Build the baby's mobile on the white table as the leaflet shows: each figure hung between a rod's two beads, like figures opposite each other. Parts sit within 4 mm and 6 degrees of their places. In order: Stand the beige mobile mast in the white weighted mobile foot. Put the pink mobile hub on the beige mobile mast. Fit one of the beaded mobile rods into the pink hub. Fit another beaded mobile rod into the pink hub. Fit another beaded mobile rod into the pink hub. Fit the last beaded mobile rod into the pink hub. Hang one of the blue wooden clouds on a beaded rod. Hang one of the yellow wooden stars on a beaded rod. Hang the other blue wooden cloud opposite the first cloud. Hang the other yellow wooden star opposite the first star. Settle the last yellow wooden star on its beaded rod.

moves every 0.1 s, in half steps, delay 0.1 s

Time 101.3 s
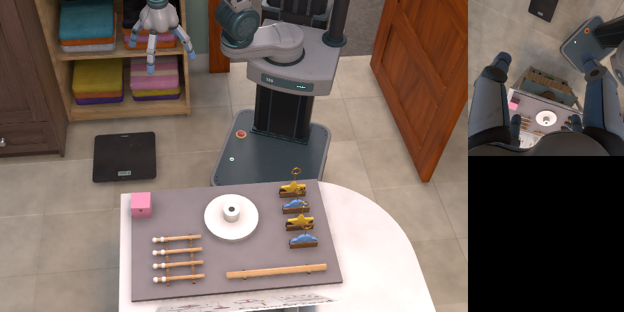C550 R454776585500600500596500473160t500407658i593500658m500593658r407500658e504720633

hold
B501500497
B504500488
B508500474
B511500461
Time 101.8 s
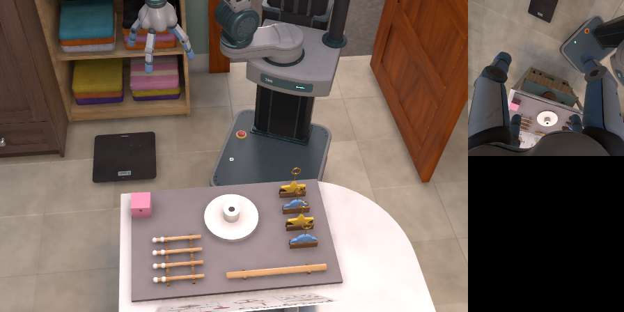C550 R451776587500600500595500469160t500407658i593500658m500593658r407500658e502720633

R499500502 B515499451
B518499442
R497502500 B520499436
B522499430
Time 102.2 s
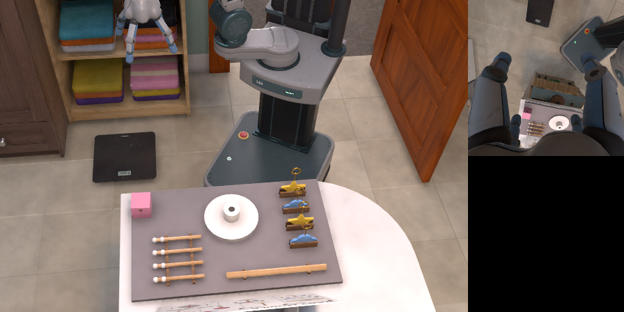C550 R437776599500600500589500454160t500407658i593500658m500593658r407500658e496720635

B523498425
R500500500 B524498423
B524498425
B523498428
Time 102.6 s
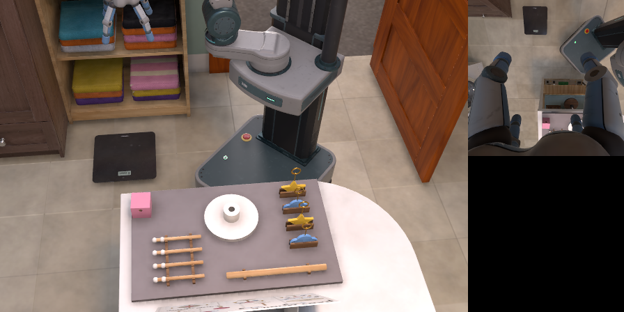C550 R424776616500600500577500437160t500407658i593500658m500593658r407500658e489720639

B521498432
B519499439
B517499447
B514499456
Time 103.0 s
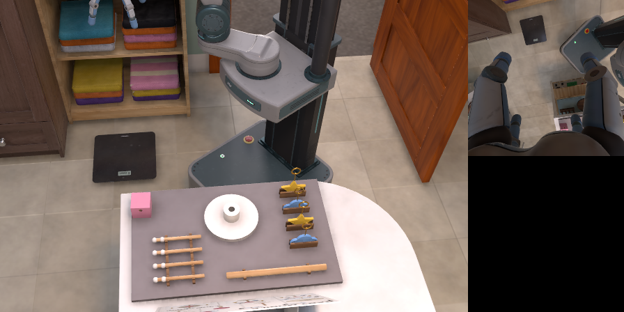C550 R414776635500600500563500422160t500407658i593500658m500593658r407500658e483720644

B510499466
R501498498 B507499479
hold
R500500497 B502500504
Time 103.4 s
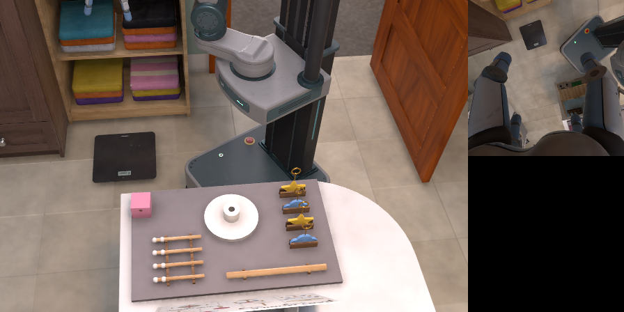C550 R411776643500600500556500417160t500407658i593500658m500593658r407500658e480720647

B504500516
B507500529
R498500496 B510500542
R501498496 B513500552
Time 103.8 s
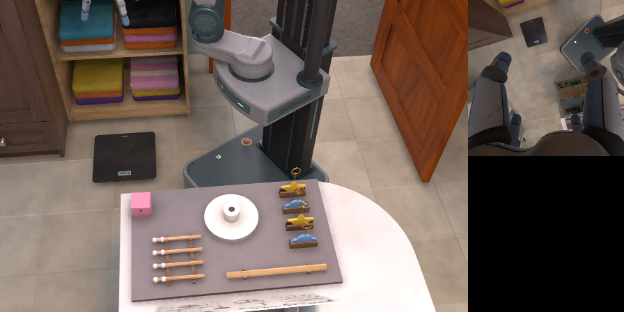C550 R408776632500600500562500422160t500407658i593500658m500593658r407500658e477720641

B516501561
B518501568
R500500497 B519501573
B520501577
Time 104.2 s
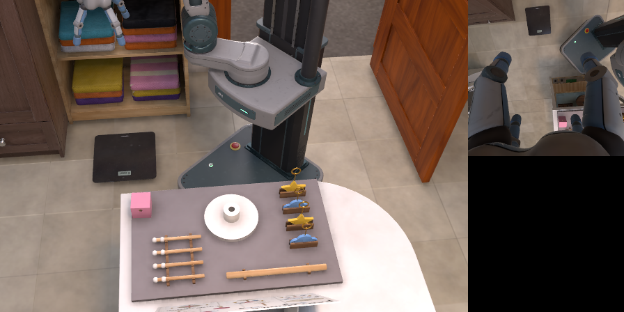C550 R406776602500600500576500435160t500407658i593500658m500593658r407500658e471720624

B521501579
B520501579
B519501576
B518501571
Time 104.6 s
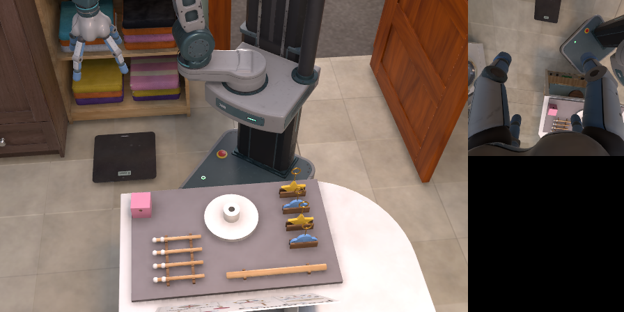C550 R410776567500600500589500454160t500407658i593500658m500593658r407500658e468720604

B517501564
B515501555
B512501545
R499500502 B509500533
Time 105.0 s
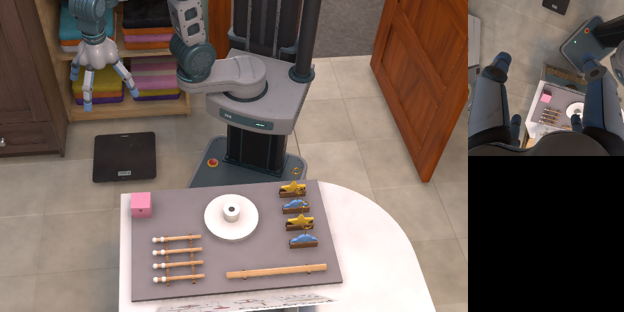C550 R419776542500600500595500470160t500407658i593500658m500593658r407500658e470720589

B506500520
R498500503
R499500504
hold
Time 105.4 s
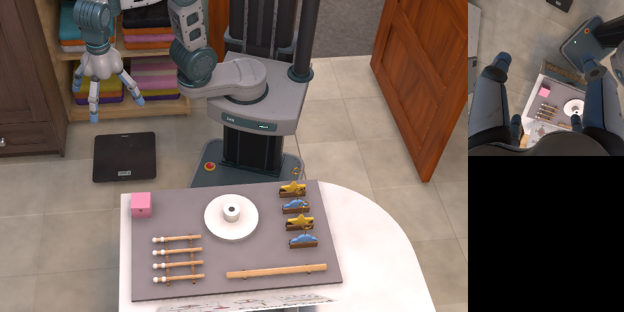C550 R421776538500600500596500474160t500407658i593500658m500593658r407500658e470720586

hold
hold
hold
R525512481482512504500t500512500i488500500m500488500r512500500 B500500500
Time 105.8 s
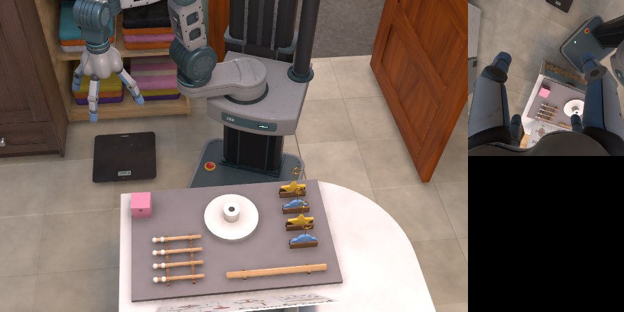C550 R421776538500600500596500473160t500407658i593500658m500593658r407500658e470720586

R551526458464526507500
R576534443465538508500t500511499i489500499m500489499r511500499
R586540430475546503500t500510499i490500499m500490499r510500499e581510520
R590546418486548499500t500512500i489500500m500489500r511500500e558512500
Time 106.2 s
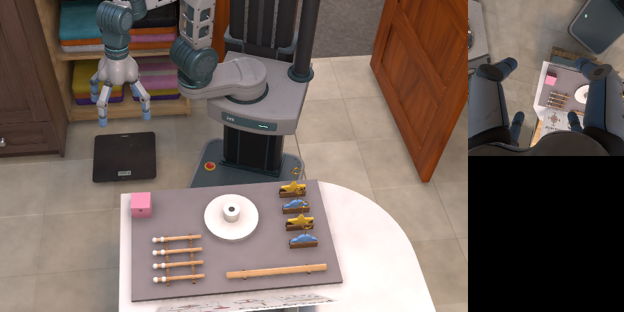C550 R434783526493598479587495450138t500422657i579500657m500579657r421500657e486721593

R593546418494548495500t500513500i488500500m500488500r512500500
R594546419496548492500t500513500i488500500m500488500r512500500
R594546419496548492500t500512500i488500500m500488500r512500500
R594546419494548488500t500512500i488500500m500488500r512500500
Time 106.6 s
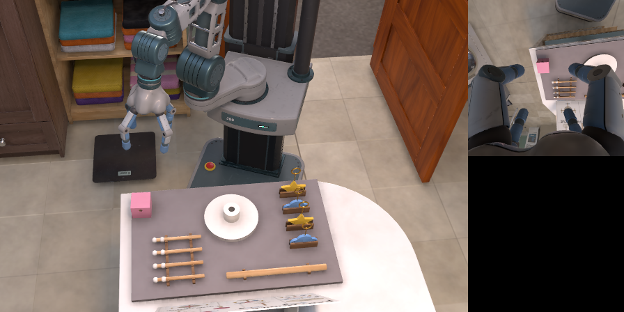C550 R454793509490597478563489423107t500439657i565500658m500565658r435500658e492722588

R593546418492548484500t500512500i488500500m500488500r512500500
R593548418494548482500t500512500i488500500m500488500r512500500
R593548418494548482500t500512500i488500500m500488500r512500500
R593546418495546481500t500505500i488500500m500488500r512500500
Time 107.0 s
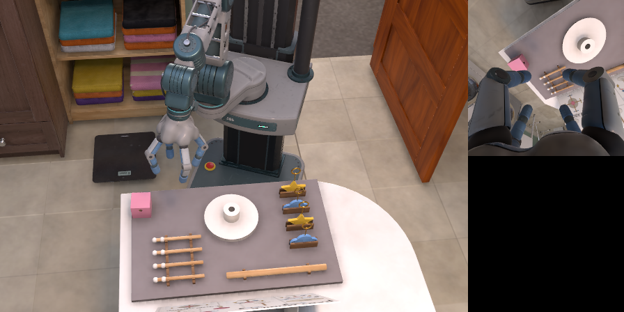C550 R472802494493597477535481408081t500452657i552500658m500552658r448500658e494721578

R593546418495546481500t500505500i495500500m500495500r505500500
R593546418496548482500t500503500i495500500m500494500r505500500
R594546416496548482500t500503499i495500499m500495499r505500499
R591546416498548483500t500509497i485500496m500485496r515500496
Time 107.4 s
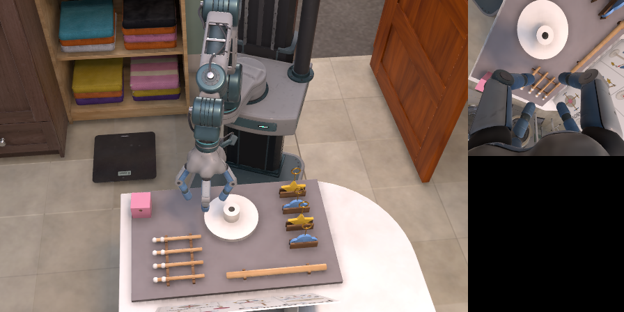C550 R494813474498597477493477403064t500459657i543500658m500542658r457500658e500720555

R591546416502548484500t500503500i496500499m500496499r504500499
R592546415507548485500t500506499i491500498m500491498r509500498
R591546416510548487500t500496502i505500502m500506502r495500502
R581542423515544491500
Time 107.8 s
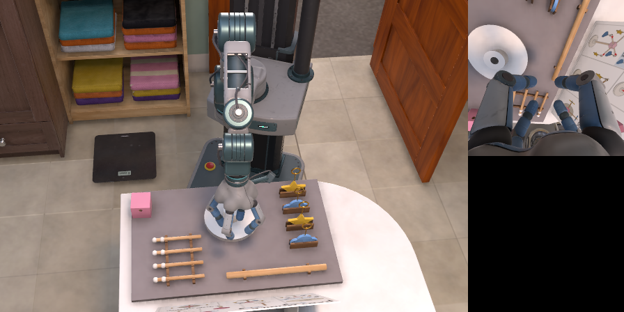C550 R514823457500598483457484411051t500464656i534500656m500534656r466500656e510725532

R570536433518538494500t500495501
R554528448521528496500
R537520463521520499500
R519510479513510500500i501500500r499500500
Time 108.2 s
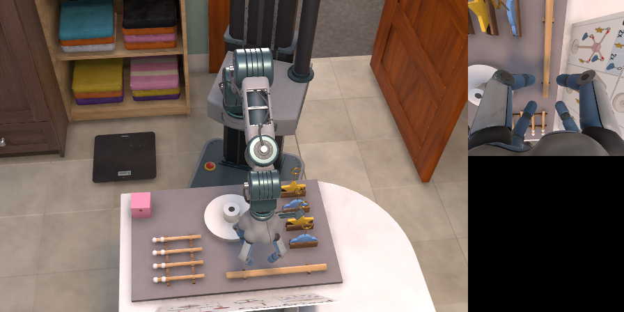C550 R525829447501600496439497421062t500459657i540500657m500540657r460500657e517734518

R506504492504504501500
hold
hold
R502526501t500505500i495500500m500495500r505500500
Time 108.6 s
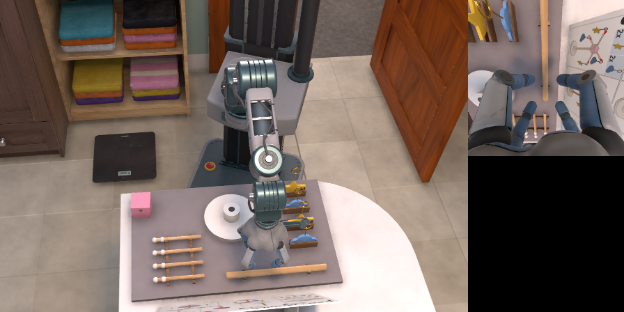C550 R527830446500600500437500423062t500459657i541500657m500541658r459500657e520738512

R500552503
R501574506500498500500t500505500i495500500m500495500r505500500
R502578504498498499500t500505500i495500500m500495500r505500500
R502572504t500505500i495500500m500495500r505500500
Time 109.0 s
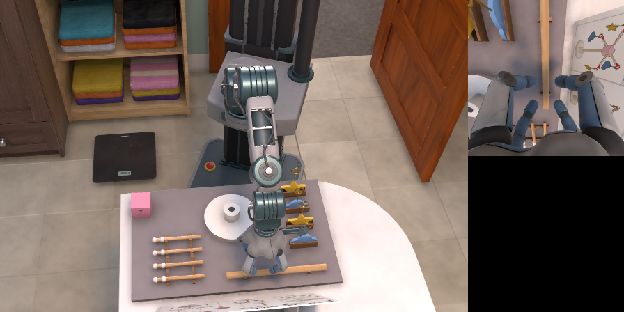C550 R527844446500600500437500422050t500466657i535500657m500535657r465500657e520742508

R502560501t500505500i495500500m500495500r505500500
R502546501t500505500i495500500m500495500r505500500
R500534500t500505500i495500500m500495500r505500500
R499518502t500505500i495500500m500495500r505500500
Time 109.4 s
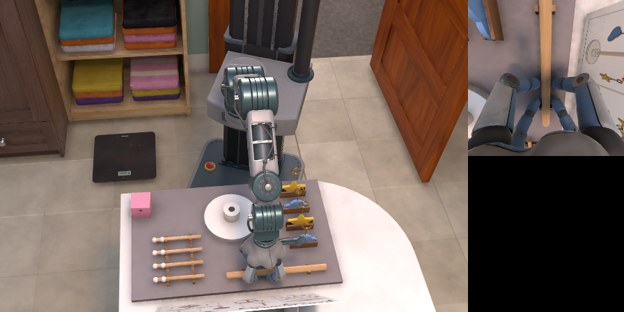C550 R528854447500600500437500422038t500472657i529500657m500529657r471500657e521747505

Rt500505500i495500500m500495500r505500500
Rt500505500i495500500m500495500r505500500
Rt500505500i495500500m500495500r505500500
Rt500499500i499500500m500499500r505500500
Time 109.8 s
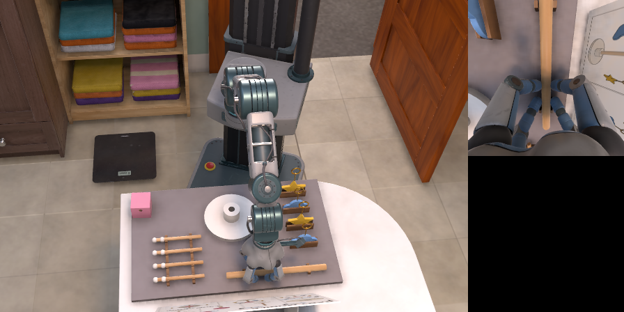C550 R527855447500600500437500422029t500477658i524500658m500525658r476500658e520747505

Rt500503498i496500498m500496498r504500498
R500504500t500507497i490500496m500490496r509500496
Rt500511496i484500493m500485493r514500493
Rt500510496i484500493m500485493r514500493
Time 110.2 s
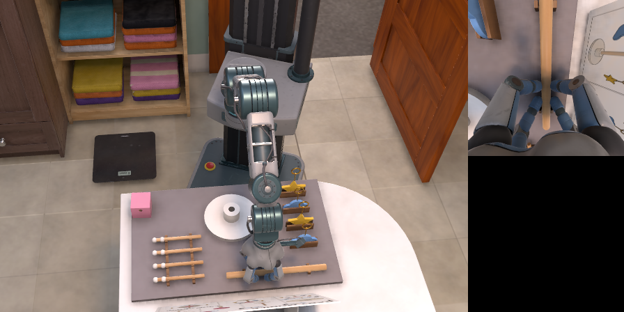C550 R527855447500600500437500422025t500478657i523500657m500523657r478500657e520747505

R500492500e498490499
R500474500e498474499
R500458500e500460500
R500452500e499456502
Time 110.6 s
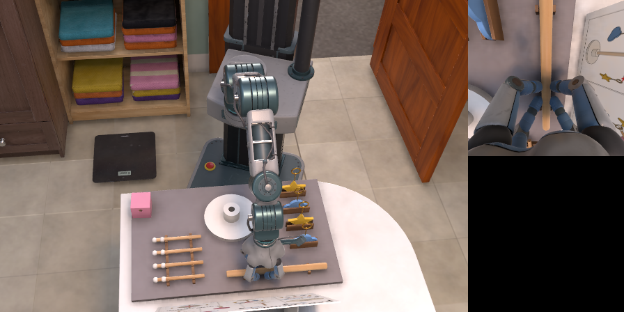C550 R528850447500600500437500422025t500479657i522500657m500523657r479500656e520742505

R500458500e500458500
R500472500e501470498
Re500488500
hold
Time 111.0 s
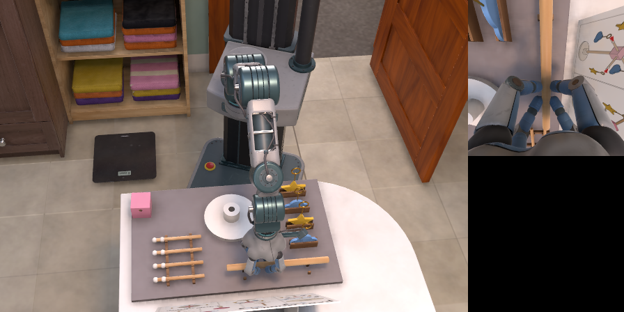C550 R528844447500600500437500422025t500479657i522500657m500523657r479500656e520736505

hold
hold
hold
R489478517507504485500
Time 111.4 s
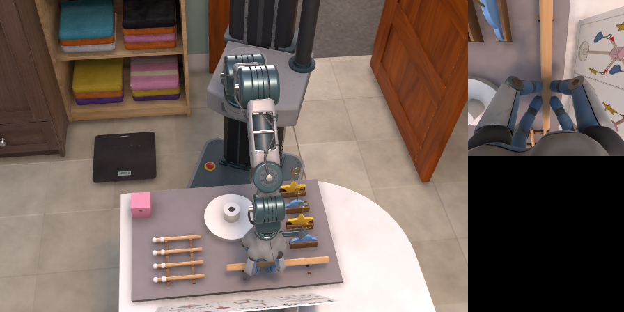C550 R528844447500600500437500422025t500479657i522500657m500523657r479500656e520736505

R477454535515510468500
R462434552521516453500
R461426563525518446500
R457424571520522439500
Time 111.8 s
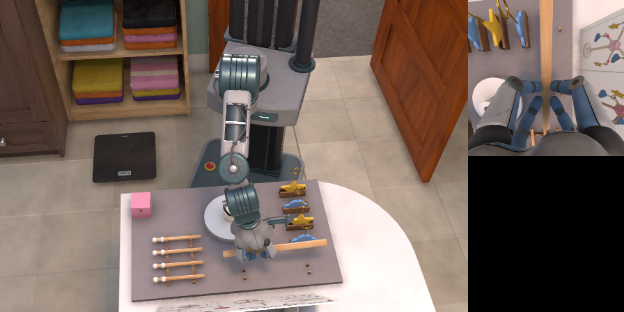C550 R523832456529595511434528430025t500479657i522500657m500523657r479500656e503732509

R455432574513526434500
R457444571502528433500
R464460568493532434500
R469470565485536438500
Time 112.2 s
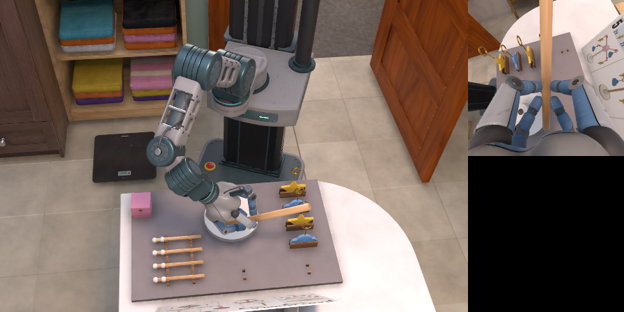C550 R515820471569573503441558444025t500479657i522500657m500523657r479500656e479731517

R469476562480540441500
R470482558478540444500
R473490557475542447500
R475502554470546454500
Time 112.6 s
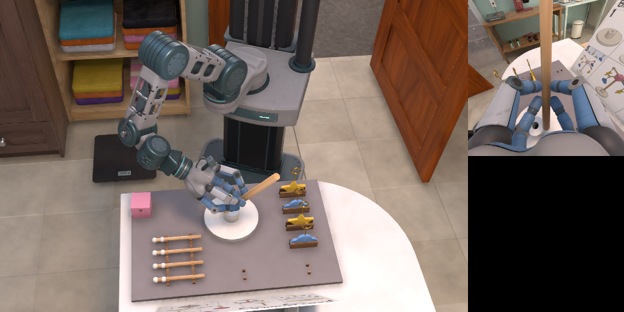C550 R510816482588539471452571449025t500479657i522500657m500523657r479500656e457735529

R478514551467548461500
R481520544471544469500
R484522536475538477500
R490516525480530484500i485500493m501486494r512500495
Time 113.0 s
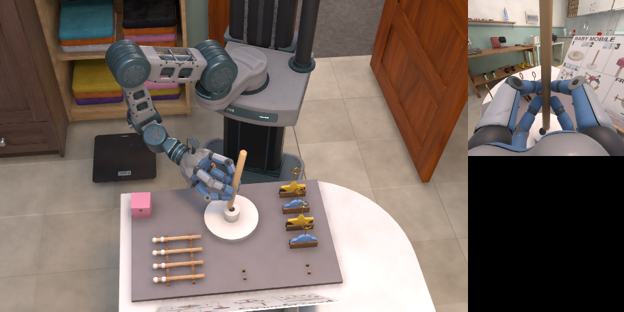C550 R505818491578508438452571449025t500479657i522500657m500523657r479500656e433756541

R495512519486520489500
R497506510494510495500
hold
hold
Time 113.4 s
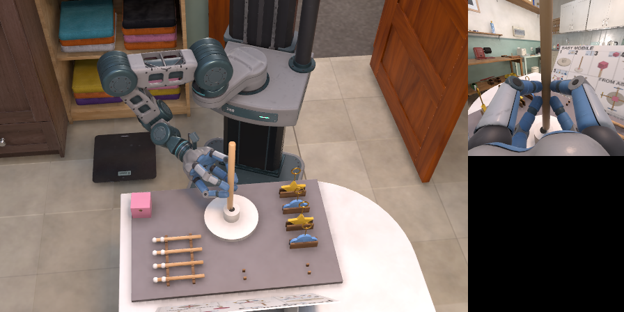C550 R504819493571500430450570449025t500479657i522500657m500522657r478500657e427767547

Rm501486494
Rm501486494
R503504502m501486494
R506506505501500498500m501486494
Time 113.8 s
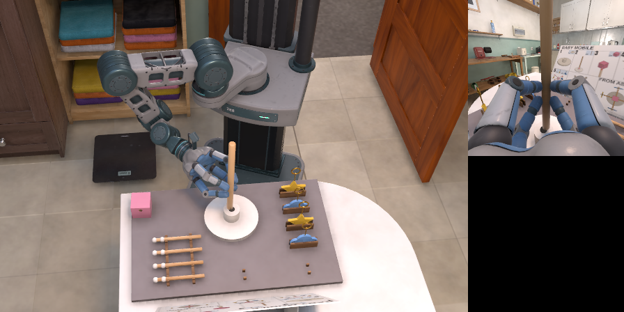C550 R504820493572500431451570449025t500479657i522500657m500522657r478500657e427767547

R505508507m501486494
R502508504m501486494
R500508503m501486493
R500510500m501486493
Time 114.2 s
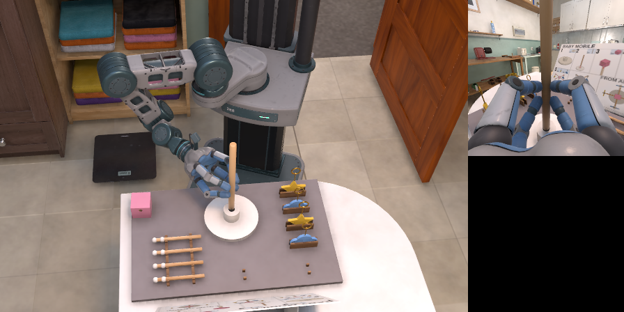C550 R505821494572500430451571449025t500479657i522500657m500522657r478500657e427769548

R500510500m501486493
R500510500m501487494
R500512500m502487494
R500500500m502487494
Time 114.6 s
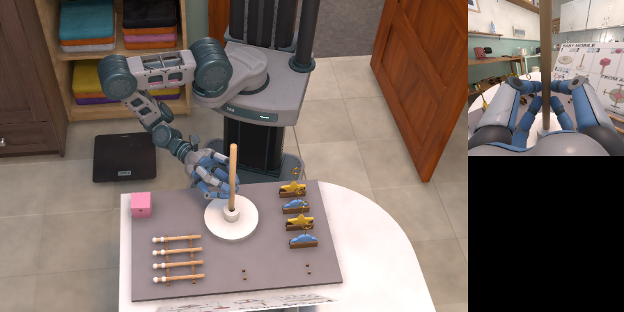C550 R505823494572499430451571449024t500479657i522500657m500522657r479500657e426771548

Rm502487494r511499495
Ri485499493m502487494
Ri485499493m502487494r512499494
Ri485499493m502487494r512499494
Ri485499493m502487494r512499494
R501498498i485499493m502487494
R502496497i485499493m502487494r512499495
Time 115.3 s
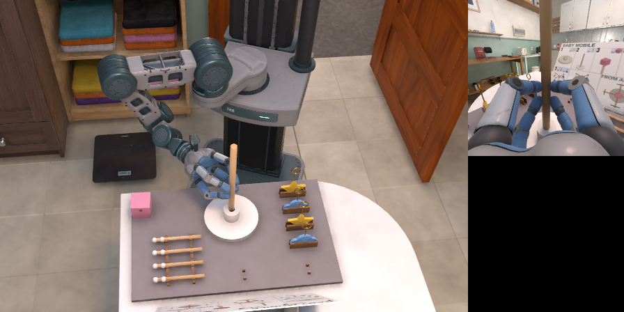C550 R505823494572500430451571449024t500479657i522500657m500522657r479500657e427770548

R502496497i485499493m502487494r512499495
R501500498i485499493m502487494r512499495
R500506500i485499493m502487494r512499494
R500510500i485499493m502487494r512499494
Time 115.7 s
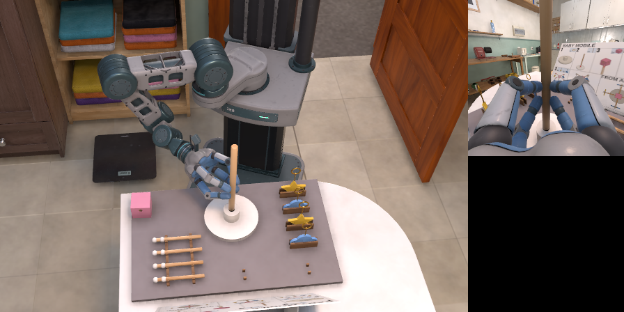C550 R505822493572500430451571450024t500479657i522500657m500522657r479500657e427770547

R500512500i485499493m502487494r512499494
R500512500i485499493m502487494r512499494
R500510500i485499493m502487494r512499494
R500510500i485499492m502487494r512499494
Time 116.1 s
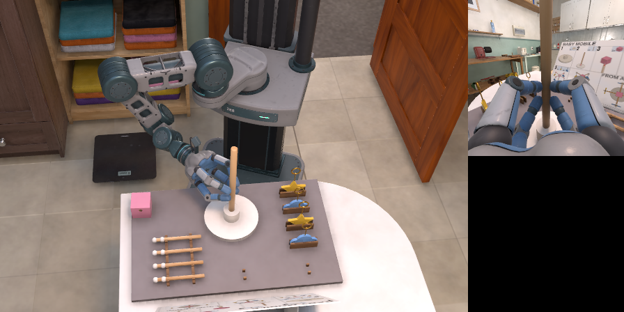C550 R505825493572500430451571449024t500479657i522500657m500522657r479500657e427773547

R500510500i485499492m502487494r512499494
R500510500i485499493m502487494r512499494
R500512500i486499493m502487494r512499494
R500512500i486499493m502487494r512499494
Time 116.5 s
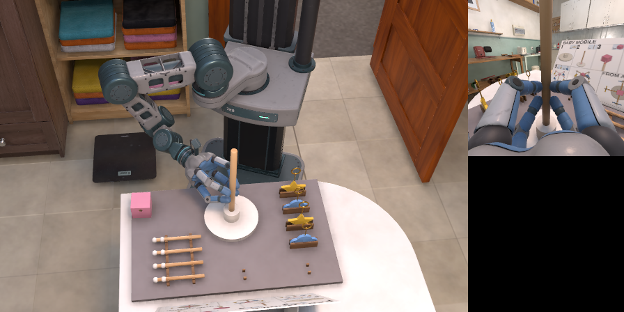C550 R505827493572500430451571449024t500479657i522500657m500522657r479500657e427775547

R500510500i486499493m502487494r512499494
R500510500i486499493m502487494r512499494
R500510500i486499493m502487494r512499494
R500510500i486499493m502487494r512499494
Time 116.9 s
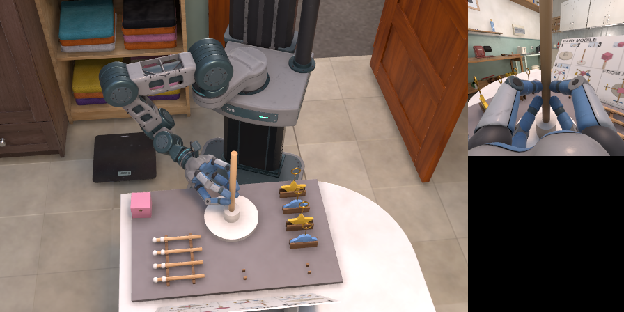C550 R505830493572500430451571449024t500479657i522500657m500522657r479500657e427778547

R500510500i486499493m502487494r512499494
R500512500i486499493m502487494r512499494
R500510500i486499493m502487494r512499494
Ri486499493m502487494r512499494
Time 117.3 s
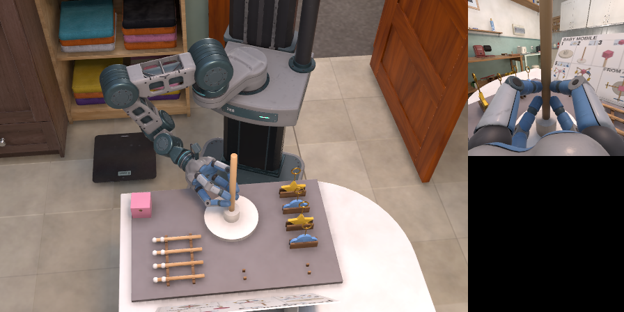C550 R505832493572500430451571449024t500479657i522500657m500522657r479500657e427780547

R500500500i485499493m502487494r512499495
Ri485499493m502487494r512499495
Ri485499493m502487494r512499495
Ri485499493m502487494r512499494
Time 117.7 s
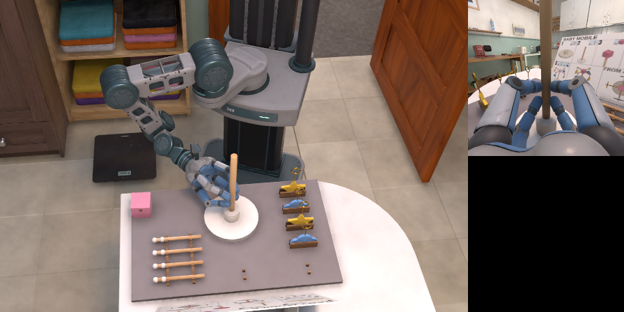C550 R505832494572500430451571449024t500479657i522500657m500522657r479500657e427779547

Ri485499493m502487494r512499494
Ri485499493m502487494r512499494
Rt500506497i489499495m501490496r509499496
Rt500502499i496500499m501497499r503500499
R499500502t500499500i501500500m500501500r499500500
R498500503t500497500i503500500m500503500r497500500
Rt500495500i505500500m500505500r495500500
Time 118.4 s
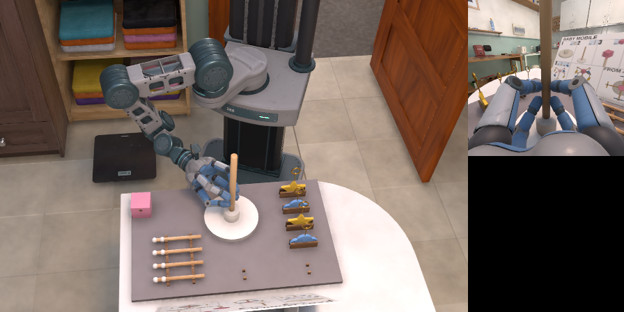C550 R505832494572500430451571449027t500477657i523500657m500524657r477500657e427779548

R499500502t500482500i517500500m500517500r482500500
R493500505t500471500i529500500m500529500r471500500
R474498523t500476500m500524500
R455494541500498503500t500487500i515500500r485500500
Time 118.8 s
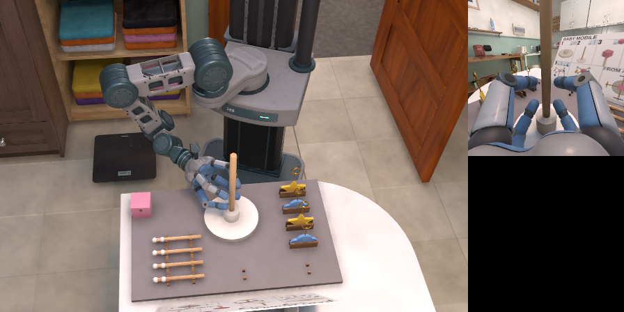C550 R504832495572500430451571449071t500454657i544500658m500544658r456500658e425779551

R435488543498488516500
R426484533498476532500
R423482513499462550500
R427478496499452563500
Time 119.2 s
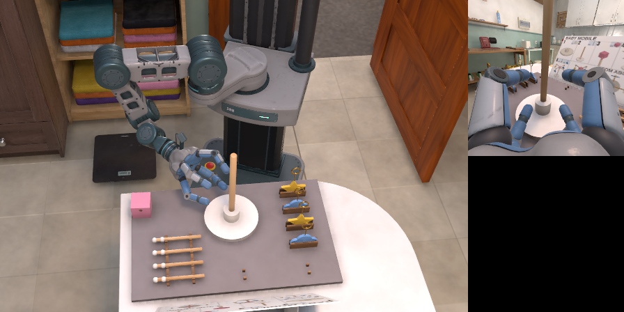C550 R492830502576508436447565445087t500447657i553500658m500553657r447500658e422767557

R430478486498448570500
R430478483497448572500
R430476483497448572500
R431478484497446572500
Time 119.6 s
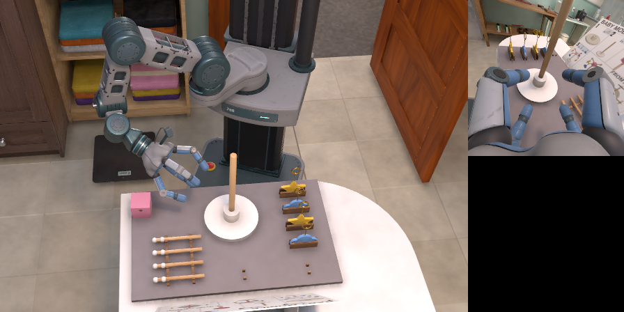C550 R475826501579552468447533422087t500447657i553500658m500553657r447500658e442733547

R431480484499446573500
R430482486498448574500
R427488489498448574500
R427494493499448573500
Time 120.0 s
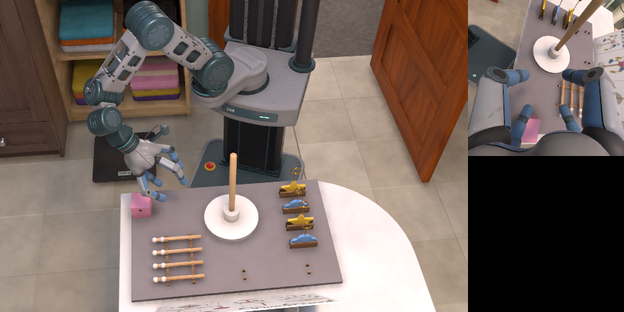C550 R459824499550586491469508405087t500447657i554500658m500553657r447500658e461720545

R430502498499454566500
R439506503500460558500
R452508503501468544500
R466506501501478531500
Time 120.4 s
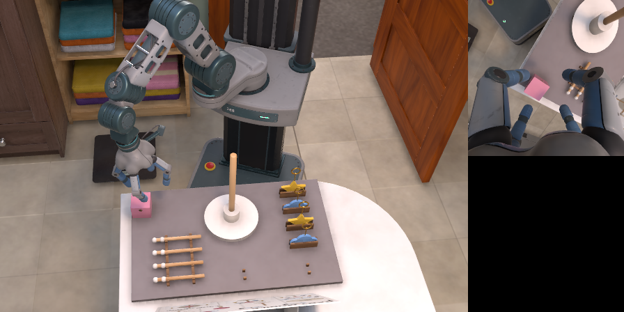C550 R444825500511599499498499400087t500447657i554500658m500553657r447500658e472716545

R482504501501488518500
hold
hold
hold
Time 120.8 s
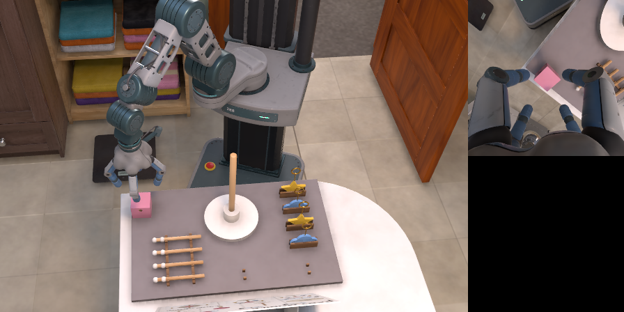C550 R440825500501600500506500400087t500447657i554500658m500553657r447500658e473715545

hold
hold
R501526498t500505500i495500500m500495500r505500500
R500556497
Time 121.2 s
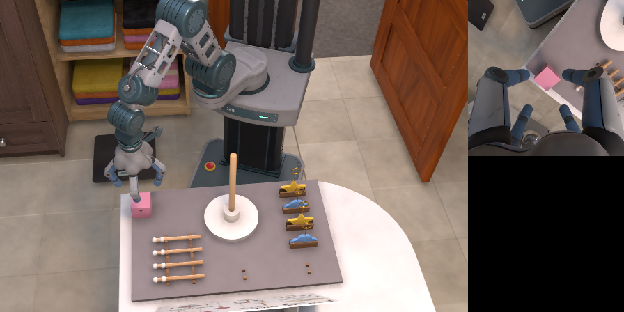C550 R440827500500600500506500400086t500448657i553500658m500553657r447500658e473716544

R499576494t500505500i495500500m500495500r505500500
R499582494t500505500i495500500m500495500r505500500
R500574497t500505500i494500500m500495500r505500500
R501564498t500505500i494500500m500495500r505500500
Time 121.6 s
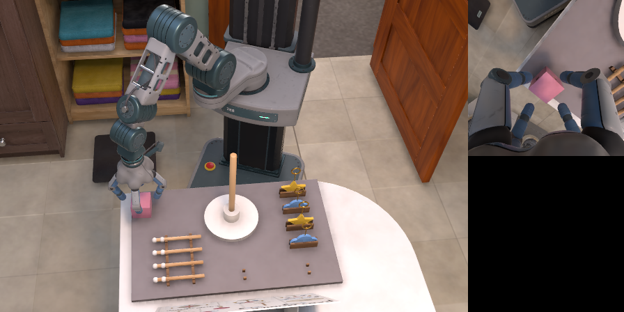C550 R440842499501600500506500400074t500454657i547500658m500547658r453500658e468721537

R500548500499500502500t500505500i494500500m500495500r505500500
R500536500t500505500i494500500m500495500r505500500
R500520500t500505500i494500500m500495500r505500500
Rt500505500i494500500m500495500r505500500
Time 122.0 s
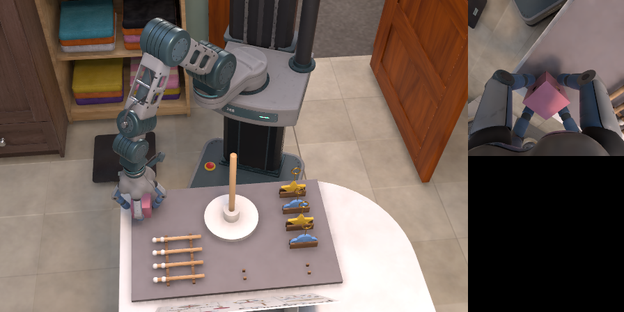C550 R440852499500600500506500400060t500461657i539500658m500541658r459500658e464727531

Rt500505500i494500500m500495500r505500500
Rt500505500i494500500m500495500r505500500
Rt500502500i497500500m500495500r505500500
Rt500503499i494500498m500495499r505500499
Rt500508497i486500495m500488496r512500496
Rt500513495i479500491m500481492r519500492
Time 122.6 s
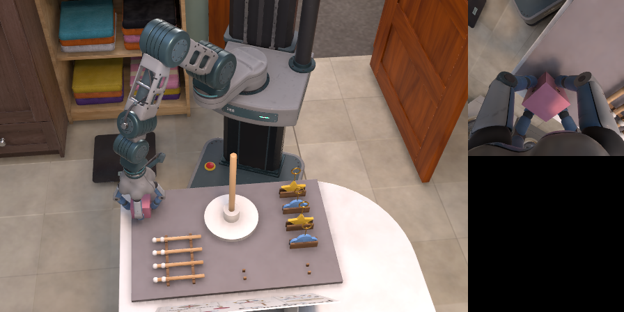C550 R440852499500600500506500400052t500465658i535500658m500536658r464500658e464727531

Rt500513495i478500491m500480492r521500492
Rr520500492
R500494500
R500468500
R503438500
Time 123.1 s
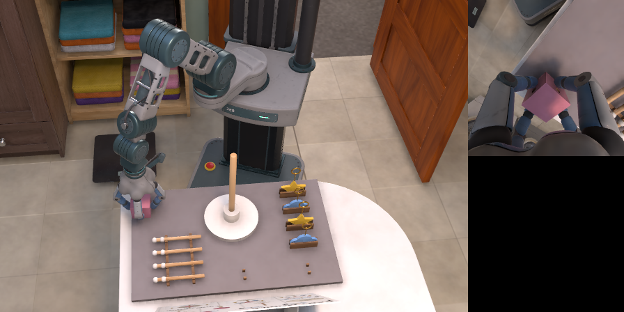C550 R440851499500600500506500400050t500466657i534500658m500535657r465500657e465725532

R513410500
R525396497
R542392495500498500500
R559396493
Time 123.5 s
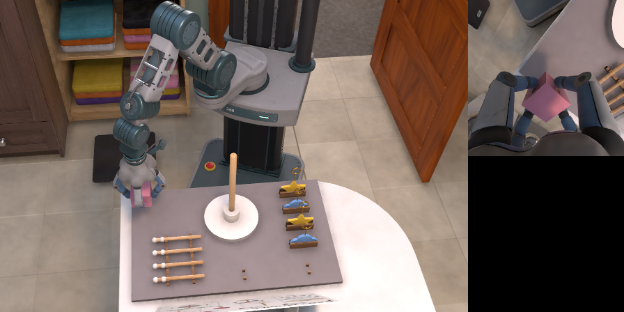C550 R443832498499600499506499400050t500466657i534500658m500535657r465500657e475715543

R569400493503498500500
R573400491503496500500
R573402491
R575402492501498498500
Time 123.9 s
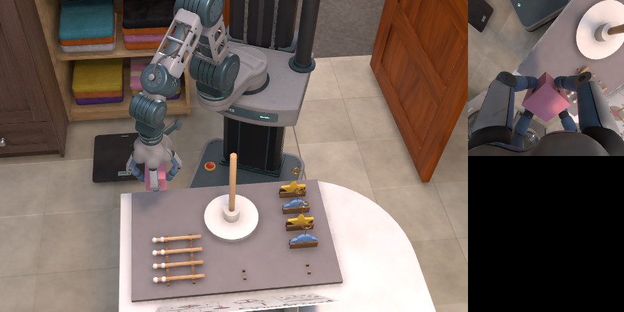C550 R458810497499600500508500400050t500466657i534500658m500535657r465500657e490710554

R576402491501498498500
R576402491
R577404489501498498500
R579410491501496498500
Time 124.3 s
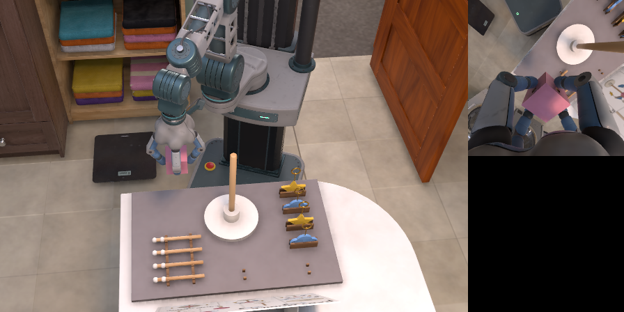C550 R473790496499600500509500400050t500466657i534500658m500535657r465500657e499709563

R579430491
R575450492
R560468491
R543482493
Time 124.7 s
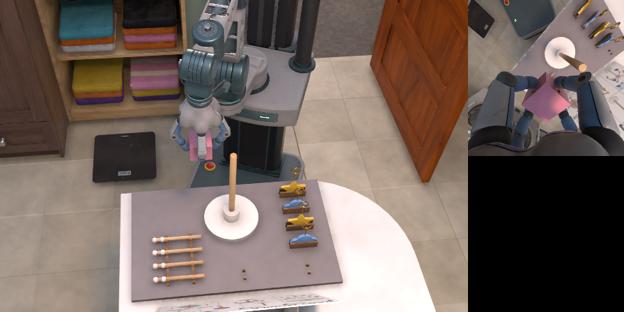C550 R489776494499600500510500401050t500466657i534500658m500535657r465500657e504709565

R524494496
R508498499
hold
hold
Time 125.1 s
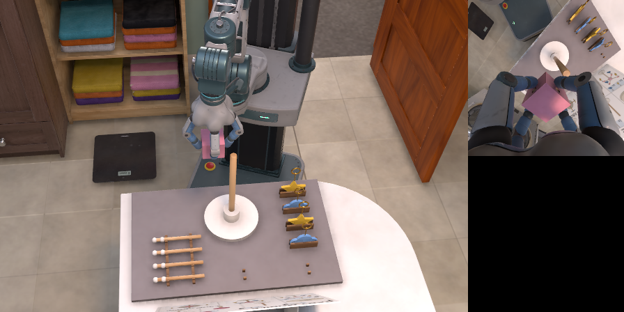C550 R494775493499600500510500401050t500466657i534500658m500535657r465500657e505709565

R522500497
R545502495
R556502493501500498500
R552502495
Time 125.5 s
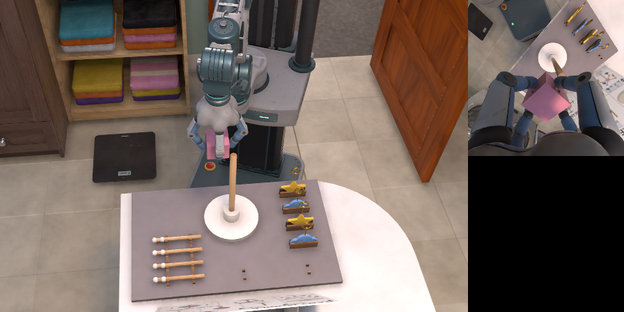C550 R500775493500600500511500401050t500466657i534500658m500535657r465500657e507709564

R538506497
R525512497
R511508499
R503502500
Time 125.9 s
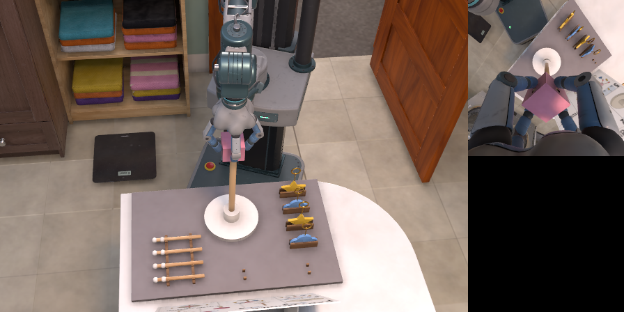C550 R507777492500600501510501401050t500466657i534500658m500535657r465500657e509709564

hold
hold
hold
R498504499
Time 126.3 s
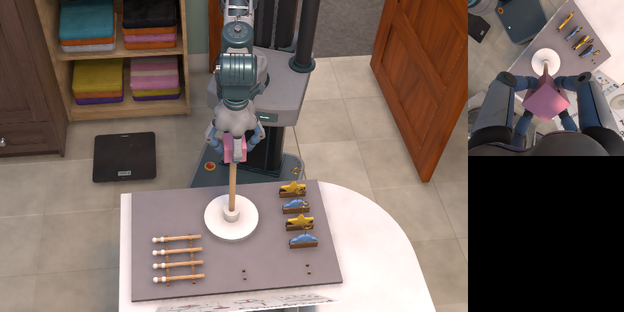C550 R507777492500600501510501401050t500466657i534500658m500535657r465500657e509709564

R498510499
R500512500
R499510502
R500510500
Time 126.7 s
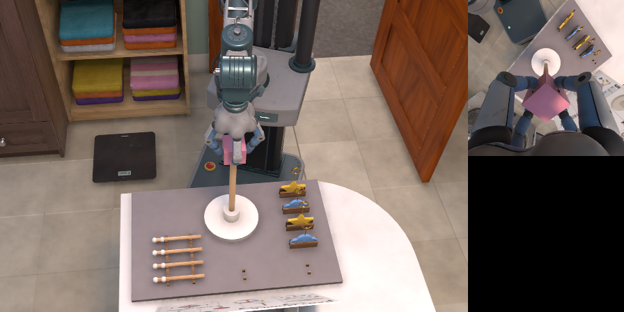C550 R507779492500600501510501401050t500466657i534500658m500535657r465500657e509709563

R500510500
R500510500
R500510500
R500512500
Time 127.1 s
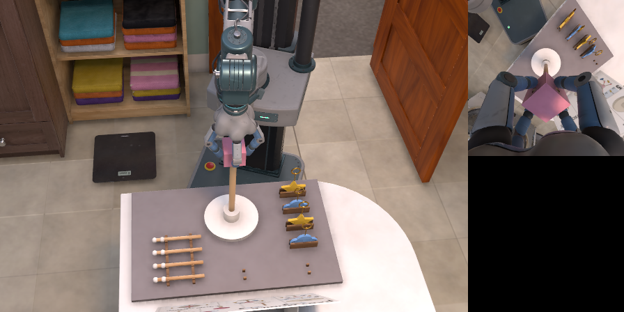C550 R507781492500600501510501401050t500466657i534500658m500535657r465500657e509709563

R500512500
R502510501
R500510500
R500510500
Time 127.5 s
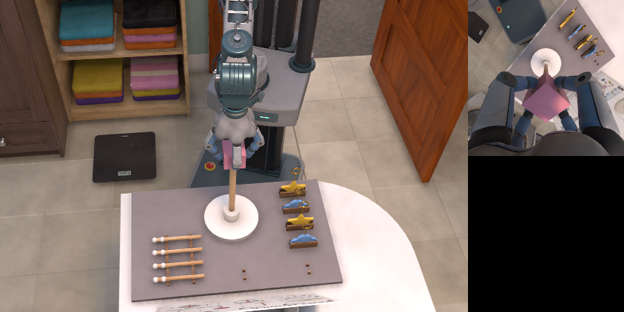C550 R507784492500600501510501401050t500466657i534500658m500535657r465500657e509709563

R499510502
hold
R500502500
hold
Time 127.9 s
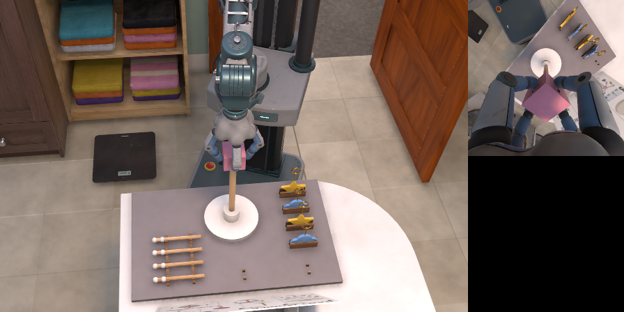C550 R507785492500600500510500401050t500466657i534500658m500535657r465500657e509709563

hold
Rt500509497i484500494m500485494r515500494
R497502500t500503499i495500498m500495498r505500498
Rt500499500i501500500m500501500r499500500
R497500500t500497500i503500500m500503500r497500500
Rt500495500i505500500m500505500r495500500
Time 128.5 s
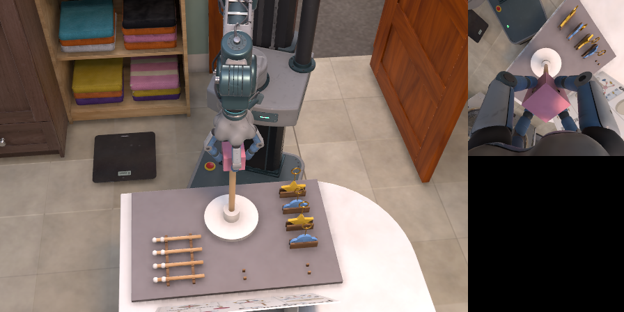C550 R507785492500600500510500401053t500464657i536500658m500537657r463500657e509709563

R497494500t500492500i509500500m500508500r492500500
R500468500i507500500m500506500r494500500
R502440501496500499500t500497500m500503500r497500500
R502430501479498501500
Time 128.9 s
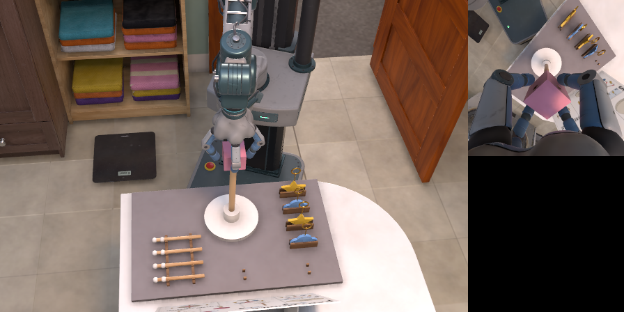C550 R507781492501600500510500401068t500457657i544500658m500544657r456500657e509709564

R498436503465494503500
R486458502466480504500
R472482493475464509500
R458498485489446514500
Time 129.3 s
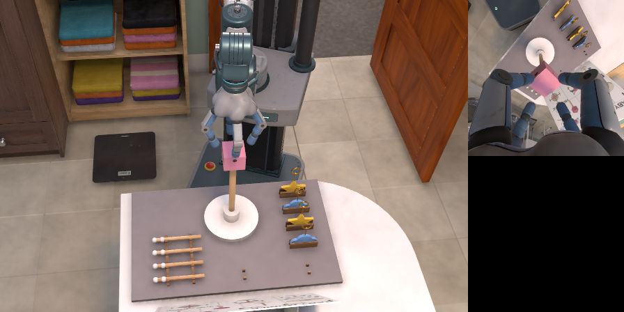C550 R505769492500598479521479404068t500457657i544500658m500544657r456500657e508712578

R447504484498434519500
R438506482503424522500
R435506479503418525500
R436510481503416525500
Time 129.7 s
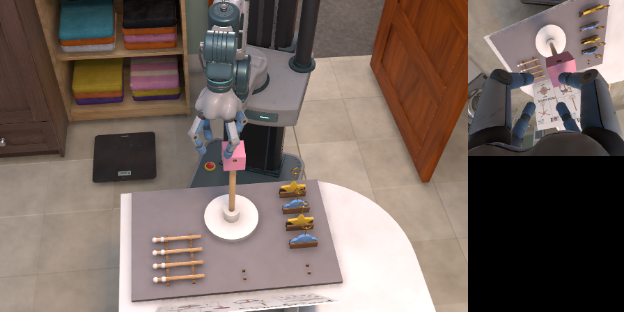C550 R495770488498597476561482423068t500457657i544500658m500544657r456500657e506711575

R438520479503416525500
R443548478504418524500
R452578477503420522500
R466602478502426520500
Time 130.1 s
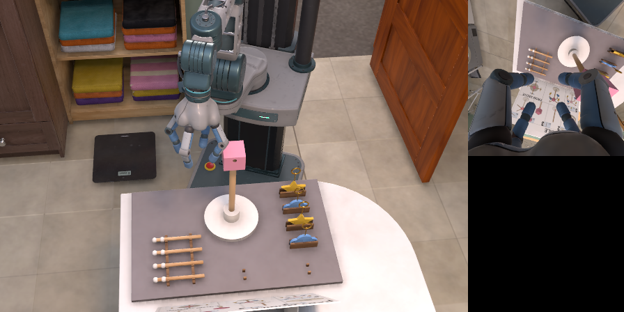C550 R481778483495597477598500480068t500457657i544500658m500544657r456500657e500709567

R475614480504434518500
R478622480505438517500
R480624480506438515500
R479622481509438512500
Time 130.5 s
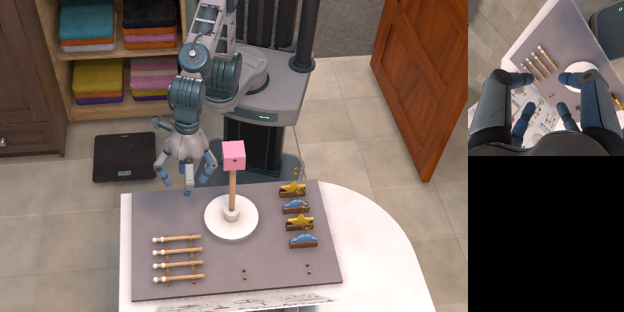C550 R476799479495597478597510523068t500457657i544500658m500544657r456500657e495709559

R481618482514440508500
R481608482516446505500
R484594482519454502500
R490570487521464499500
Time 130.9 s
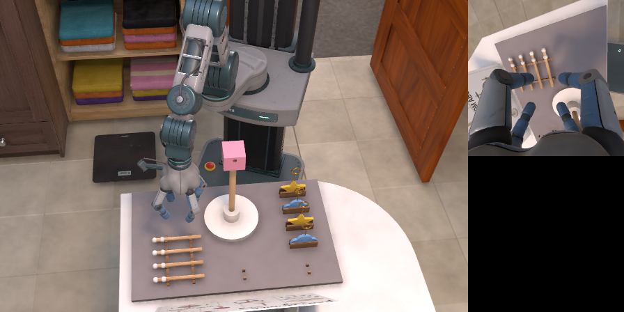C550 R471823475497599486577511563068t500457657i544500658m500544657r456500657e487714539

R493548489521474496500
R497524495512488497500
R498508499
R502500501500500500500
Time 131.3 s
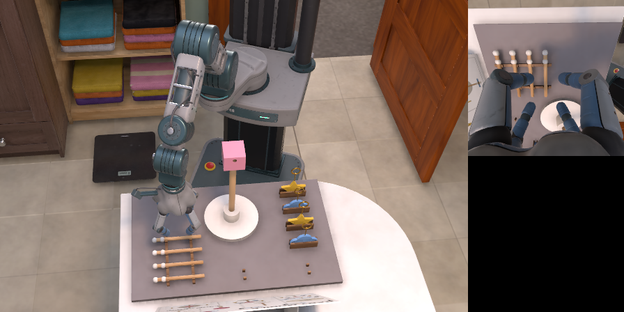C550 R469834473501600500563500578068t500457657i544500658m500544657r456500657e483722526

hold
R500502500t500504500i494500499m500495500r505500500
R498512499
R498524499t500504500i495500500r505500500
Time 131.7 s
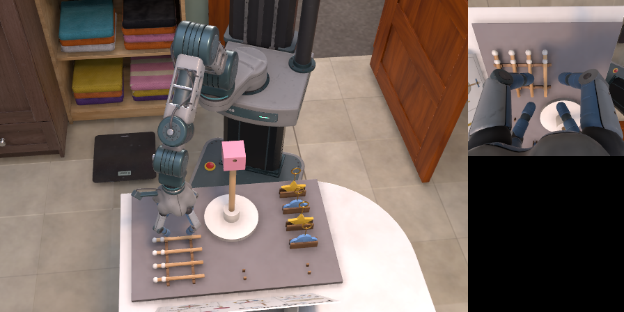C550 R469835473501600500563500578066t500457657i543500658m500543657r457500657e483722526

R500532497t500504500i496500500m500496500r505500500
R501532498t500504500i496500500m500496500r505500500
R501530498t500504500i495500500m500496500r505500500
R498530499499498502500t500504500i496500500m500496500r505500500
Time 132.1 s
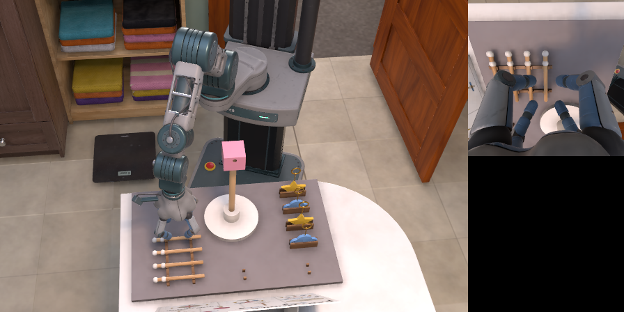C550 R469841473501600500563500578054t500464657i537500657m500537657r464500657e482726522

R498532499t500504500i496500500m500496500r505500500
R500532500t500504500i496500500m500496500r505500500
R500530500t500504500i496500500m500496500r505500500
R498530499t500504500i496500500m500496500r505500500
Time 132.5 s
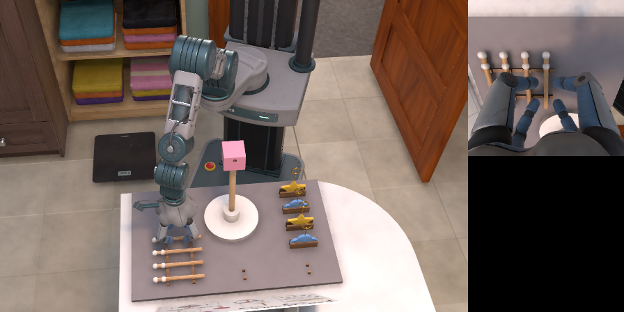C550 R469848473500600500562500578044t500469657i532500657m500532657r470500657e481729519

R500530500t500504500i496500500m500496500r505500500
R500528500500500500500t500504500i496500500m500496500r505500500
R500516500t500504500i496500500m500496500r505500500
R500506500t500504500i496500500m500496500r505500500
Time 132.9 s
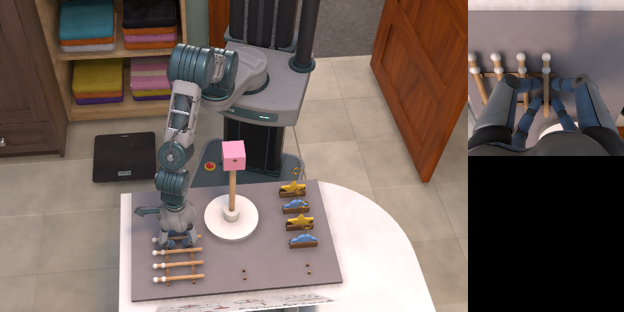C550 R469854473500600500562500578036t500473657i528500657m500528657r475500657e481732516

Rt500504500i496500500m500496500r505500500
Rt500504500i496500500m500496500r505500500
Rt500504500i496500500m500496500r505500500
Rt500504500i496500500m500496500r505500500
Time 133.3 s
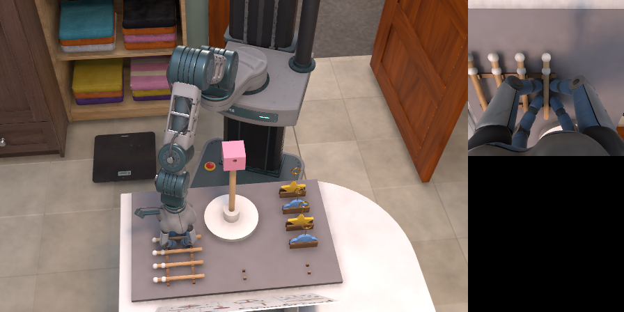C550 R469854473500600500562500578026t500478657i523500657m500524657r481500657e481733516

Rt500504500i496500500m500496500r505500500
Rt500504500i495500500m500498500r499500500
Rt500504500i501500500m500501500r499500499
Rt500502498i495500497m500494497r508500496
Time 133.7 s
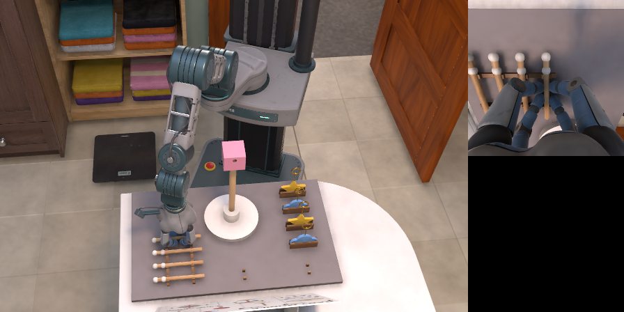C550 R469854473500600500562500578019t500483658i520500658m500521658r483500658e481732516

R500500500t500505496i489500494m500488494r515500493
Rt500508495i484500492m500483492r518500491
R500494500m500485493r515500492
R499468502
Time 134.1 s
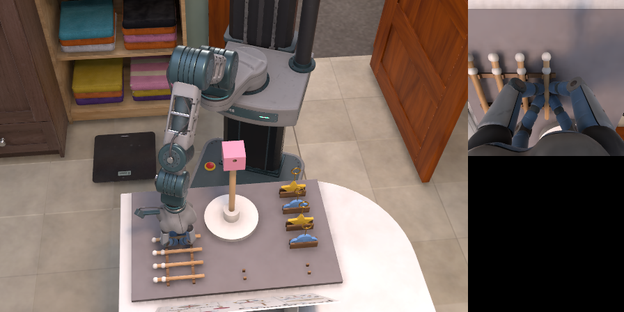C550 R469854473500600500562500578015t500485656i518500657m500519656r486500657e481732516

R501440506500504500500r514500493
R506418525500512500500
R513410548502522501500
R518408568502530501500
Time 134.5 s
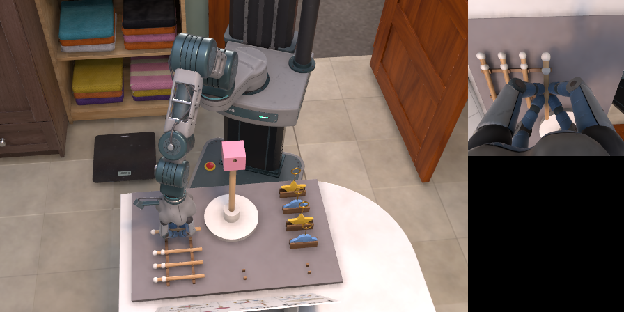C550 R470841476500600499567501574014t500485656i518500656m500518656r486500657e484722527

R522410579501536498500
R523412584501538498500
R522410586503540500500m500489494
R524410585503540500500
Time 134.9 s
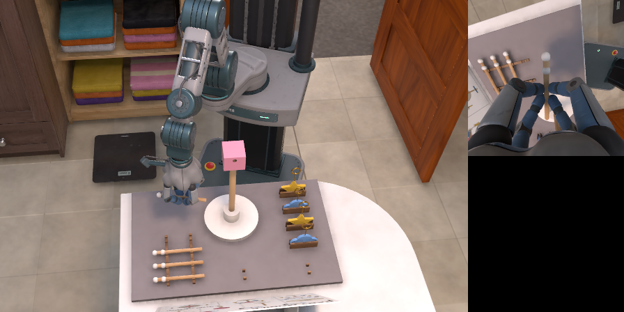C550 R474822492499600499584501555013t500485656i518500656m500517656r487500657e490711551

R527408582504542498500
R532404573504544498500
R539400561504546498500e549514602
R553400546503552500500e548520581
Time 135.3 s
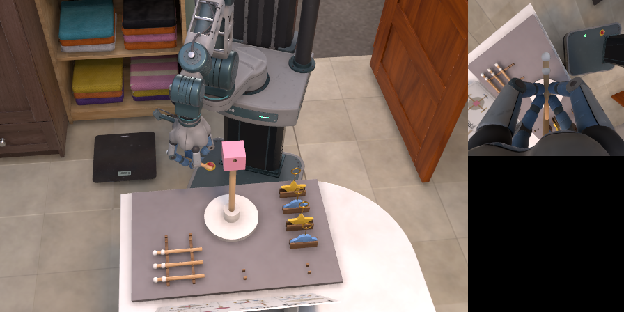C550 R480802509499600499596501526014t500485656i518500656m500518656r486500657e499710577

R563404529503558500500e544520557
R568428520502570497500
R567456515502578497500
R561478513504576498500
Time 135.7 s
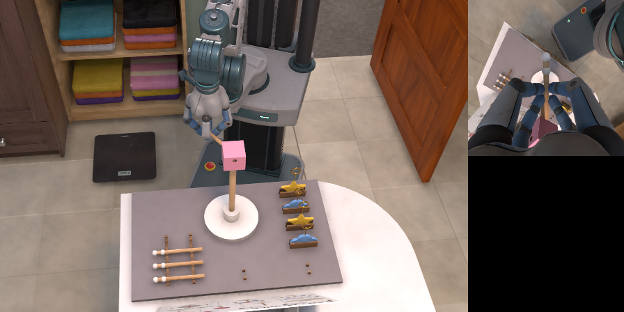C550 R493785515500600499598500481014t500485656i518500656m500518656r486500657e508715587

R552488508503566500500
R539494505501550498500
R526496505501534498500
R513498503501518498500
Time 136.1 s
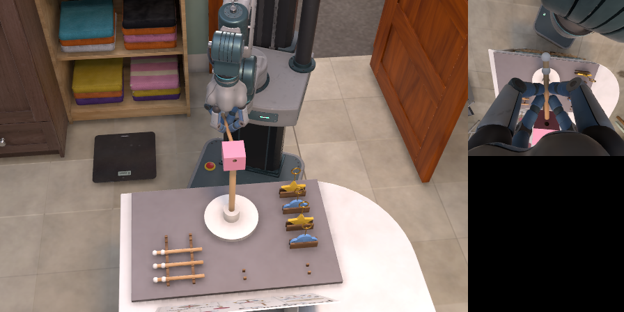C550 R502782517500600499583500444014t500485656i518500656m500518656r486500657e513716589

hold
hold
hold
hold
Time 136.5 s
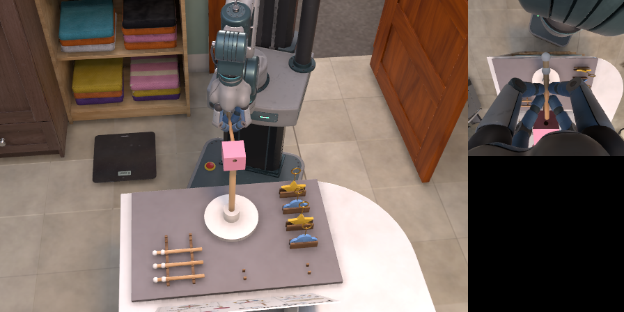C550 R504782517500600500578500437014t500485656i518500656m500518656r486500657e514716589

R500500497
R499498492500502500500
R499496489497502500500
R501496488497502500500
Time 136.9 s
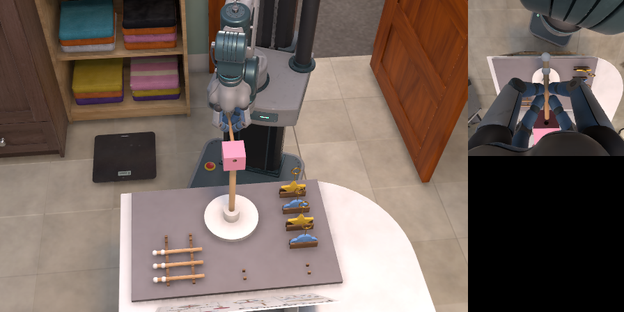C550 R504782517500600500577500437014t500485656i518500656m500518656r486500657e514716588

R500498490
R501500488
R500500487
R501498488
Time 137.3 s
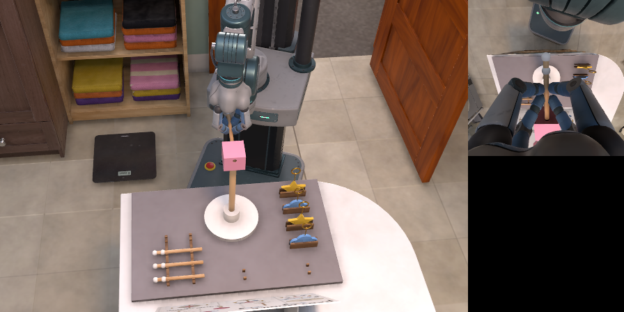C550 R504781514500600499577499436014t500485656i518500656m500518656r486500657e514715586

R501500488
R501500488
R501500488503500500500
R500498490t500506498m499487494r515500492
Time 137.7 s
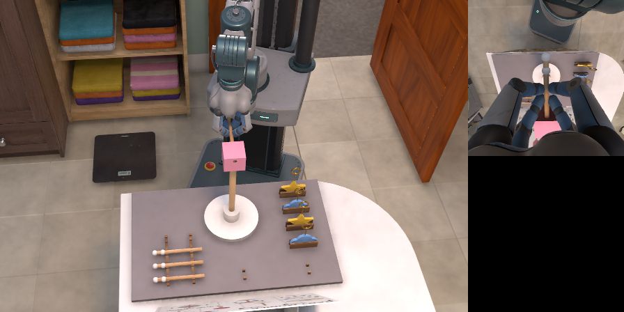C550 R505781511500600499577499436014t500485656i518500656m500518656r486500657e514714583

R501500488
R501500488502500501500
R503500490
R501498488502500501500
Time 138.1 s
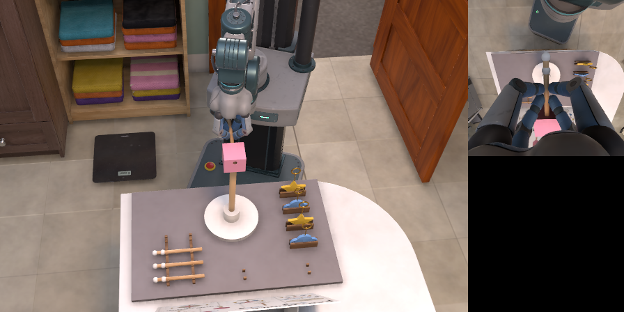C550 R505781509500600501577501436014t500485656i518500656m500518656r486500657e513713580

R501498488503500500500
R501500488
R501500488
R500500500
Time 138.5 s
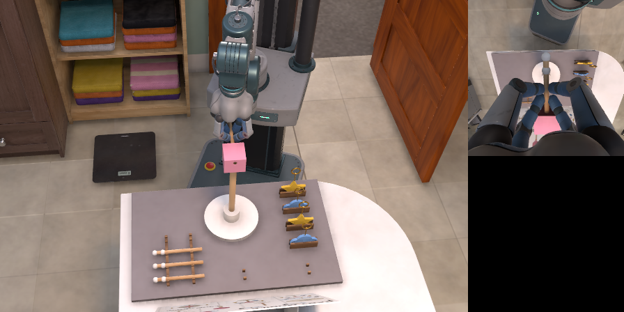C550 R505781507500600503577502436014t500485656i518500657m500518656r486500657e513712577

hold
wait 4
R500502500t500505497i488500494m499489494r513500493
Rt500502499i495500498m500495498r506500498
R499502504t500499500i501500500m500501500r499500500
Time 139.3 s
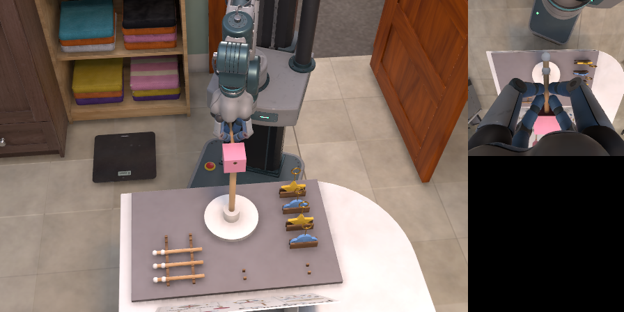C550 R505781507500600502577501436014t500484656i518500657m500518656r486500657e513712578

R499502507t500497500i503500500m500503500r497500500
R499500512t500495500i504500500m500505500r495500500
R498494516497500500500t500485500i514500500m500515500r483500499
R497474526480500502500t500482501i517500500m500519500r479500499
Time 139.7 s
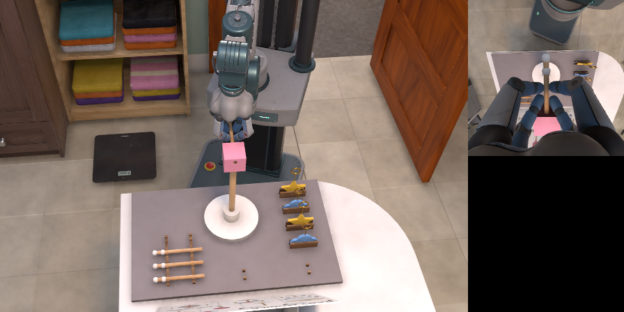C550 R505781509500600502577501436023t500480656i522500657m500523657r481500658e513713581

R494456531462498506500t500488501i511500501m500511501r486500500
R480460522463488509500i504500500m500503500
R462476503477478510500r500500501
R439492477493466512500r501500500
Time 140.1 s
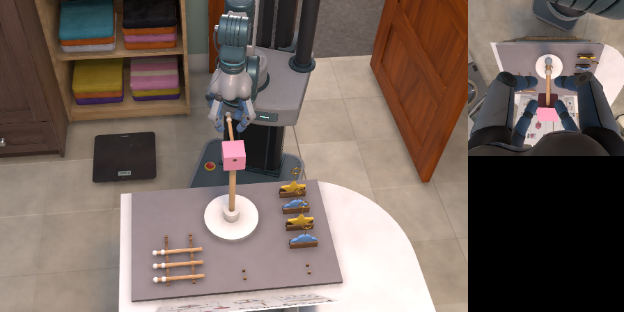C550 R502773513496598479581491442052t500465657i535500657m500536657r464500657e514722597

R420504463500454516500m500499500
R408520448505442519500
R407540437505434519500
R423564429505434519500
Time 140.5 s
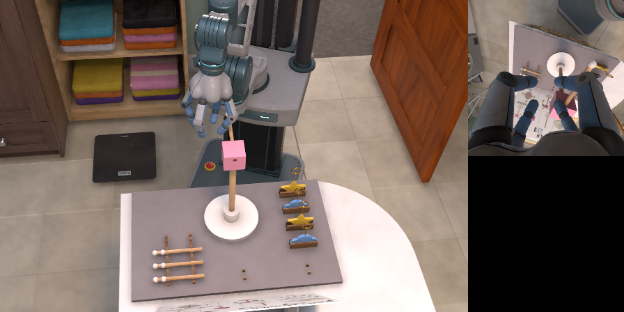C550 R485776504493597478597501475051t500465657i535500657m500535657r465500657e510714585

R446586427504436518500
R468598427503442515500
R483606428503446512500
R487608429501450511500
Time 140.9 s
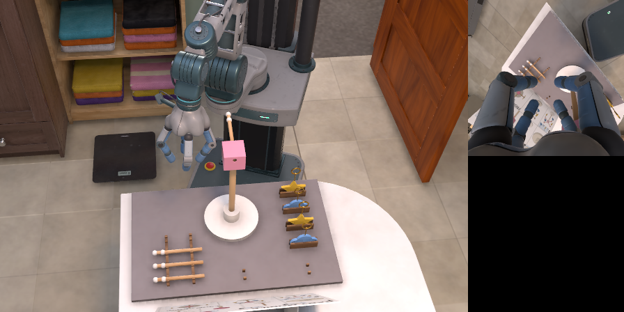C550 R475794489493597479597511520050t500465657i535500657m500535657r465500657e501709565

R489608430504450511500
R489608430509448507500
R489606430513450506500
R489598436516454502500
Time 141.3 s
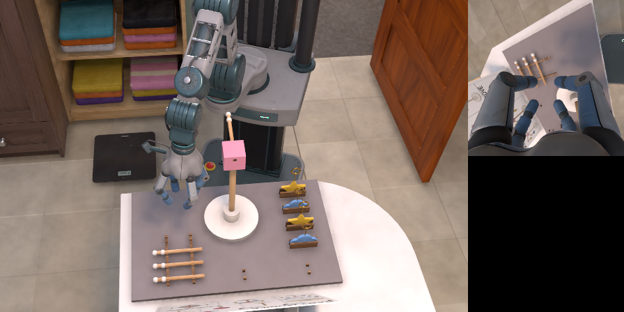C550 R472817474495598483582514555050t500465657i535500657m500535657r465500657e492713540

R490584444517460501500
R493564457520470498500
R496544469519480495500
R500522484512490497500
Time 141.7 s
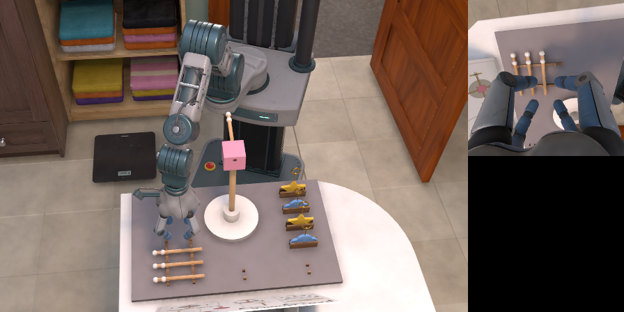C550 R470831465498600494566505575050t500465657i535500657m500535657r465500657e487722524

R499508494
R500500500500500500500
hold
R500500500
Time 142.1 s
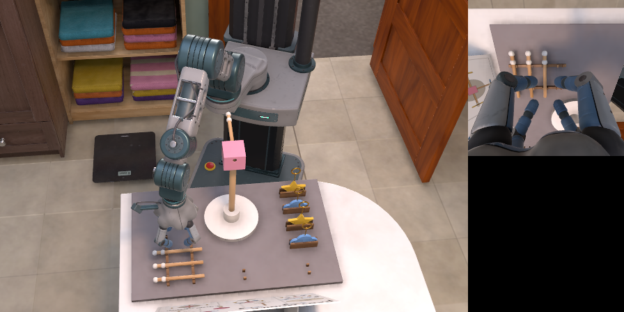C550 R470834463500600500563500578050t500465657i535500657m500535657r465500657e486727519

R500506500t500505500i496500500m500496500r505500500
R501532498
R501558496t500505500i496500500m500496500r505500500
R501572496t500505500i496500500m500496500r505500500
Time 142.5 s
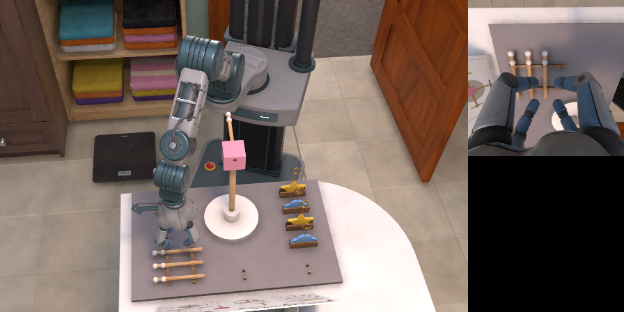C550 R470839463500600500563500578043t500469658i531500657m500532657r469500657e485730516

R500572497498498499500t500505500i496500500m500496500r505500500
R501560498t500505500i496500500m500496500r505500500
R498542499t500505500i496500500m500496500r505500500
R500522500t500505500i496500500m500496500r505500500
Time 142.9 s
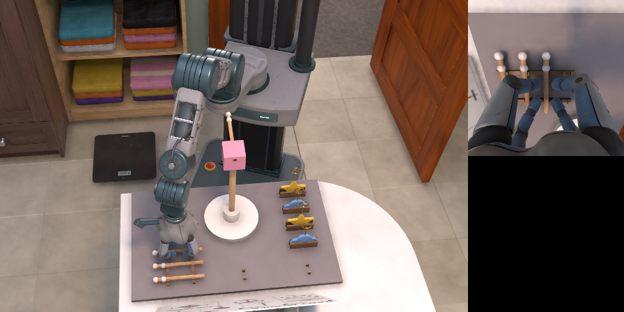C550 R470853462501600500562499578033t500475658i527500657m500527657r475500657e484737510

Rt500505500i496500500m500496500r505500500
Rt500505500i496500500m500496500r505500500
Rt500505500i496500500m500496500r505500500
Rt500505500i496500500m500496500r505500500
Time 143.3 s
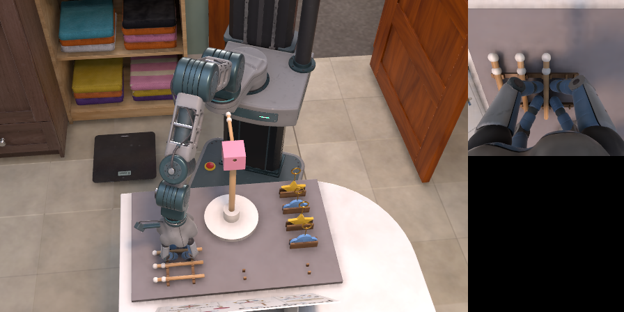C550 R470854462501600500562500578022t500482658i522500657m500523657r481500657e483737510

Rt500506500i495500500m500496500r505500500
Rt500501499i499500499m500499499r501500499
Rt500504497i493500497m500494497r506500497
Rt500508495i488500494m500488494r512500494
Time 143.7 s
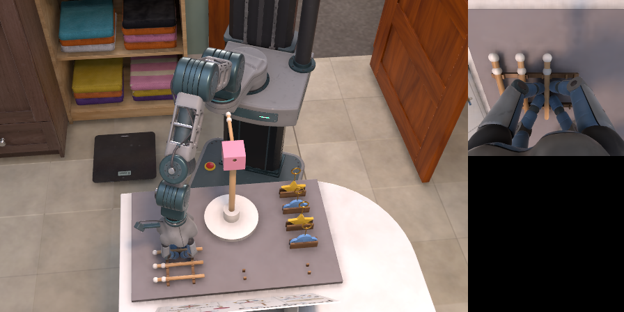C550 R470854462501600500562500578017t500484658i521500658m500521658r484500658e483737510

Rt500510495i484500492m500485493r515500492
Rr513500493
Ri486500493
hold
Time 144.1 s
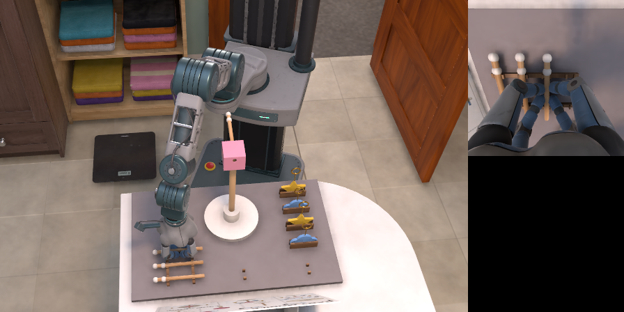C550 R470854462501600500562500578014t500486657i519500657m500519656r486500657e483737510

hold
hold
R500494500
R501466498500502500500
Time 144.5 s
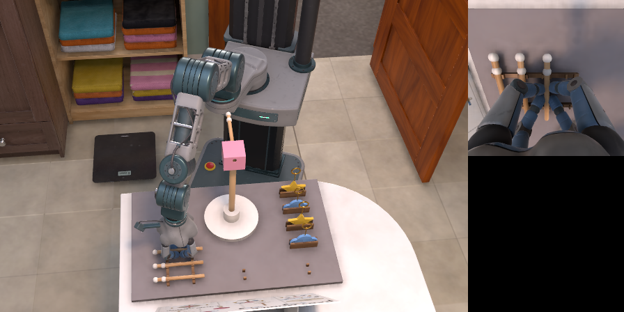C550 R470854462501600500562500578014t500486657i519500657m500519656r486500657e483737510

R501438498500508500500
R508424496500536500500
R515428491502566501500
R518438486502582501500
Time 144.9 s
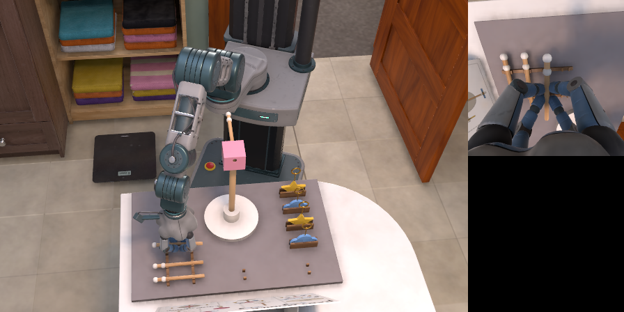C550 R471842461500600499575500566014t500486657i519500657m500519656r486500657e487729516

R518446486501588498500
R517450488501592498500
R517450488501592498500
R520450485502592501500
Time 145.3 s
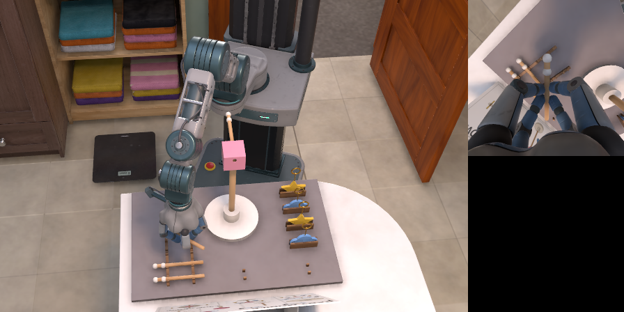C550 R475830459500600499600500507014t500486657i519500657m500519656r486500657e492725518

R518450486502592501500
R518452486500592500500
R518452486501592498500
R520452488501592498500
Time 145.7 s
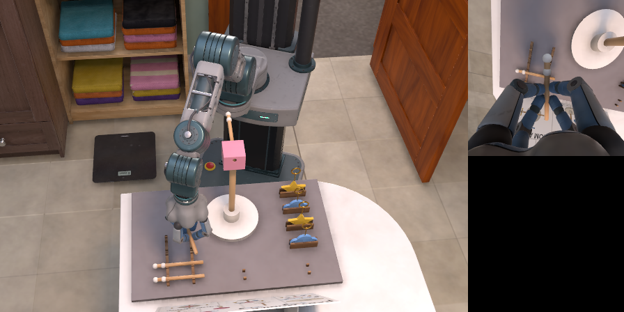C550 R479819456500600499582500443014t500486657i519500657m500519656r486500657e497723519

R521452489500592500500
R522454494500590500500
R524458499500590500500
R524460501500592500500t500508496m501487493e534492509
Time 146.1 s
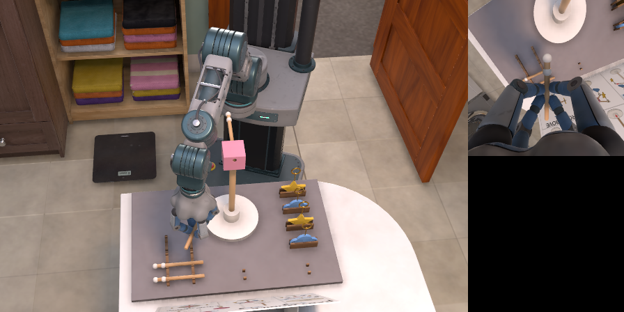C550 R483810454500600499537500407014t500486657i519500657m500519656r486500657e501722520

R528462507501592498500m501487493
R531464509501592498500m501487493
R528464509500592500500i485501492m501487493
R528464509500592500500m502487494
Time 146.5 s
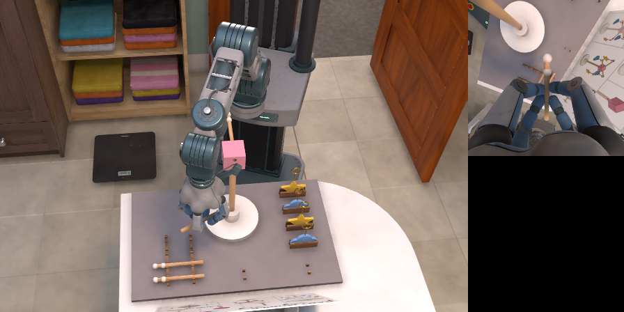C550 R489802455500600499471500404014t500486657i519500657m500519656r486500657e507720523

R530464511500592500500m502487494
R530464511501592498500m502487494
R530464511501590498500i486501493m502487494
R531464509500590500500m502487494
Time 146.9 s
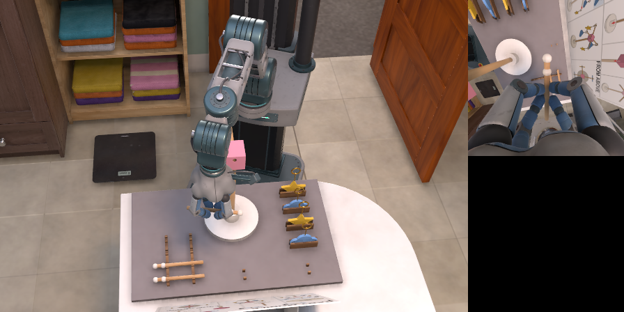C550 R496794458500600499413500451014t500486657i519500657m500519656r486500657e514717528

R530464511502592501500m502487494
R530464511503592500500m502487493
R530466511500590500500m502487493
R532472518500582500500m502487493
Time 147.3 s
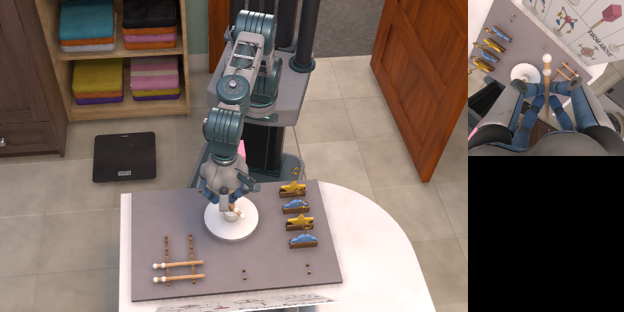C550 R503786460500600500401500516014t500486657i519500657m500519656r486500657e520716531

R535480527500570500500i486501493m502487494
R529488528500554500500i486501493m502487494
R523494526501538498500i486501493m502487494
R513498516501520498500m502487493
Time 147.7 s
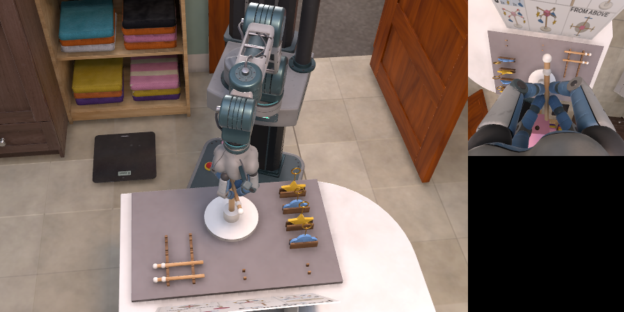C550 R509782465500600499419500559014t500486657i519500657m500519656r486500657e525714536

Rm502487493
R500500500m502487493
Rm502487494r512501494
Ri485501493m502487494r512501494
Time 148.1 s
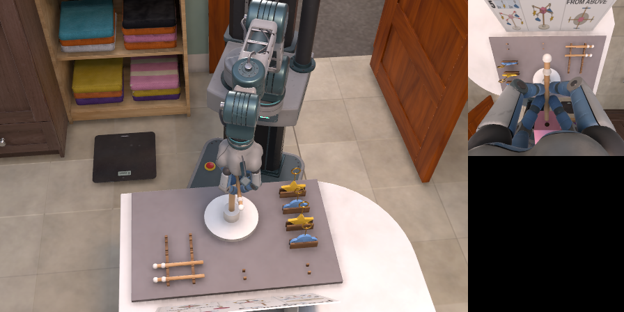C550 R510782466501600500422501563014t500486657i519500657m500519656r486500657e525713537

R498498503m502487494r512501494
R498494506i485501492m502487493r512501493
R498494509499498502500i485501492m502487493r512501493
R499496512i485501492m502487493
R499496512i486501493m502487494r512501494
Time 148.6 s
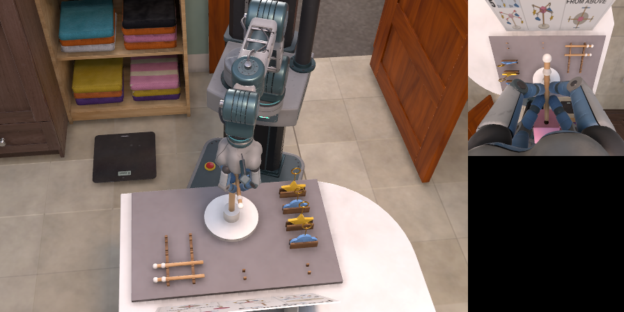C550 R510781468500600499422500562014t500486657i519500657m500519656r486500656e526713539

R499498512m502487494r512501494
R500500510i486501492m502487494r512501494
R500500510m502487494r512501494
R499498512m502487494r512501494
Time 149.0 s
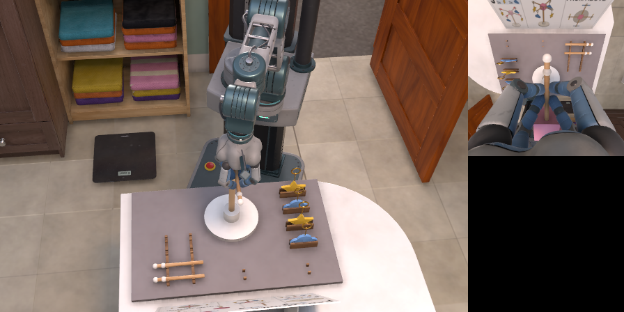C550 R510781470500600499422500562014t500486657i519500656m500519656r486500656e526712541

R499500512i485501493m502487494r512501494
R499500512498500499500i485501493m502487494r512501494
R499500512i486501493m502487494r512501494
R499498512i485501493m502487494r512501494
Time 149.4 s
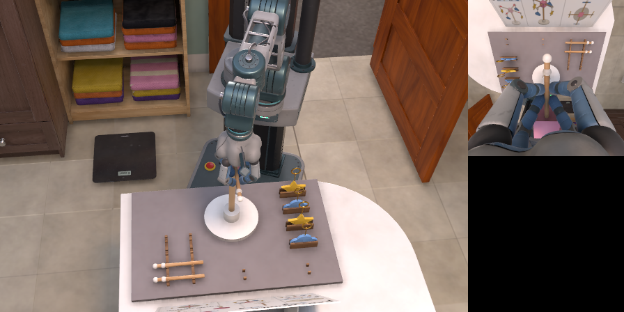C550 R509781472500600499422501562014t500486657i519500656m500519656r486500656e527712543

R500498510m502487494r512501494
R500500510m502487494r512501494
R499500512497500500500t501507496i485501492m503487493r512501494
R499498512i485501492m503487493r512501494
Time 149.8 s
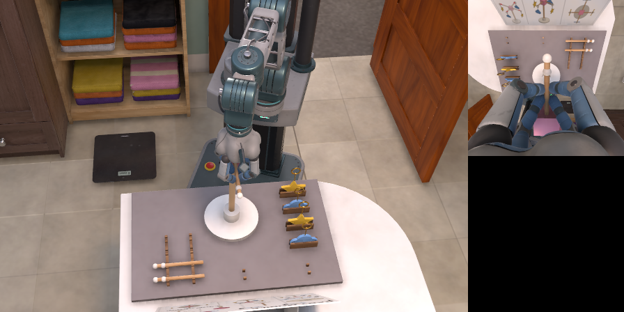C550 R509781475500600498422501562014t500486657i519500657m500519656r486500656e527711546

R499498512i485501492m503487493r512501494
R499498512i485501492m503487494r512501494
R497500510i485501492m503487494r511501494
R500500500i485501492m503487494r511501494
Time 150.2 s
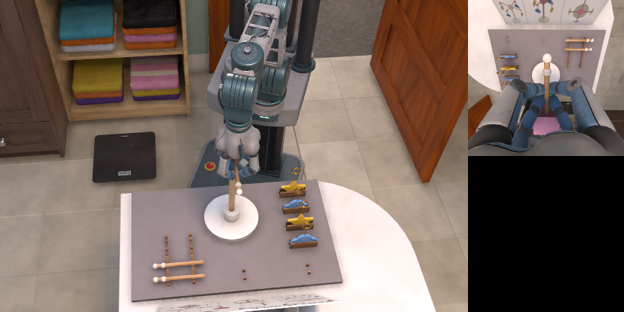C550 R509780477500600497422502562014t500486656i519500656m500519656r486500656e528710548

Ri485501492m503487494r511501494
Ri485501492m503487494r511501494
Ri486501493m503487494r511501494
Rm503487494r511501494
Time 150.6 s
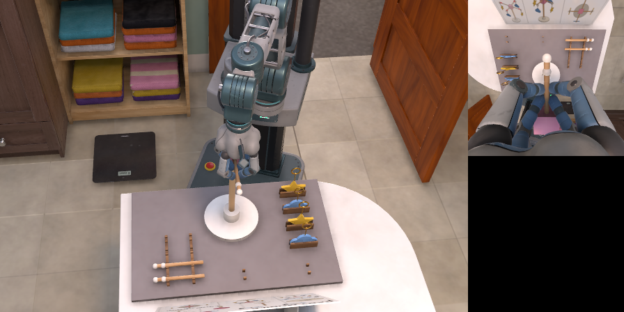C550 R509780476500600497422502562014t500486656i519500656m500519656r486500656e528710548

R499500502m503487494r511501494
Rt501507497i487501493m502488494r510501495
R499502502t500503499i494500497m501495498r505500498
Rt500499500i501500500m500501500r499500500
R500502497t500498500i502500500m500503500r497500500
R501502496t500496500i504500500m500504500r495500500
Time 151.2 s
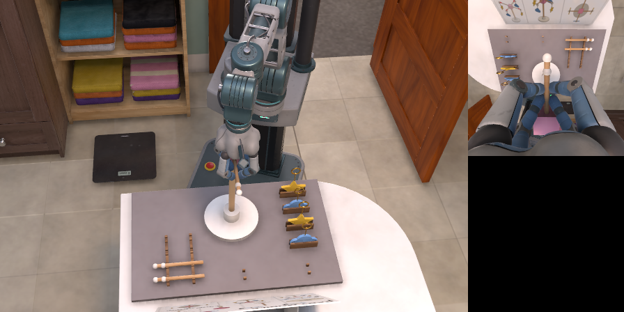C550 R509781476500600497422502562016t500485657i520500657m500520657r485500657e528710548

R500500490t500485500i513500500m500514500r485500500
R501496486t500479500i519500500m500518501r481500500
R502478478488500503500t500486500i511500500m500511500r486500500
R502456471472496506500i503500500m500503500
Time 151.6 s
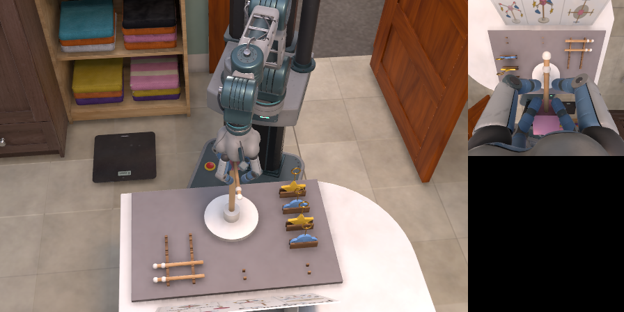C550 R509780474500600497422502562048t500467657i535500657m500534657r469500657e528711547

R497454475469480511500m500499500
R486472479478460515500
R474494482489440517500
R467504484500424520500
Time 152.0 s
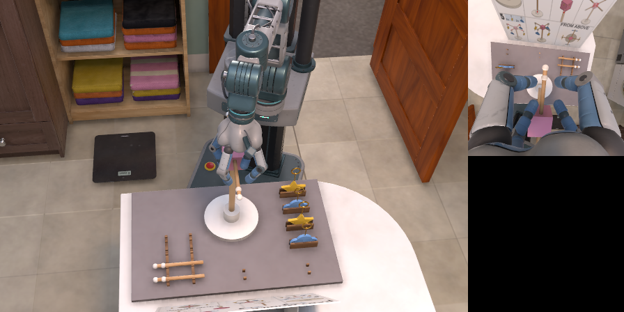C550 R507773468495597478410505544051t500465657i535500657m500535657r465500657e529710552

R463508486504414524500
R463508486506410522500
R464510487507410523500
R463508486507410523500
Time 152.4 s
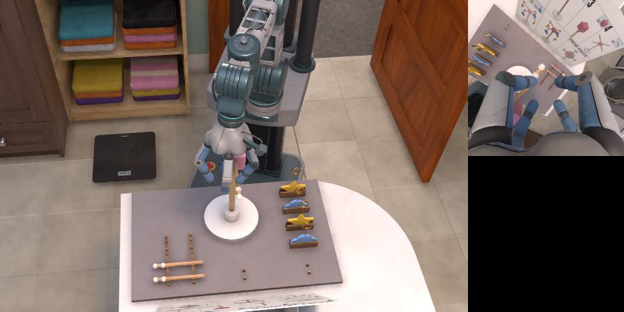C550 R500775465494597477402490483051t500465657i535500657m500535657r465500657e524710549

R464508484507408523500
R463510486507408521500
R463516486507410521500
R466524486506410522500
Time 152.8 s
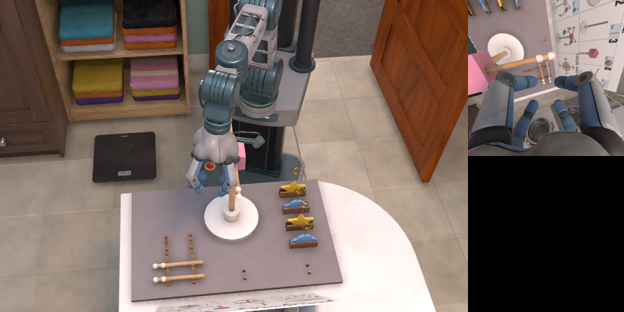C550 R492777462493597477436478426051t500465657i535500657m500535657r465500657e519711544

R471534485507410523500
R473544486508410522500
R474550487508410522500e485508478
R474554487507410521500e485508478
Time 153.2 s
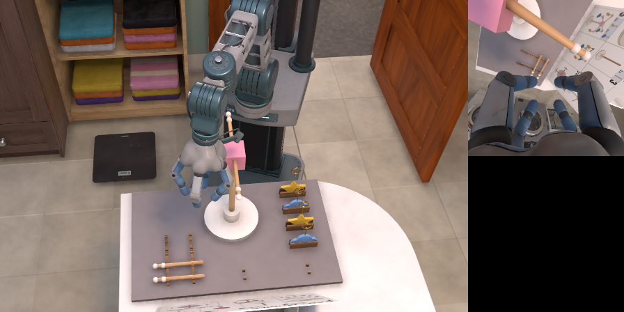C550 R486783459492597478491477403051t500465657i535500657m500535657r465500657e515711541

R478556486506410522500
R478556486506410522500
R477556487508410522500
R477556487508408522500
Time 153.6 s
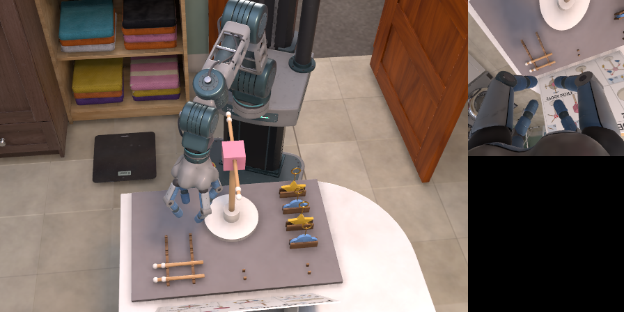C550 R480796456492597477562487423051t500465657i535500657m500535657r465500657e510714535

R476556486507410521500
R476556486507410521500
R477556487507410521500
R477558487510410520500
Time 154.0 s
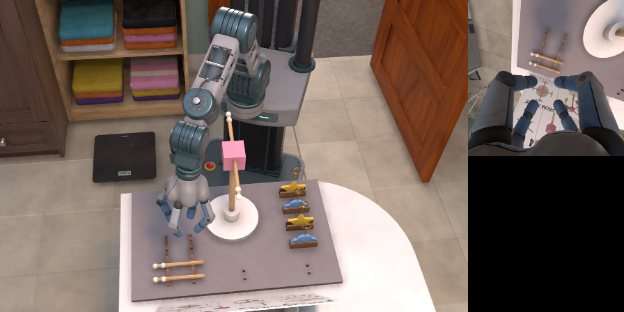C550 R476809453492597478598503478051t500465657i535500657m500535657r465500657e503717528

R481564492512408517500
R485570496516408512500
R490572500519416508500
R495570503520424503500
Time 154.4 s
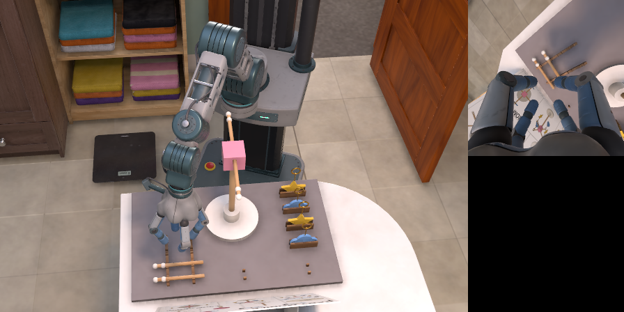C550 R472821451494598482592512537051t500465657i535500657m500535657r465500657e498722522

R499558504521440499500
R499542504522456494500
R500524503517476495500
R500510500507490498500
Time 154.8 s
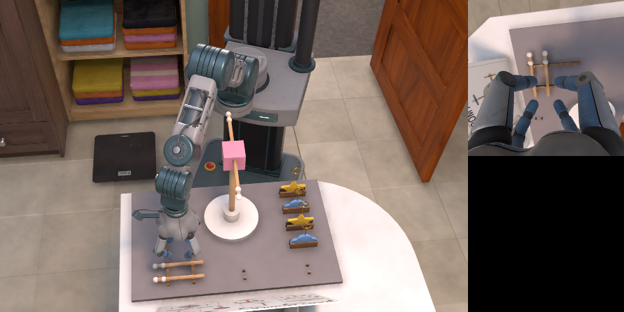C550 R472834452500600499564501576051t500465657i535500657m500535657r465500657e491732511

hold
hold
R498530499t500501500i499500500m500498500r501500500
R498562496499500502500t500504500i496500500m500496500r504500500
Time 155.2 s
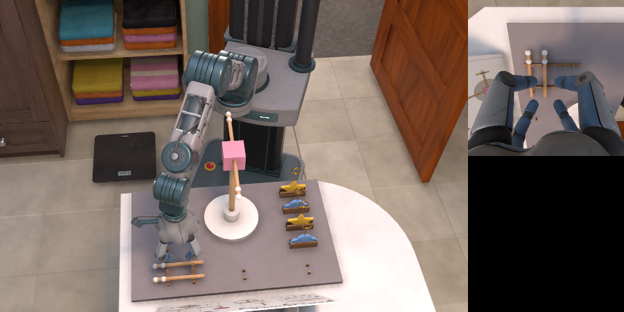C550 R472835452501600500563500578051t500465657i535500657m500535657r465500657e491733510

R498576496
R500570497t500504500i496500500m500496500r504500500
R498556499t500504500i496500500m500496500r504500500
R500542500t500504500m500496500
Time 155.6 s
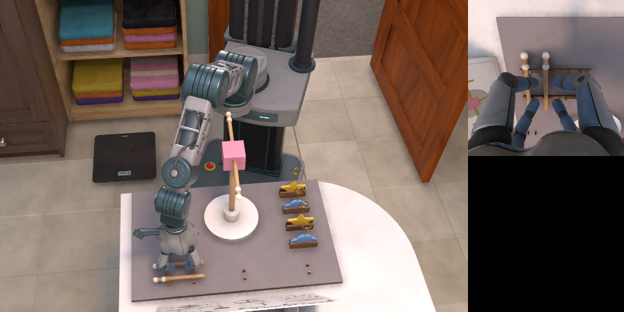C550 R471850452500600500563500578042t500469657i530500657m500531657r469500657e489741505

R500524500t500504500i496500500m500496500r504500500
Rt500504500i496500500m500496500r504500500
Rt500504500m500496500
Rt500504500i496500500m500496500r504500500
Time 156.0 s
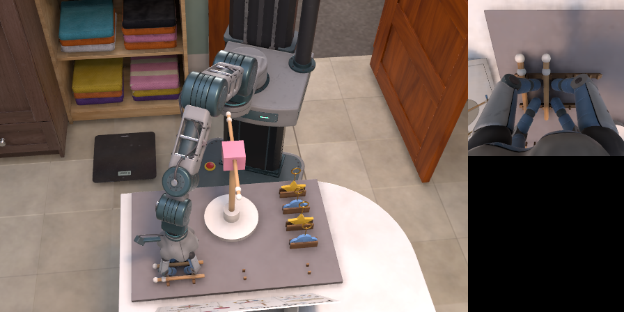C550 R471854452500600500563500578032t500474657i526500657m500526657r474500657e489743504

Rt500504500m500496500
Rt500504500i496500500m500496500r504500500
Rt500504500i496500500m500496500r504500500
Rt500504500m500496500
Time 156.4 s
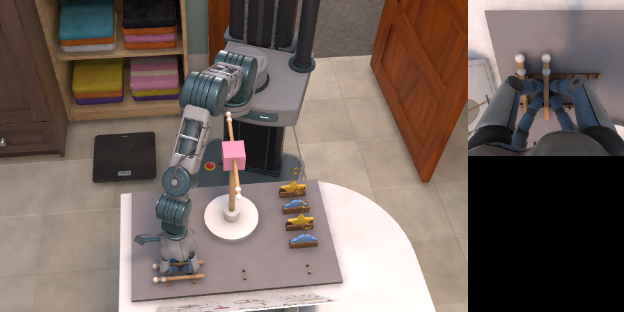C550 R471854452500600500563500578022t500479657i522500657m500521657r478500657e489743504

Rt500504500i496500500m500496500r504500500
Rt500499500i496500500m500501500r504500500
Ri501500500m500501500
Rt500501500i499500500m500499500r499500500
Rt500505498i494500497m500492497r505500497
Rt500509496i488500494m500487494r511500494
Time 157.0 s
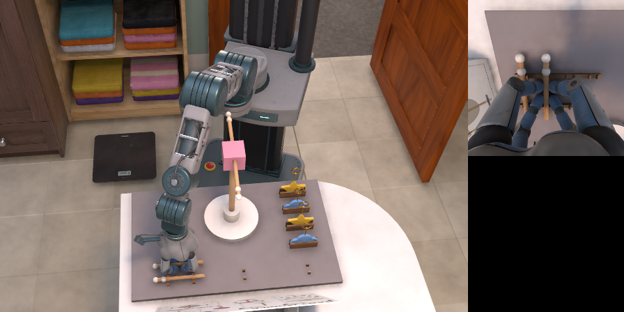C550 R471854452500600500563500578019t500481657i520500657m500520658r481500657e489743504

Rt500510495i485500492m500484492r515500493
Ri486500493m500486493r513500494
Ri487500494
hold
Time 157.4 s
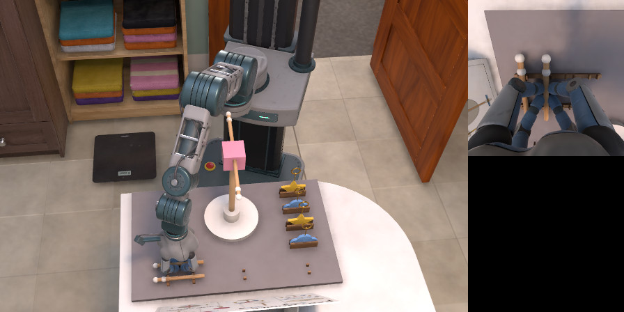C550 R471854452500600500563500578014t500484656i517500656m500517657r484500656e489743504

Ri488500494
R500494500
R500470500
R502442504
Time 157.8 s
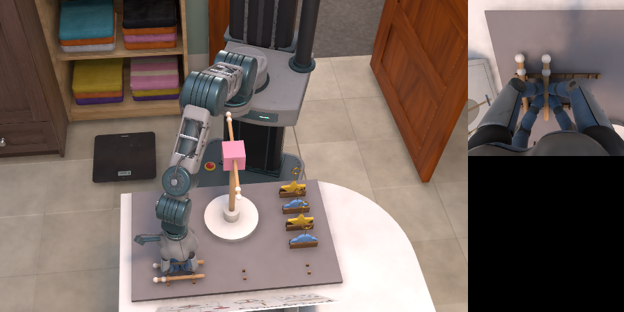C550 R471854452500600500563500578013t500484656i516500656m500517657r485500656e489743504

R504416518e518444535
R507402533
R510394546
R510394556
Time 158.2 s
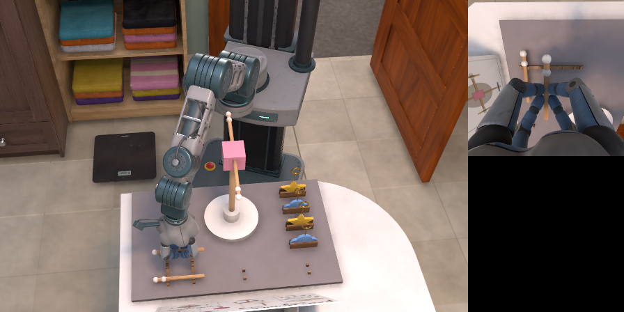C550 R472838455500600499563501578013t500485655i515500656m500517657r484500656e492732512

R510394561
R513396561
R513396561
R511396560501502498500
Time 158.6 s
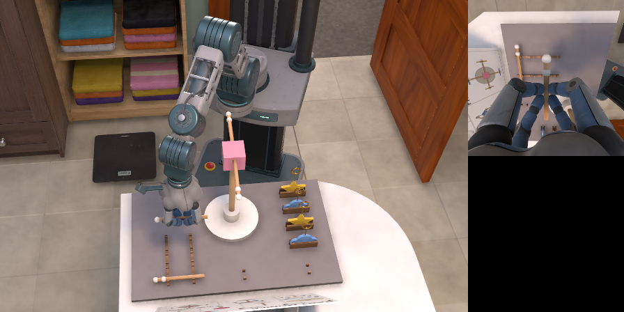C550 R475813469500600499563501578013t500484656i517500656m500517657r484500656e498715533

R511396560
R514398560e533480572
R520414556
R523432551
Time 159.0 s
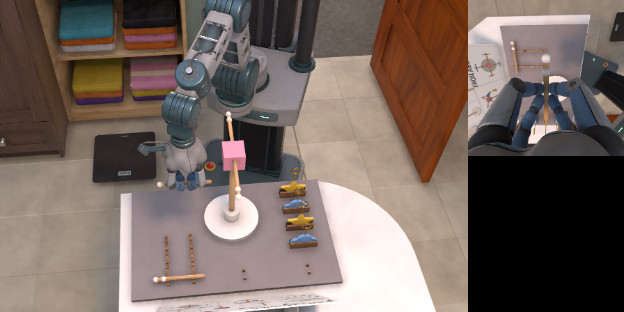C550 R477791481500600498564502577014t500484656i517500656m500517657r484500656e505710549

R519452540
R515470530
R510486516503500500500
hold
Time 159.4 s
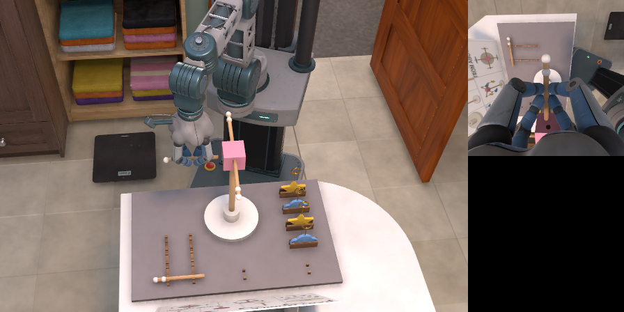C550 R481783489500600498563501577014t500484656i517500656m500517657r484500656e508709556

hold
Rt500507497m500486492
R500498500
R502496501501500498500
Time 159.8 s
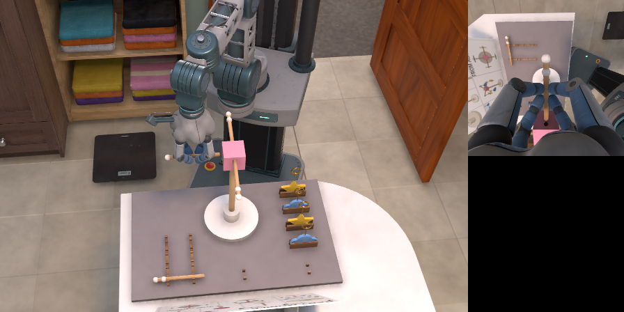C550 R482782489500600499563500577014t500484656i517500656m500517657r484500656e508709556

R504492501
R507494501
R510496500
R512498501
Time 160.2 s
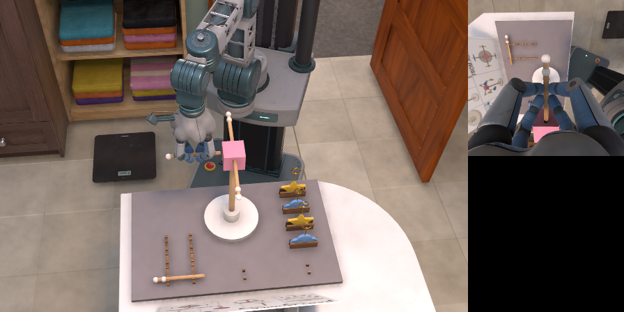C550 R483781490501600500563500577014t500484656i517500656m500517656r484500656e509709557

R512498501
R512500501
R510500500
R510500500
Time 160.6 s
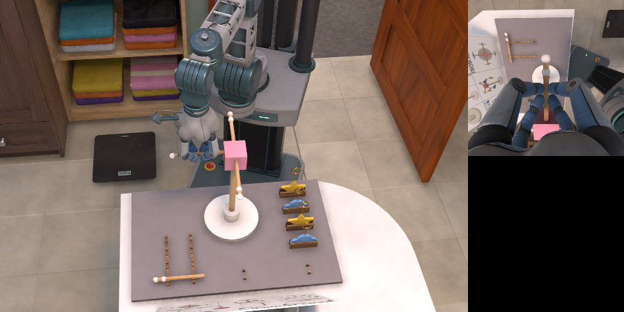C550 R485781490501600500563500577014t500484656i517500656m500517656r484500656e510709557

R510498500
R512498501
R512498501499500502500
R512500501
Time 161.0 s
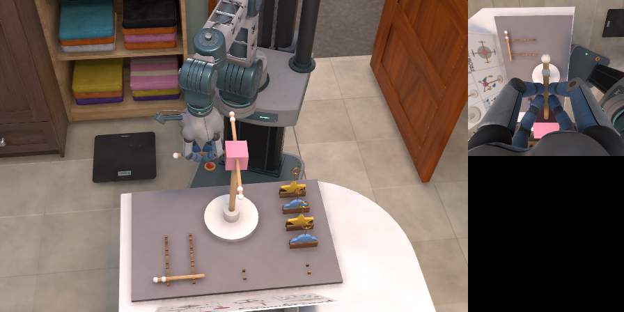C550 R487781490501600500563500577014t500484656i517500656m500517656r484500656e511709558

R512500501
R510498500502500501500
R510498500500500503500
R513498500
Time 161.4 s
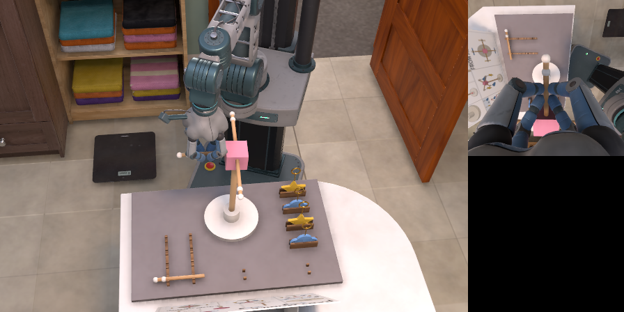C550 R490781490499600500563501577014t500484656i517500656m500517656r484500656e512709559

R512498501
R512498501499498502500
R510500500
R509500502
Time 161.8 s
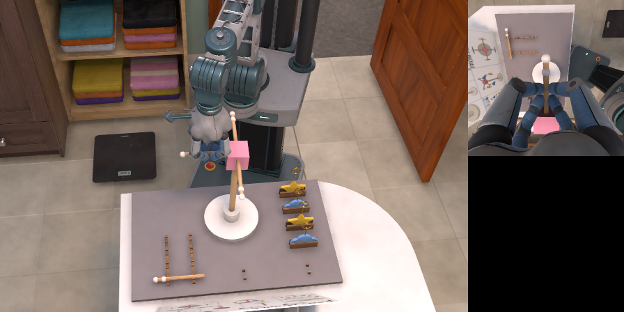C550 R491780490498600499563502577014t500484656i517500656m500517656r484500656e513709560

R500500500
hold
hold
hold
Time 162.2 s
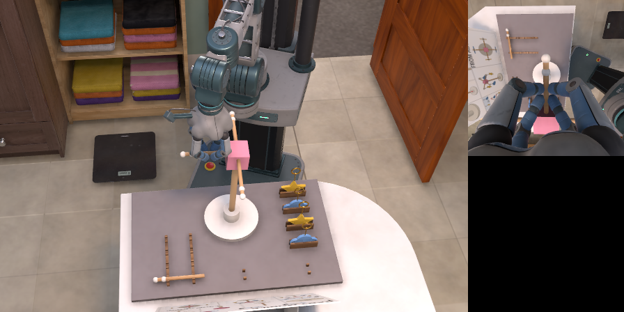C550 R492780490498600499563502578014t500484656i517500656m500517656r484500656e513709560

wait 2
R500502500t500504498i493500497m500492496r506500497
Rt500501500i499500500m500499500r501500500
R497502500t500498500i502500500m500502500r498500500
R493502499t500496500i504500500m500504500r496500500
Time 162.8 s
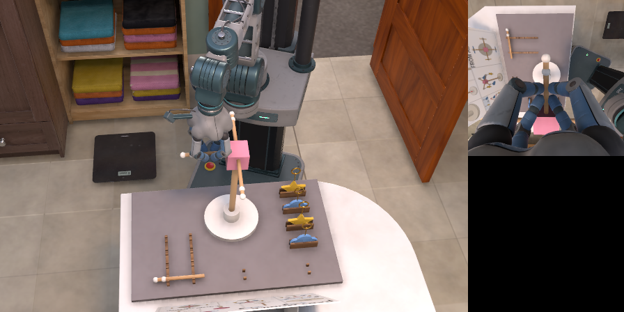C550 R491781490498600499563502578017t500483657i518500657m500518657r483500657e513709560

R488500499t500490500i509500500m500509500r490500500
R484494498t500482500i518500500m500517500r482500500
R477474500485500506500t500486500i514500500m500514500
R470458497469502511500t500493500i508500500m500508500r491500500
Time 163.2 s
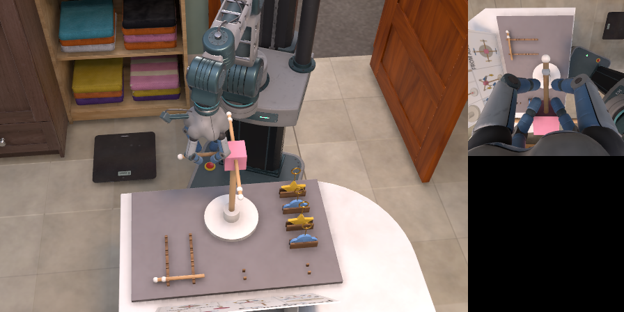C550 R488779489496600495563506578047t500466657i533500657m500533657r468500657e512709562

R470462484470504509500t500499501r498500501
R471482462478506506500
R472510435489512501500
R472530419494514498500
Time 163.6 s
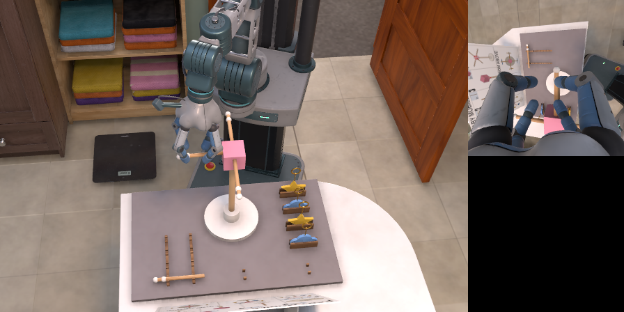C550 R482774482491597479566522572050t500465658i535500657m500535657r465500658e512709563

R475556412497512495500
R477580413
R482598425
R487606436499496502500
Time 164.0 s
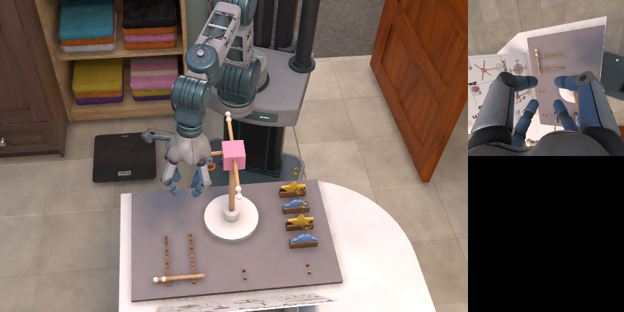C550 R477790464493597479570520568050t500465658i535500657m500535657r465500658e504711545

R489612443500494500500
R488614445503492500500
R489614446506492499500
R491612447510492497500
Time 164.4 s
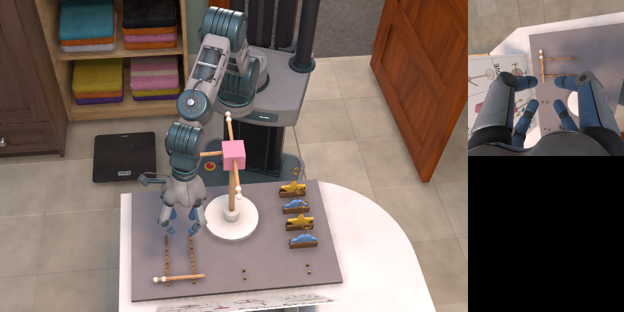C550 R475813452494598482567517573050t500465658i535500657m500535657r465500658e498718526

R491602453514492496500
R492588458517494495500
R495566468521496493500
R496546476521496493500
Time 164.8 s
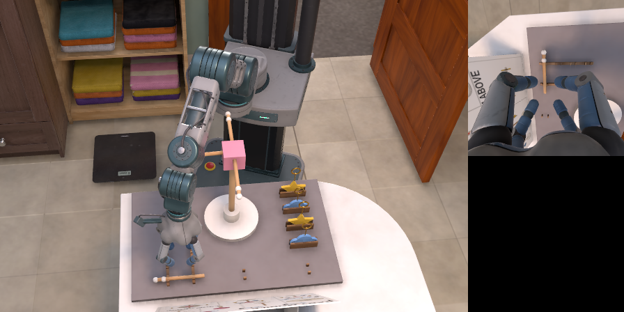C550 R473832444499600495564505577050t500465658i535500657m500535657r465500658e492734509

R497524488512498497500
hold
R502498501500500500500
hold
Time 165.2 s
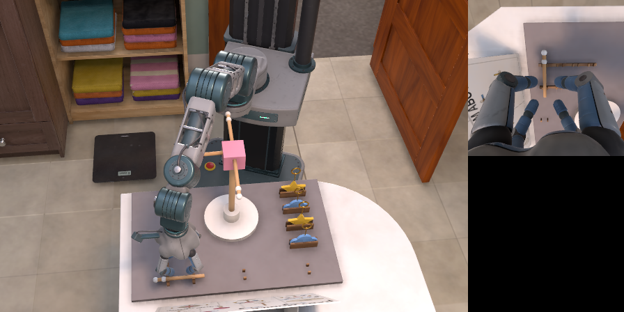C550 R473835442500600501563499578050t500465658i535500657m500535657r465500658e491740505

hold
R500530497t500506500i496500501m500496501r505500500
R498560496497498500500
R497576495t500506500i496500500m500496500r506500500
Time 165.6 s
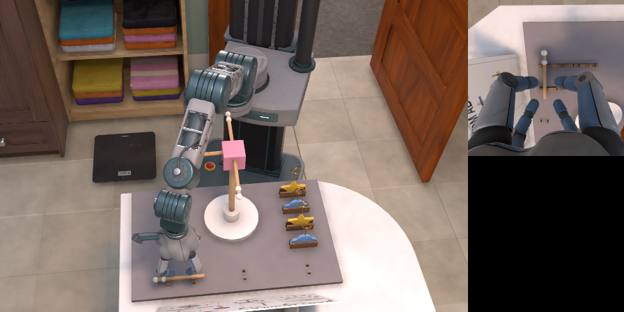C550 R473841442501600500563499578043t500470658i532500658m500532658r469500658e491743503

R498570496t500506500i494500500m500494500r506500500
R500556497t500506500i494500500m500494500r505500500
R500542500t500506500i495500500m500495500r506500500
R500524500t500506500i494500500m500494500r506500500
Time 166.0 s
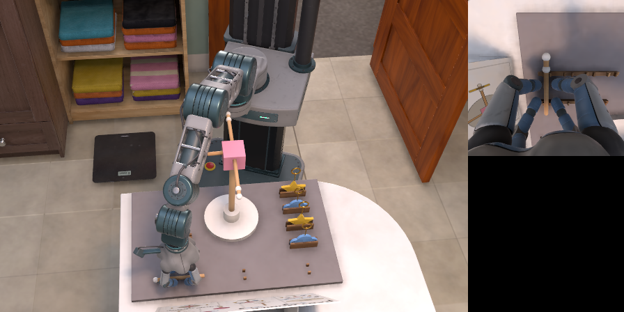C550 R473852441501600500563500578031t500476658i527500658m500527658r474500658e489749501

Rt500506500i494500500m500494500r506500500
Rt500506500i494500500m500494500r506500500
Rt500506500i494500500m500494500r506500500
Rt500501500i497500500m500494500r506500500
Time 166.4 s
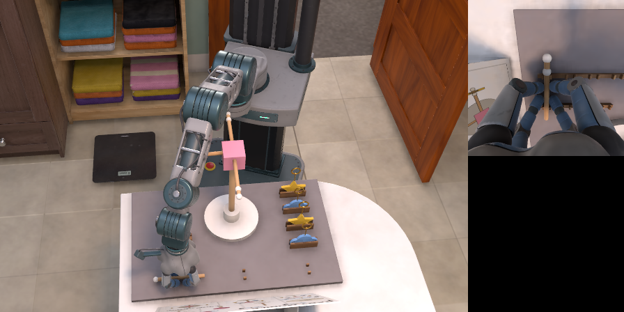C550 R473854441500600500563500578018t500483658i520500658m500520658r482500658e489751500

Rt500500499i500500499m500499499r503500499
Rt500506497i493500496m500493496r506500497
Rt500510495i487500493m500488493r511500493
Rt500512495i483500492m500483492r515500492
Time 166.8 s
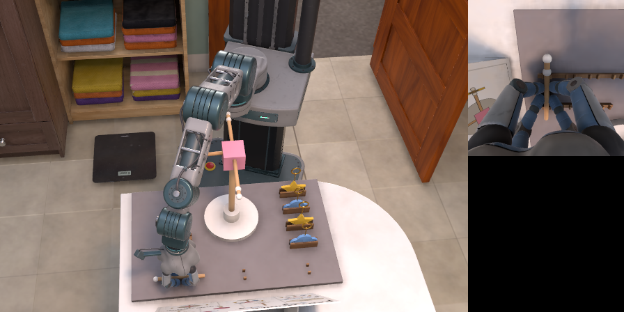C550 R473854441500600500563500578014t500485657i519500657m500519657r484500657e489751500

Rm500484492
Rt500510495
hold
R500494500
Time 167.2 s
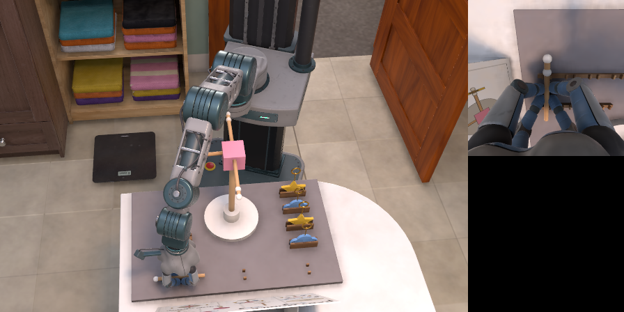C550 R473854441500600500563500578013t500486657i518500657m500518657r485500657e489751500

R499468502
R499436502499506502500
R499404504490522503500
R501386508485542503500e526412551
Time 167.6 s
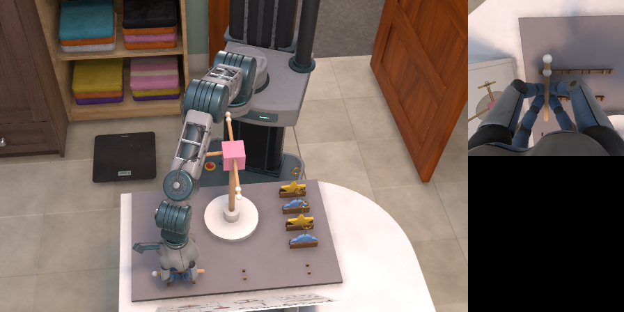C550 R472842441499600497568503574013t500486657i518500657m500518657r485500657e491742504

R500376513484558500500e531416558
R500374513487568497500
R499372512494574495500
R499372514499576492500
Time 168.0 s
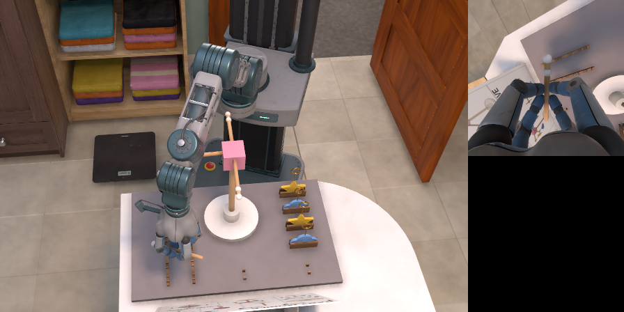C550 R472816444496599487594508534013t500486657i518500657m500518657r485500657e496726516

R507372513500578490500
R518376516499580489500
R535384523499584489500
R555396528499588489500
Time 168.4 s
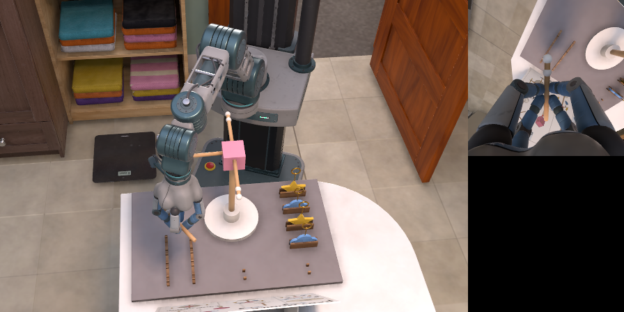C550 R476790448497599487597500477013t500486657i518500657m500518657r485500657e501720524

R575412531499588489500
R595430534498586486500
R610452538498582486500
R617470539500578487500
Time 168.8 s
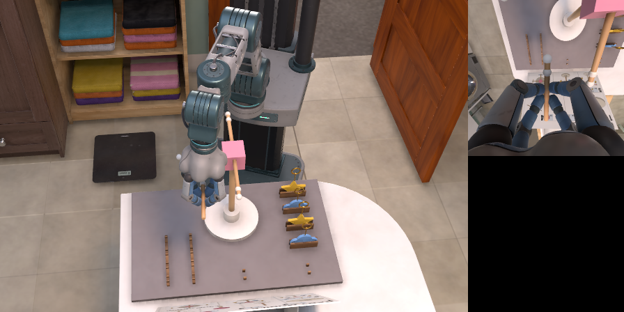C550 R491775454497599487570492429013t500486657i518500657m500518657r485500657e509715531

R622482540501572488500
R622488542501570488500
R616496553500574487500m501485492
R605506567503578487500m501485492
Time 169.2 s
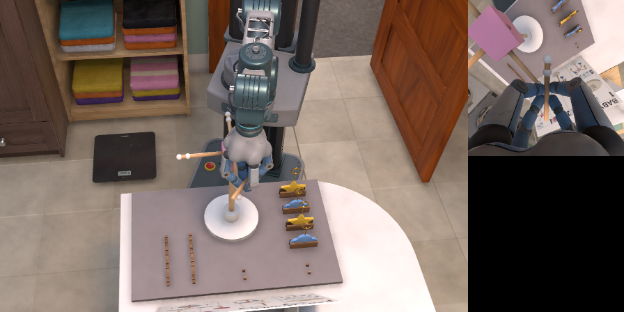C550 R520772465499599487516488402013t500486657i518500657m500518657r485500657e525711545

R580518586506582487500m501485492
R556530597509584489500m502485492e538494581
R529534599511576493500m502485492
R512534588511562496500m502485492
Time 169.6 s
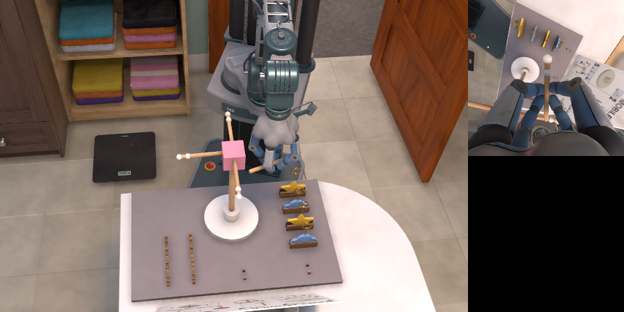C550 R533777484500600492458493410013t500486657i518500657m500518657r485500657e532709562

R499528566512544497500m502485492
R495520545514530498500m502485492
R498510522510516500500m502485492
R499504507m502485492
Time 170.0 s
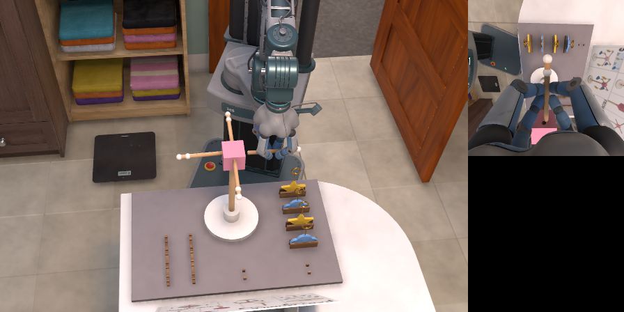C550 R532782495500600499437499422013t500486657i518500657m500518657r485500657e534709567

Rm502485492
Rm502485492
R500498500501500498500m502485492
R497496500m502485492
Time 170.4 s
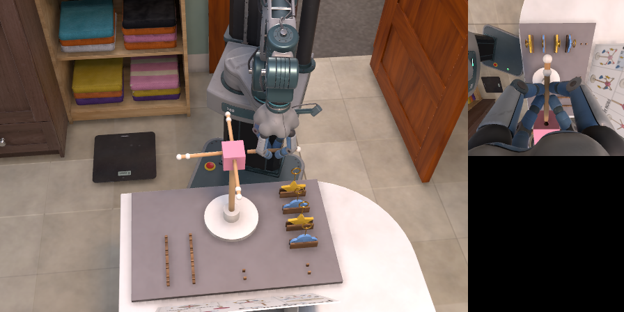C550 R532782495500600500437500422013t500486657i518500657m500518657r485500657e534709567

R492496501500498497500m502485492
R490496500m502485492
R487498500500498497500m502485492
R488498499m502485492
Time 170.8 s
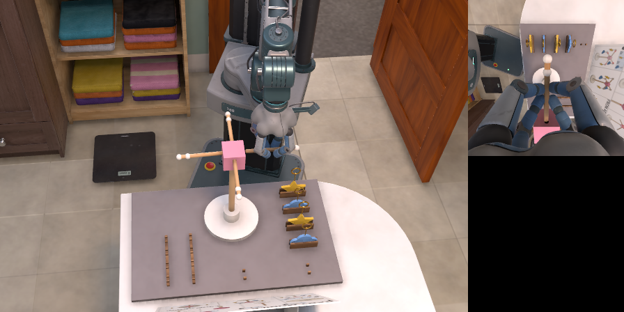C550 R531781495502600500438501422013t500486657i518500657m500518657r485500657e533709567

R488500499m502485492
R490500500m502485492r513500493
R490500500m502485492
R488500499501500498500m502485492
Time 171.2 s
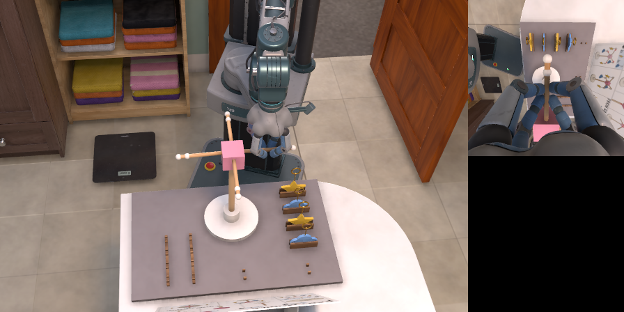C550 R529781495502600500438501421013t500486657i518500657m500518657r485500657e533709567

R488500499m502485492
R490498497m502485492
R490498497498500499500m503485492
R488500499m503485492
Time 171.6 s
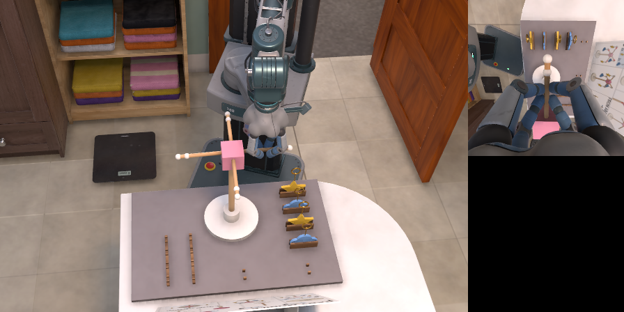C550 R526781494503600500438502421013t500486657i518500657m500518657r485500657e532709566

R488500499500500497500m503485492
R490498497m503485492
R490498497m503485492
R488500499m503485492
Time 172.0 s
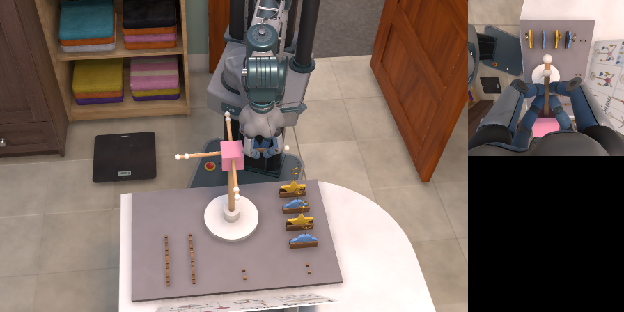C550 R524781494504600500438503421013t500486657i518500657m500518657r485500657e531709565

R488500499501498498500t501509495m503485492
R488500499t501509495m503485492
R490500497m503485492
R500500500t501509496m503485493r512500494
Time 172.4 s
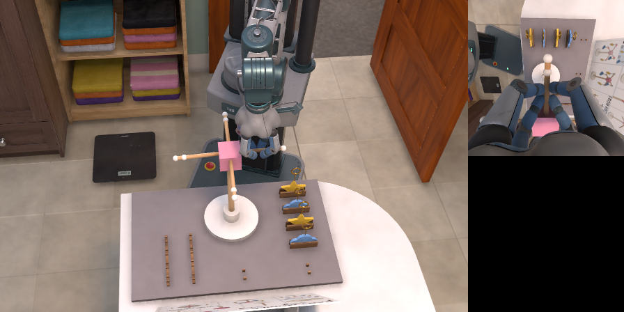C550 R522781494505600501439503421012t500486657i519500657m500517657r485500657e530709564

Rt501509496m503485493
Rt501509496m503485493
Rt501509496m503485493
Rt501509495m503485492
Rt501509495m503485492
Rt501509496m503486493r511500494
Rt500504498i493500497m501493497r505500497
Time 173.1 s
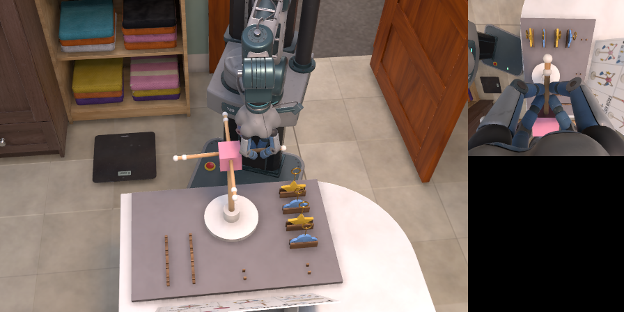C550 R522781494505600500439503421012t500486657i518500657m500518657r485500657e530709564

R500502500t500499500i501500500m500501500r499500500
R502502501t500498500i502500500m500502500r498500500
R504502501t500496500i504500500m500504500r496500500
R510500500t500487500i511500500m500511500r488500500
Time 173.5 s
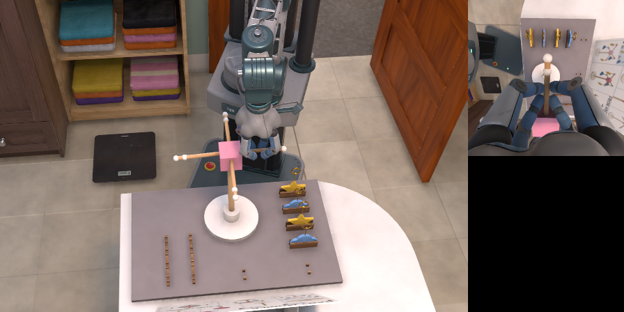C550 R523781494505600501439503421018t500483657i521500657m500520657r482500657e530709564

R514498501t500476499i522500499m500522499r477500500
R522482502t500482500i515500500m500515500r483500501
R532460502t500492500i507500500m500508500
R539458492500490500500m500501500r498500500
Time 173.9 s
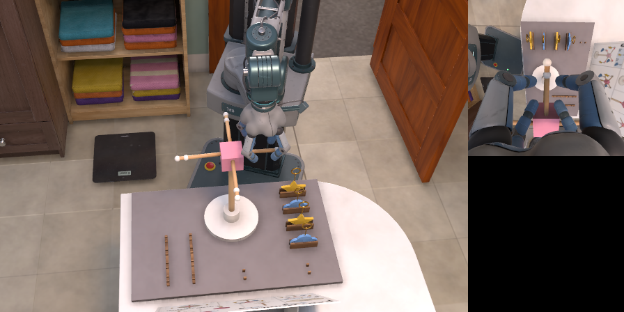C550 R527777494505600500439503421056t500462657i538500657m500537657r463500658e532709565

R544474479502474501500i499500500
R555496459502454504500i499500500
R567512441503436505500
R575526434502424507500
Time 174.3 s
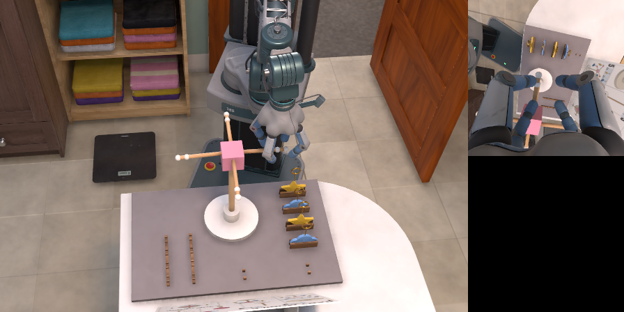C550 R539775486502600503466503406055t500463657i537500657m500537657r463500657e532709556

R577540431502416507500
R573560440501414506500
R562586450499414504500
R544606466498418503500
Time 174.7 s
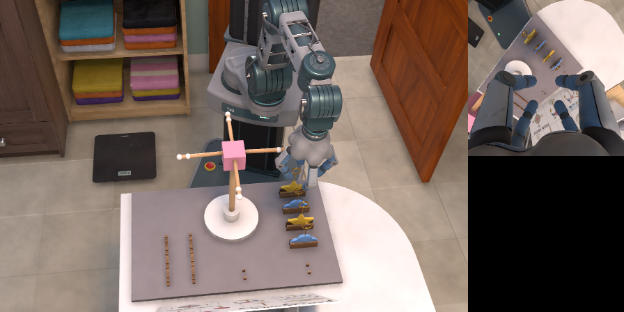C550 R553784475496600504519505402055t500463657i537500657m500537657r463500657e536712543

R530618481499428502500
R519614489498438499500
R512602494498448499500
R510582497498458499500
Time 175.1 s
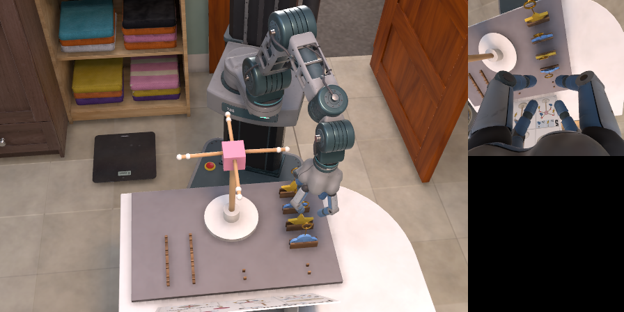C550 R559810471493600501567506426055t500463657i537500657m500537657r463500657e541716532

R507560498498470499500
R503536500498482499500
hold
hold
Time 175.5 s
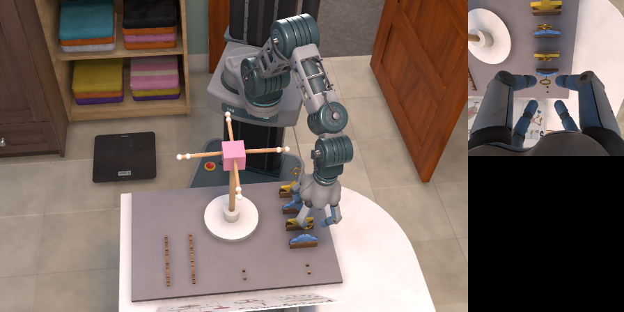C550 R560819470493600500578505437055t500463657i537500657m500537657r463500657e542718529

R500504500t500501500i499500500r501500500
R497528500500498500500t500505500i495500500m500496500r505500500
R494556501
R494578501497496500500t500505500i495500500m500496500r505500500
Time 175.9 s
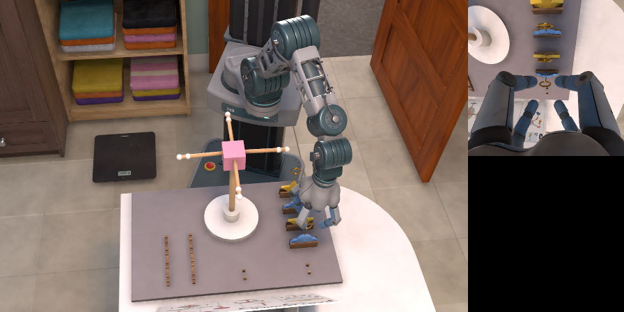C550 R560825470493600500578505438049t500467657i534500657m500535657r467500657e543720526

R494586501497494500500t500505500i495500500m500496500r505500500
R493580502t500504500i495500500m500496500r505500500
R494568501t500505500i495500500m500496500r505500500
R494552501t500505500i495500500m500496500r505500500
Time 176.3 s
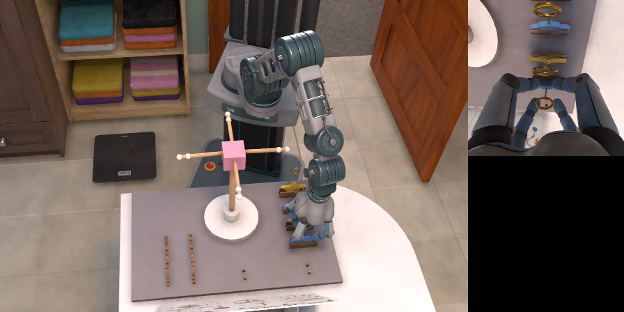C550 R559840471493600499580505440040t500472657i529500657m500531657r472500657e545724521

R497538500t500505500i495500500m500496500r505500500
R497520500t500505500i495500500m500496500r505500500
R500506500t500505500i495500500m500496500r505500500
Rt500505500i495500500m500496500r505500500
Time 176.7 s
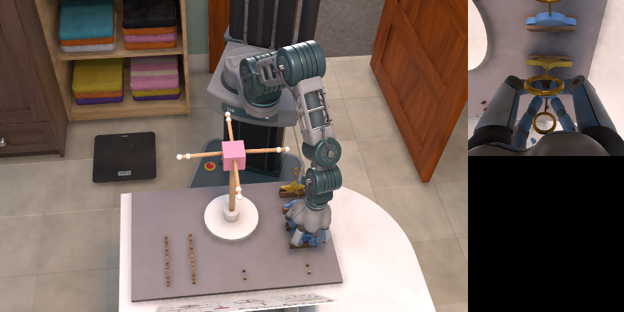C550 R558847470493600498580505440028t500479657i522500657m500526657r478500657e546728517

Rt500505500i495500500m500496500r505500500
Rt500505500i495500500m500496500r505500500
Rt500505500i495500500m500496500r505500500
Rt500499500i495500500m500496500r500500499
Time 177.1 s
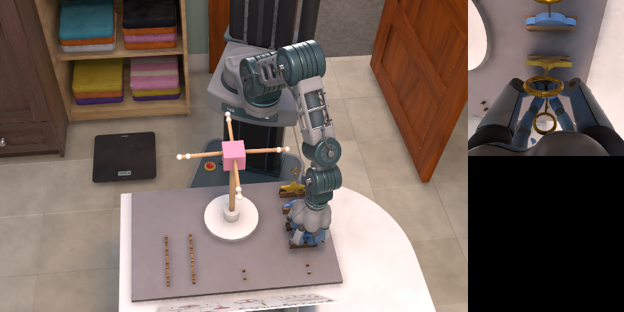C550 R558847471493600498580504440018t500484658i517500658m500521657r482500658e546728517

Ri495500500m500496500r499500499
Rt500502499i499500499m500499500r503500499
Rt500507497i494500496m500494497r509500496
Rt500510496i488500493m500489494r515500494
Rt500511495i484500491m500485492r517500492
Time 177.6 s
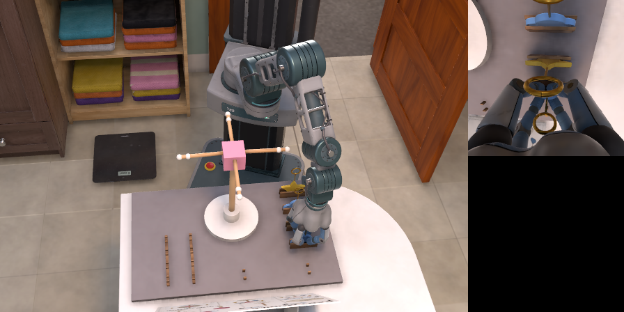C550 R558847471493600498580504440015t500485657i514500657m500519657r483500657e546728517

R500494500i485500492
R503466500m500487494
R506434499
R497410490
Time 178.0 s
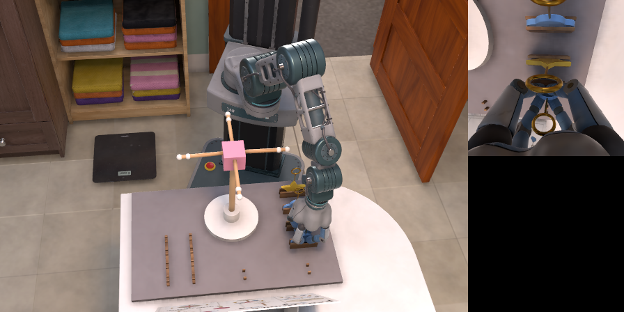C550 R559844470493600498580505440013t500486657i514500657m500518656r484500657e545727518

R483404476
R457414451
R435426431502502501500
R421432420503504500500
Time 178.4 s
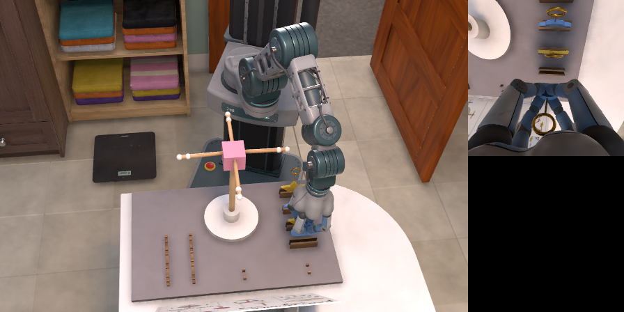C550 R553823463493600498580504440013t500486657i514500657m500518656r484500657e538721523

R416434416
R414434415500504500500i486501493m501488494r516501491
R413434419
R411434435
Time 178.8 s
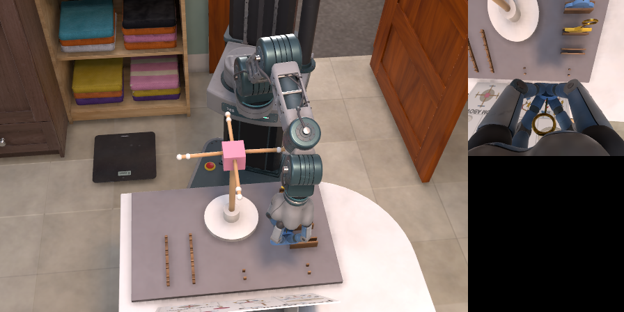C550 R539811448493600499578505438013t500486657i514500657m500518656r484500657e531725517

R411438458499502502500
R414446496
R423456526
R439468539500502500500
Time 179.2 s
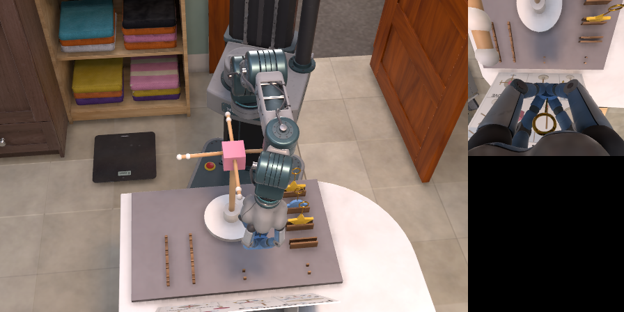C550 R518797440493600499578505437013t500486657i514500657m500518656r484500657e521726514

R460480532
R481492518500500500500i487501493m501488494r517501491
Ri487501493m501488494r517501491
Ri487501493m501488494r517501491
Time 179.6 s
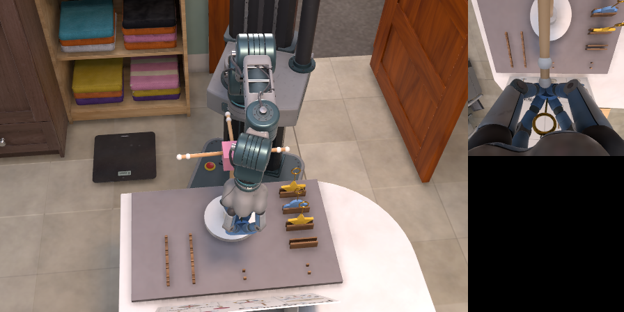C550 R511793446493600498577504437013t500486657i514500657m500518656r484500657e518722518

Ri487501493m502488494r517501491
R499502504i487501493m502488494r517501491
R499514524i487501493m502488494r517501491
R497524543i487501493m502488494r517501491e502476537
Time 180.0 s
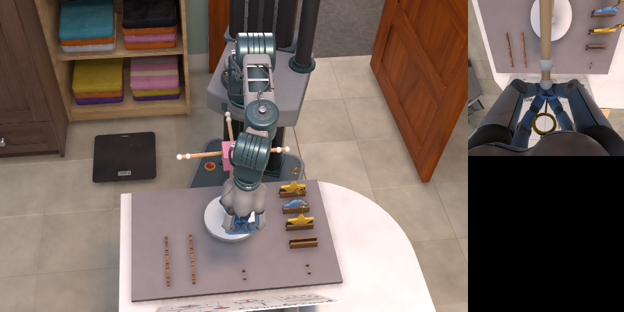C550 R511793446493600499577504437013t500486657i514500657m500518656r484500657e518722518

R497518546i487501493m502489494r517501491e503476538
R499508537i487501493m502489494r517501491
R497502530i487501493m502489494r517501491
R496500528i487501493m502489494r517501491
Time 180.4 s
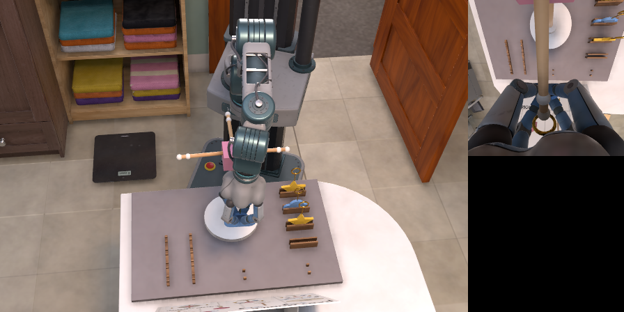C550 R510797455493600498577504437013t500486657i514500657m500518656r484500657e518717527

R499500524i487501493m502489494r517501491
R498502522i487501493m502489495r517501491
R497506513i487501493m502489495r517501491
R498508506i487501493m502489495r517501491
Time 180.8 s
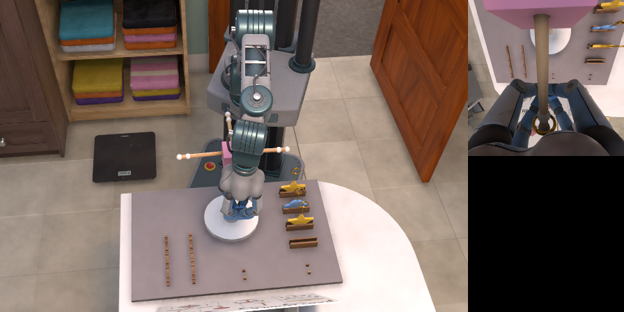C550 R510797460493600498577504437013t500486657i514500657m500518656r484500657e518715531

R500506500i487502493m502488494r517501491
Ri487502493m502488494r517502491
Ri487502493m502488494r517502491
Ri487502493m502489494r517502490
Rt500508496i490501495m502491496r513501493
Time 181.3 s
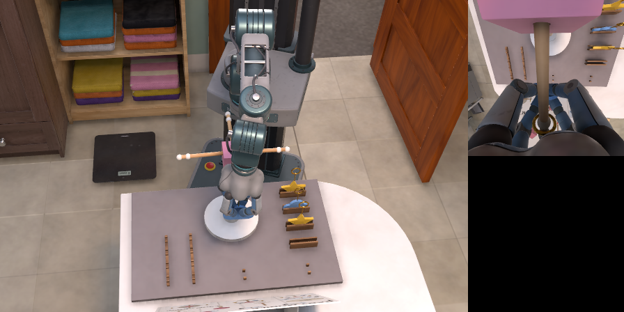C550 R510798460493600499577504437013t500486657i514500657m500518656r484500657e518715531

Rt500503499i497500499m501497499r505500498
R499498502t500499500i501500500m500501500r499500500
Rt500497500i503500500m500503500r497500500
R500496500t500495500i505500500m500505500r495500500
Rt500482499i519500499m500518500r483500499
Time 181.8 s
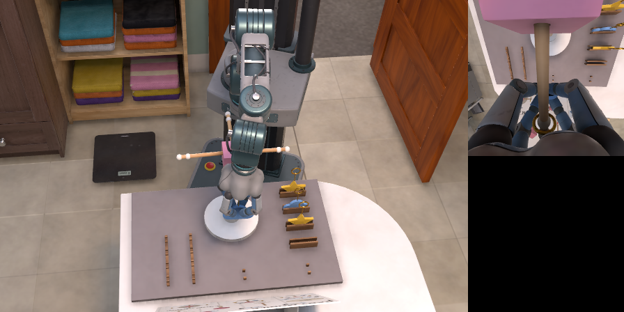C550 R510798461493600499577504437018t500483657i516500657m500520657r481500658e518715531

R500496500t500474499i530500499m500530500r471500499
Rt500476500i525500500m500522500r477500500
R500492500t500487500i514500500m500511500r487500500
R501470498
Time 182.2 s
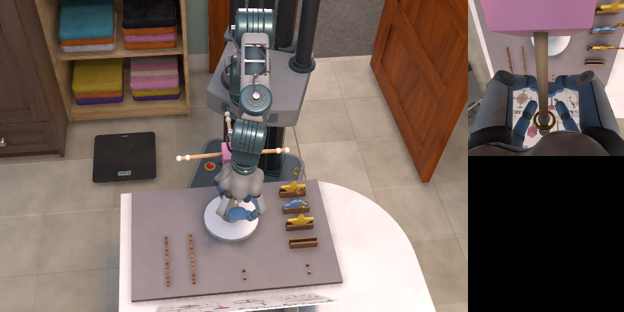C550 R510797461493600499577504437070t500456657i543500657m500545657r456500657e518715531

R503448492497500500500t500499500
R505450474483498499500
R507466452470498497500
R507476427468498495500
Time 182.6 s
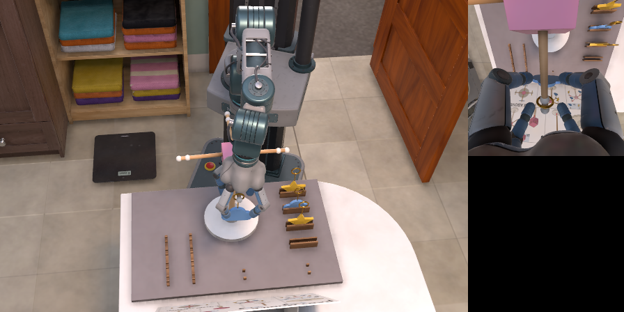C550 R511789458494600494578501437072t500454657i545500657m500546657r454500657e518714533

R511478412477498494500
R525484420487498494500
R542488444494500495500
R567492479498500493500
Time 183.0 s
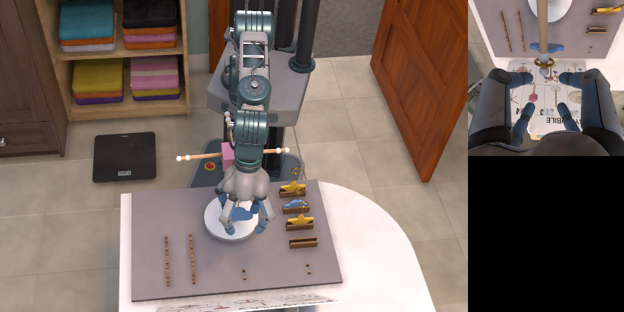C550 R514785442497597477578488439073t500454657i545500657m500546657r454500657e517716529

R588500508499498492500
R604512533
R609526552499498494500
R603542566499498494500
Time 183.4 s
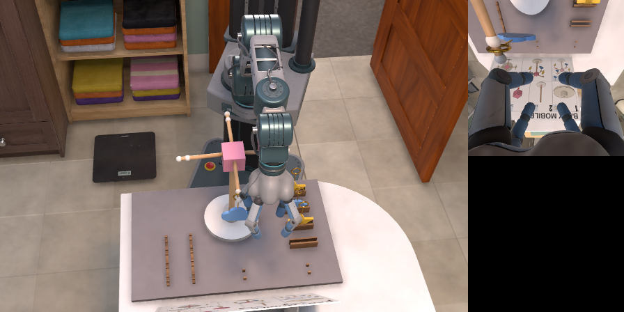C550 R534786443502597476578483440073t500454657i545500657m500546657r454500657e525715531

R587556576502500494500
R575566582504500495500
R569570584507500498500
R560574588512500501500
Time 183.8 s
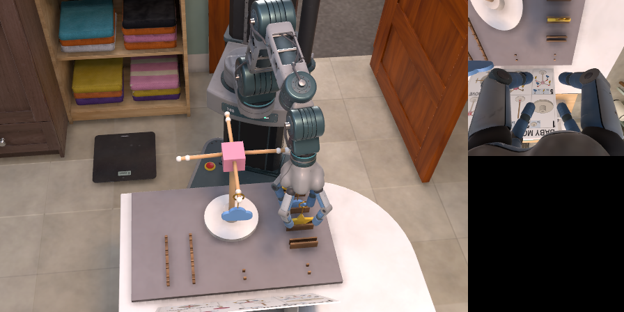C550 R550796457505597477577481440073t500454657i545500657m500546657r454500657e529712539

R549574590515500504500
R527570585517500508500
R506562576519500512500
R495546558522500517500
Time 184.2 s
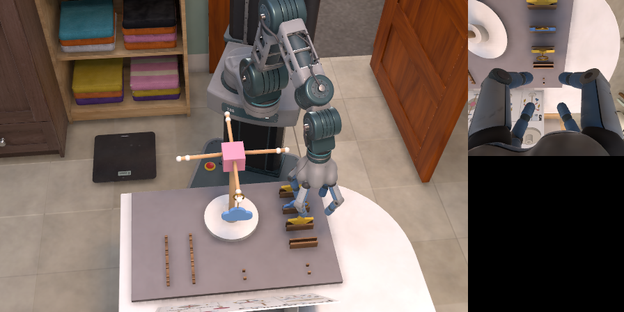C550 R560813478501599487578491438073t500454657i545500657m500546657r454500657e536712543

R492532539522502517500
R495516519514502511500
hold
hold
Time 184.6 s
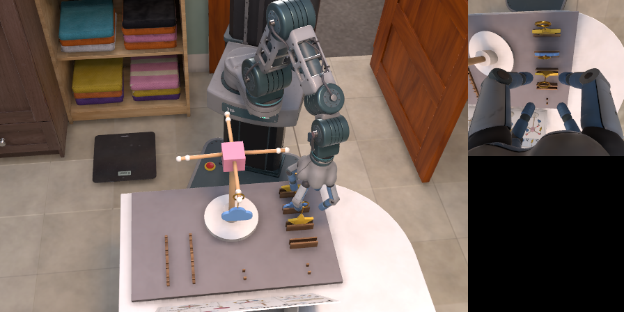C550 R559819485492600499577506437073t500454657i545500657m500546657r454500657e540713540

hold
R498528499t500504500i496500500m500496500r505500500
R496558499
R491580498t500504500i496500500m500495500r505500500
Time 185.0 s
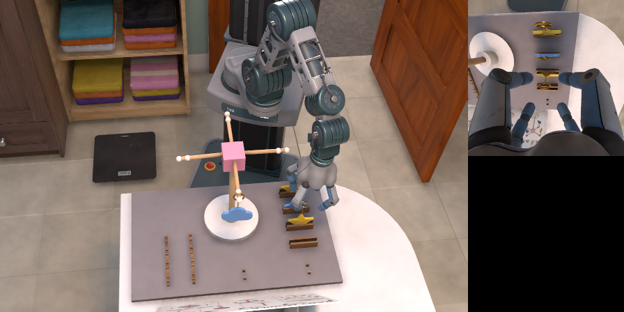C550 R559823485491600499577506437069t500456657i544500657m500544657r457500657e541715537

R491586498500498500500t500504500i496500500m500496500r505500500
R493580499t500504500i496500500m500496500r505500500
R493568499t500504500i496500500m500496500r505500500
R494552501t500504500i496500500m500496500r505500500
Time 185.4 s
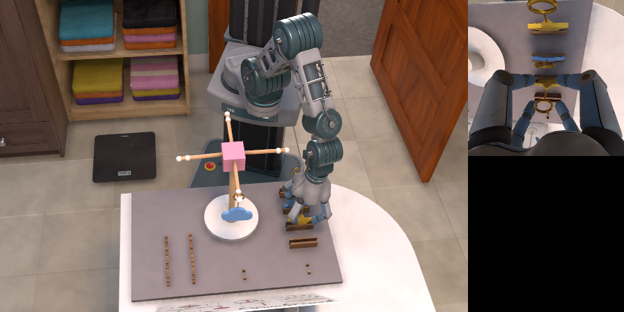C550 R557839485491600500578507438060t500461657i539500657m500540657r462500657e544719528

R494538501t500504500i496500500m500496500r505500500
R497520500t500504500i496500500m500496500r505500500
Rt500504500i496500500m500496500r505500500
Rt500504500i496500500m500496500r505500500
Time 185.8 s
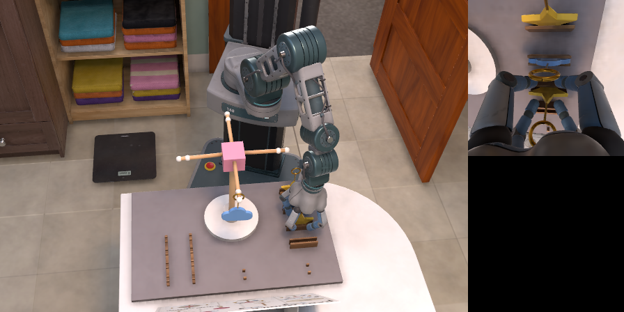C550 R556847485491600500578507438049t500466657i534500657m500535657r468500657e546723523

Rt500504500i496500500m500496500r505500500
Rt500504500i496500500m500496500r505500500
Rt500504500i496500500m500496500r505500500
Rt500504500i496500500m500496500r505500500
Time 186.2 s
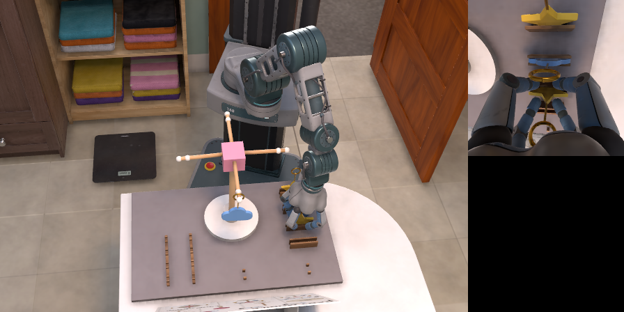C550 R556847485491600499578507438039t500471657i530500657m500530657r474500657e546723523

Rt500504500i496500500m500496500r505500500
Rt500504500i496500500m500496500r505500500
Rt500504500i496500500m500496500r505500500
Rt500504500i496500500m500496500r505500500
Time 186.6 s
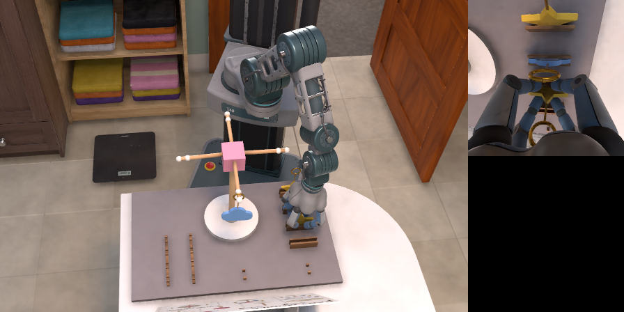C550 R556847485491600499578507438030t500476657i525500657m500525657r480500657e546723523

Rt500504500i496500500m500496500r505500500
Rt500504500i496500500m500496500r505500500
Rt500504500i496500500m500496500r505500500
Rt500499500i496500500m500496500r500500499
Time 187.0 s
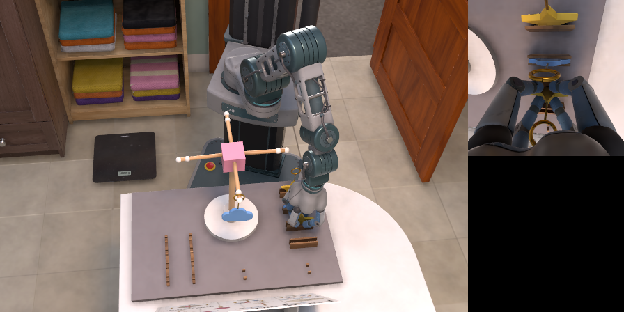C550 R556847485491600499578507438021t500481657i520500657m500521657r485500658e546723523

Ri496500500m500496500r499500499
Ri501500500m500496500
Rm500496500
Rt500502499i496500498m500497498r504500498
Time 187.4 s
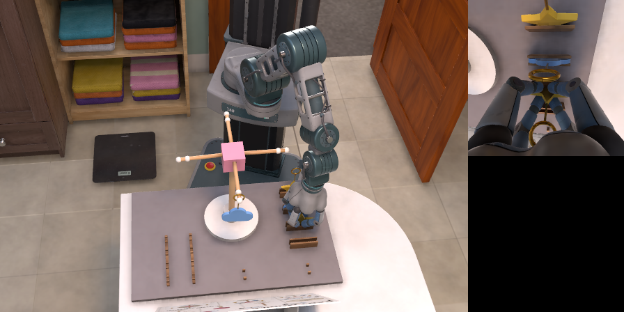C550 R556847485491600499578507438018t500480657i518500658m500517657r483500658e546723523

Rt500506497i489500495m500492495r510500495
Rt500510496i484500493m500487493r515500493
Ri485500493m500487493r514500493
hold
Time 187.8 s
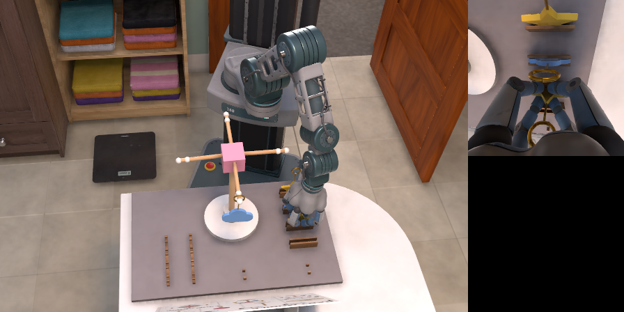C550 R556847485491600499578507438013t500482656i517500657m500514656r486500656e546723523

hold
hold
hold
hold
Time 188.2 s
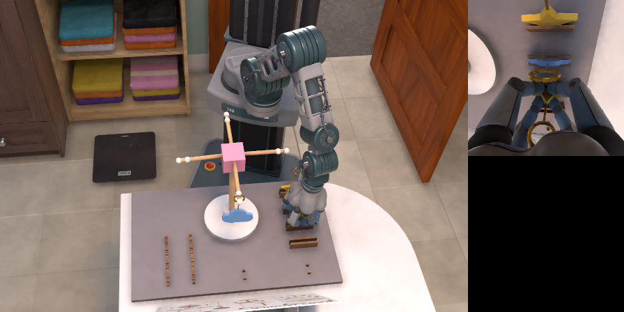C550 R556847485491600499578507438013t500482656i517500657m500514656r486500656e546723523

R504466501
R507430498
R507408485
R501404463497500498500
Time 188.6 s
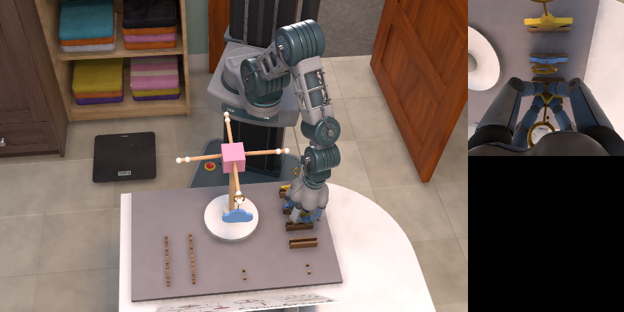C550 R557838485491600499578506438013t500483656i517500657m500514656r486500656e543718530

R489414430486500489500e468480528
R476428405474498482500
R470434390474498482500
R466436384480500487500
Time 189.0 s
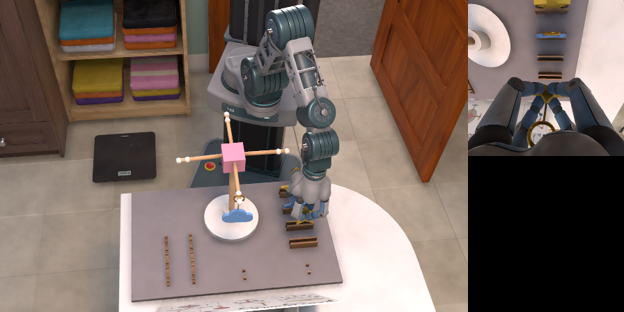C550 R555820469500599487578491439013t500482656i517500657m500514656r486500656e535715533

R457438387489504494500
R442442396496512499500
R419450409498520499500i486501493m500489494r513501493
R400456424500526497500
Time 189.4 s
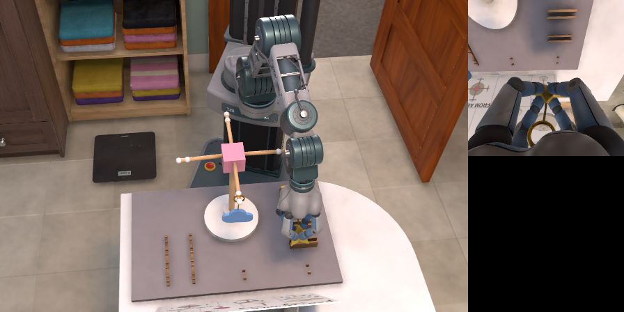C550 R545807445503598480574485435013t500483656i517500657m500514656r486500656e529719524

R383464441498532496500
R375472455498536496500
R370480471500540497500i486501493r513501493
R367484482500542497500i486501492r513501493
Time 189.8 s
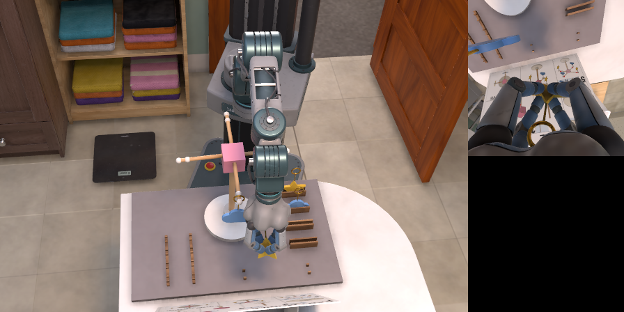C550 R520800433501598480556483419013t500483656i517500657m500514656r486500656e517723517

R365488493500544497500i486501492r513501493
R365490506498546496500i486501492r513501493
R369492521498548496500i486501493r513501493
R372492540497548498500i486502493r513502493
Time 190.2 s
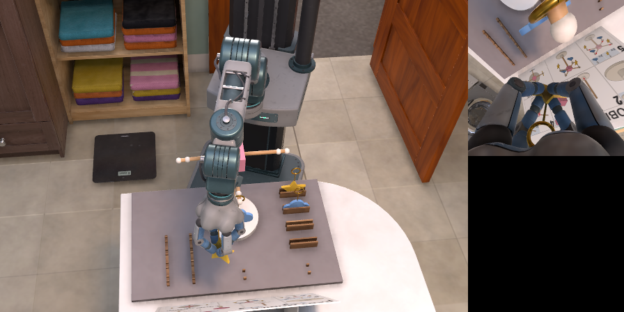C550 R495798432497598480531482407013t500483656i516500656m500514656r486500656e508725516

R384496564497548498500i486502493r513502493
R398500585500548497500i486502493r513502493
R415502601501546496500i486502493m500490495r513502493
R431504614504544495500t500507496i486502493r513502493
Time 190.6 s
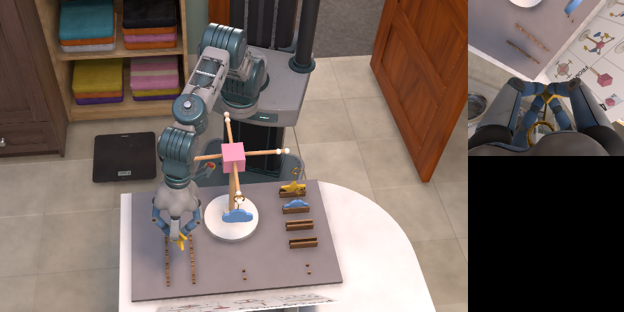C550 R467797447492598481492480402013t500483656i517500656m500514656r486500656e498718527

R445504622509544495500i486502493r513502493
R456504623515546494500i486502493r513502493
R482500613519548492500i486502493r513502493
R508496600521546489500i486502493r513502493
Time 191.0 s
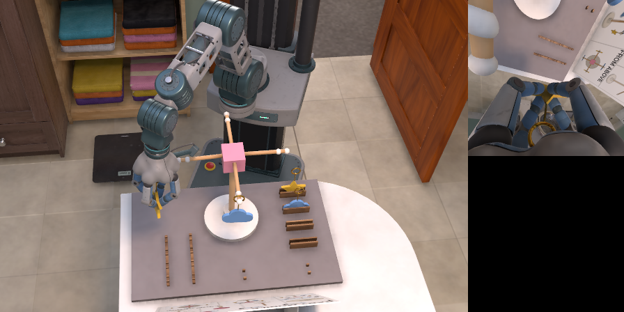C550 R456799473491599490459487410013t500483656i517500656m500514656r486500656e498713540

R524494573524538489500t500507497i486502493r513502493
R524494547526528490500i486502493r513502493
R517498521519514492500i486502493r513502493
Ri486502493r513502493
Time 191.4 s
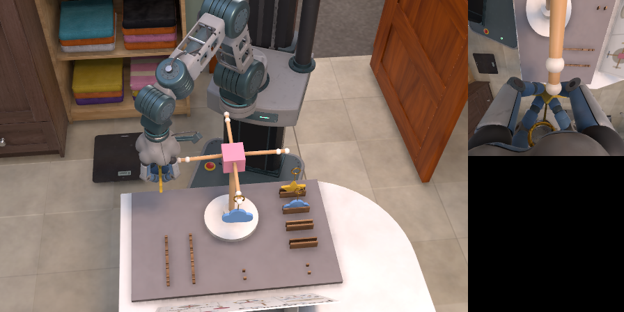C550 R459797487497600505438502421013t500482656i517500656m500514656r486500656e500712541

Ri486502493r513502493
Ri486502493r513502493
R504502498i485502493r513502493
R521510493i485502493r513502493
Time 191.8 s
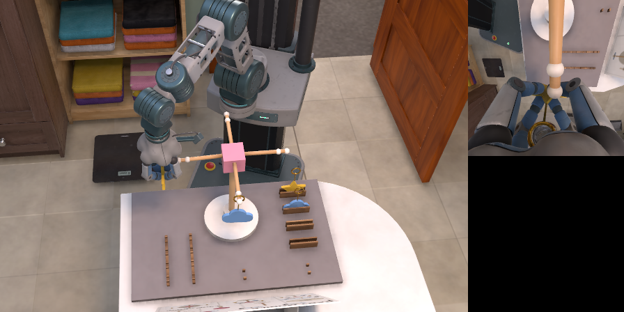C550 R461797487499600508437506422013t500482656i517500656m500514656r486500656e499713540

R538520487502498501500i485502493r513502493
R544518489i486503493r513503493e527500491
R537510496500498500500i486503492r513503493
R529502502i485503492m499489495r513503493
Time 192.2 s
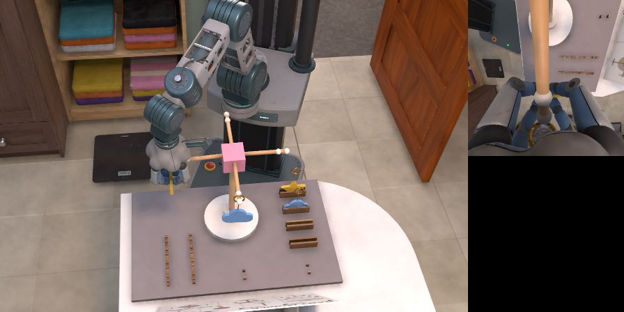C550 R467801486498600509438506422013t500482656i516500657m500514656r486500656e503713538

R525500504i485503492m499489495r513503493
R526500503501498498500i486503493m499489495r514503493
R523500503i486503492m499489494r514503493
R513506503i486503492m499489494r514503493
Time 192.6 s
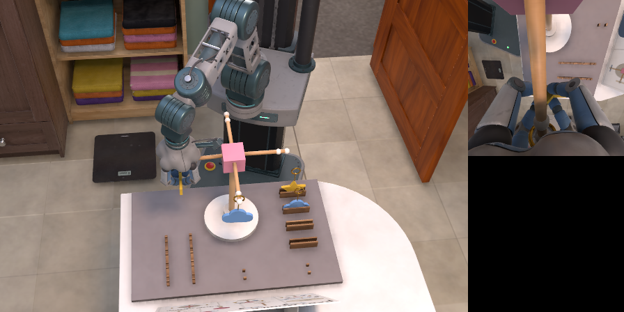C550 R473801486499600509439506421013t500482656i516500657m500514656r487500656e507712540

R504510501i485503492m499489494r514503493
R501508498i485503492m499489494r513503492
Ri485503492m499489494r514503492
Ri485503492m499489494r514503492
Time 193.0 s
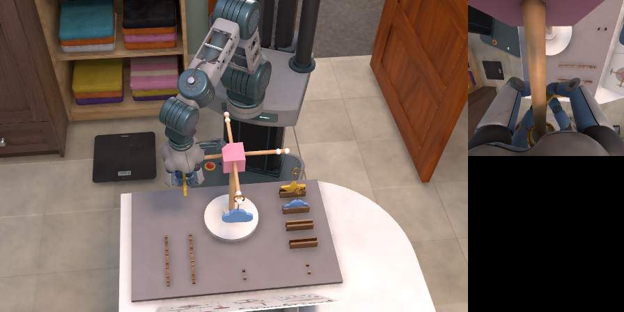C550 R475802486499600509439507421013t500482656i516500657m500514656r487500656e507712540

Ri485503492m499489494r513503493
Rt500505498i489502495m499492496r510502495
R500498500t500502499i496501498m500497498r503501498
Rt500499500i501500500m500501500r499500500
R500496500t500497500i503500500m500503500r497500500
Rt500495500i505500500m500505500r495500500
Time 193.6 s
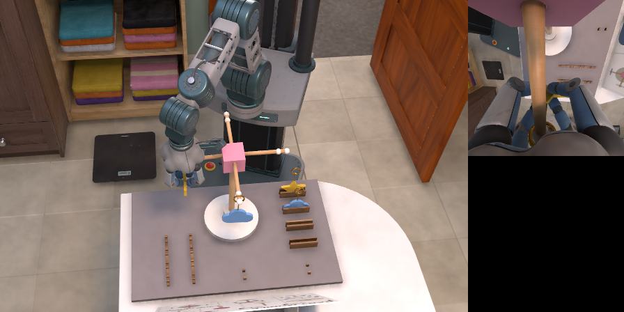C550 R475802486499600509439507421015t500481656i518500657m500516657r485500657e507712540

R500496500t500481500i518500500m500520500r479500500
Rt500472501i528500500m500530500r469500500
R500498500t500480501i522500500m500524501r476500501
R500492500497500500500t500492500i512500500m500513500r487500500
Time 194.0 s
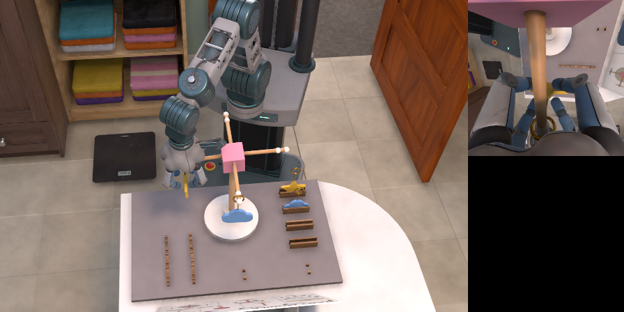C550 R475802486499600509439507421061t500458657i539500658m500538657r462500657e507712540

R500466500493502499500t500499500m500504500
R503438500487504500500
R516420505474502510500
R534416512462502519500
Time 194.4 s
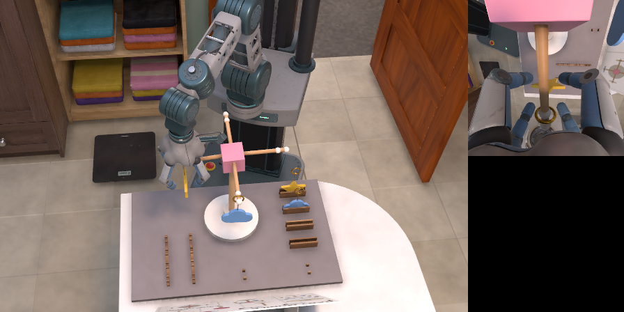C550 R475793486498600502437500422072t500454657i545500657m500545657r455500657e512710549

R558412520466500517500
R571410526477500510500
R574412525489500501500
R574416522495498496500
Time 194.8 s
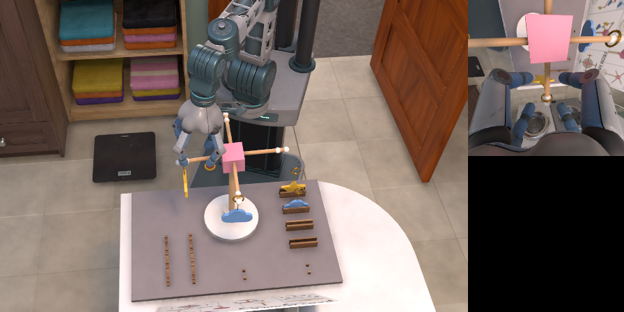C550 R487774490488597480438477425072t500454657i545500657m500546657r455500657e526710570

R571436507499486494500
R568460488502470497500
R575486460503450502500
R587506441504432508500
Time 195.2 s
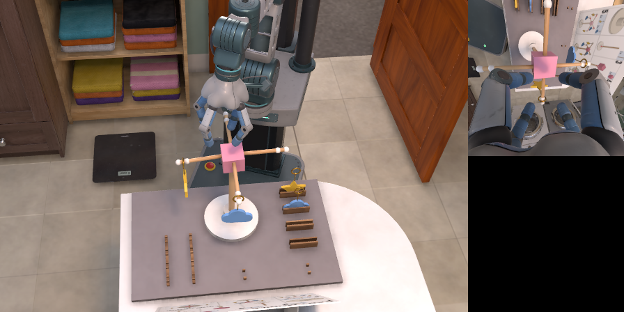C550 R502762490493597477450477417072t500454657i545500657m500546657r454500657e528711572

R598526437504424511500
R603540441503422510500
R605552450501426508500
R605562460498432509500
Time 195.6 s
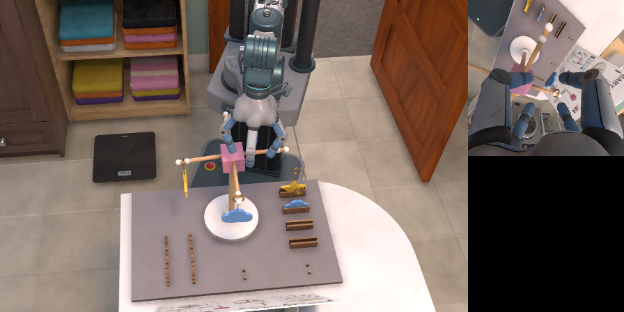C550 R523768477498597477503478403072t500454657i545500657m500546657r454500657e529709563

R605568470497436508500e524500473
R601574478498438506500
R592584483501442506500
R581596487504446508500
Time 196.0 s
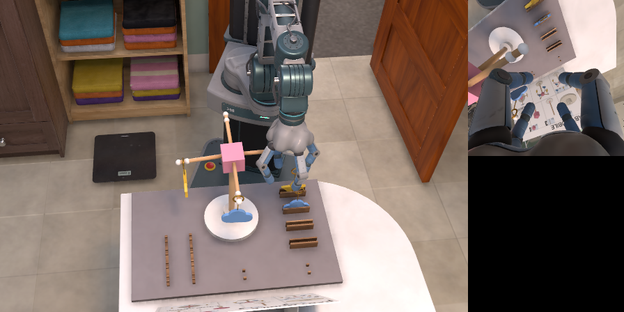C550 R543781472502597477543478412072t500454657i545500657m500546657r454500657e533709558

R555608498507452511500
R528616509510460513500
R499608517514474514500
R483592522517486514500
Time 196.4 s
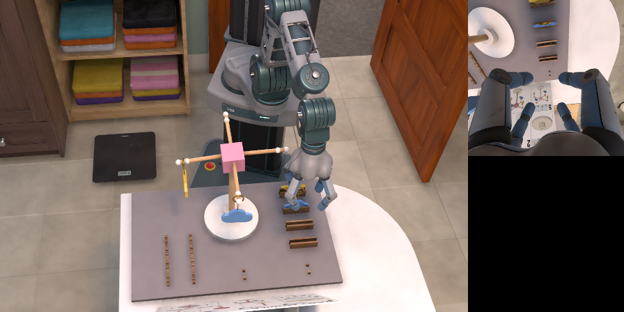C550 R555806472501599485574489434072t500454657i545500657m500546657r454500657e539712544

R478568518520494513500
R482544514522496514500
R489522507
R498508503505500504500
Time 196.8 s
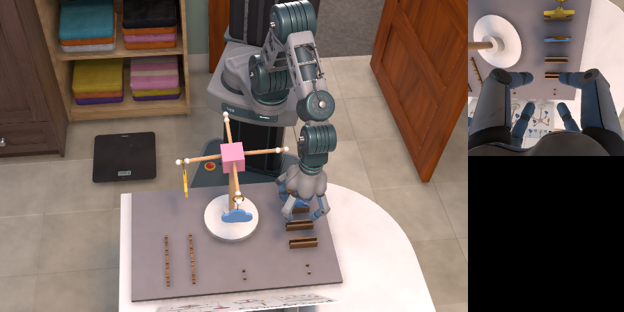C550 R551819476491600499578506437072t500454657i545500657m500546657r454500657e542715535

R499500502
hold
B499500500
B491500500
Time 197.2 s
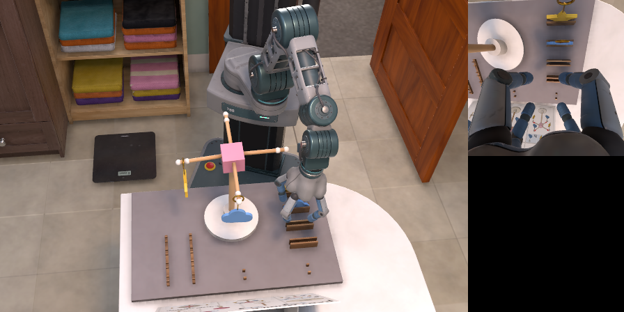C550 R551819476491600500578507437072t500454657i545500657m500546657r454500657e542715535

B476500500
B461500500
B453500500
B454500500
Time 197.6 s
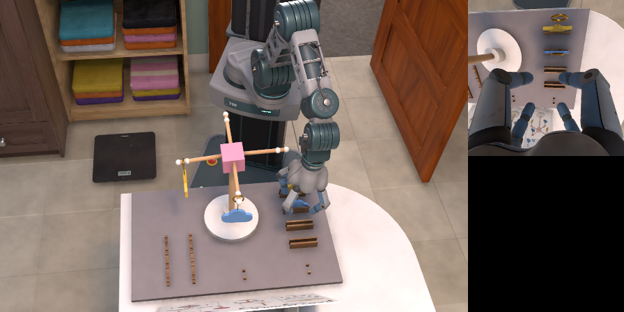C550 R554819488491600500578507437072t500454657i545500657m500546657r454500657e546715549

B462500500
B476500500
hold
hold
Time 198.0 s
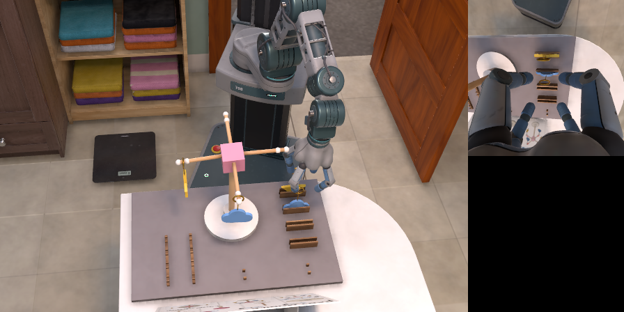C550 R558819502491600499578507437072t500454657i545500657m500546657r454500657e549715560

hold
hold
R497526500t500503500i497500500m500497500r503500500
R492558497t500505500i495500500m500495500r505500500
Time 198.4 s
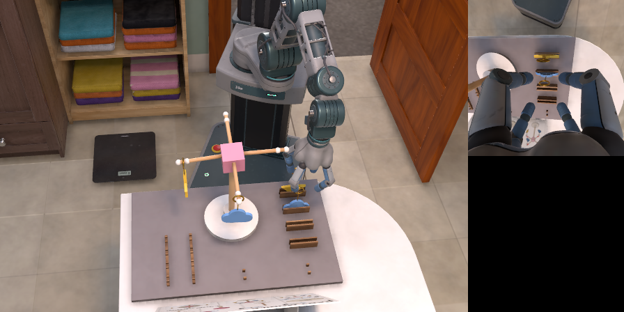C550 R558819501491600499578507437072t500455657i545500657m500546657r455500657e549716559

R488580496
R488588499t500504500i495500500m500496500r504500500
R488582499497500500500t500504500i495500500m500496500r504500500
R491568498t500504500i495500500m500496500r504500500
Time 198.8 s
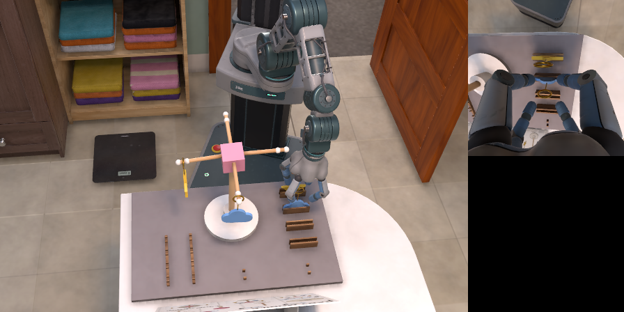C550 R556836500490600500578508437061t500460657i539500657m500540657r460500657e550722549

R494550501t500504500i495500500m500496500r504500500
R496538502t500504500i495500500m500496500r504500500
R497522500t500504500i495500500m500496500r504500500
Rt500504500i495500500m500496500r504500500
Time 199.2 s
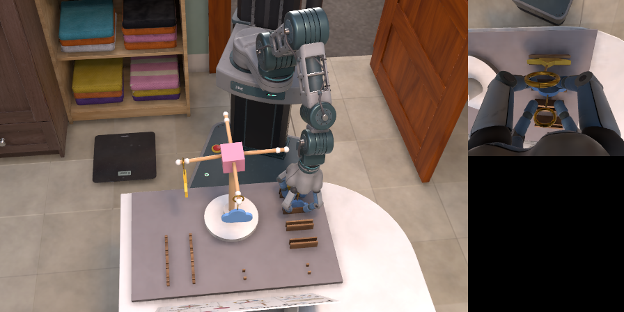C550 R555846500490600499578507437052t500465657i534500657m500536657r464500657e551725545

Rt500504500i495500500m500496500r504500500
Rt500504500i495500500m500496500r504500500
Rt500504500i495500500m500496500r504500500
Rt500504500i495500500m500496500r504500500
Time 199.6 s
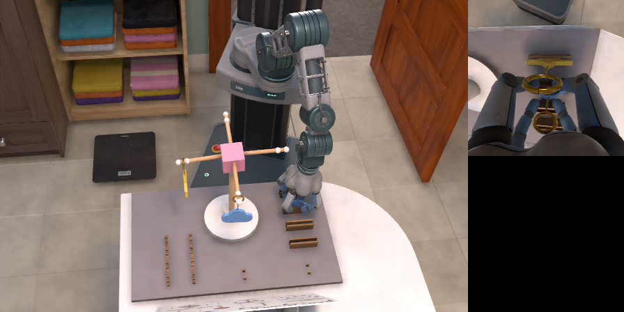C550 R554847500490600499578507437041t500470657i528500657m500531657r469500657e551725544

Rt500504500i495500500m500496500r504500500
Rt500504500i495500500m500496500r504500500
Rt500504500i495500500m500496500r504500500
Rt500504500i495500500m500496500r504500500
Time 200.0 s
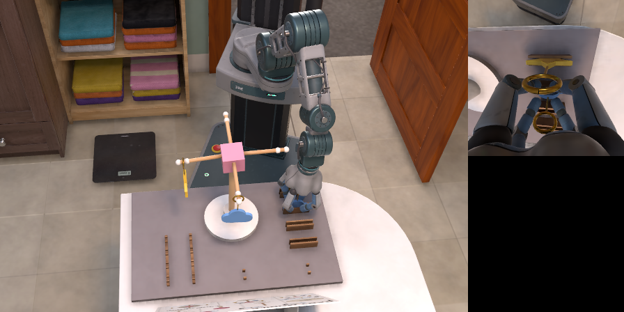C550 R554847500490600499578507437031t500476657i522500657m500526657r474500657e551725544

Rt500504500i495500500m500496500r504500500
Rt500504500i495500500m500496500r504500500
Rt500504500i495500500m500496500r504500500
Rt500504500i495500500m500496500r504500500
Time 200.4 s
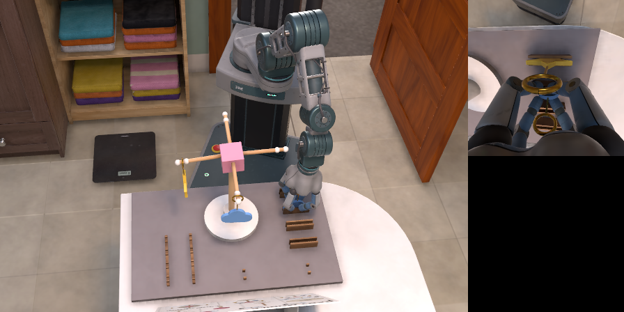C550 R554847500490600499578507437022t500481657i517500658m500522657r479500657e551725544

Rt500505500i500500499m500496500r504500500
Rt500505500i501500499m500496500r499500500
Rt500501500i498500499m500499500r501500500
Rt500503498i490500496m500494497r506500497
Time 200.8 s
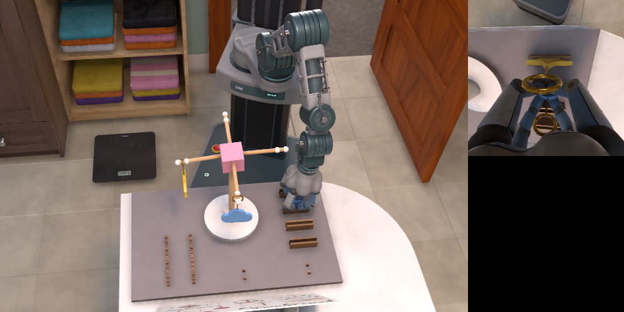C550 R554847500490600499578507437015t500485658i516500658m500519658r481500658e551725544

R500500500t500506496i485500494m500489494r512500494
Ri487500494
Rr510500495e508502503
Re517504508
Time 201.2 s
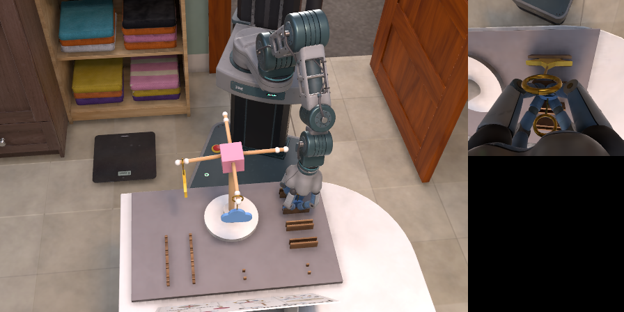C550 R554847500490600499578507437012t500486656i514500657m500518657r482500656e551725544

Re518504509
Rm500490495r510500495e518506509
Ri488500494m500489495e519508512
Rt500506497r511500495e519510512
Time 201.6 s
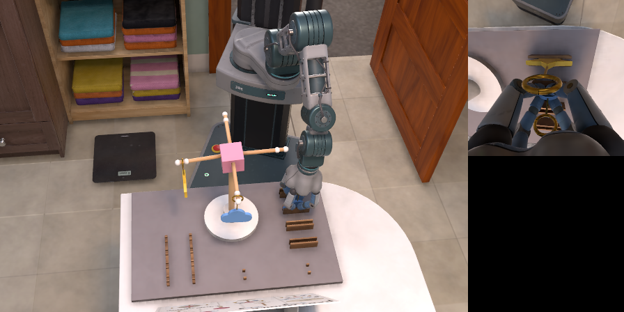C550 R554847500491600499578507437012t500486656i514500657m500517657r482500656e555727547

Ri487500493m500489494e517510514
Re516510515
Rm500488494e516512515
R503486500i486500493r512500495
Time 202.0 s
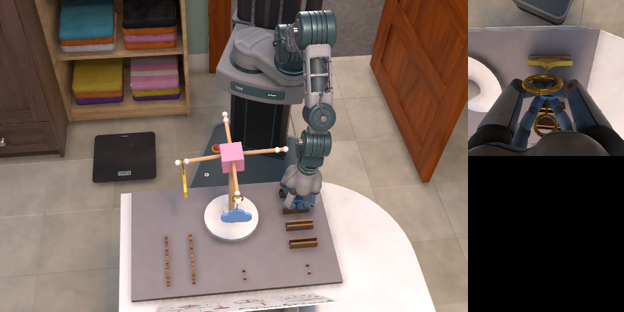C550 R554847500491600499578507437012t500486656i514500657m500517657r482500656e558729550

R506454499e509484530
R512424504500504500500t500507496m500487493r512500494e510470546
R524402514500514500500i485500492m500486493r513500493
R541398529494528495500
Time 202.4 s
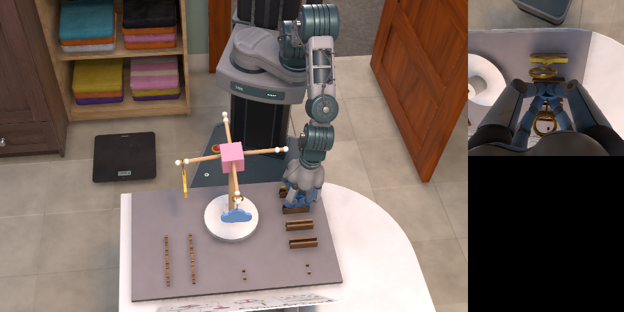C550 R556838500491600499577506437012t500486656i514500657m500517657r483500657e560726555

R559406549478546483500
R561414565470562474500
R548422575475576470500
R523432574485584473500
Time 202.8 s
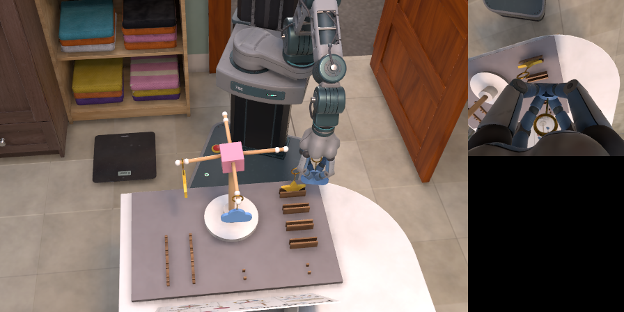C550 R567818509499599487554489416012t500486656i514500657m500517657r483500656e562714578

R496442570497588478500
R478450570505590481500
R468456566506590482500
R461458566506590482500
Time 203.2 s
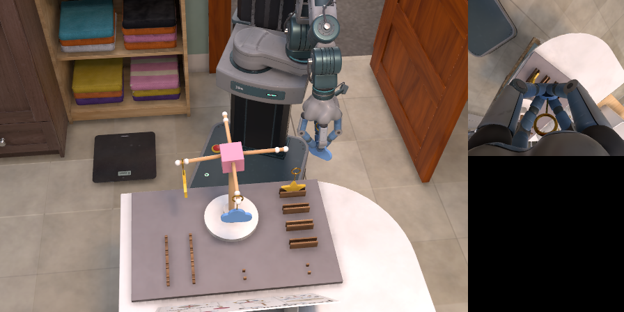C550 R567804526505598479484480403012t500486656i514500657m500517657r483500656e562709607

R453462563505588484500
R443466557504588485500
R429472548504590488500
R414480542503590490500
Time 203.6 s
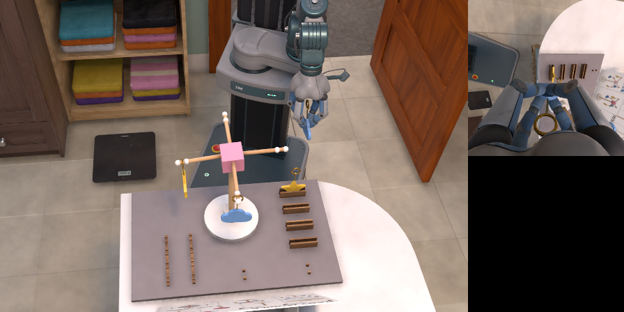C550 R556796538503598478427487433012t500486656i514500657m500517657r483500656e565711622

R399488535502590491500
R388490529503590492500
R382492527503590492500e511496460
R381494521506588492500
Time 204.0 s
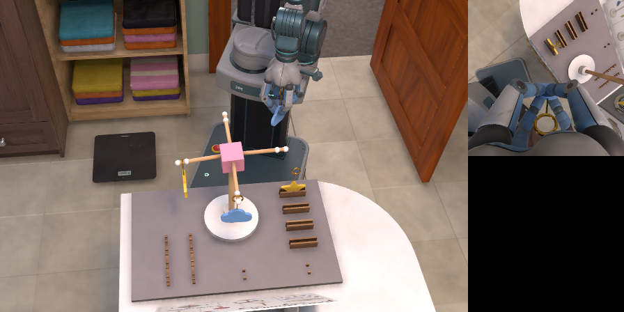C550 R538793545497598479402493484012t500486656i514500657m500517657r483500656e569712622

R385496514510586490500
R394498493514576486500
R409502467515560481500
R431504451516542480500
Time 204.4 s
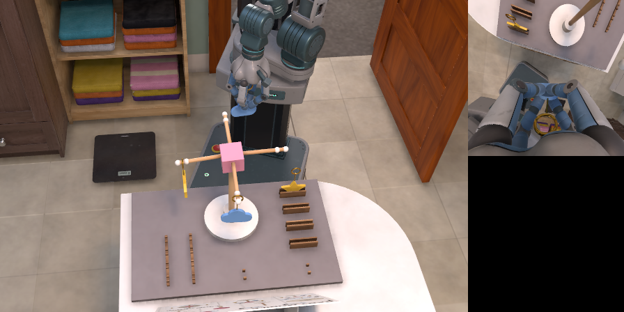C550 R511792546496599490412501548012t500486656i514500657m500517657r483500656e559709601

R453506453516526480500
R473504466512512481500
R490502484506504489500
hold
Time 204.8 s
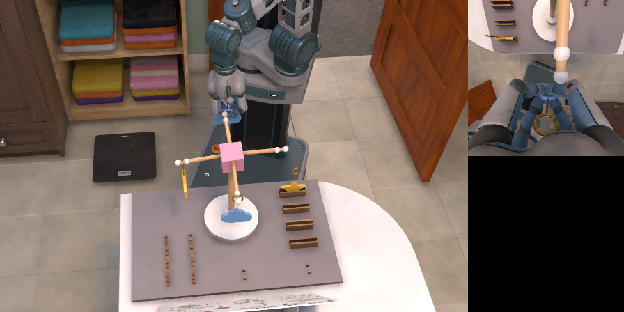C550 R503793538508600500422506563012t500486656i514500657m500517657r483500656e546709589

R502500501t500507497m501486492r512500494
hold
R497500488
R493504464500498500500
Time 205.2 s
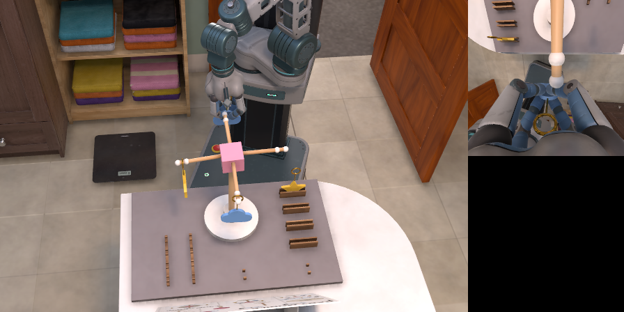C550 R503793538510600501423507563012t500486656i514500657m500517656r483500656e545710587

R491506447500496500500
R492506448
R498504460
R503502470499498502500
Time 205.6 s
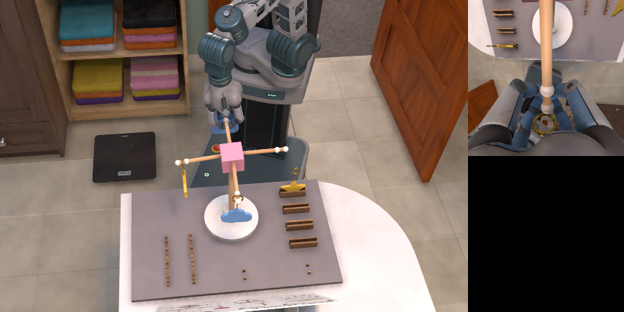C550 R502794528510599502421507561012t500486656i514500657m500517656r483500656e539711580

R504500472
R504500475498498499500m501486493
R500504480498498499500m501486493
R500510490m501486493
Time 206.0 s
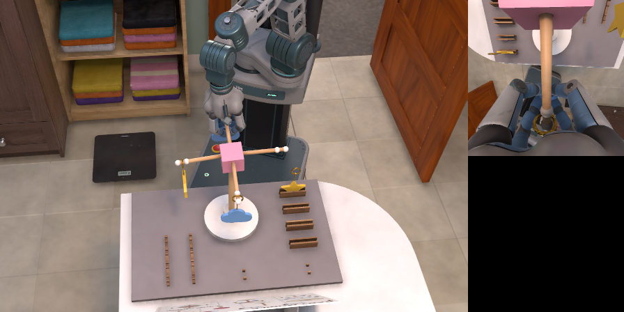C550 R503794522510600501421507560012t500486656i514500657m500517656r483500656e537712577

R501510496m501486492
Rm501486492
Rm501486492
Rm501486493
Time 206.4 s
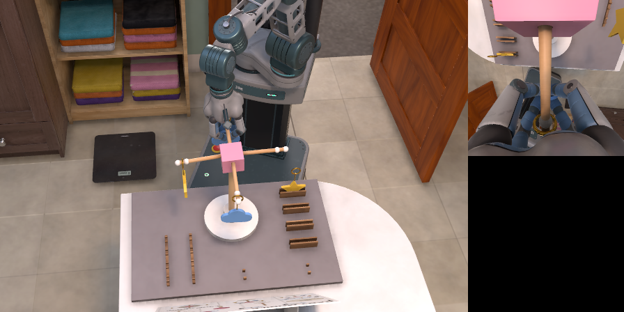C550 R503796521510600501420507560012t500486656i514500657m500517656r483500656e537712577

Rm501486493
Rm501486493
Rm502486492
Rm502486492e492492504
Rm502486492
Rm502486493e484490508
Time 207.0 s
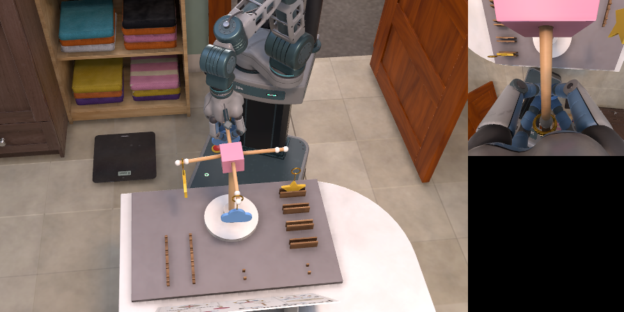C550 R503796521510600501420507560012t500486656i514500657m500517656r483500656e536711577

Rm502486493e479492511
Rm502486493e477494513
Rm502486493e476496511
Rm502486493e473496512
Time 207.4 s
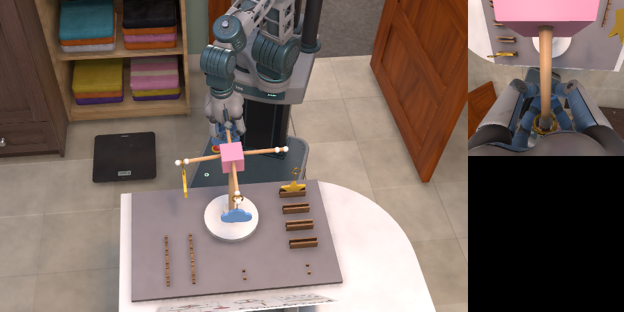C550 R503796521509600501420507560012t500486656i514500657m500517656r483500656e531709580

Rm502486493e470498515
Rm502486493e468500515
Rm502486493e468500515
Rm502486493e465500516
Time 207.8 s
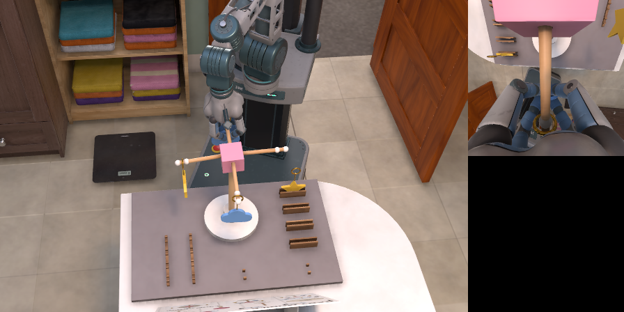C550 R503796521509600501420507560012t500486656i514500657m500517656r483500656e525709583

Rm502486493e462500516
Rm502486493e460500515
R499500502m502486493e459500513
Rm502486493e457500512
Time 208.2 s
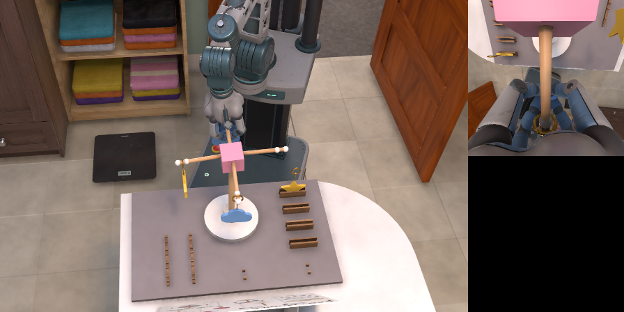C550 R503796521509600501420507560012t500486656i514500657m500517656r483500656e519709585

Rm502486493e456500511
Rm502486493e457500509
Rm502486493e457500507
Rm502486493e457500507
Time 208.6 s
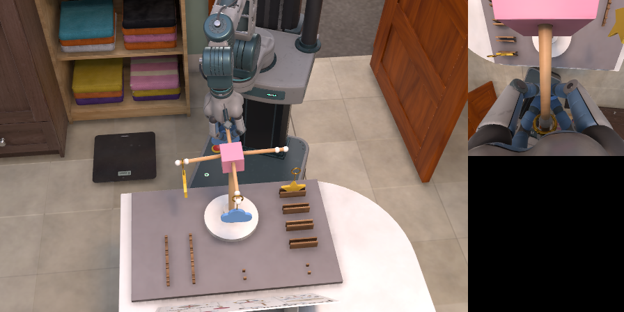C550 R503796521509600501420507560012t500486656i514500657m500517656r483500656e508709588

Rm502486493e458500505
Rm502486492e459500503
Rm502486492e460502502
Rm502486492e463502502
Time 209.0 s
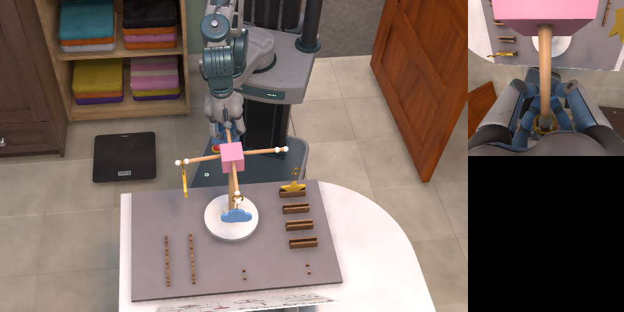C550 R503796521509600501420507560012t500486656i514500657m500517656r483500656e499709589

Rm502486493e464502500
R500500500500500500500t500506497i487500493m502488494r510500495e467502500
Rt500503499i494500498m501495498r504500499e480502500
R500498500t500499500i501500500m500501500r499500500
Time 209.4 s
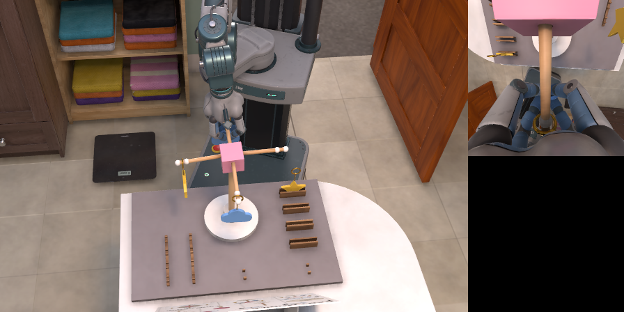C550 R503796521509600501420507560012t500486656i514500657m500517656r483500656e494709589

Rt500497500i503500500m500503500r497500500
R500496500t500495500i505500500m500504500r496500500
Rt500484500i517500499m500515500r485500500
R500496500t500475500i530500499m500527500r473500500
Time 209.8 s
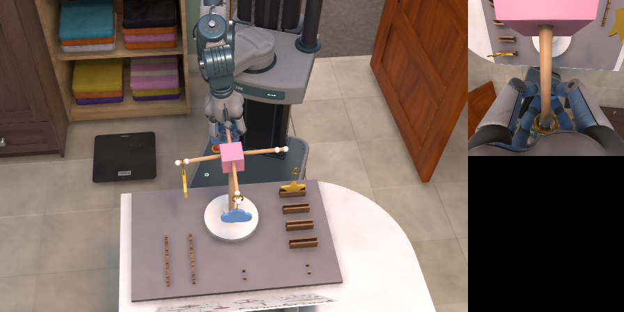C550 R503796521509600501420507560018t500483657i517500658m500520657r480500657e493709589

Rt500476500m500522500r478500500
R498494499i515500500m500513500
R496472502
R495444503
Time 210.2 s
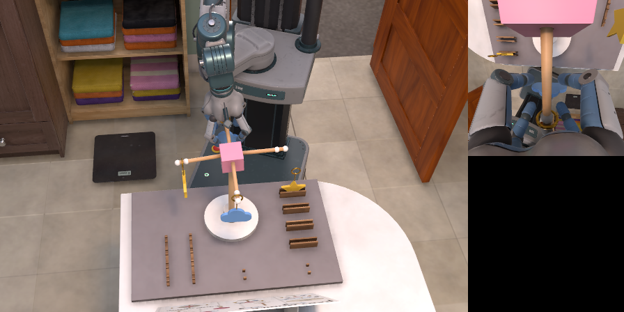C550 R502794521509600501420507560070t500455657i545500657m500544657r455500657e493709590

R496432512491500508500
R498434522480500520500
R505436529473500527500
R516444535476490527500e479512562
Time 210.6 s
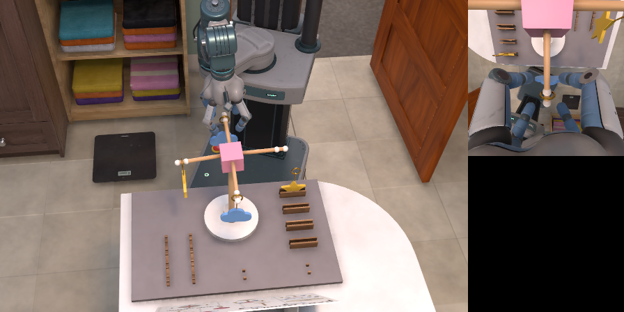C550 R501782523503600494420506560071t500454657i545500657m500545657r455500657e494709599

R532456538485476526500e464512523
R552474544493456525500e463508486
R577494545503436522500
R592508545510422520500
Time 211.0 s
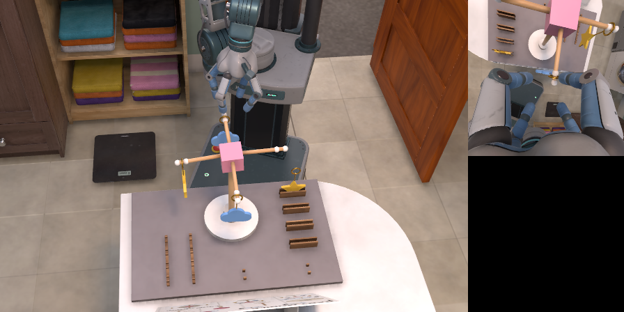C550 R509772532488597478408498539072t500454657i545500657m500545657r455500657e486712605

R601516543512414520500
R602524539511412519500
R598532531510412516500
R592542519509410515500
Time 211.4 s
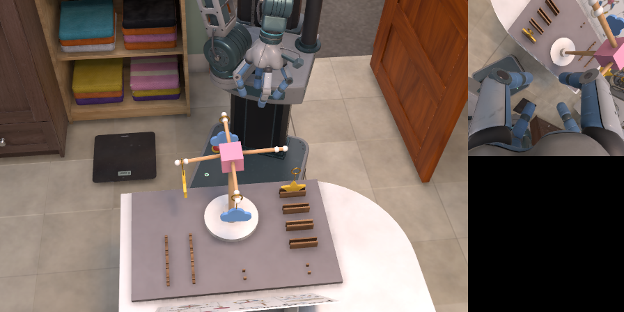C550 R530776541489597477404484479072t500454657i545500657m500545657r455500657e487712595

R586552507507410513500
R584562497506410512500
R580572486506410512500
R574580477504410511500
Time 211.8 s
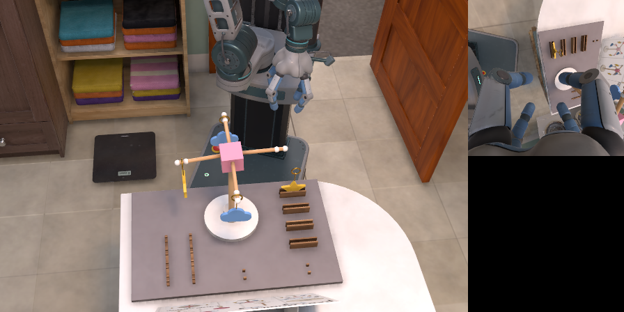C550 R548788542493597476438477425072t500454657i545500657m500545657r455500657e495711591

R569584470504412511500
R558582465504412511500
R542576457504410514500
R521566448509410515500
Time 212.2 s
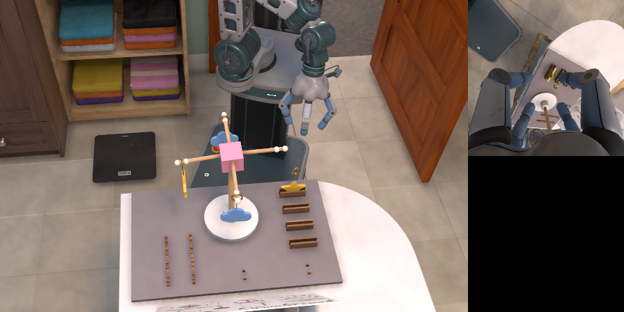C550 R562805535498597476498476403072t500454657i545500657m500545657r455500657e511709584

R499558440512412517500
R479546436514418514500
R467536436519426512500
R462526445523442510500
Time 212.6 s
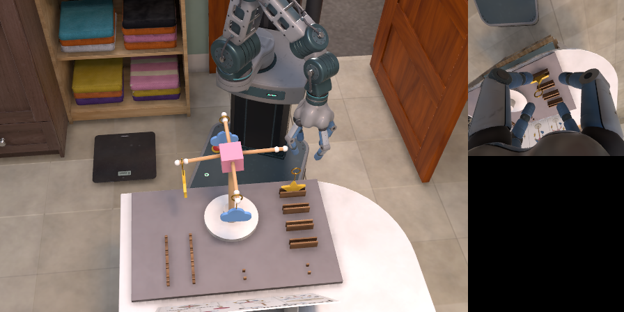C550 R562815524499599484551487415072t500454657i545500657m500545657r455500657e519711577

R471518457522458507500
R481508472518474504500
R489502489509488502500
hold
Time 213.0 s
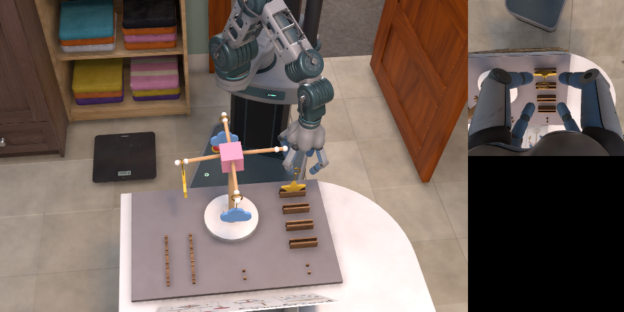C550 R555819515496600499577503437072t500454657i545500657m500545657r455500657e522715565

hold
hold
R500530500t500504500i495500500m500496500r504500500
R497558500
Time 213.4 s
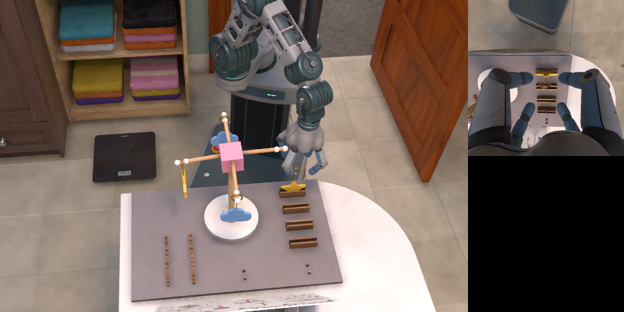C550 R555819515496600499578503437071t500454657i545500657m500545657r455500657e523715564

R494582501i495500500m500496500r504500500
R494588501t500504500i495500500m500496500r504500500e520534462
R494582501i495500500m500496500r504500500
R496568499t500504500i495500500m500496500r504500500
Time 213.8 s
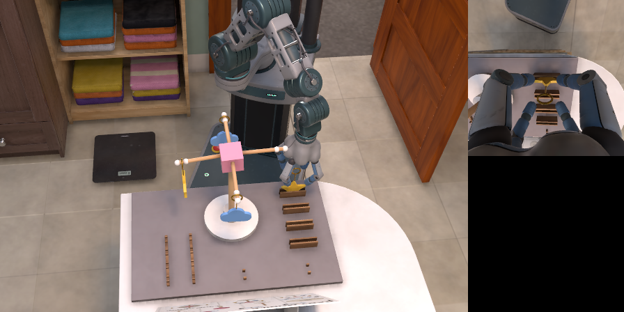C550 R554837515495600500578503437061t500460657i539500657m500540657r460500657e528722556

R497552500t500503500i495500500m500496500r504500500
R497540500t500503500i495500500m500496500r504500500
R497522500t500503500i495500500m500496500r504500500
R500506500499500502500t500503500i495500500m500496500r504500500
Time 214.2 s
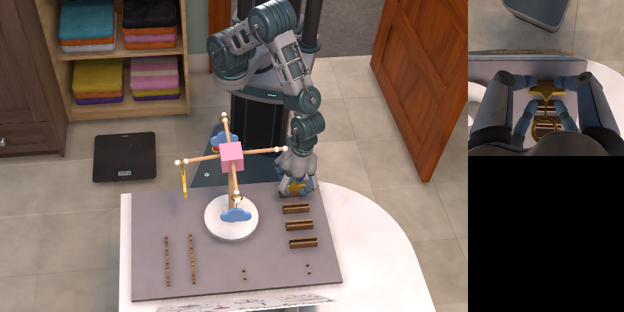C550 R553847515496600500578503437052t500464657i533500657m500535657r464500657e530726552

Rt500503500i495500500m500496500r504500500
R502498501500500500500t500503500i495500500m500496500r504500500
Rt500503500i495500500m500496500r504500500
Rt500503500i495500500m500496500r504500500
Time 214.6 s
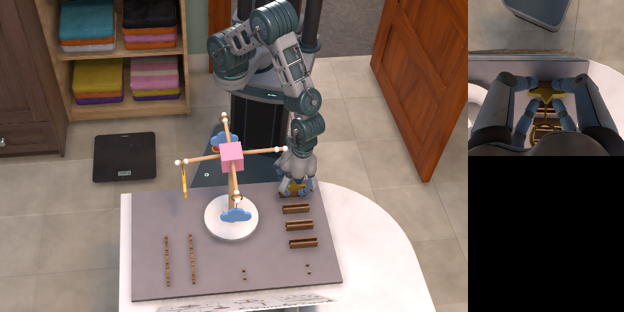C550 R554847515495600499578503437045t500467657i528500657m500531657r469500657e531726552

Rt500498501i495500500m500496501r504500501
Ri495500500m500496501r504500501
Ri495500500m500496500r504500500
Ri495500500m500494500r505500500
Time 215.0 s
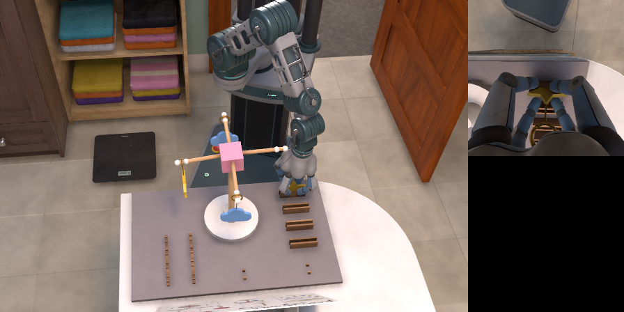C550 R553847515495600499578503437040t500467658i521500657m500526658r474500658e531726552

Ri495500500m500494500r505500500
Ri495500500m500495500r505500500
Ri495500500m500494500r505500500
Ri499500500m500494500r505500500
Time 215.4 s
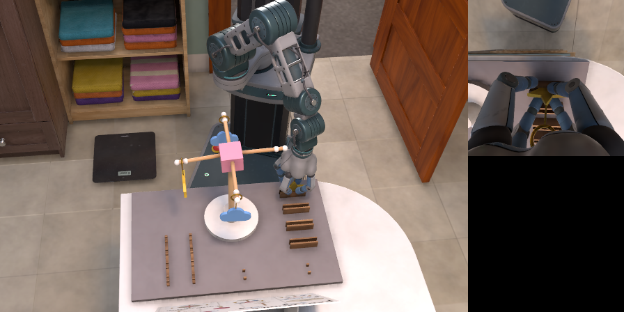C550 R553847515495600499578503437035t500466658i516500658m500520658r479500658e531726552

Rm500499500r505500500
Rt500503499i495500497m500496497r504500498
Rt500507498i489500495m500491495r507500496
Rt500510497i484500492m500486493r512500493
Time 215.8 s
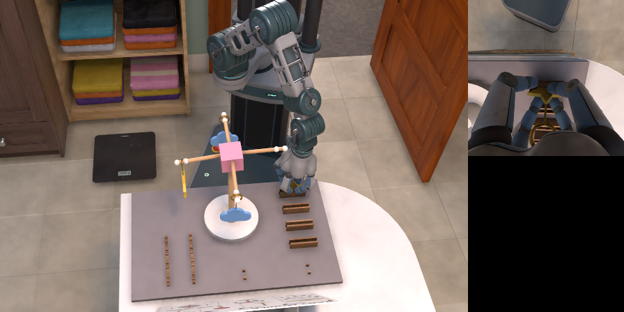C550 R553847515495600499578503437030t500468657i516500658m500518658r483500658e531726552

Rt500508496i483500491m500485492r513500492
Rt500505498r512500493
hold
hold
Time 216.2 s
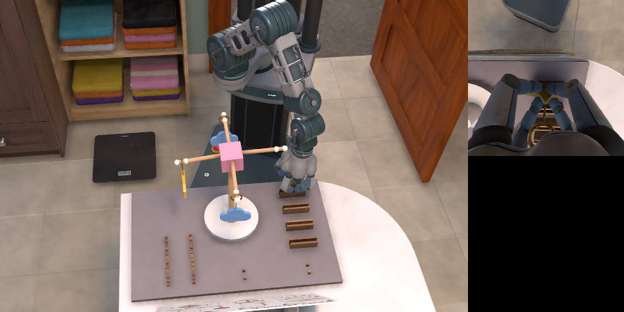C550 R554847515495600499578503437019t500478654i515500658m500516657r485500656e531726552

R503466500
R508430499500498500500
R518400494500482500500
R525392484500460500500r510500495
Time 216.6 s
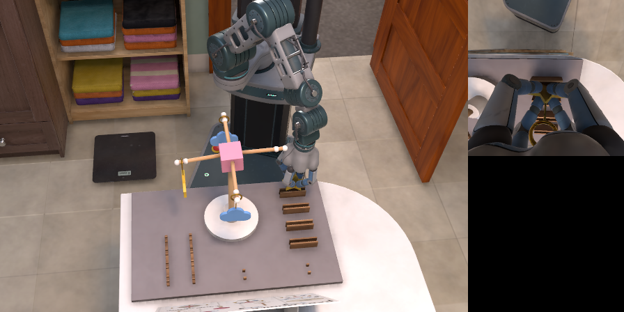C550 R555835515496600499581503441018t500478654i515500658m500515656r487500654e527720558

R531404473500434500500r508500496
R534422466502416501500
R537432460502408501500r507500496
R535434459500406500500
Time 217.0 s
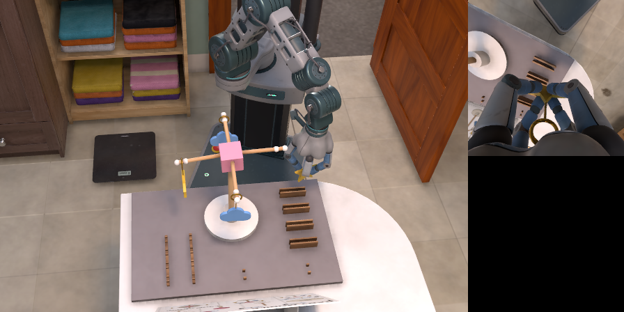C550 R562817508497600497600503493018t500477654i515500658m500515656r488500654e527718561

R521434460500406500500
R504434462499408502500
R476440466499418502500
R451448472500428500500
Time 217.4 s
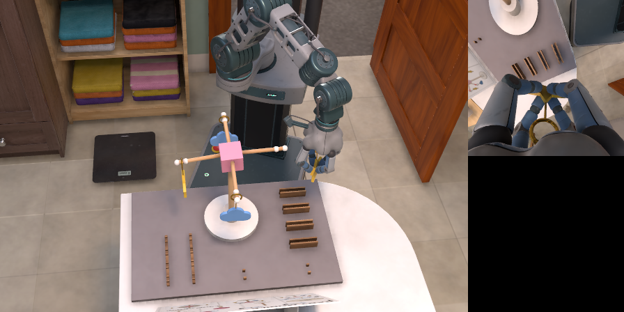C550 R563803500499600495583504555018t500477654i515500658m500515656r488500654e526717560

R443460478500446500500m501488494r507500497
R457472484500462500500m501488494
R478486493500480500500m501488494
Rm501488494
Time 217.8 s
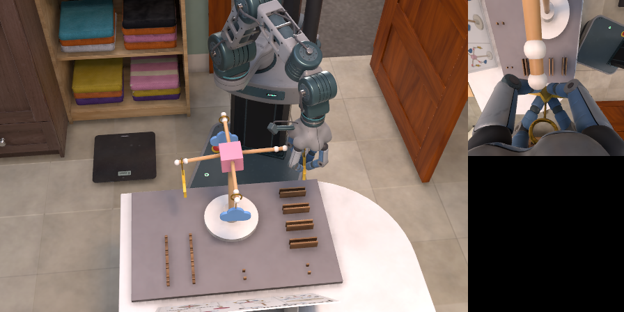C550 R555797497500600495564503577018t500477654i515500658m500515656r488500655e521716561

Rm501488494
Rm501488494
Rm501488494
Rm501488494
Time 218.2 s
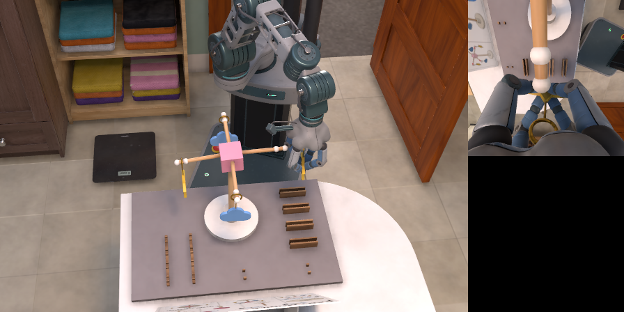C550 R554797497500600495563503578018t500477654i515500658m500515656r488500655e520716561

R487502497m501488494
R464504494m501488494
R451506494m501488494
R455504495m501488494
R467502497500498500500m502488494
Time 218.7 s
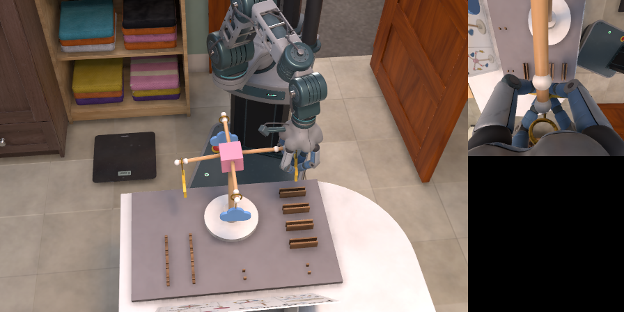C550 R547798496500600495563503577018t500477654i515500658m500515656r488500655e516716562

R471500498i483499491m502488494
R474500497i483499491m502488494
R477500497i483499491m502488494
R481502498i483499491m502488494
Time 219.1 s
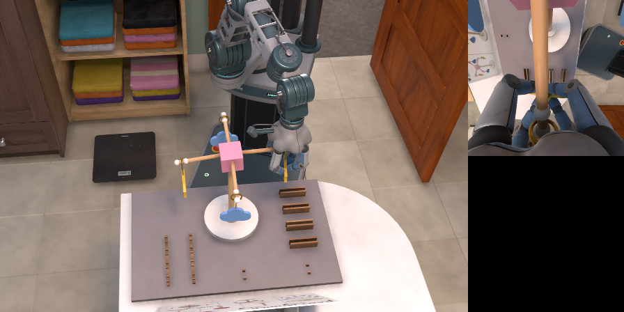C550 R542798495501600495562503578018t500477654i515500658m500515656r488500655e514716562

R487506500i483499491m502488494r507499497
R494510501i483499491m502488494r506499497
R502514501i483499491m502488494r506499497
R504514501i483499491m502488494
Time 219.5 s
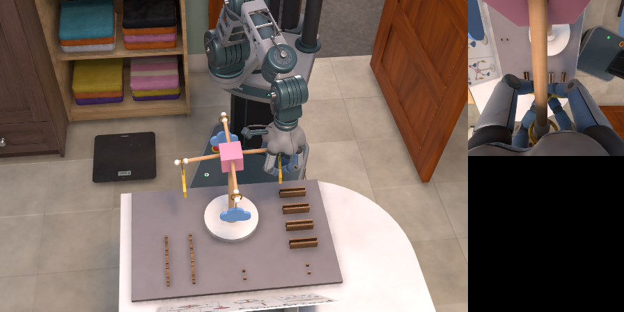C550 R539799495500600495563503578018t500477654i515500658m500515656r488500655e513716563

R503514502i482499491m502488494
R503510502i482499491m502488494r507499497
Ri482499491m502488494r507499497
Ri482499490m502488493r506499496
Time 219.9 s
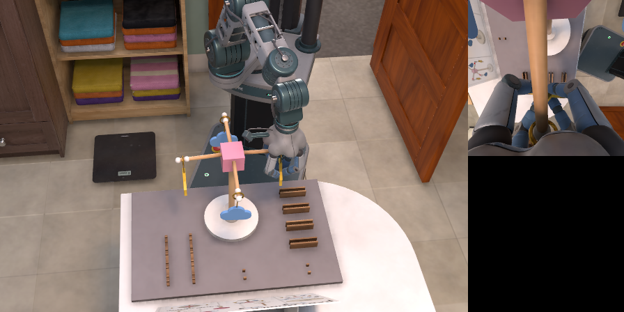C550 R540802495500600495562503578018t500477654i515500658m500515656r488500655e513716562

Ri482499490m503488494r506499496
Ri482499490m503488494r506499496
Ri482499490m503488494r506499497
Ri482499490m503488494r506499497
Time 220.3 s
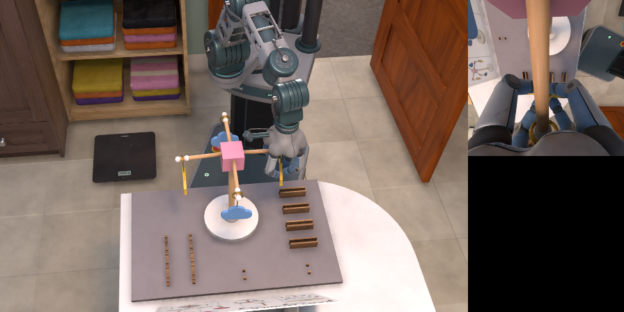C550 R540802495500600495562503578018t500477654i515500658m500515656r487500655e513716562

Ri482499490m503488494r506499497
Ri482499490m503488494r506499497
Ri482499490m503488494r506499497
Ri482499490m503488494r506499497
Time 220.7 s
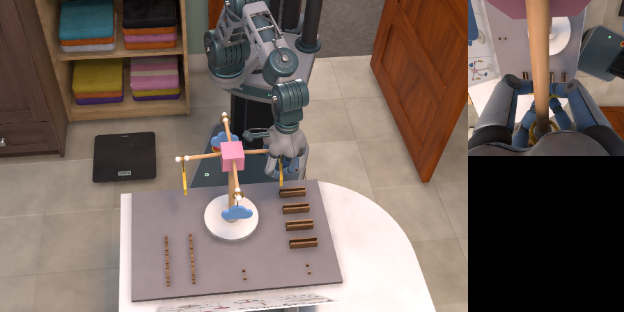C550 R540802495500600495562503578018t500477654i515500658m500515656r487500655e513716562

Rt500501499i482499490m503488494r506499497
Ri486499492m502490495r505499498
Rt500501500i494500497m501496498r502500499
R500498500t500499501i501500500m500501500r499500500
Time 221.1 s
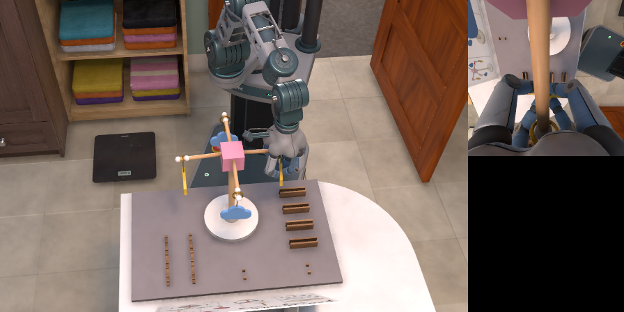C550 R540802495500600495563503578018t500478654i515500658m500515656r487500655e513716562

Rt500497501i503500500m500503500r497500500
R500496500t500494500i504500500m500505500r495500500
Rt500481502i524500499m500523500r476500501
R500496500t500477502i532500498m500530500r471500502
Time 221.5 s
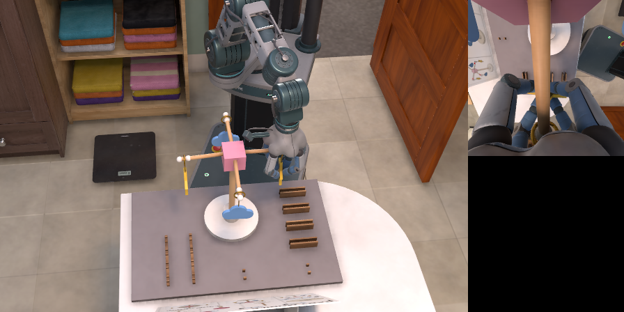C550 R540802495500600495563503578028t500473654i520500658m500520657r483500655e513716562

Rt500484502i523500499m500523500r476500502
R500494500t500495501i510500499m500511500
R499474502
R500452503
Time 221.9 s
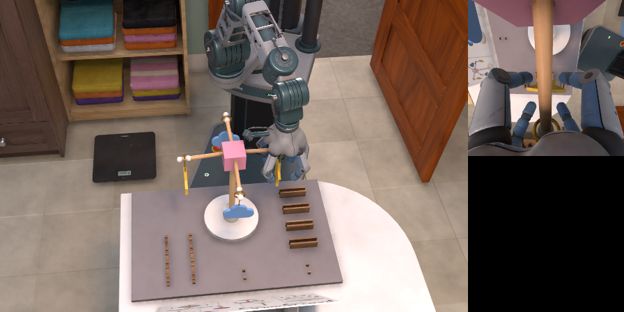C550 R540801495500600495562503578072t500454657i546500657m500545657r456500657e513716563

R515450504
R536464506r499500500
R565474505
R585480508
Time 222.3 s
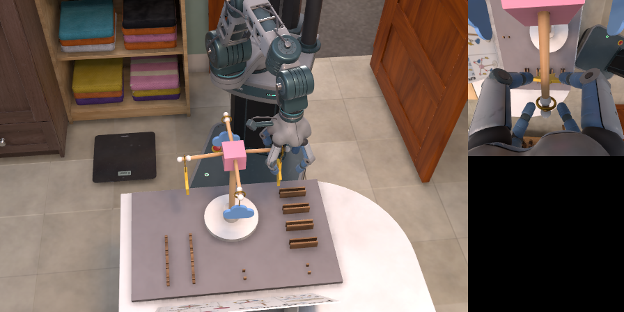C550 R545792496500600495563503578072t500455657i546500657m500546657r455500657e516715564

R588484518
R581488530
R559494554
R537502580
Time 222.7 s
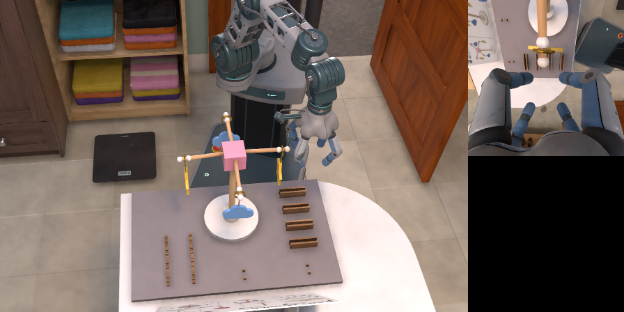C550 R562788501500600495563504578072t500455657i546500657m500546657r455500657e523714566

R522506601
R518510610
R515510604
R512510591
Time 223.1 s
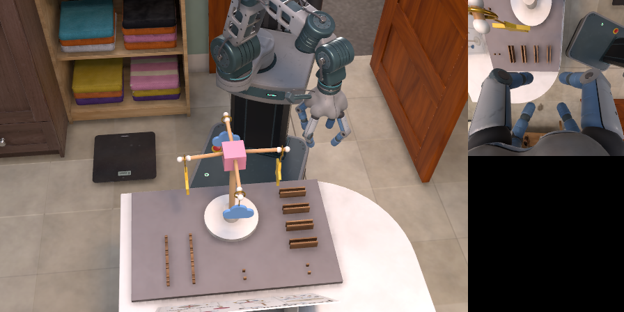C550 R567790522500600495563504578072t500455657i546500657m500546657r455500657e517710578

R510508569
R507504549
R503502525
hold
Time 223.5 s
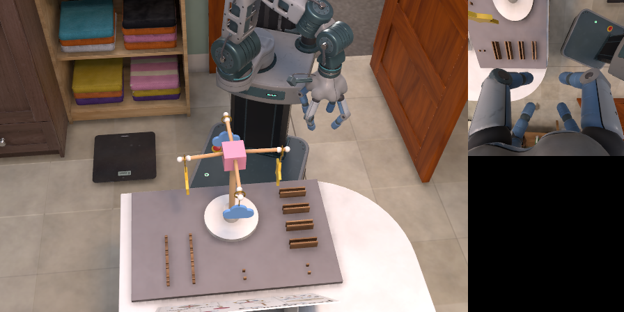C550 R569791536500600495563504578072t500455657i546500657m500546657r455500657e513709582

hold
R500500500
R500500503
R505502527
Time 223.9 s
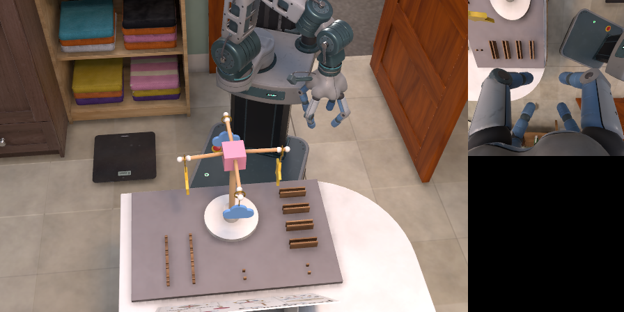C550 R569791536500600495563503578072t500455657i546500657m500546657r455500657e513709582

R508504557
R510504587
R514504602
R512506601
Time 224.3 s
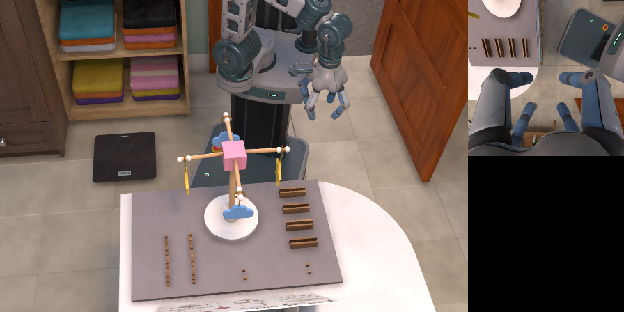C550 R570792547501600495563504578072t500455657i546500657m500546657r455500657e509709585

R512506591
R508504570
R507502549
R505500527
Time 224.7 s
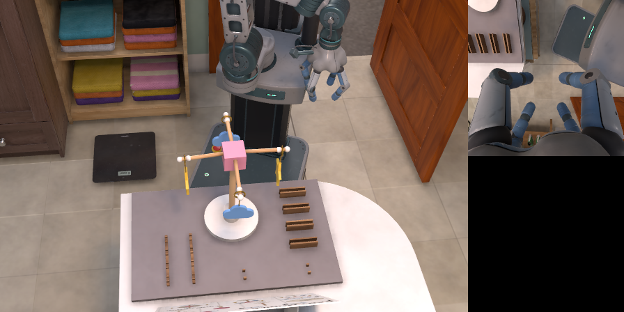C550 R573793567501600495563504578072t500455657i546500657m500546657r455500657e504710586

hold
R499500502
hold
R500500497t500504500i496500500m500496500r504500500
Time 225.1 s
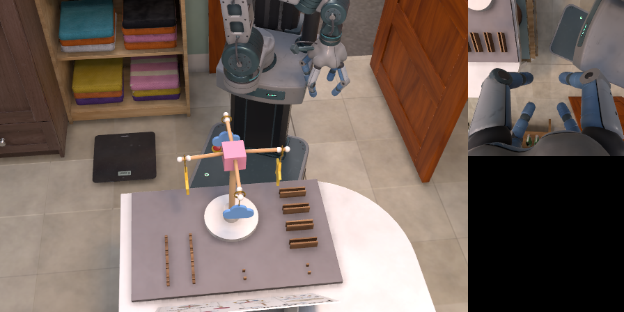C550 R573793569501600495563503578072t500455657i546500657m500546657r455500657e504710586

R495500473
R489498443i496500500m500496500r504500500
R482496412502498501500t500502500i497500500m500497500r504500500
R479496394502498501500m500499500r501500500
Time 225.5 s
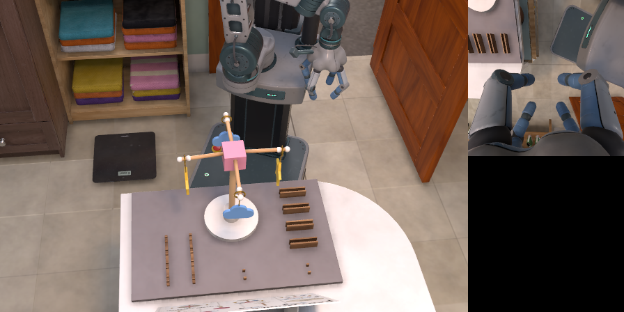C550 R572793563500600496563503578064t500458657i542500657m500542657r458500657e505710587

R477498383503500500500t500503499i496500499m500496499r505500499
R476496379t500500501i500500501m500500501r499500500
R474496378500500500500t500499501e530508455
R474496378i501500501m500501501
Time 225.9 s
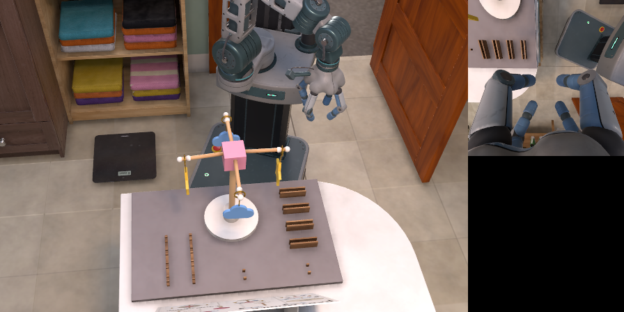C550 R567792537500600499562501579061t500460657i540500657m500540657r461500657e513710581

R474498378500500500500
R478496379
R481496391500498500500
R480496408
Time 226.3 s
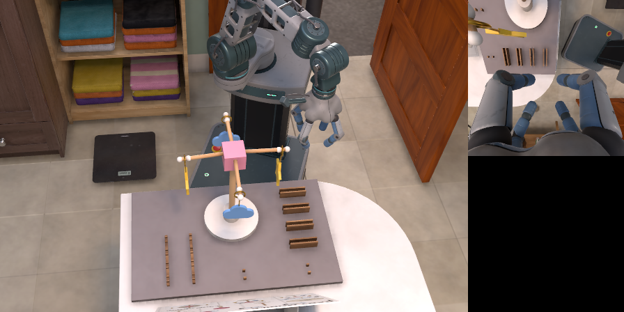C550 R562792511500600500562500579062t500459658i541500658m500541658r460500657e520714567

R486498430
R493500451
R498500473
hold
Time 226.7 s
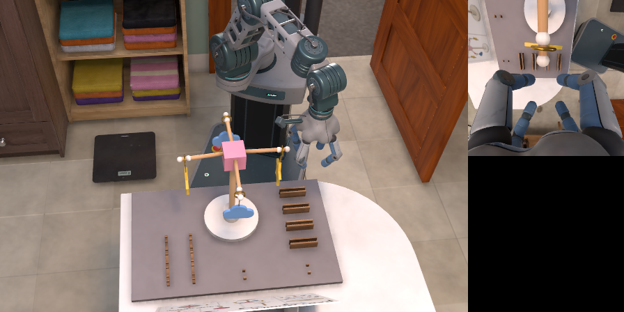C550 R559791498500600500561500579062t500459658i541500658m500541658r460500657e523717560

hold
R500498503500500500500
hold
R500500500
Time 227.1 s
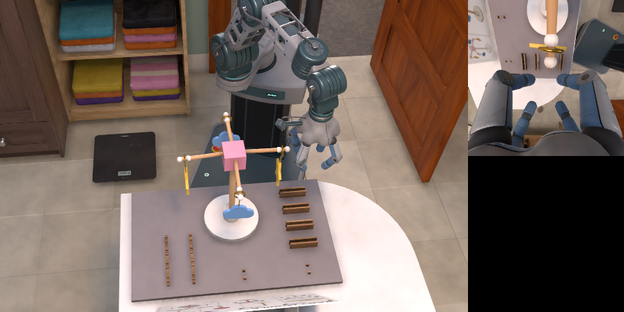C550 R559791497500600500561500579062t500459658i541500658m500541658r460500657e523717559

R498500499
R474500497
R447500496
R427500496
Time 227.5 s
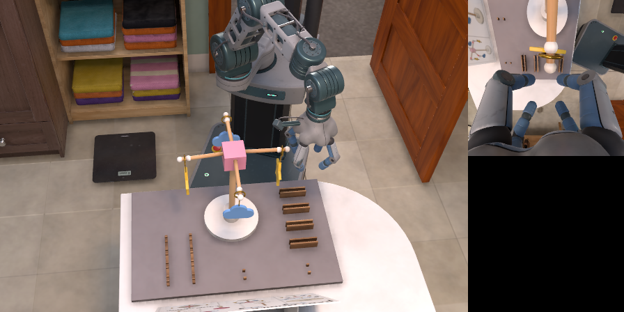C550 R556791497500600500561500579062t500459658i541500658m500541658r459500657e522717559

R421500497
R434508497
R451518497
R474530497
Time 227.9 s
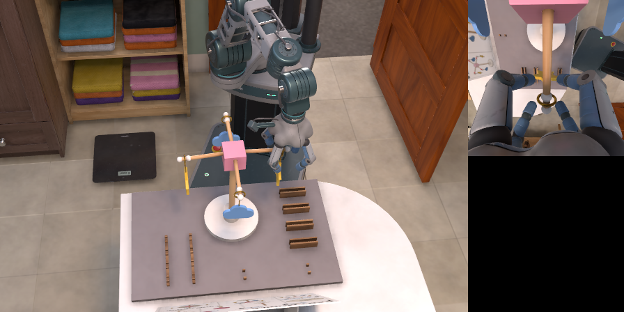C550 R540793496500600500561500579062t500459658i541500658m500541658r459500657e513716562

R490542500
R499544502
R502536501
R500520500
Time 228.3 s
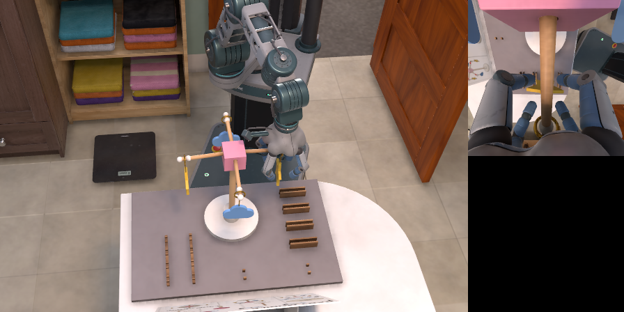C550 R539801496500600500561500579062t500459658i541500658m500541658r459500657e513717560

R500508500
hold
hold
Rt500506500i494500500m500494500r504500501
Rr504500501
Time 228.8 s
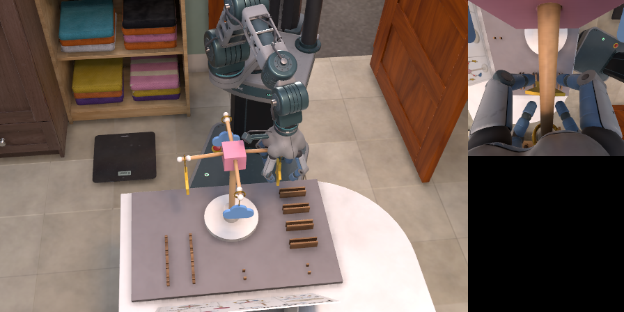C550 R539802496500600500561500579060t500461658i539500658m500539658r460500657e513717560

Rt500506500i494500500m500494500r505500500
Rt500506500i494500500m500494500r506500500
Rt500506500i494500500m500494500r506500500
Rt500506500i494500500m500494500r506500500
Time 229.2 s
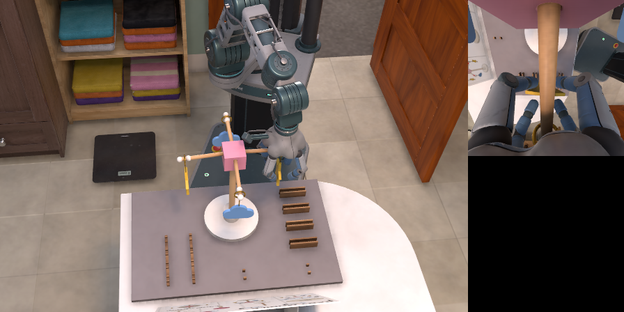C550 R539802496500600500561500579043t500469658i532500658m500532658r467500658e513717560

Rt500506500i494500500m500494500r506500500
Rt500506500i494500500m500494500r506500500
Rt500506500i494500500m500494500r506500500
Rt500506500i494500500m500494500r506500500
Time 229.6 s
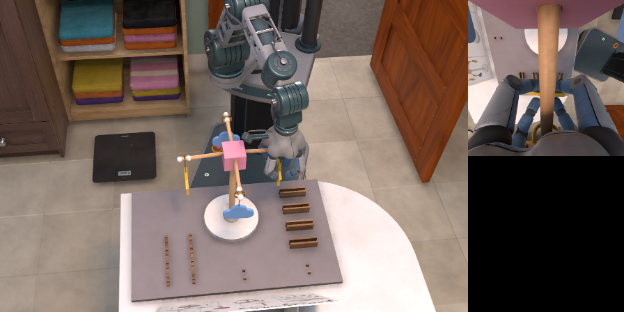C550 R539802496500600500561500579029t500477658i525500658m500525658r474500658e513717560

Rt500506500i494500500m500494500r506500500
Rt500506500i494500500m500494500r506500500
Rt500506500i494500500m500494500r506500500
Rt500506500i494500500m500494500r506500500
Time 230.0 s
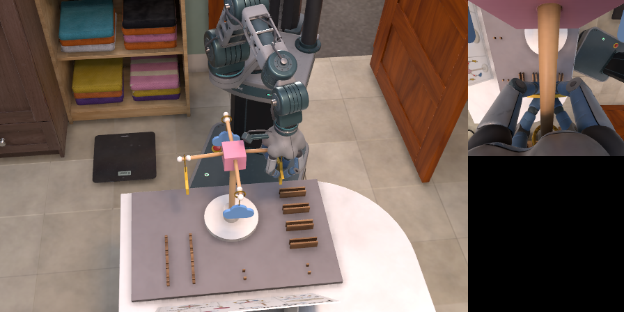C550 R539802496500600500561500579015t500484658i518500658m500518658r480500658e513717560

Rt500502499i498500499m500498499r502500499
Rt500505497i493500496m500493496r507500496
Rt500508495i488500493m500487493r513500493
Rt500511494i484500491m500483491r516500491
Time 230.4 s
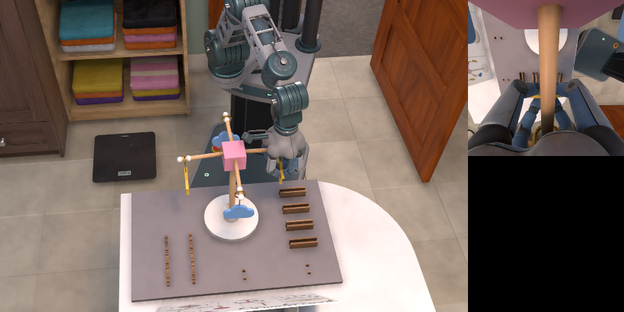C550 R539802496500600500561500579012t500486657i516500657m500517658r482500657e513717560

Rt500510495i486500493
hold
Rr514500493
hold
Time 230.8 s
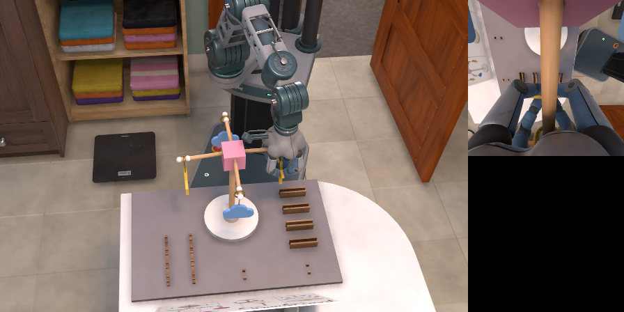C550 R539802496500600500561500579010t500486657i515500657m500516657r483500657e513717560

hold
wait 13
Rt500505497i493500496m500491495r508500496
Rt500501500i499500500m500499500r501500500
Rt500498500i502500500m500502500r498500500
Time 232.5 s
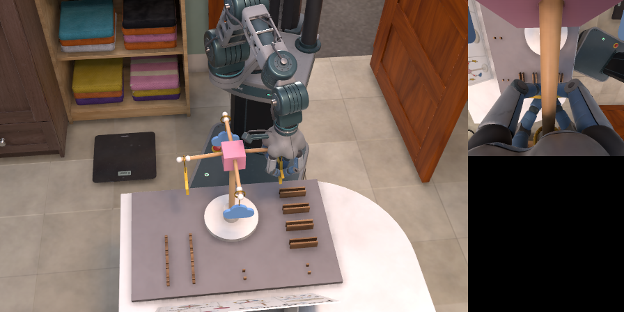C550 R539802496500600500561500579012t500486657i515500657m500517658r482500657e513717560

Rt500496500i504500500m500504500r496500500
Rt500490500i509500500m500509500r491500500
Rt500478499i523500499m500522499r477500499
Rt500472500i527500500m500526500r474500500
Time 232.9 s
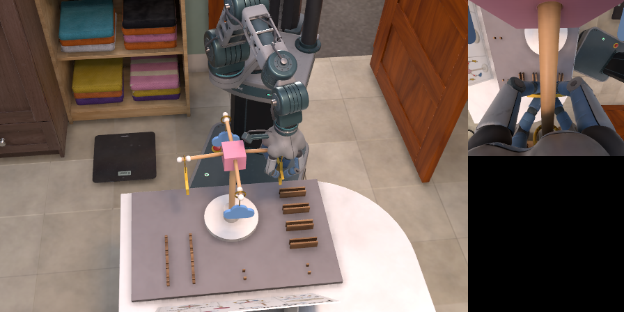C550 R539802496500600500561500579026t500478657i522500657m500523658r476500657e513717560

Rt500480500i520500500m500519500r482500500
Rt500491500r492500500
hold
hold
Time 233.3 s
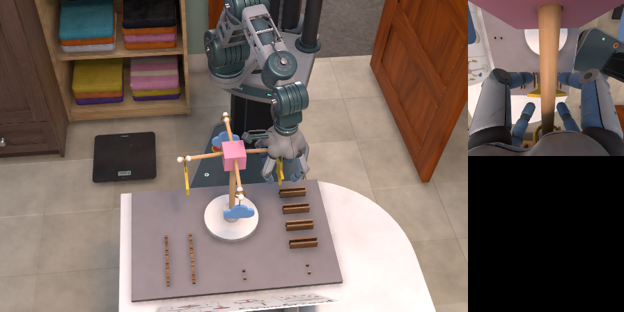C550 R539802496500600500561500579072t500454657i545500657m500545658r455500657e513717560

hold
hold
hold
R500498500
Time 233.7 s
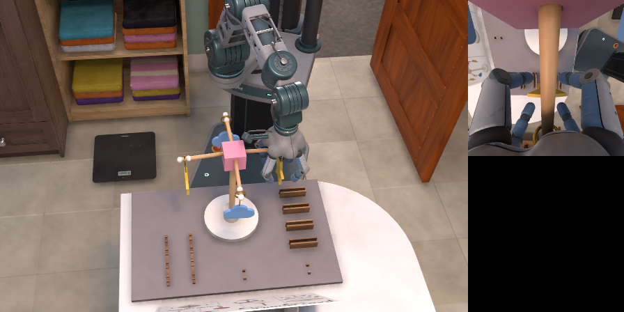C550 R539802496500600500561500579072t500454657i546500657m500546658r454500657e513717560

hold
R500486500
R500460500
R509446502
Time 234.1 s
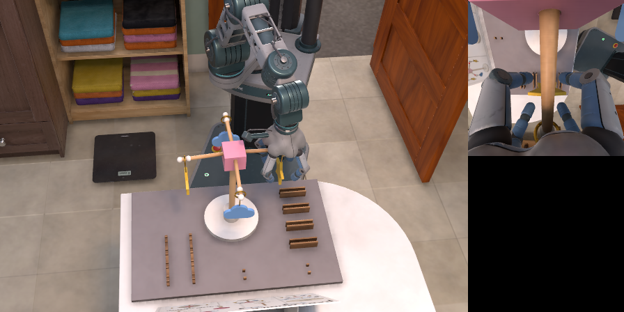C550 R539800496500600500561500579072t500454657i546500657m500546658r454500657e513717560

R528452504
R552466505
R578474508
R590480518
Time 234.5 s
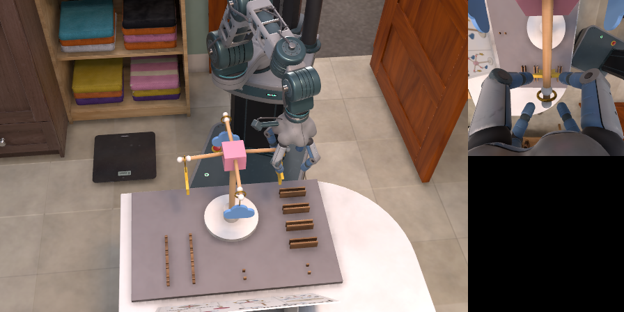C550 R549790497500600500561500579072t500454657i546500657m500546658r454500657e518716561

R588486536
R571492561
R548500591
R530506610
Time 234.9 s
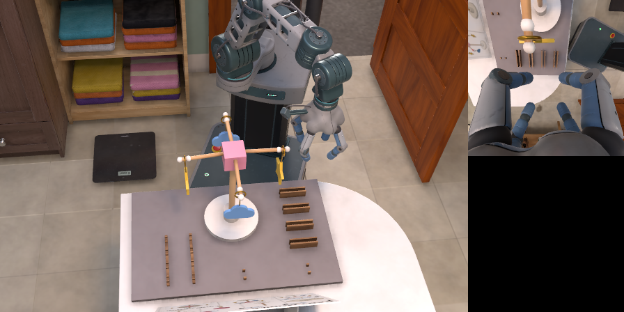C550 R564789510500600500561501579072t500454657i546500657m500546658r454500657e522713567

R520508620
R516510625
R518510626
R518510626
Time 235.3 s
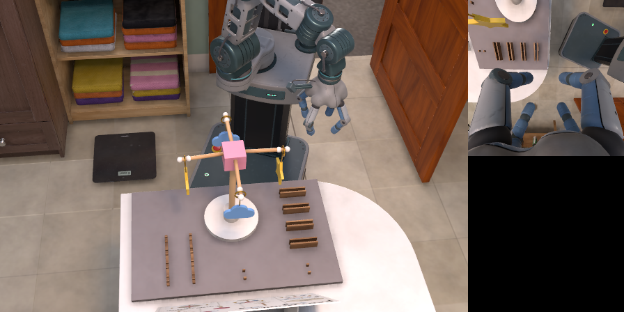C550 R568791535500600499561501579072t500454657i546500657m500546658r454500657e514710581

R516510625
R514510618
R514508605
R512508585
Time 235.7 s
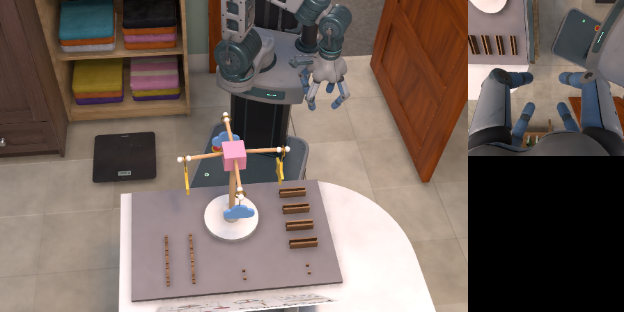C550 R572793560500600499561501579072t500454657i546500657m500546658r454500657e507709587

R509506563
R505504539
R502502517
R501500506
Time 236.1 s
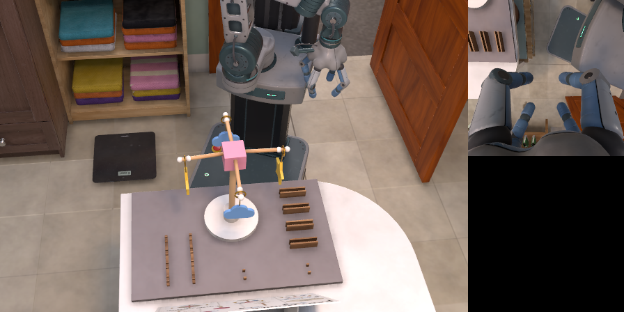C550 R573794569500600500561500579072t500454657i546500657m500546658r454500657e505710586

hold
hold
hold
hold
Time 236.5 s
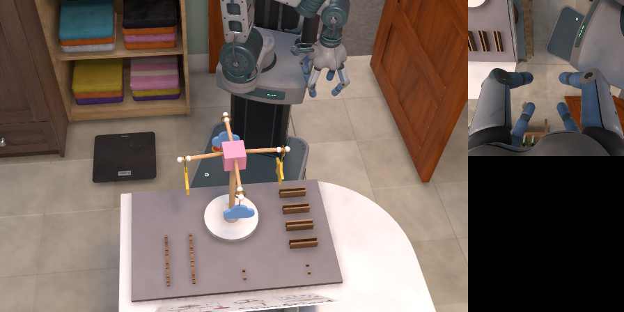C550 R573793569500600500561500579072t500454657i546500657m500546658r454500657e505710586

hold
hold
hold
hold
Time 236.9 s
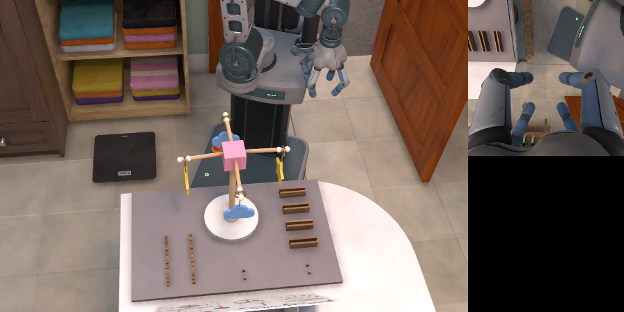C550 R573793569500600500561500579072t500454657i546500657m500546658r454500657e505710586

done
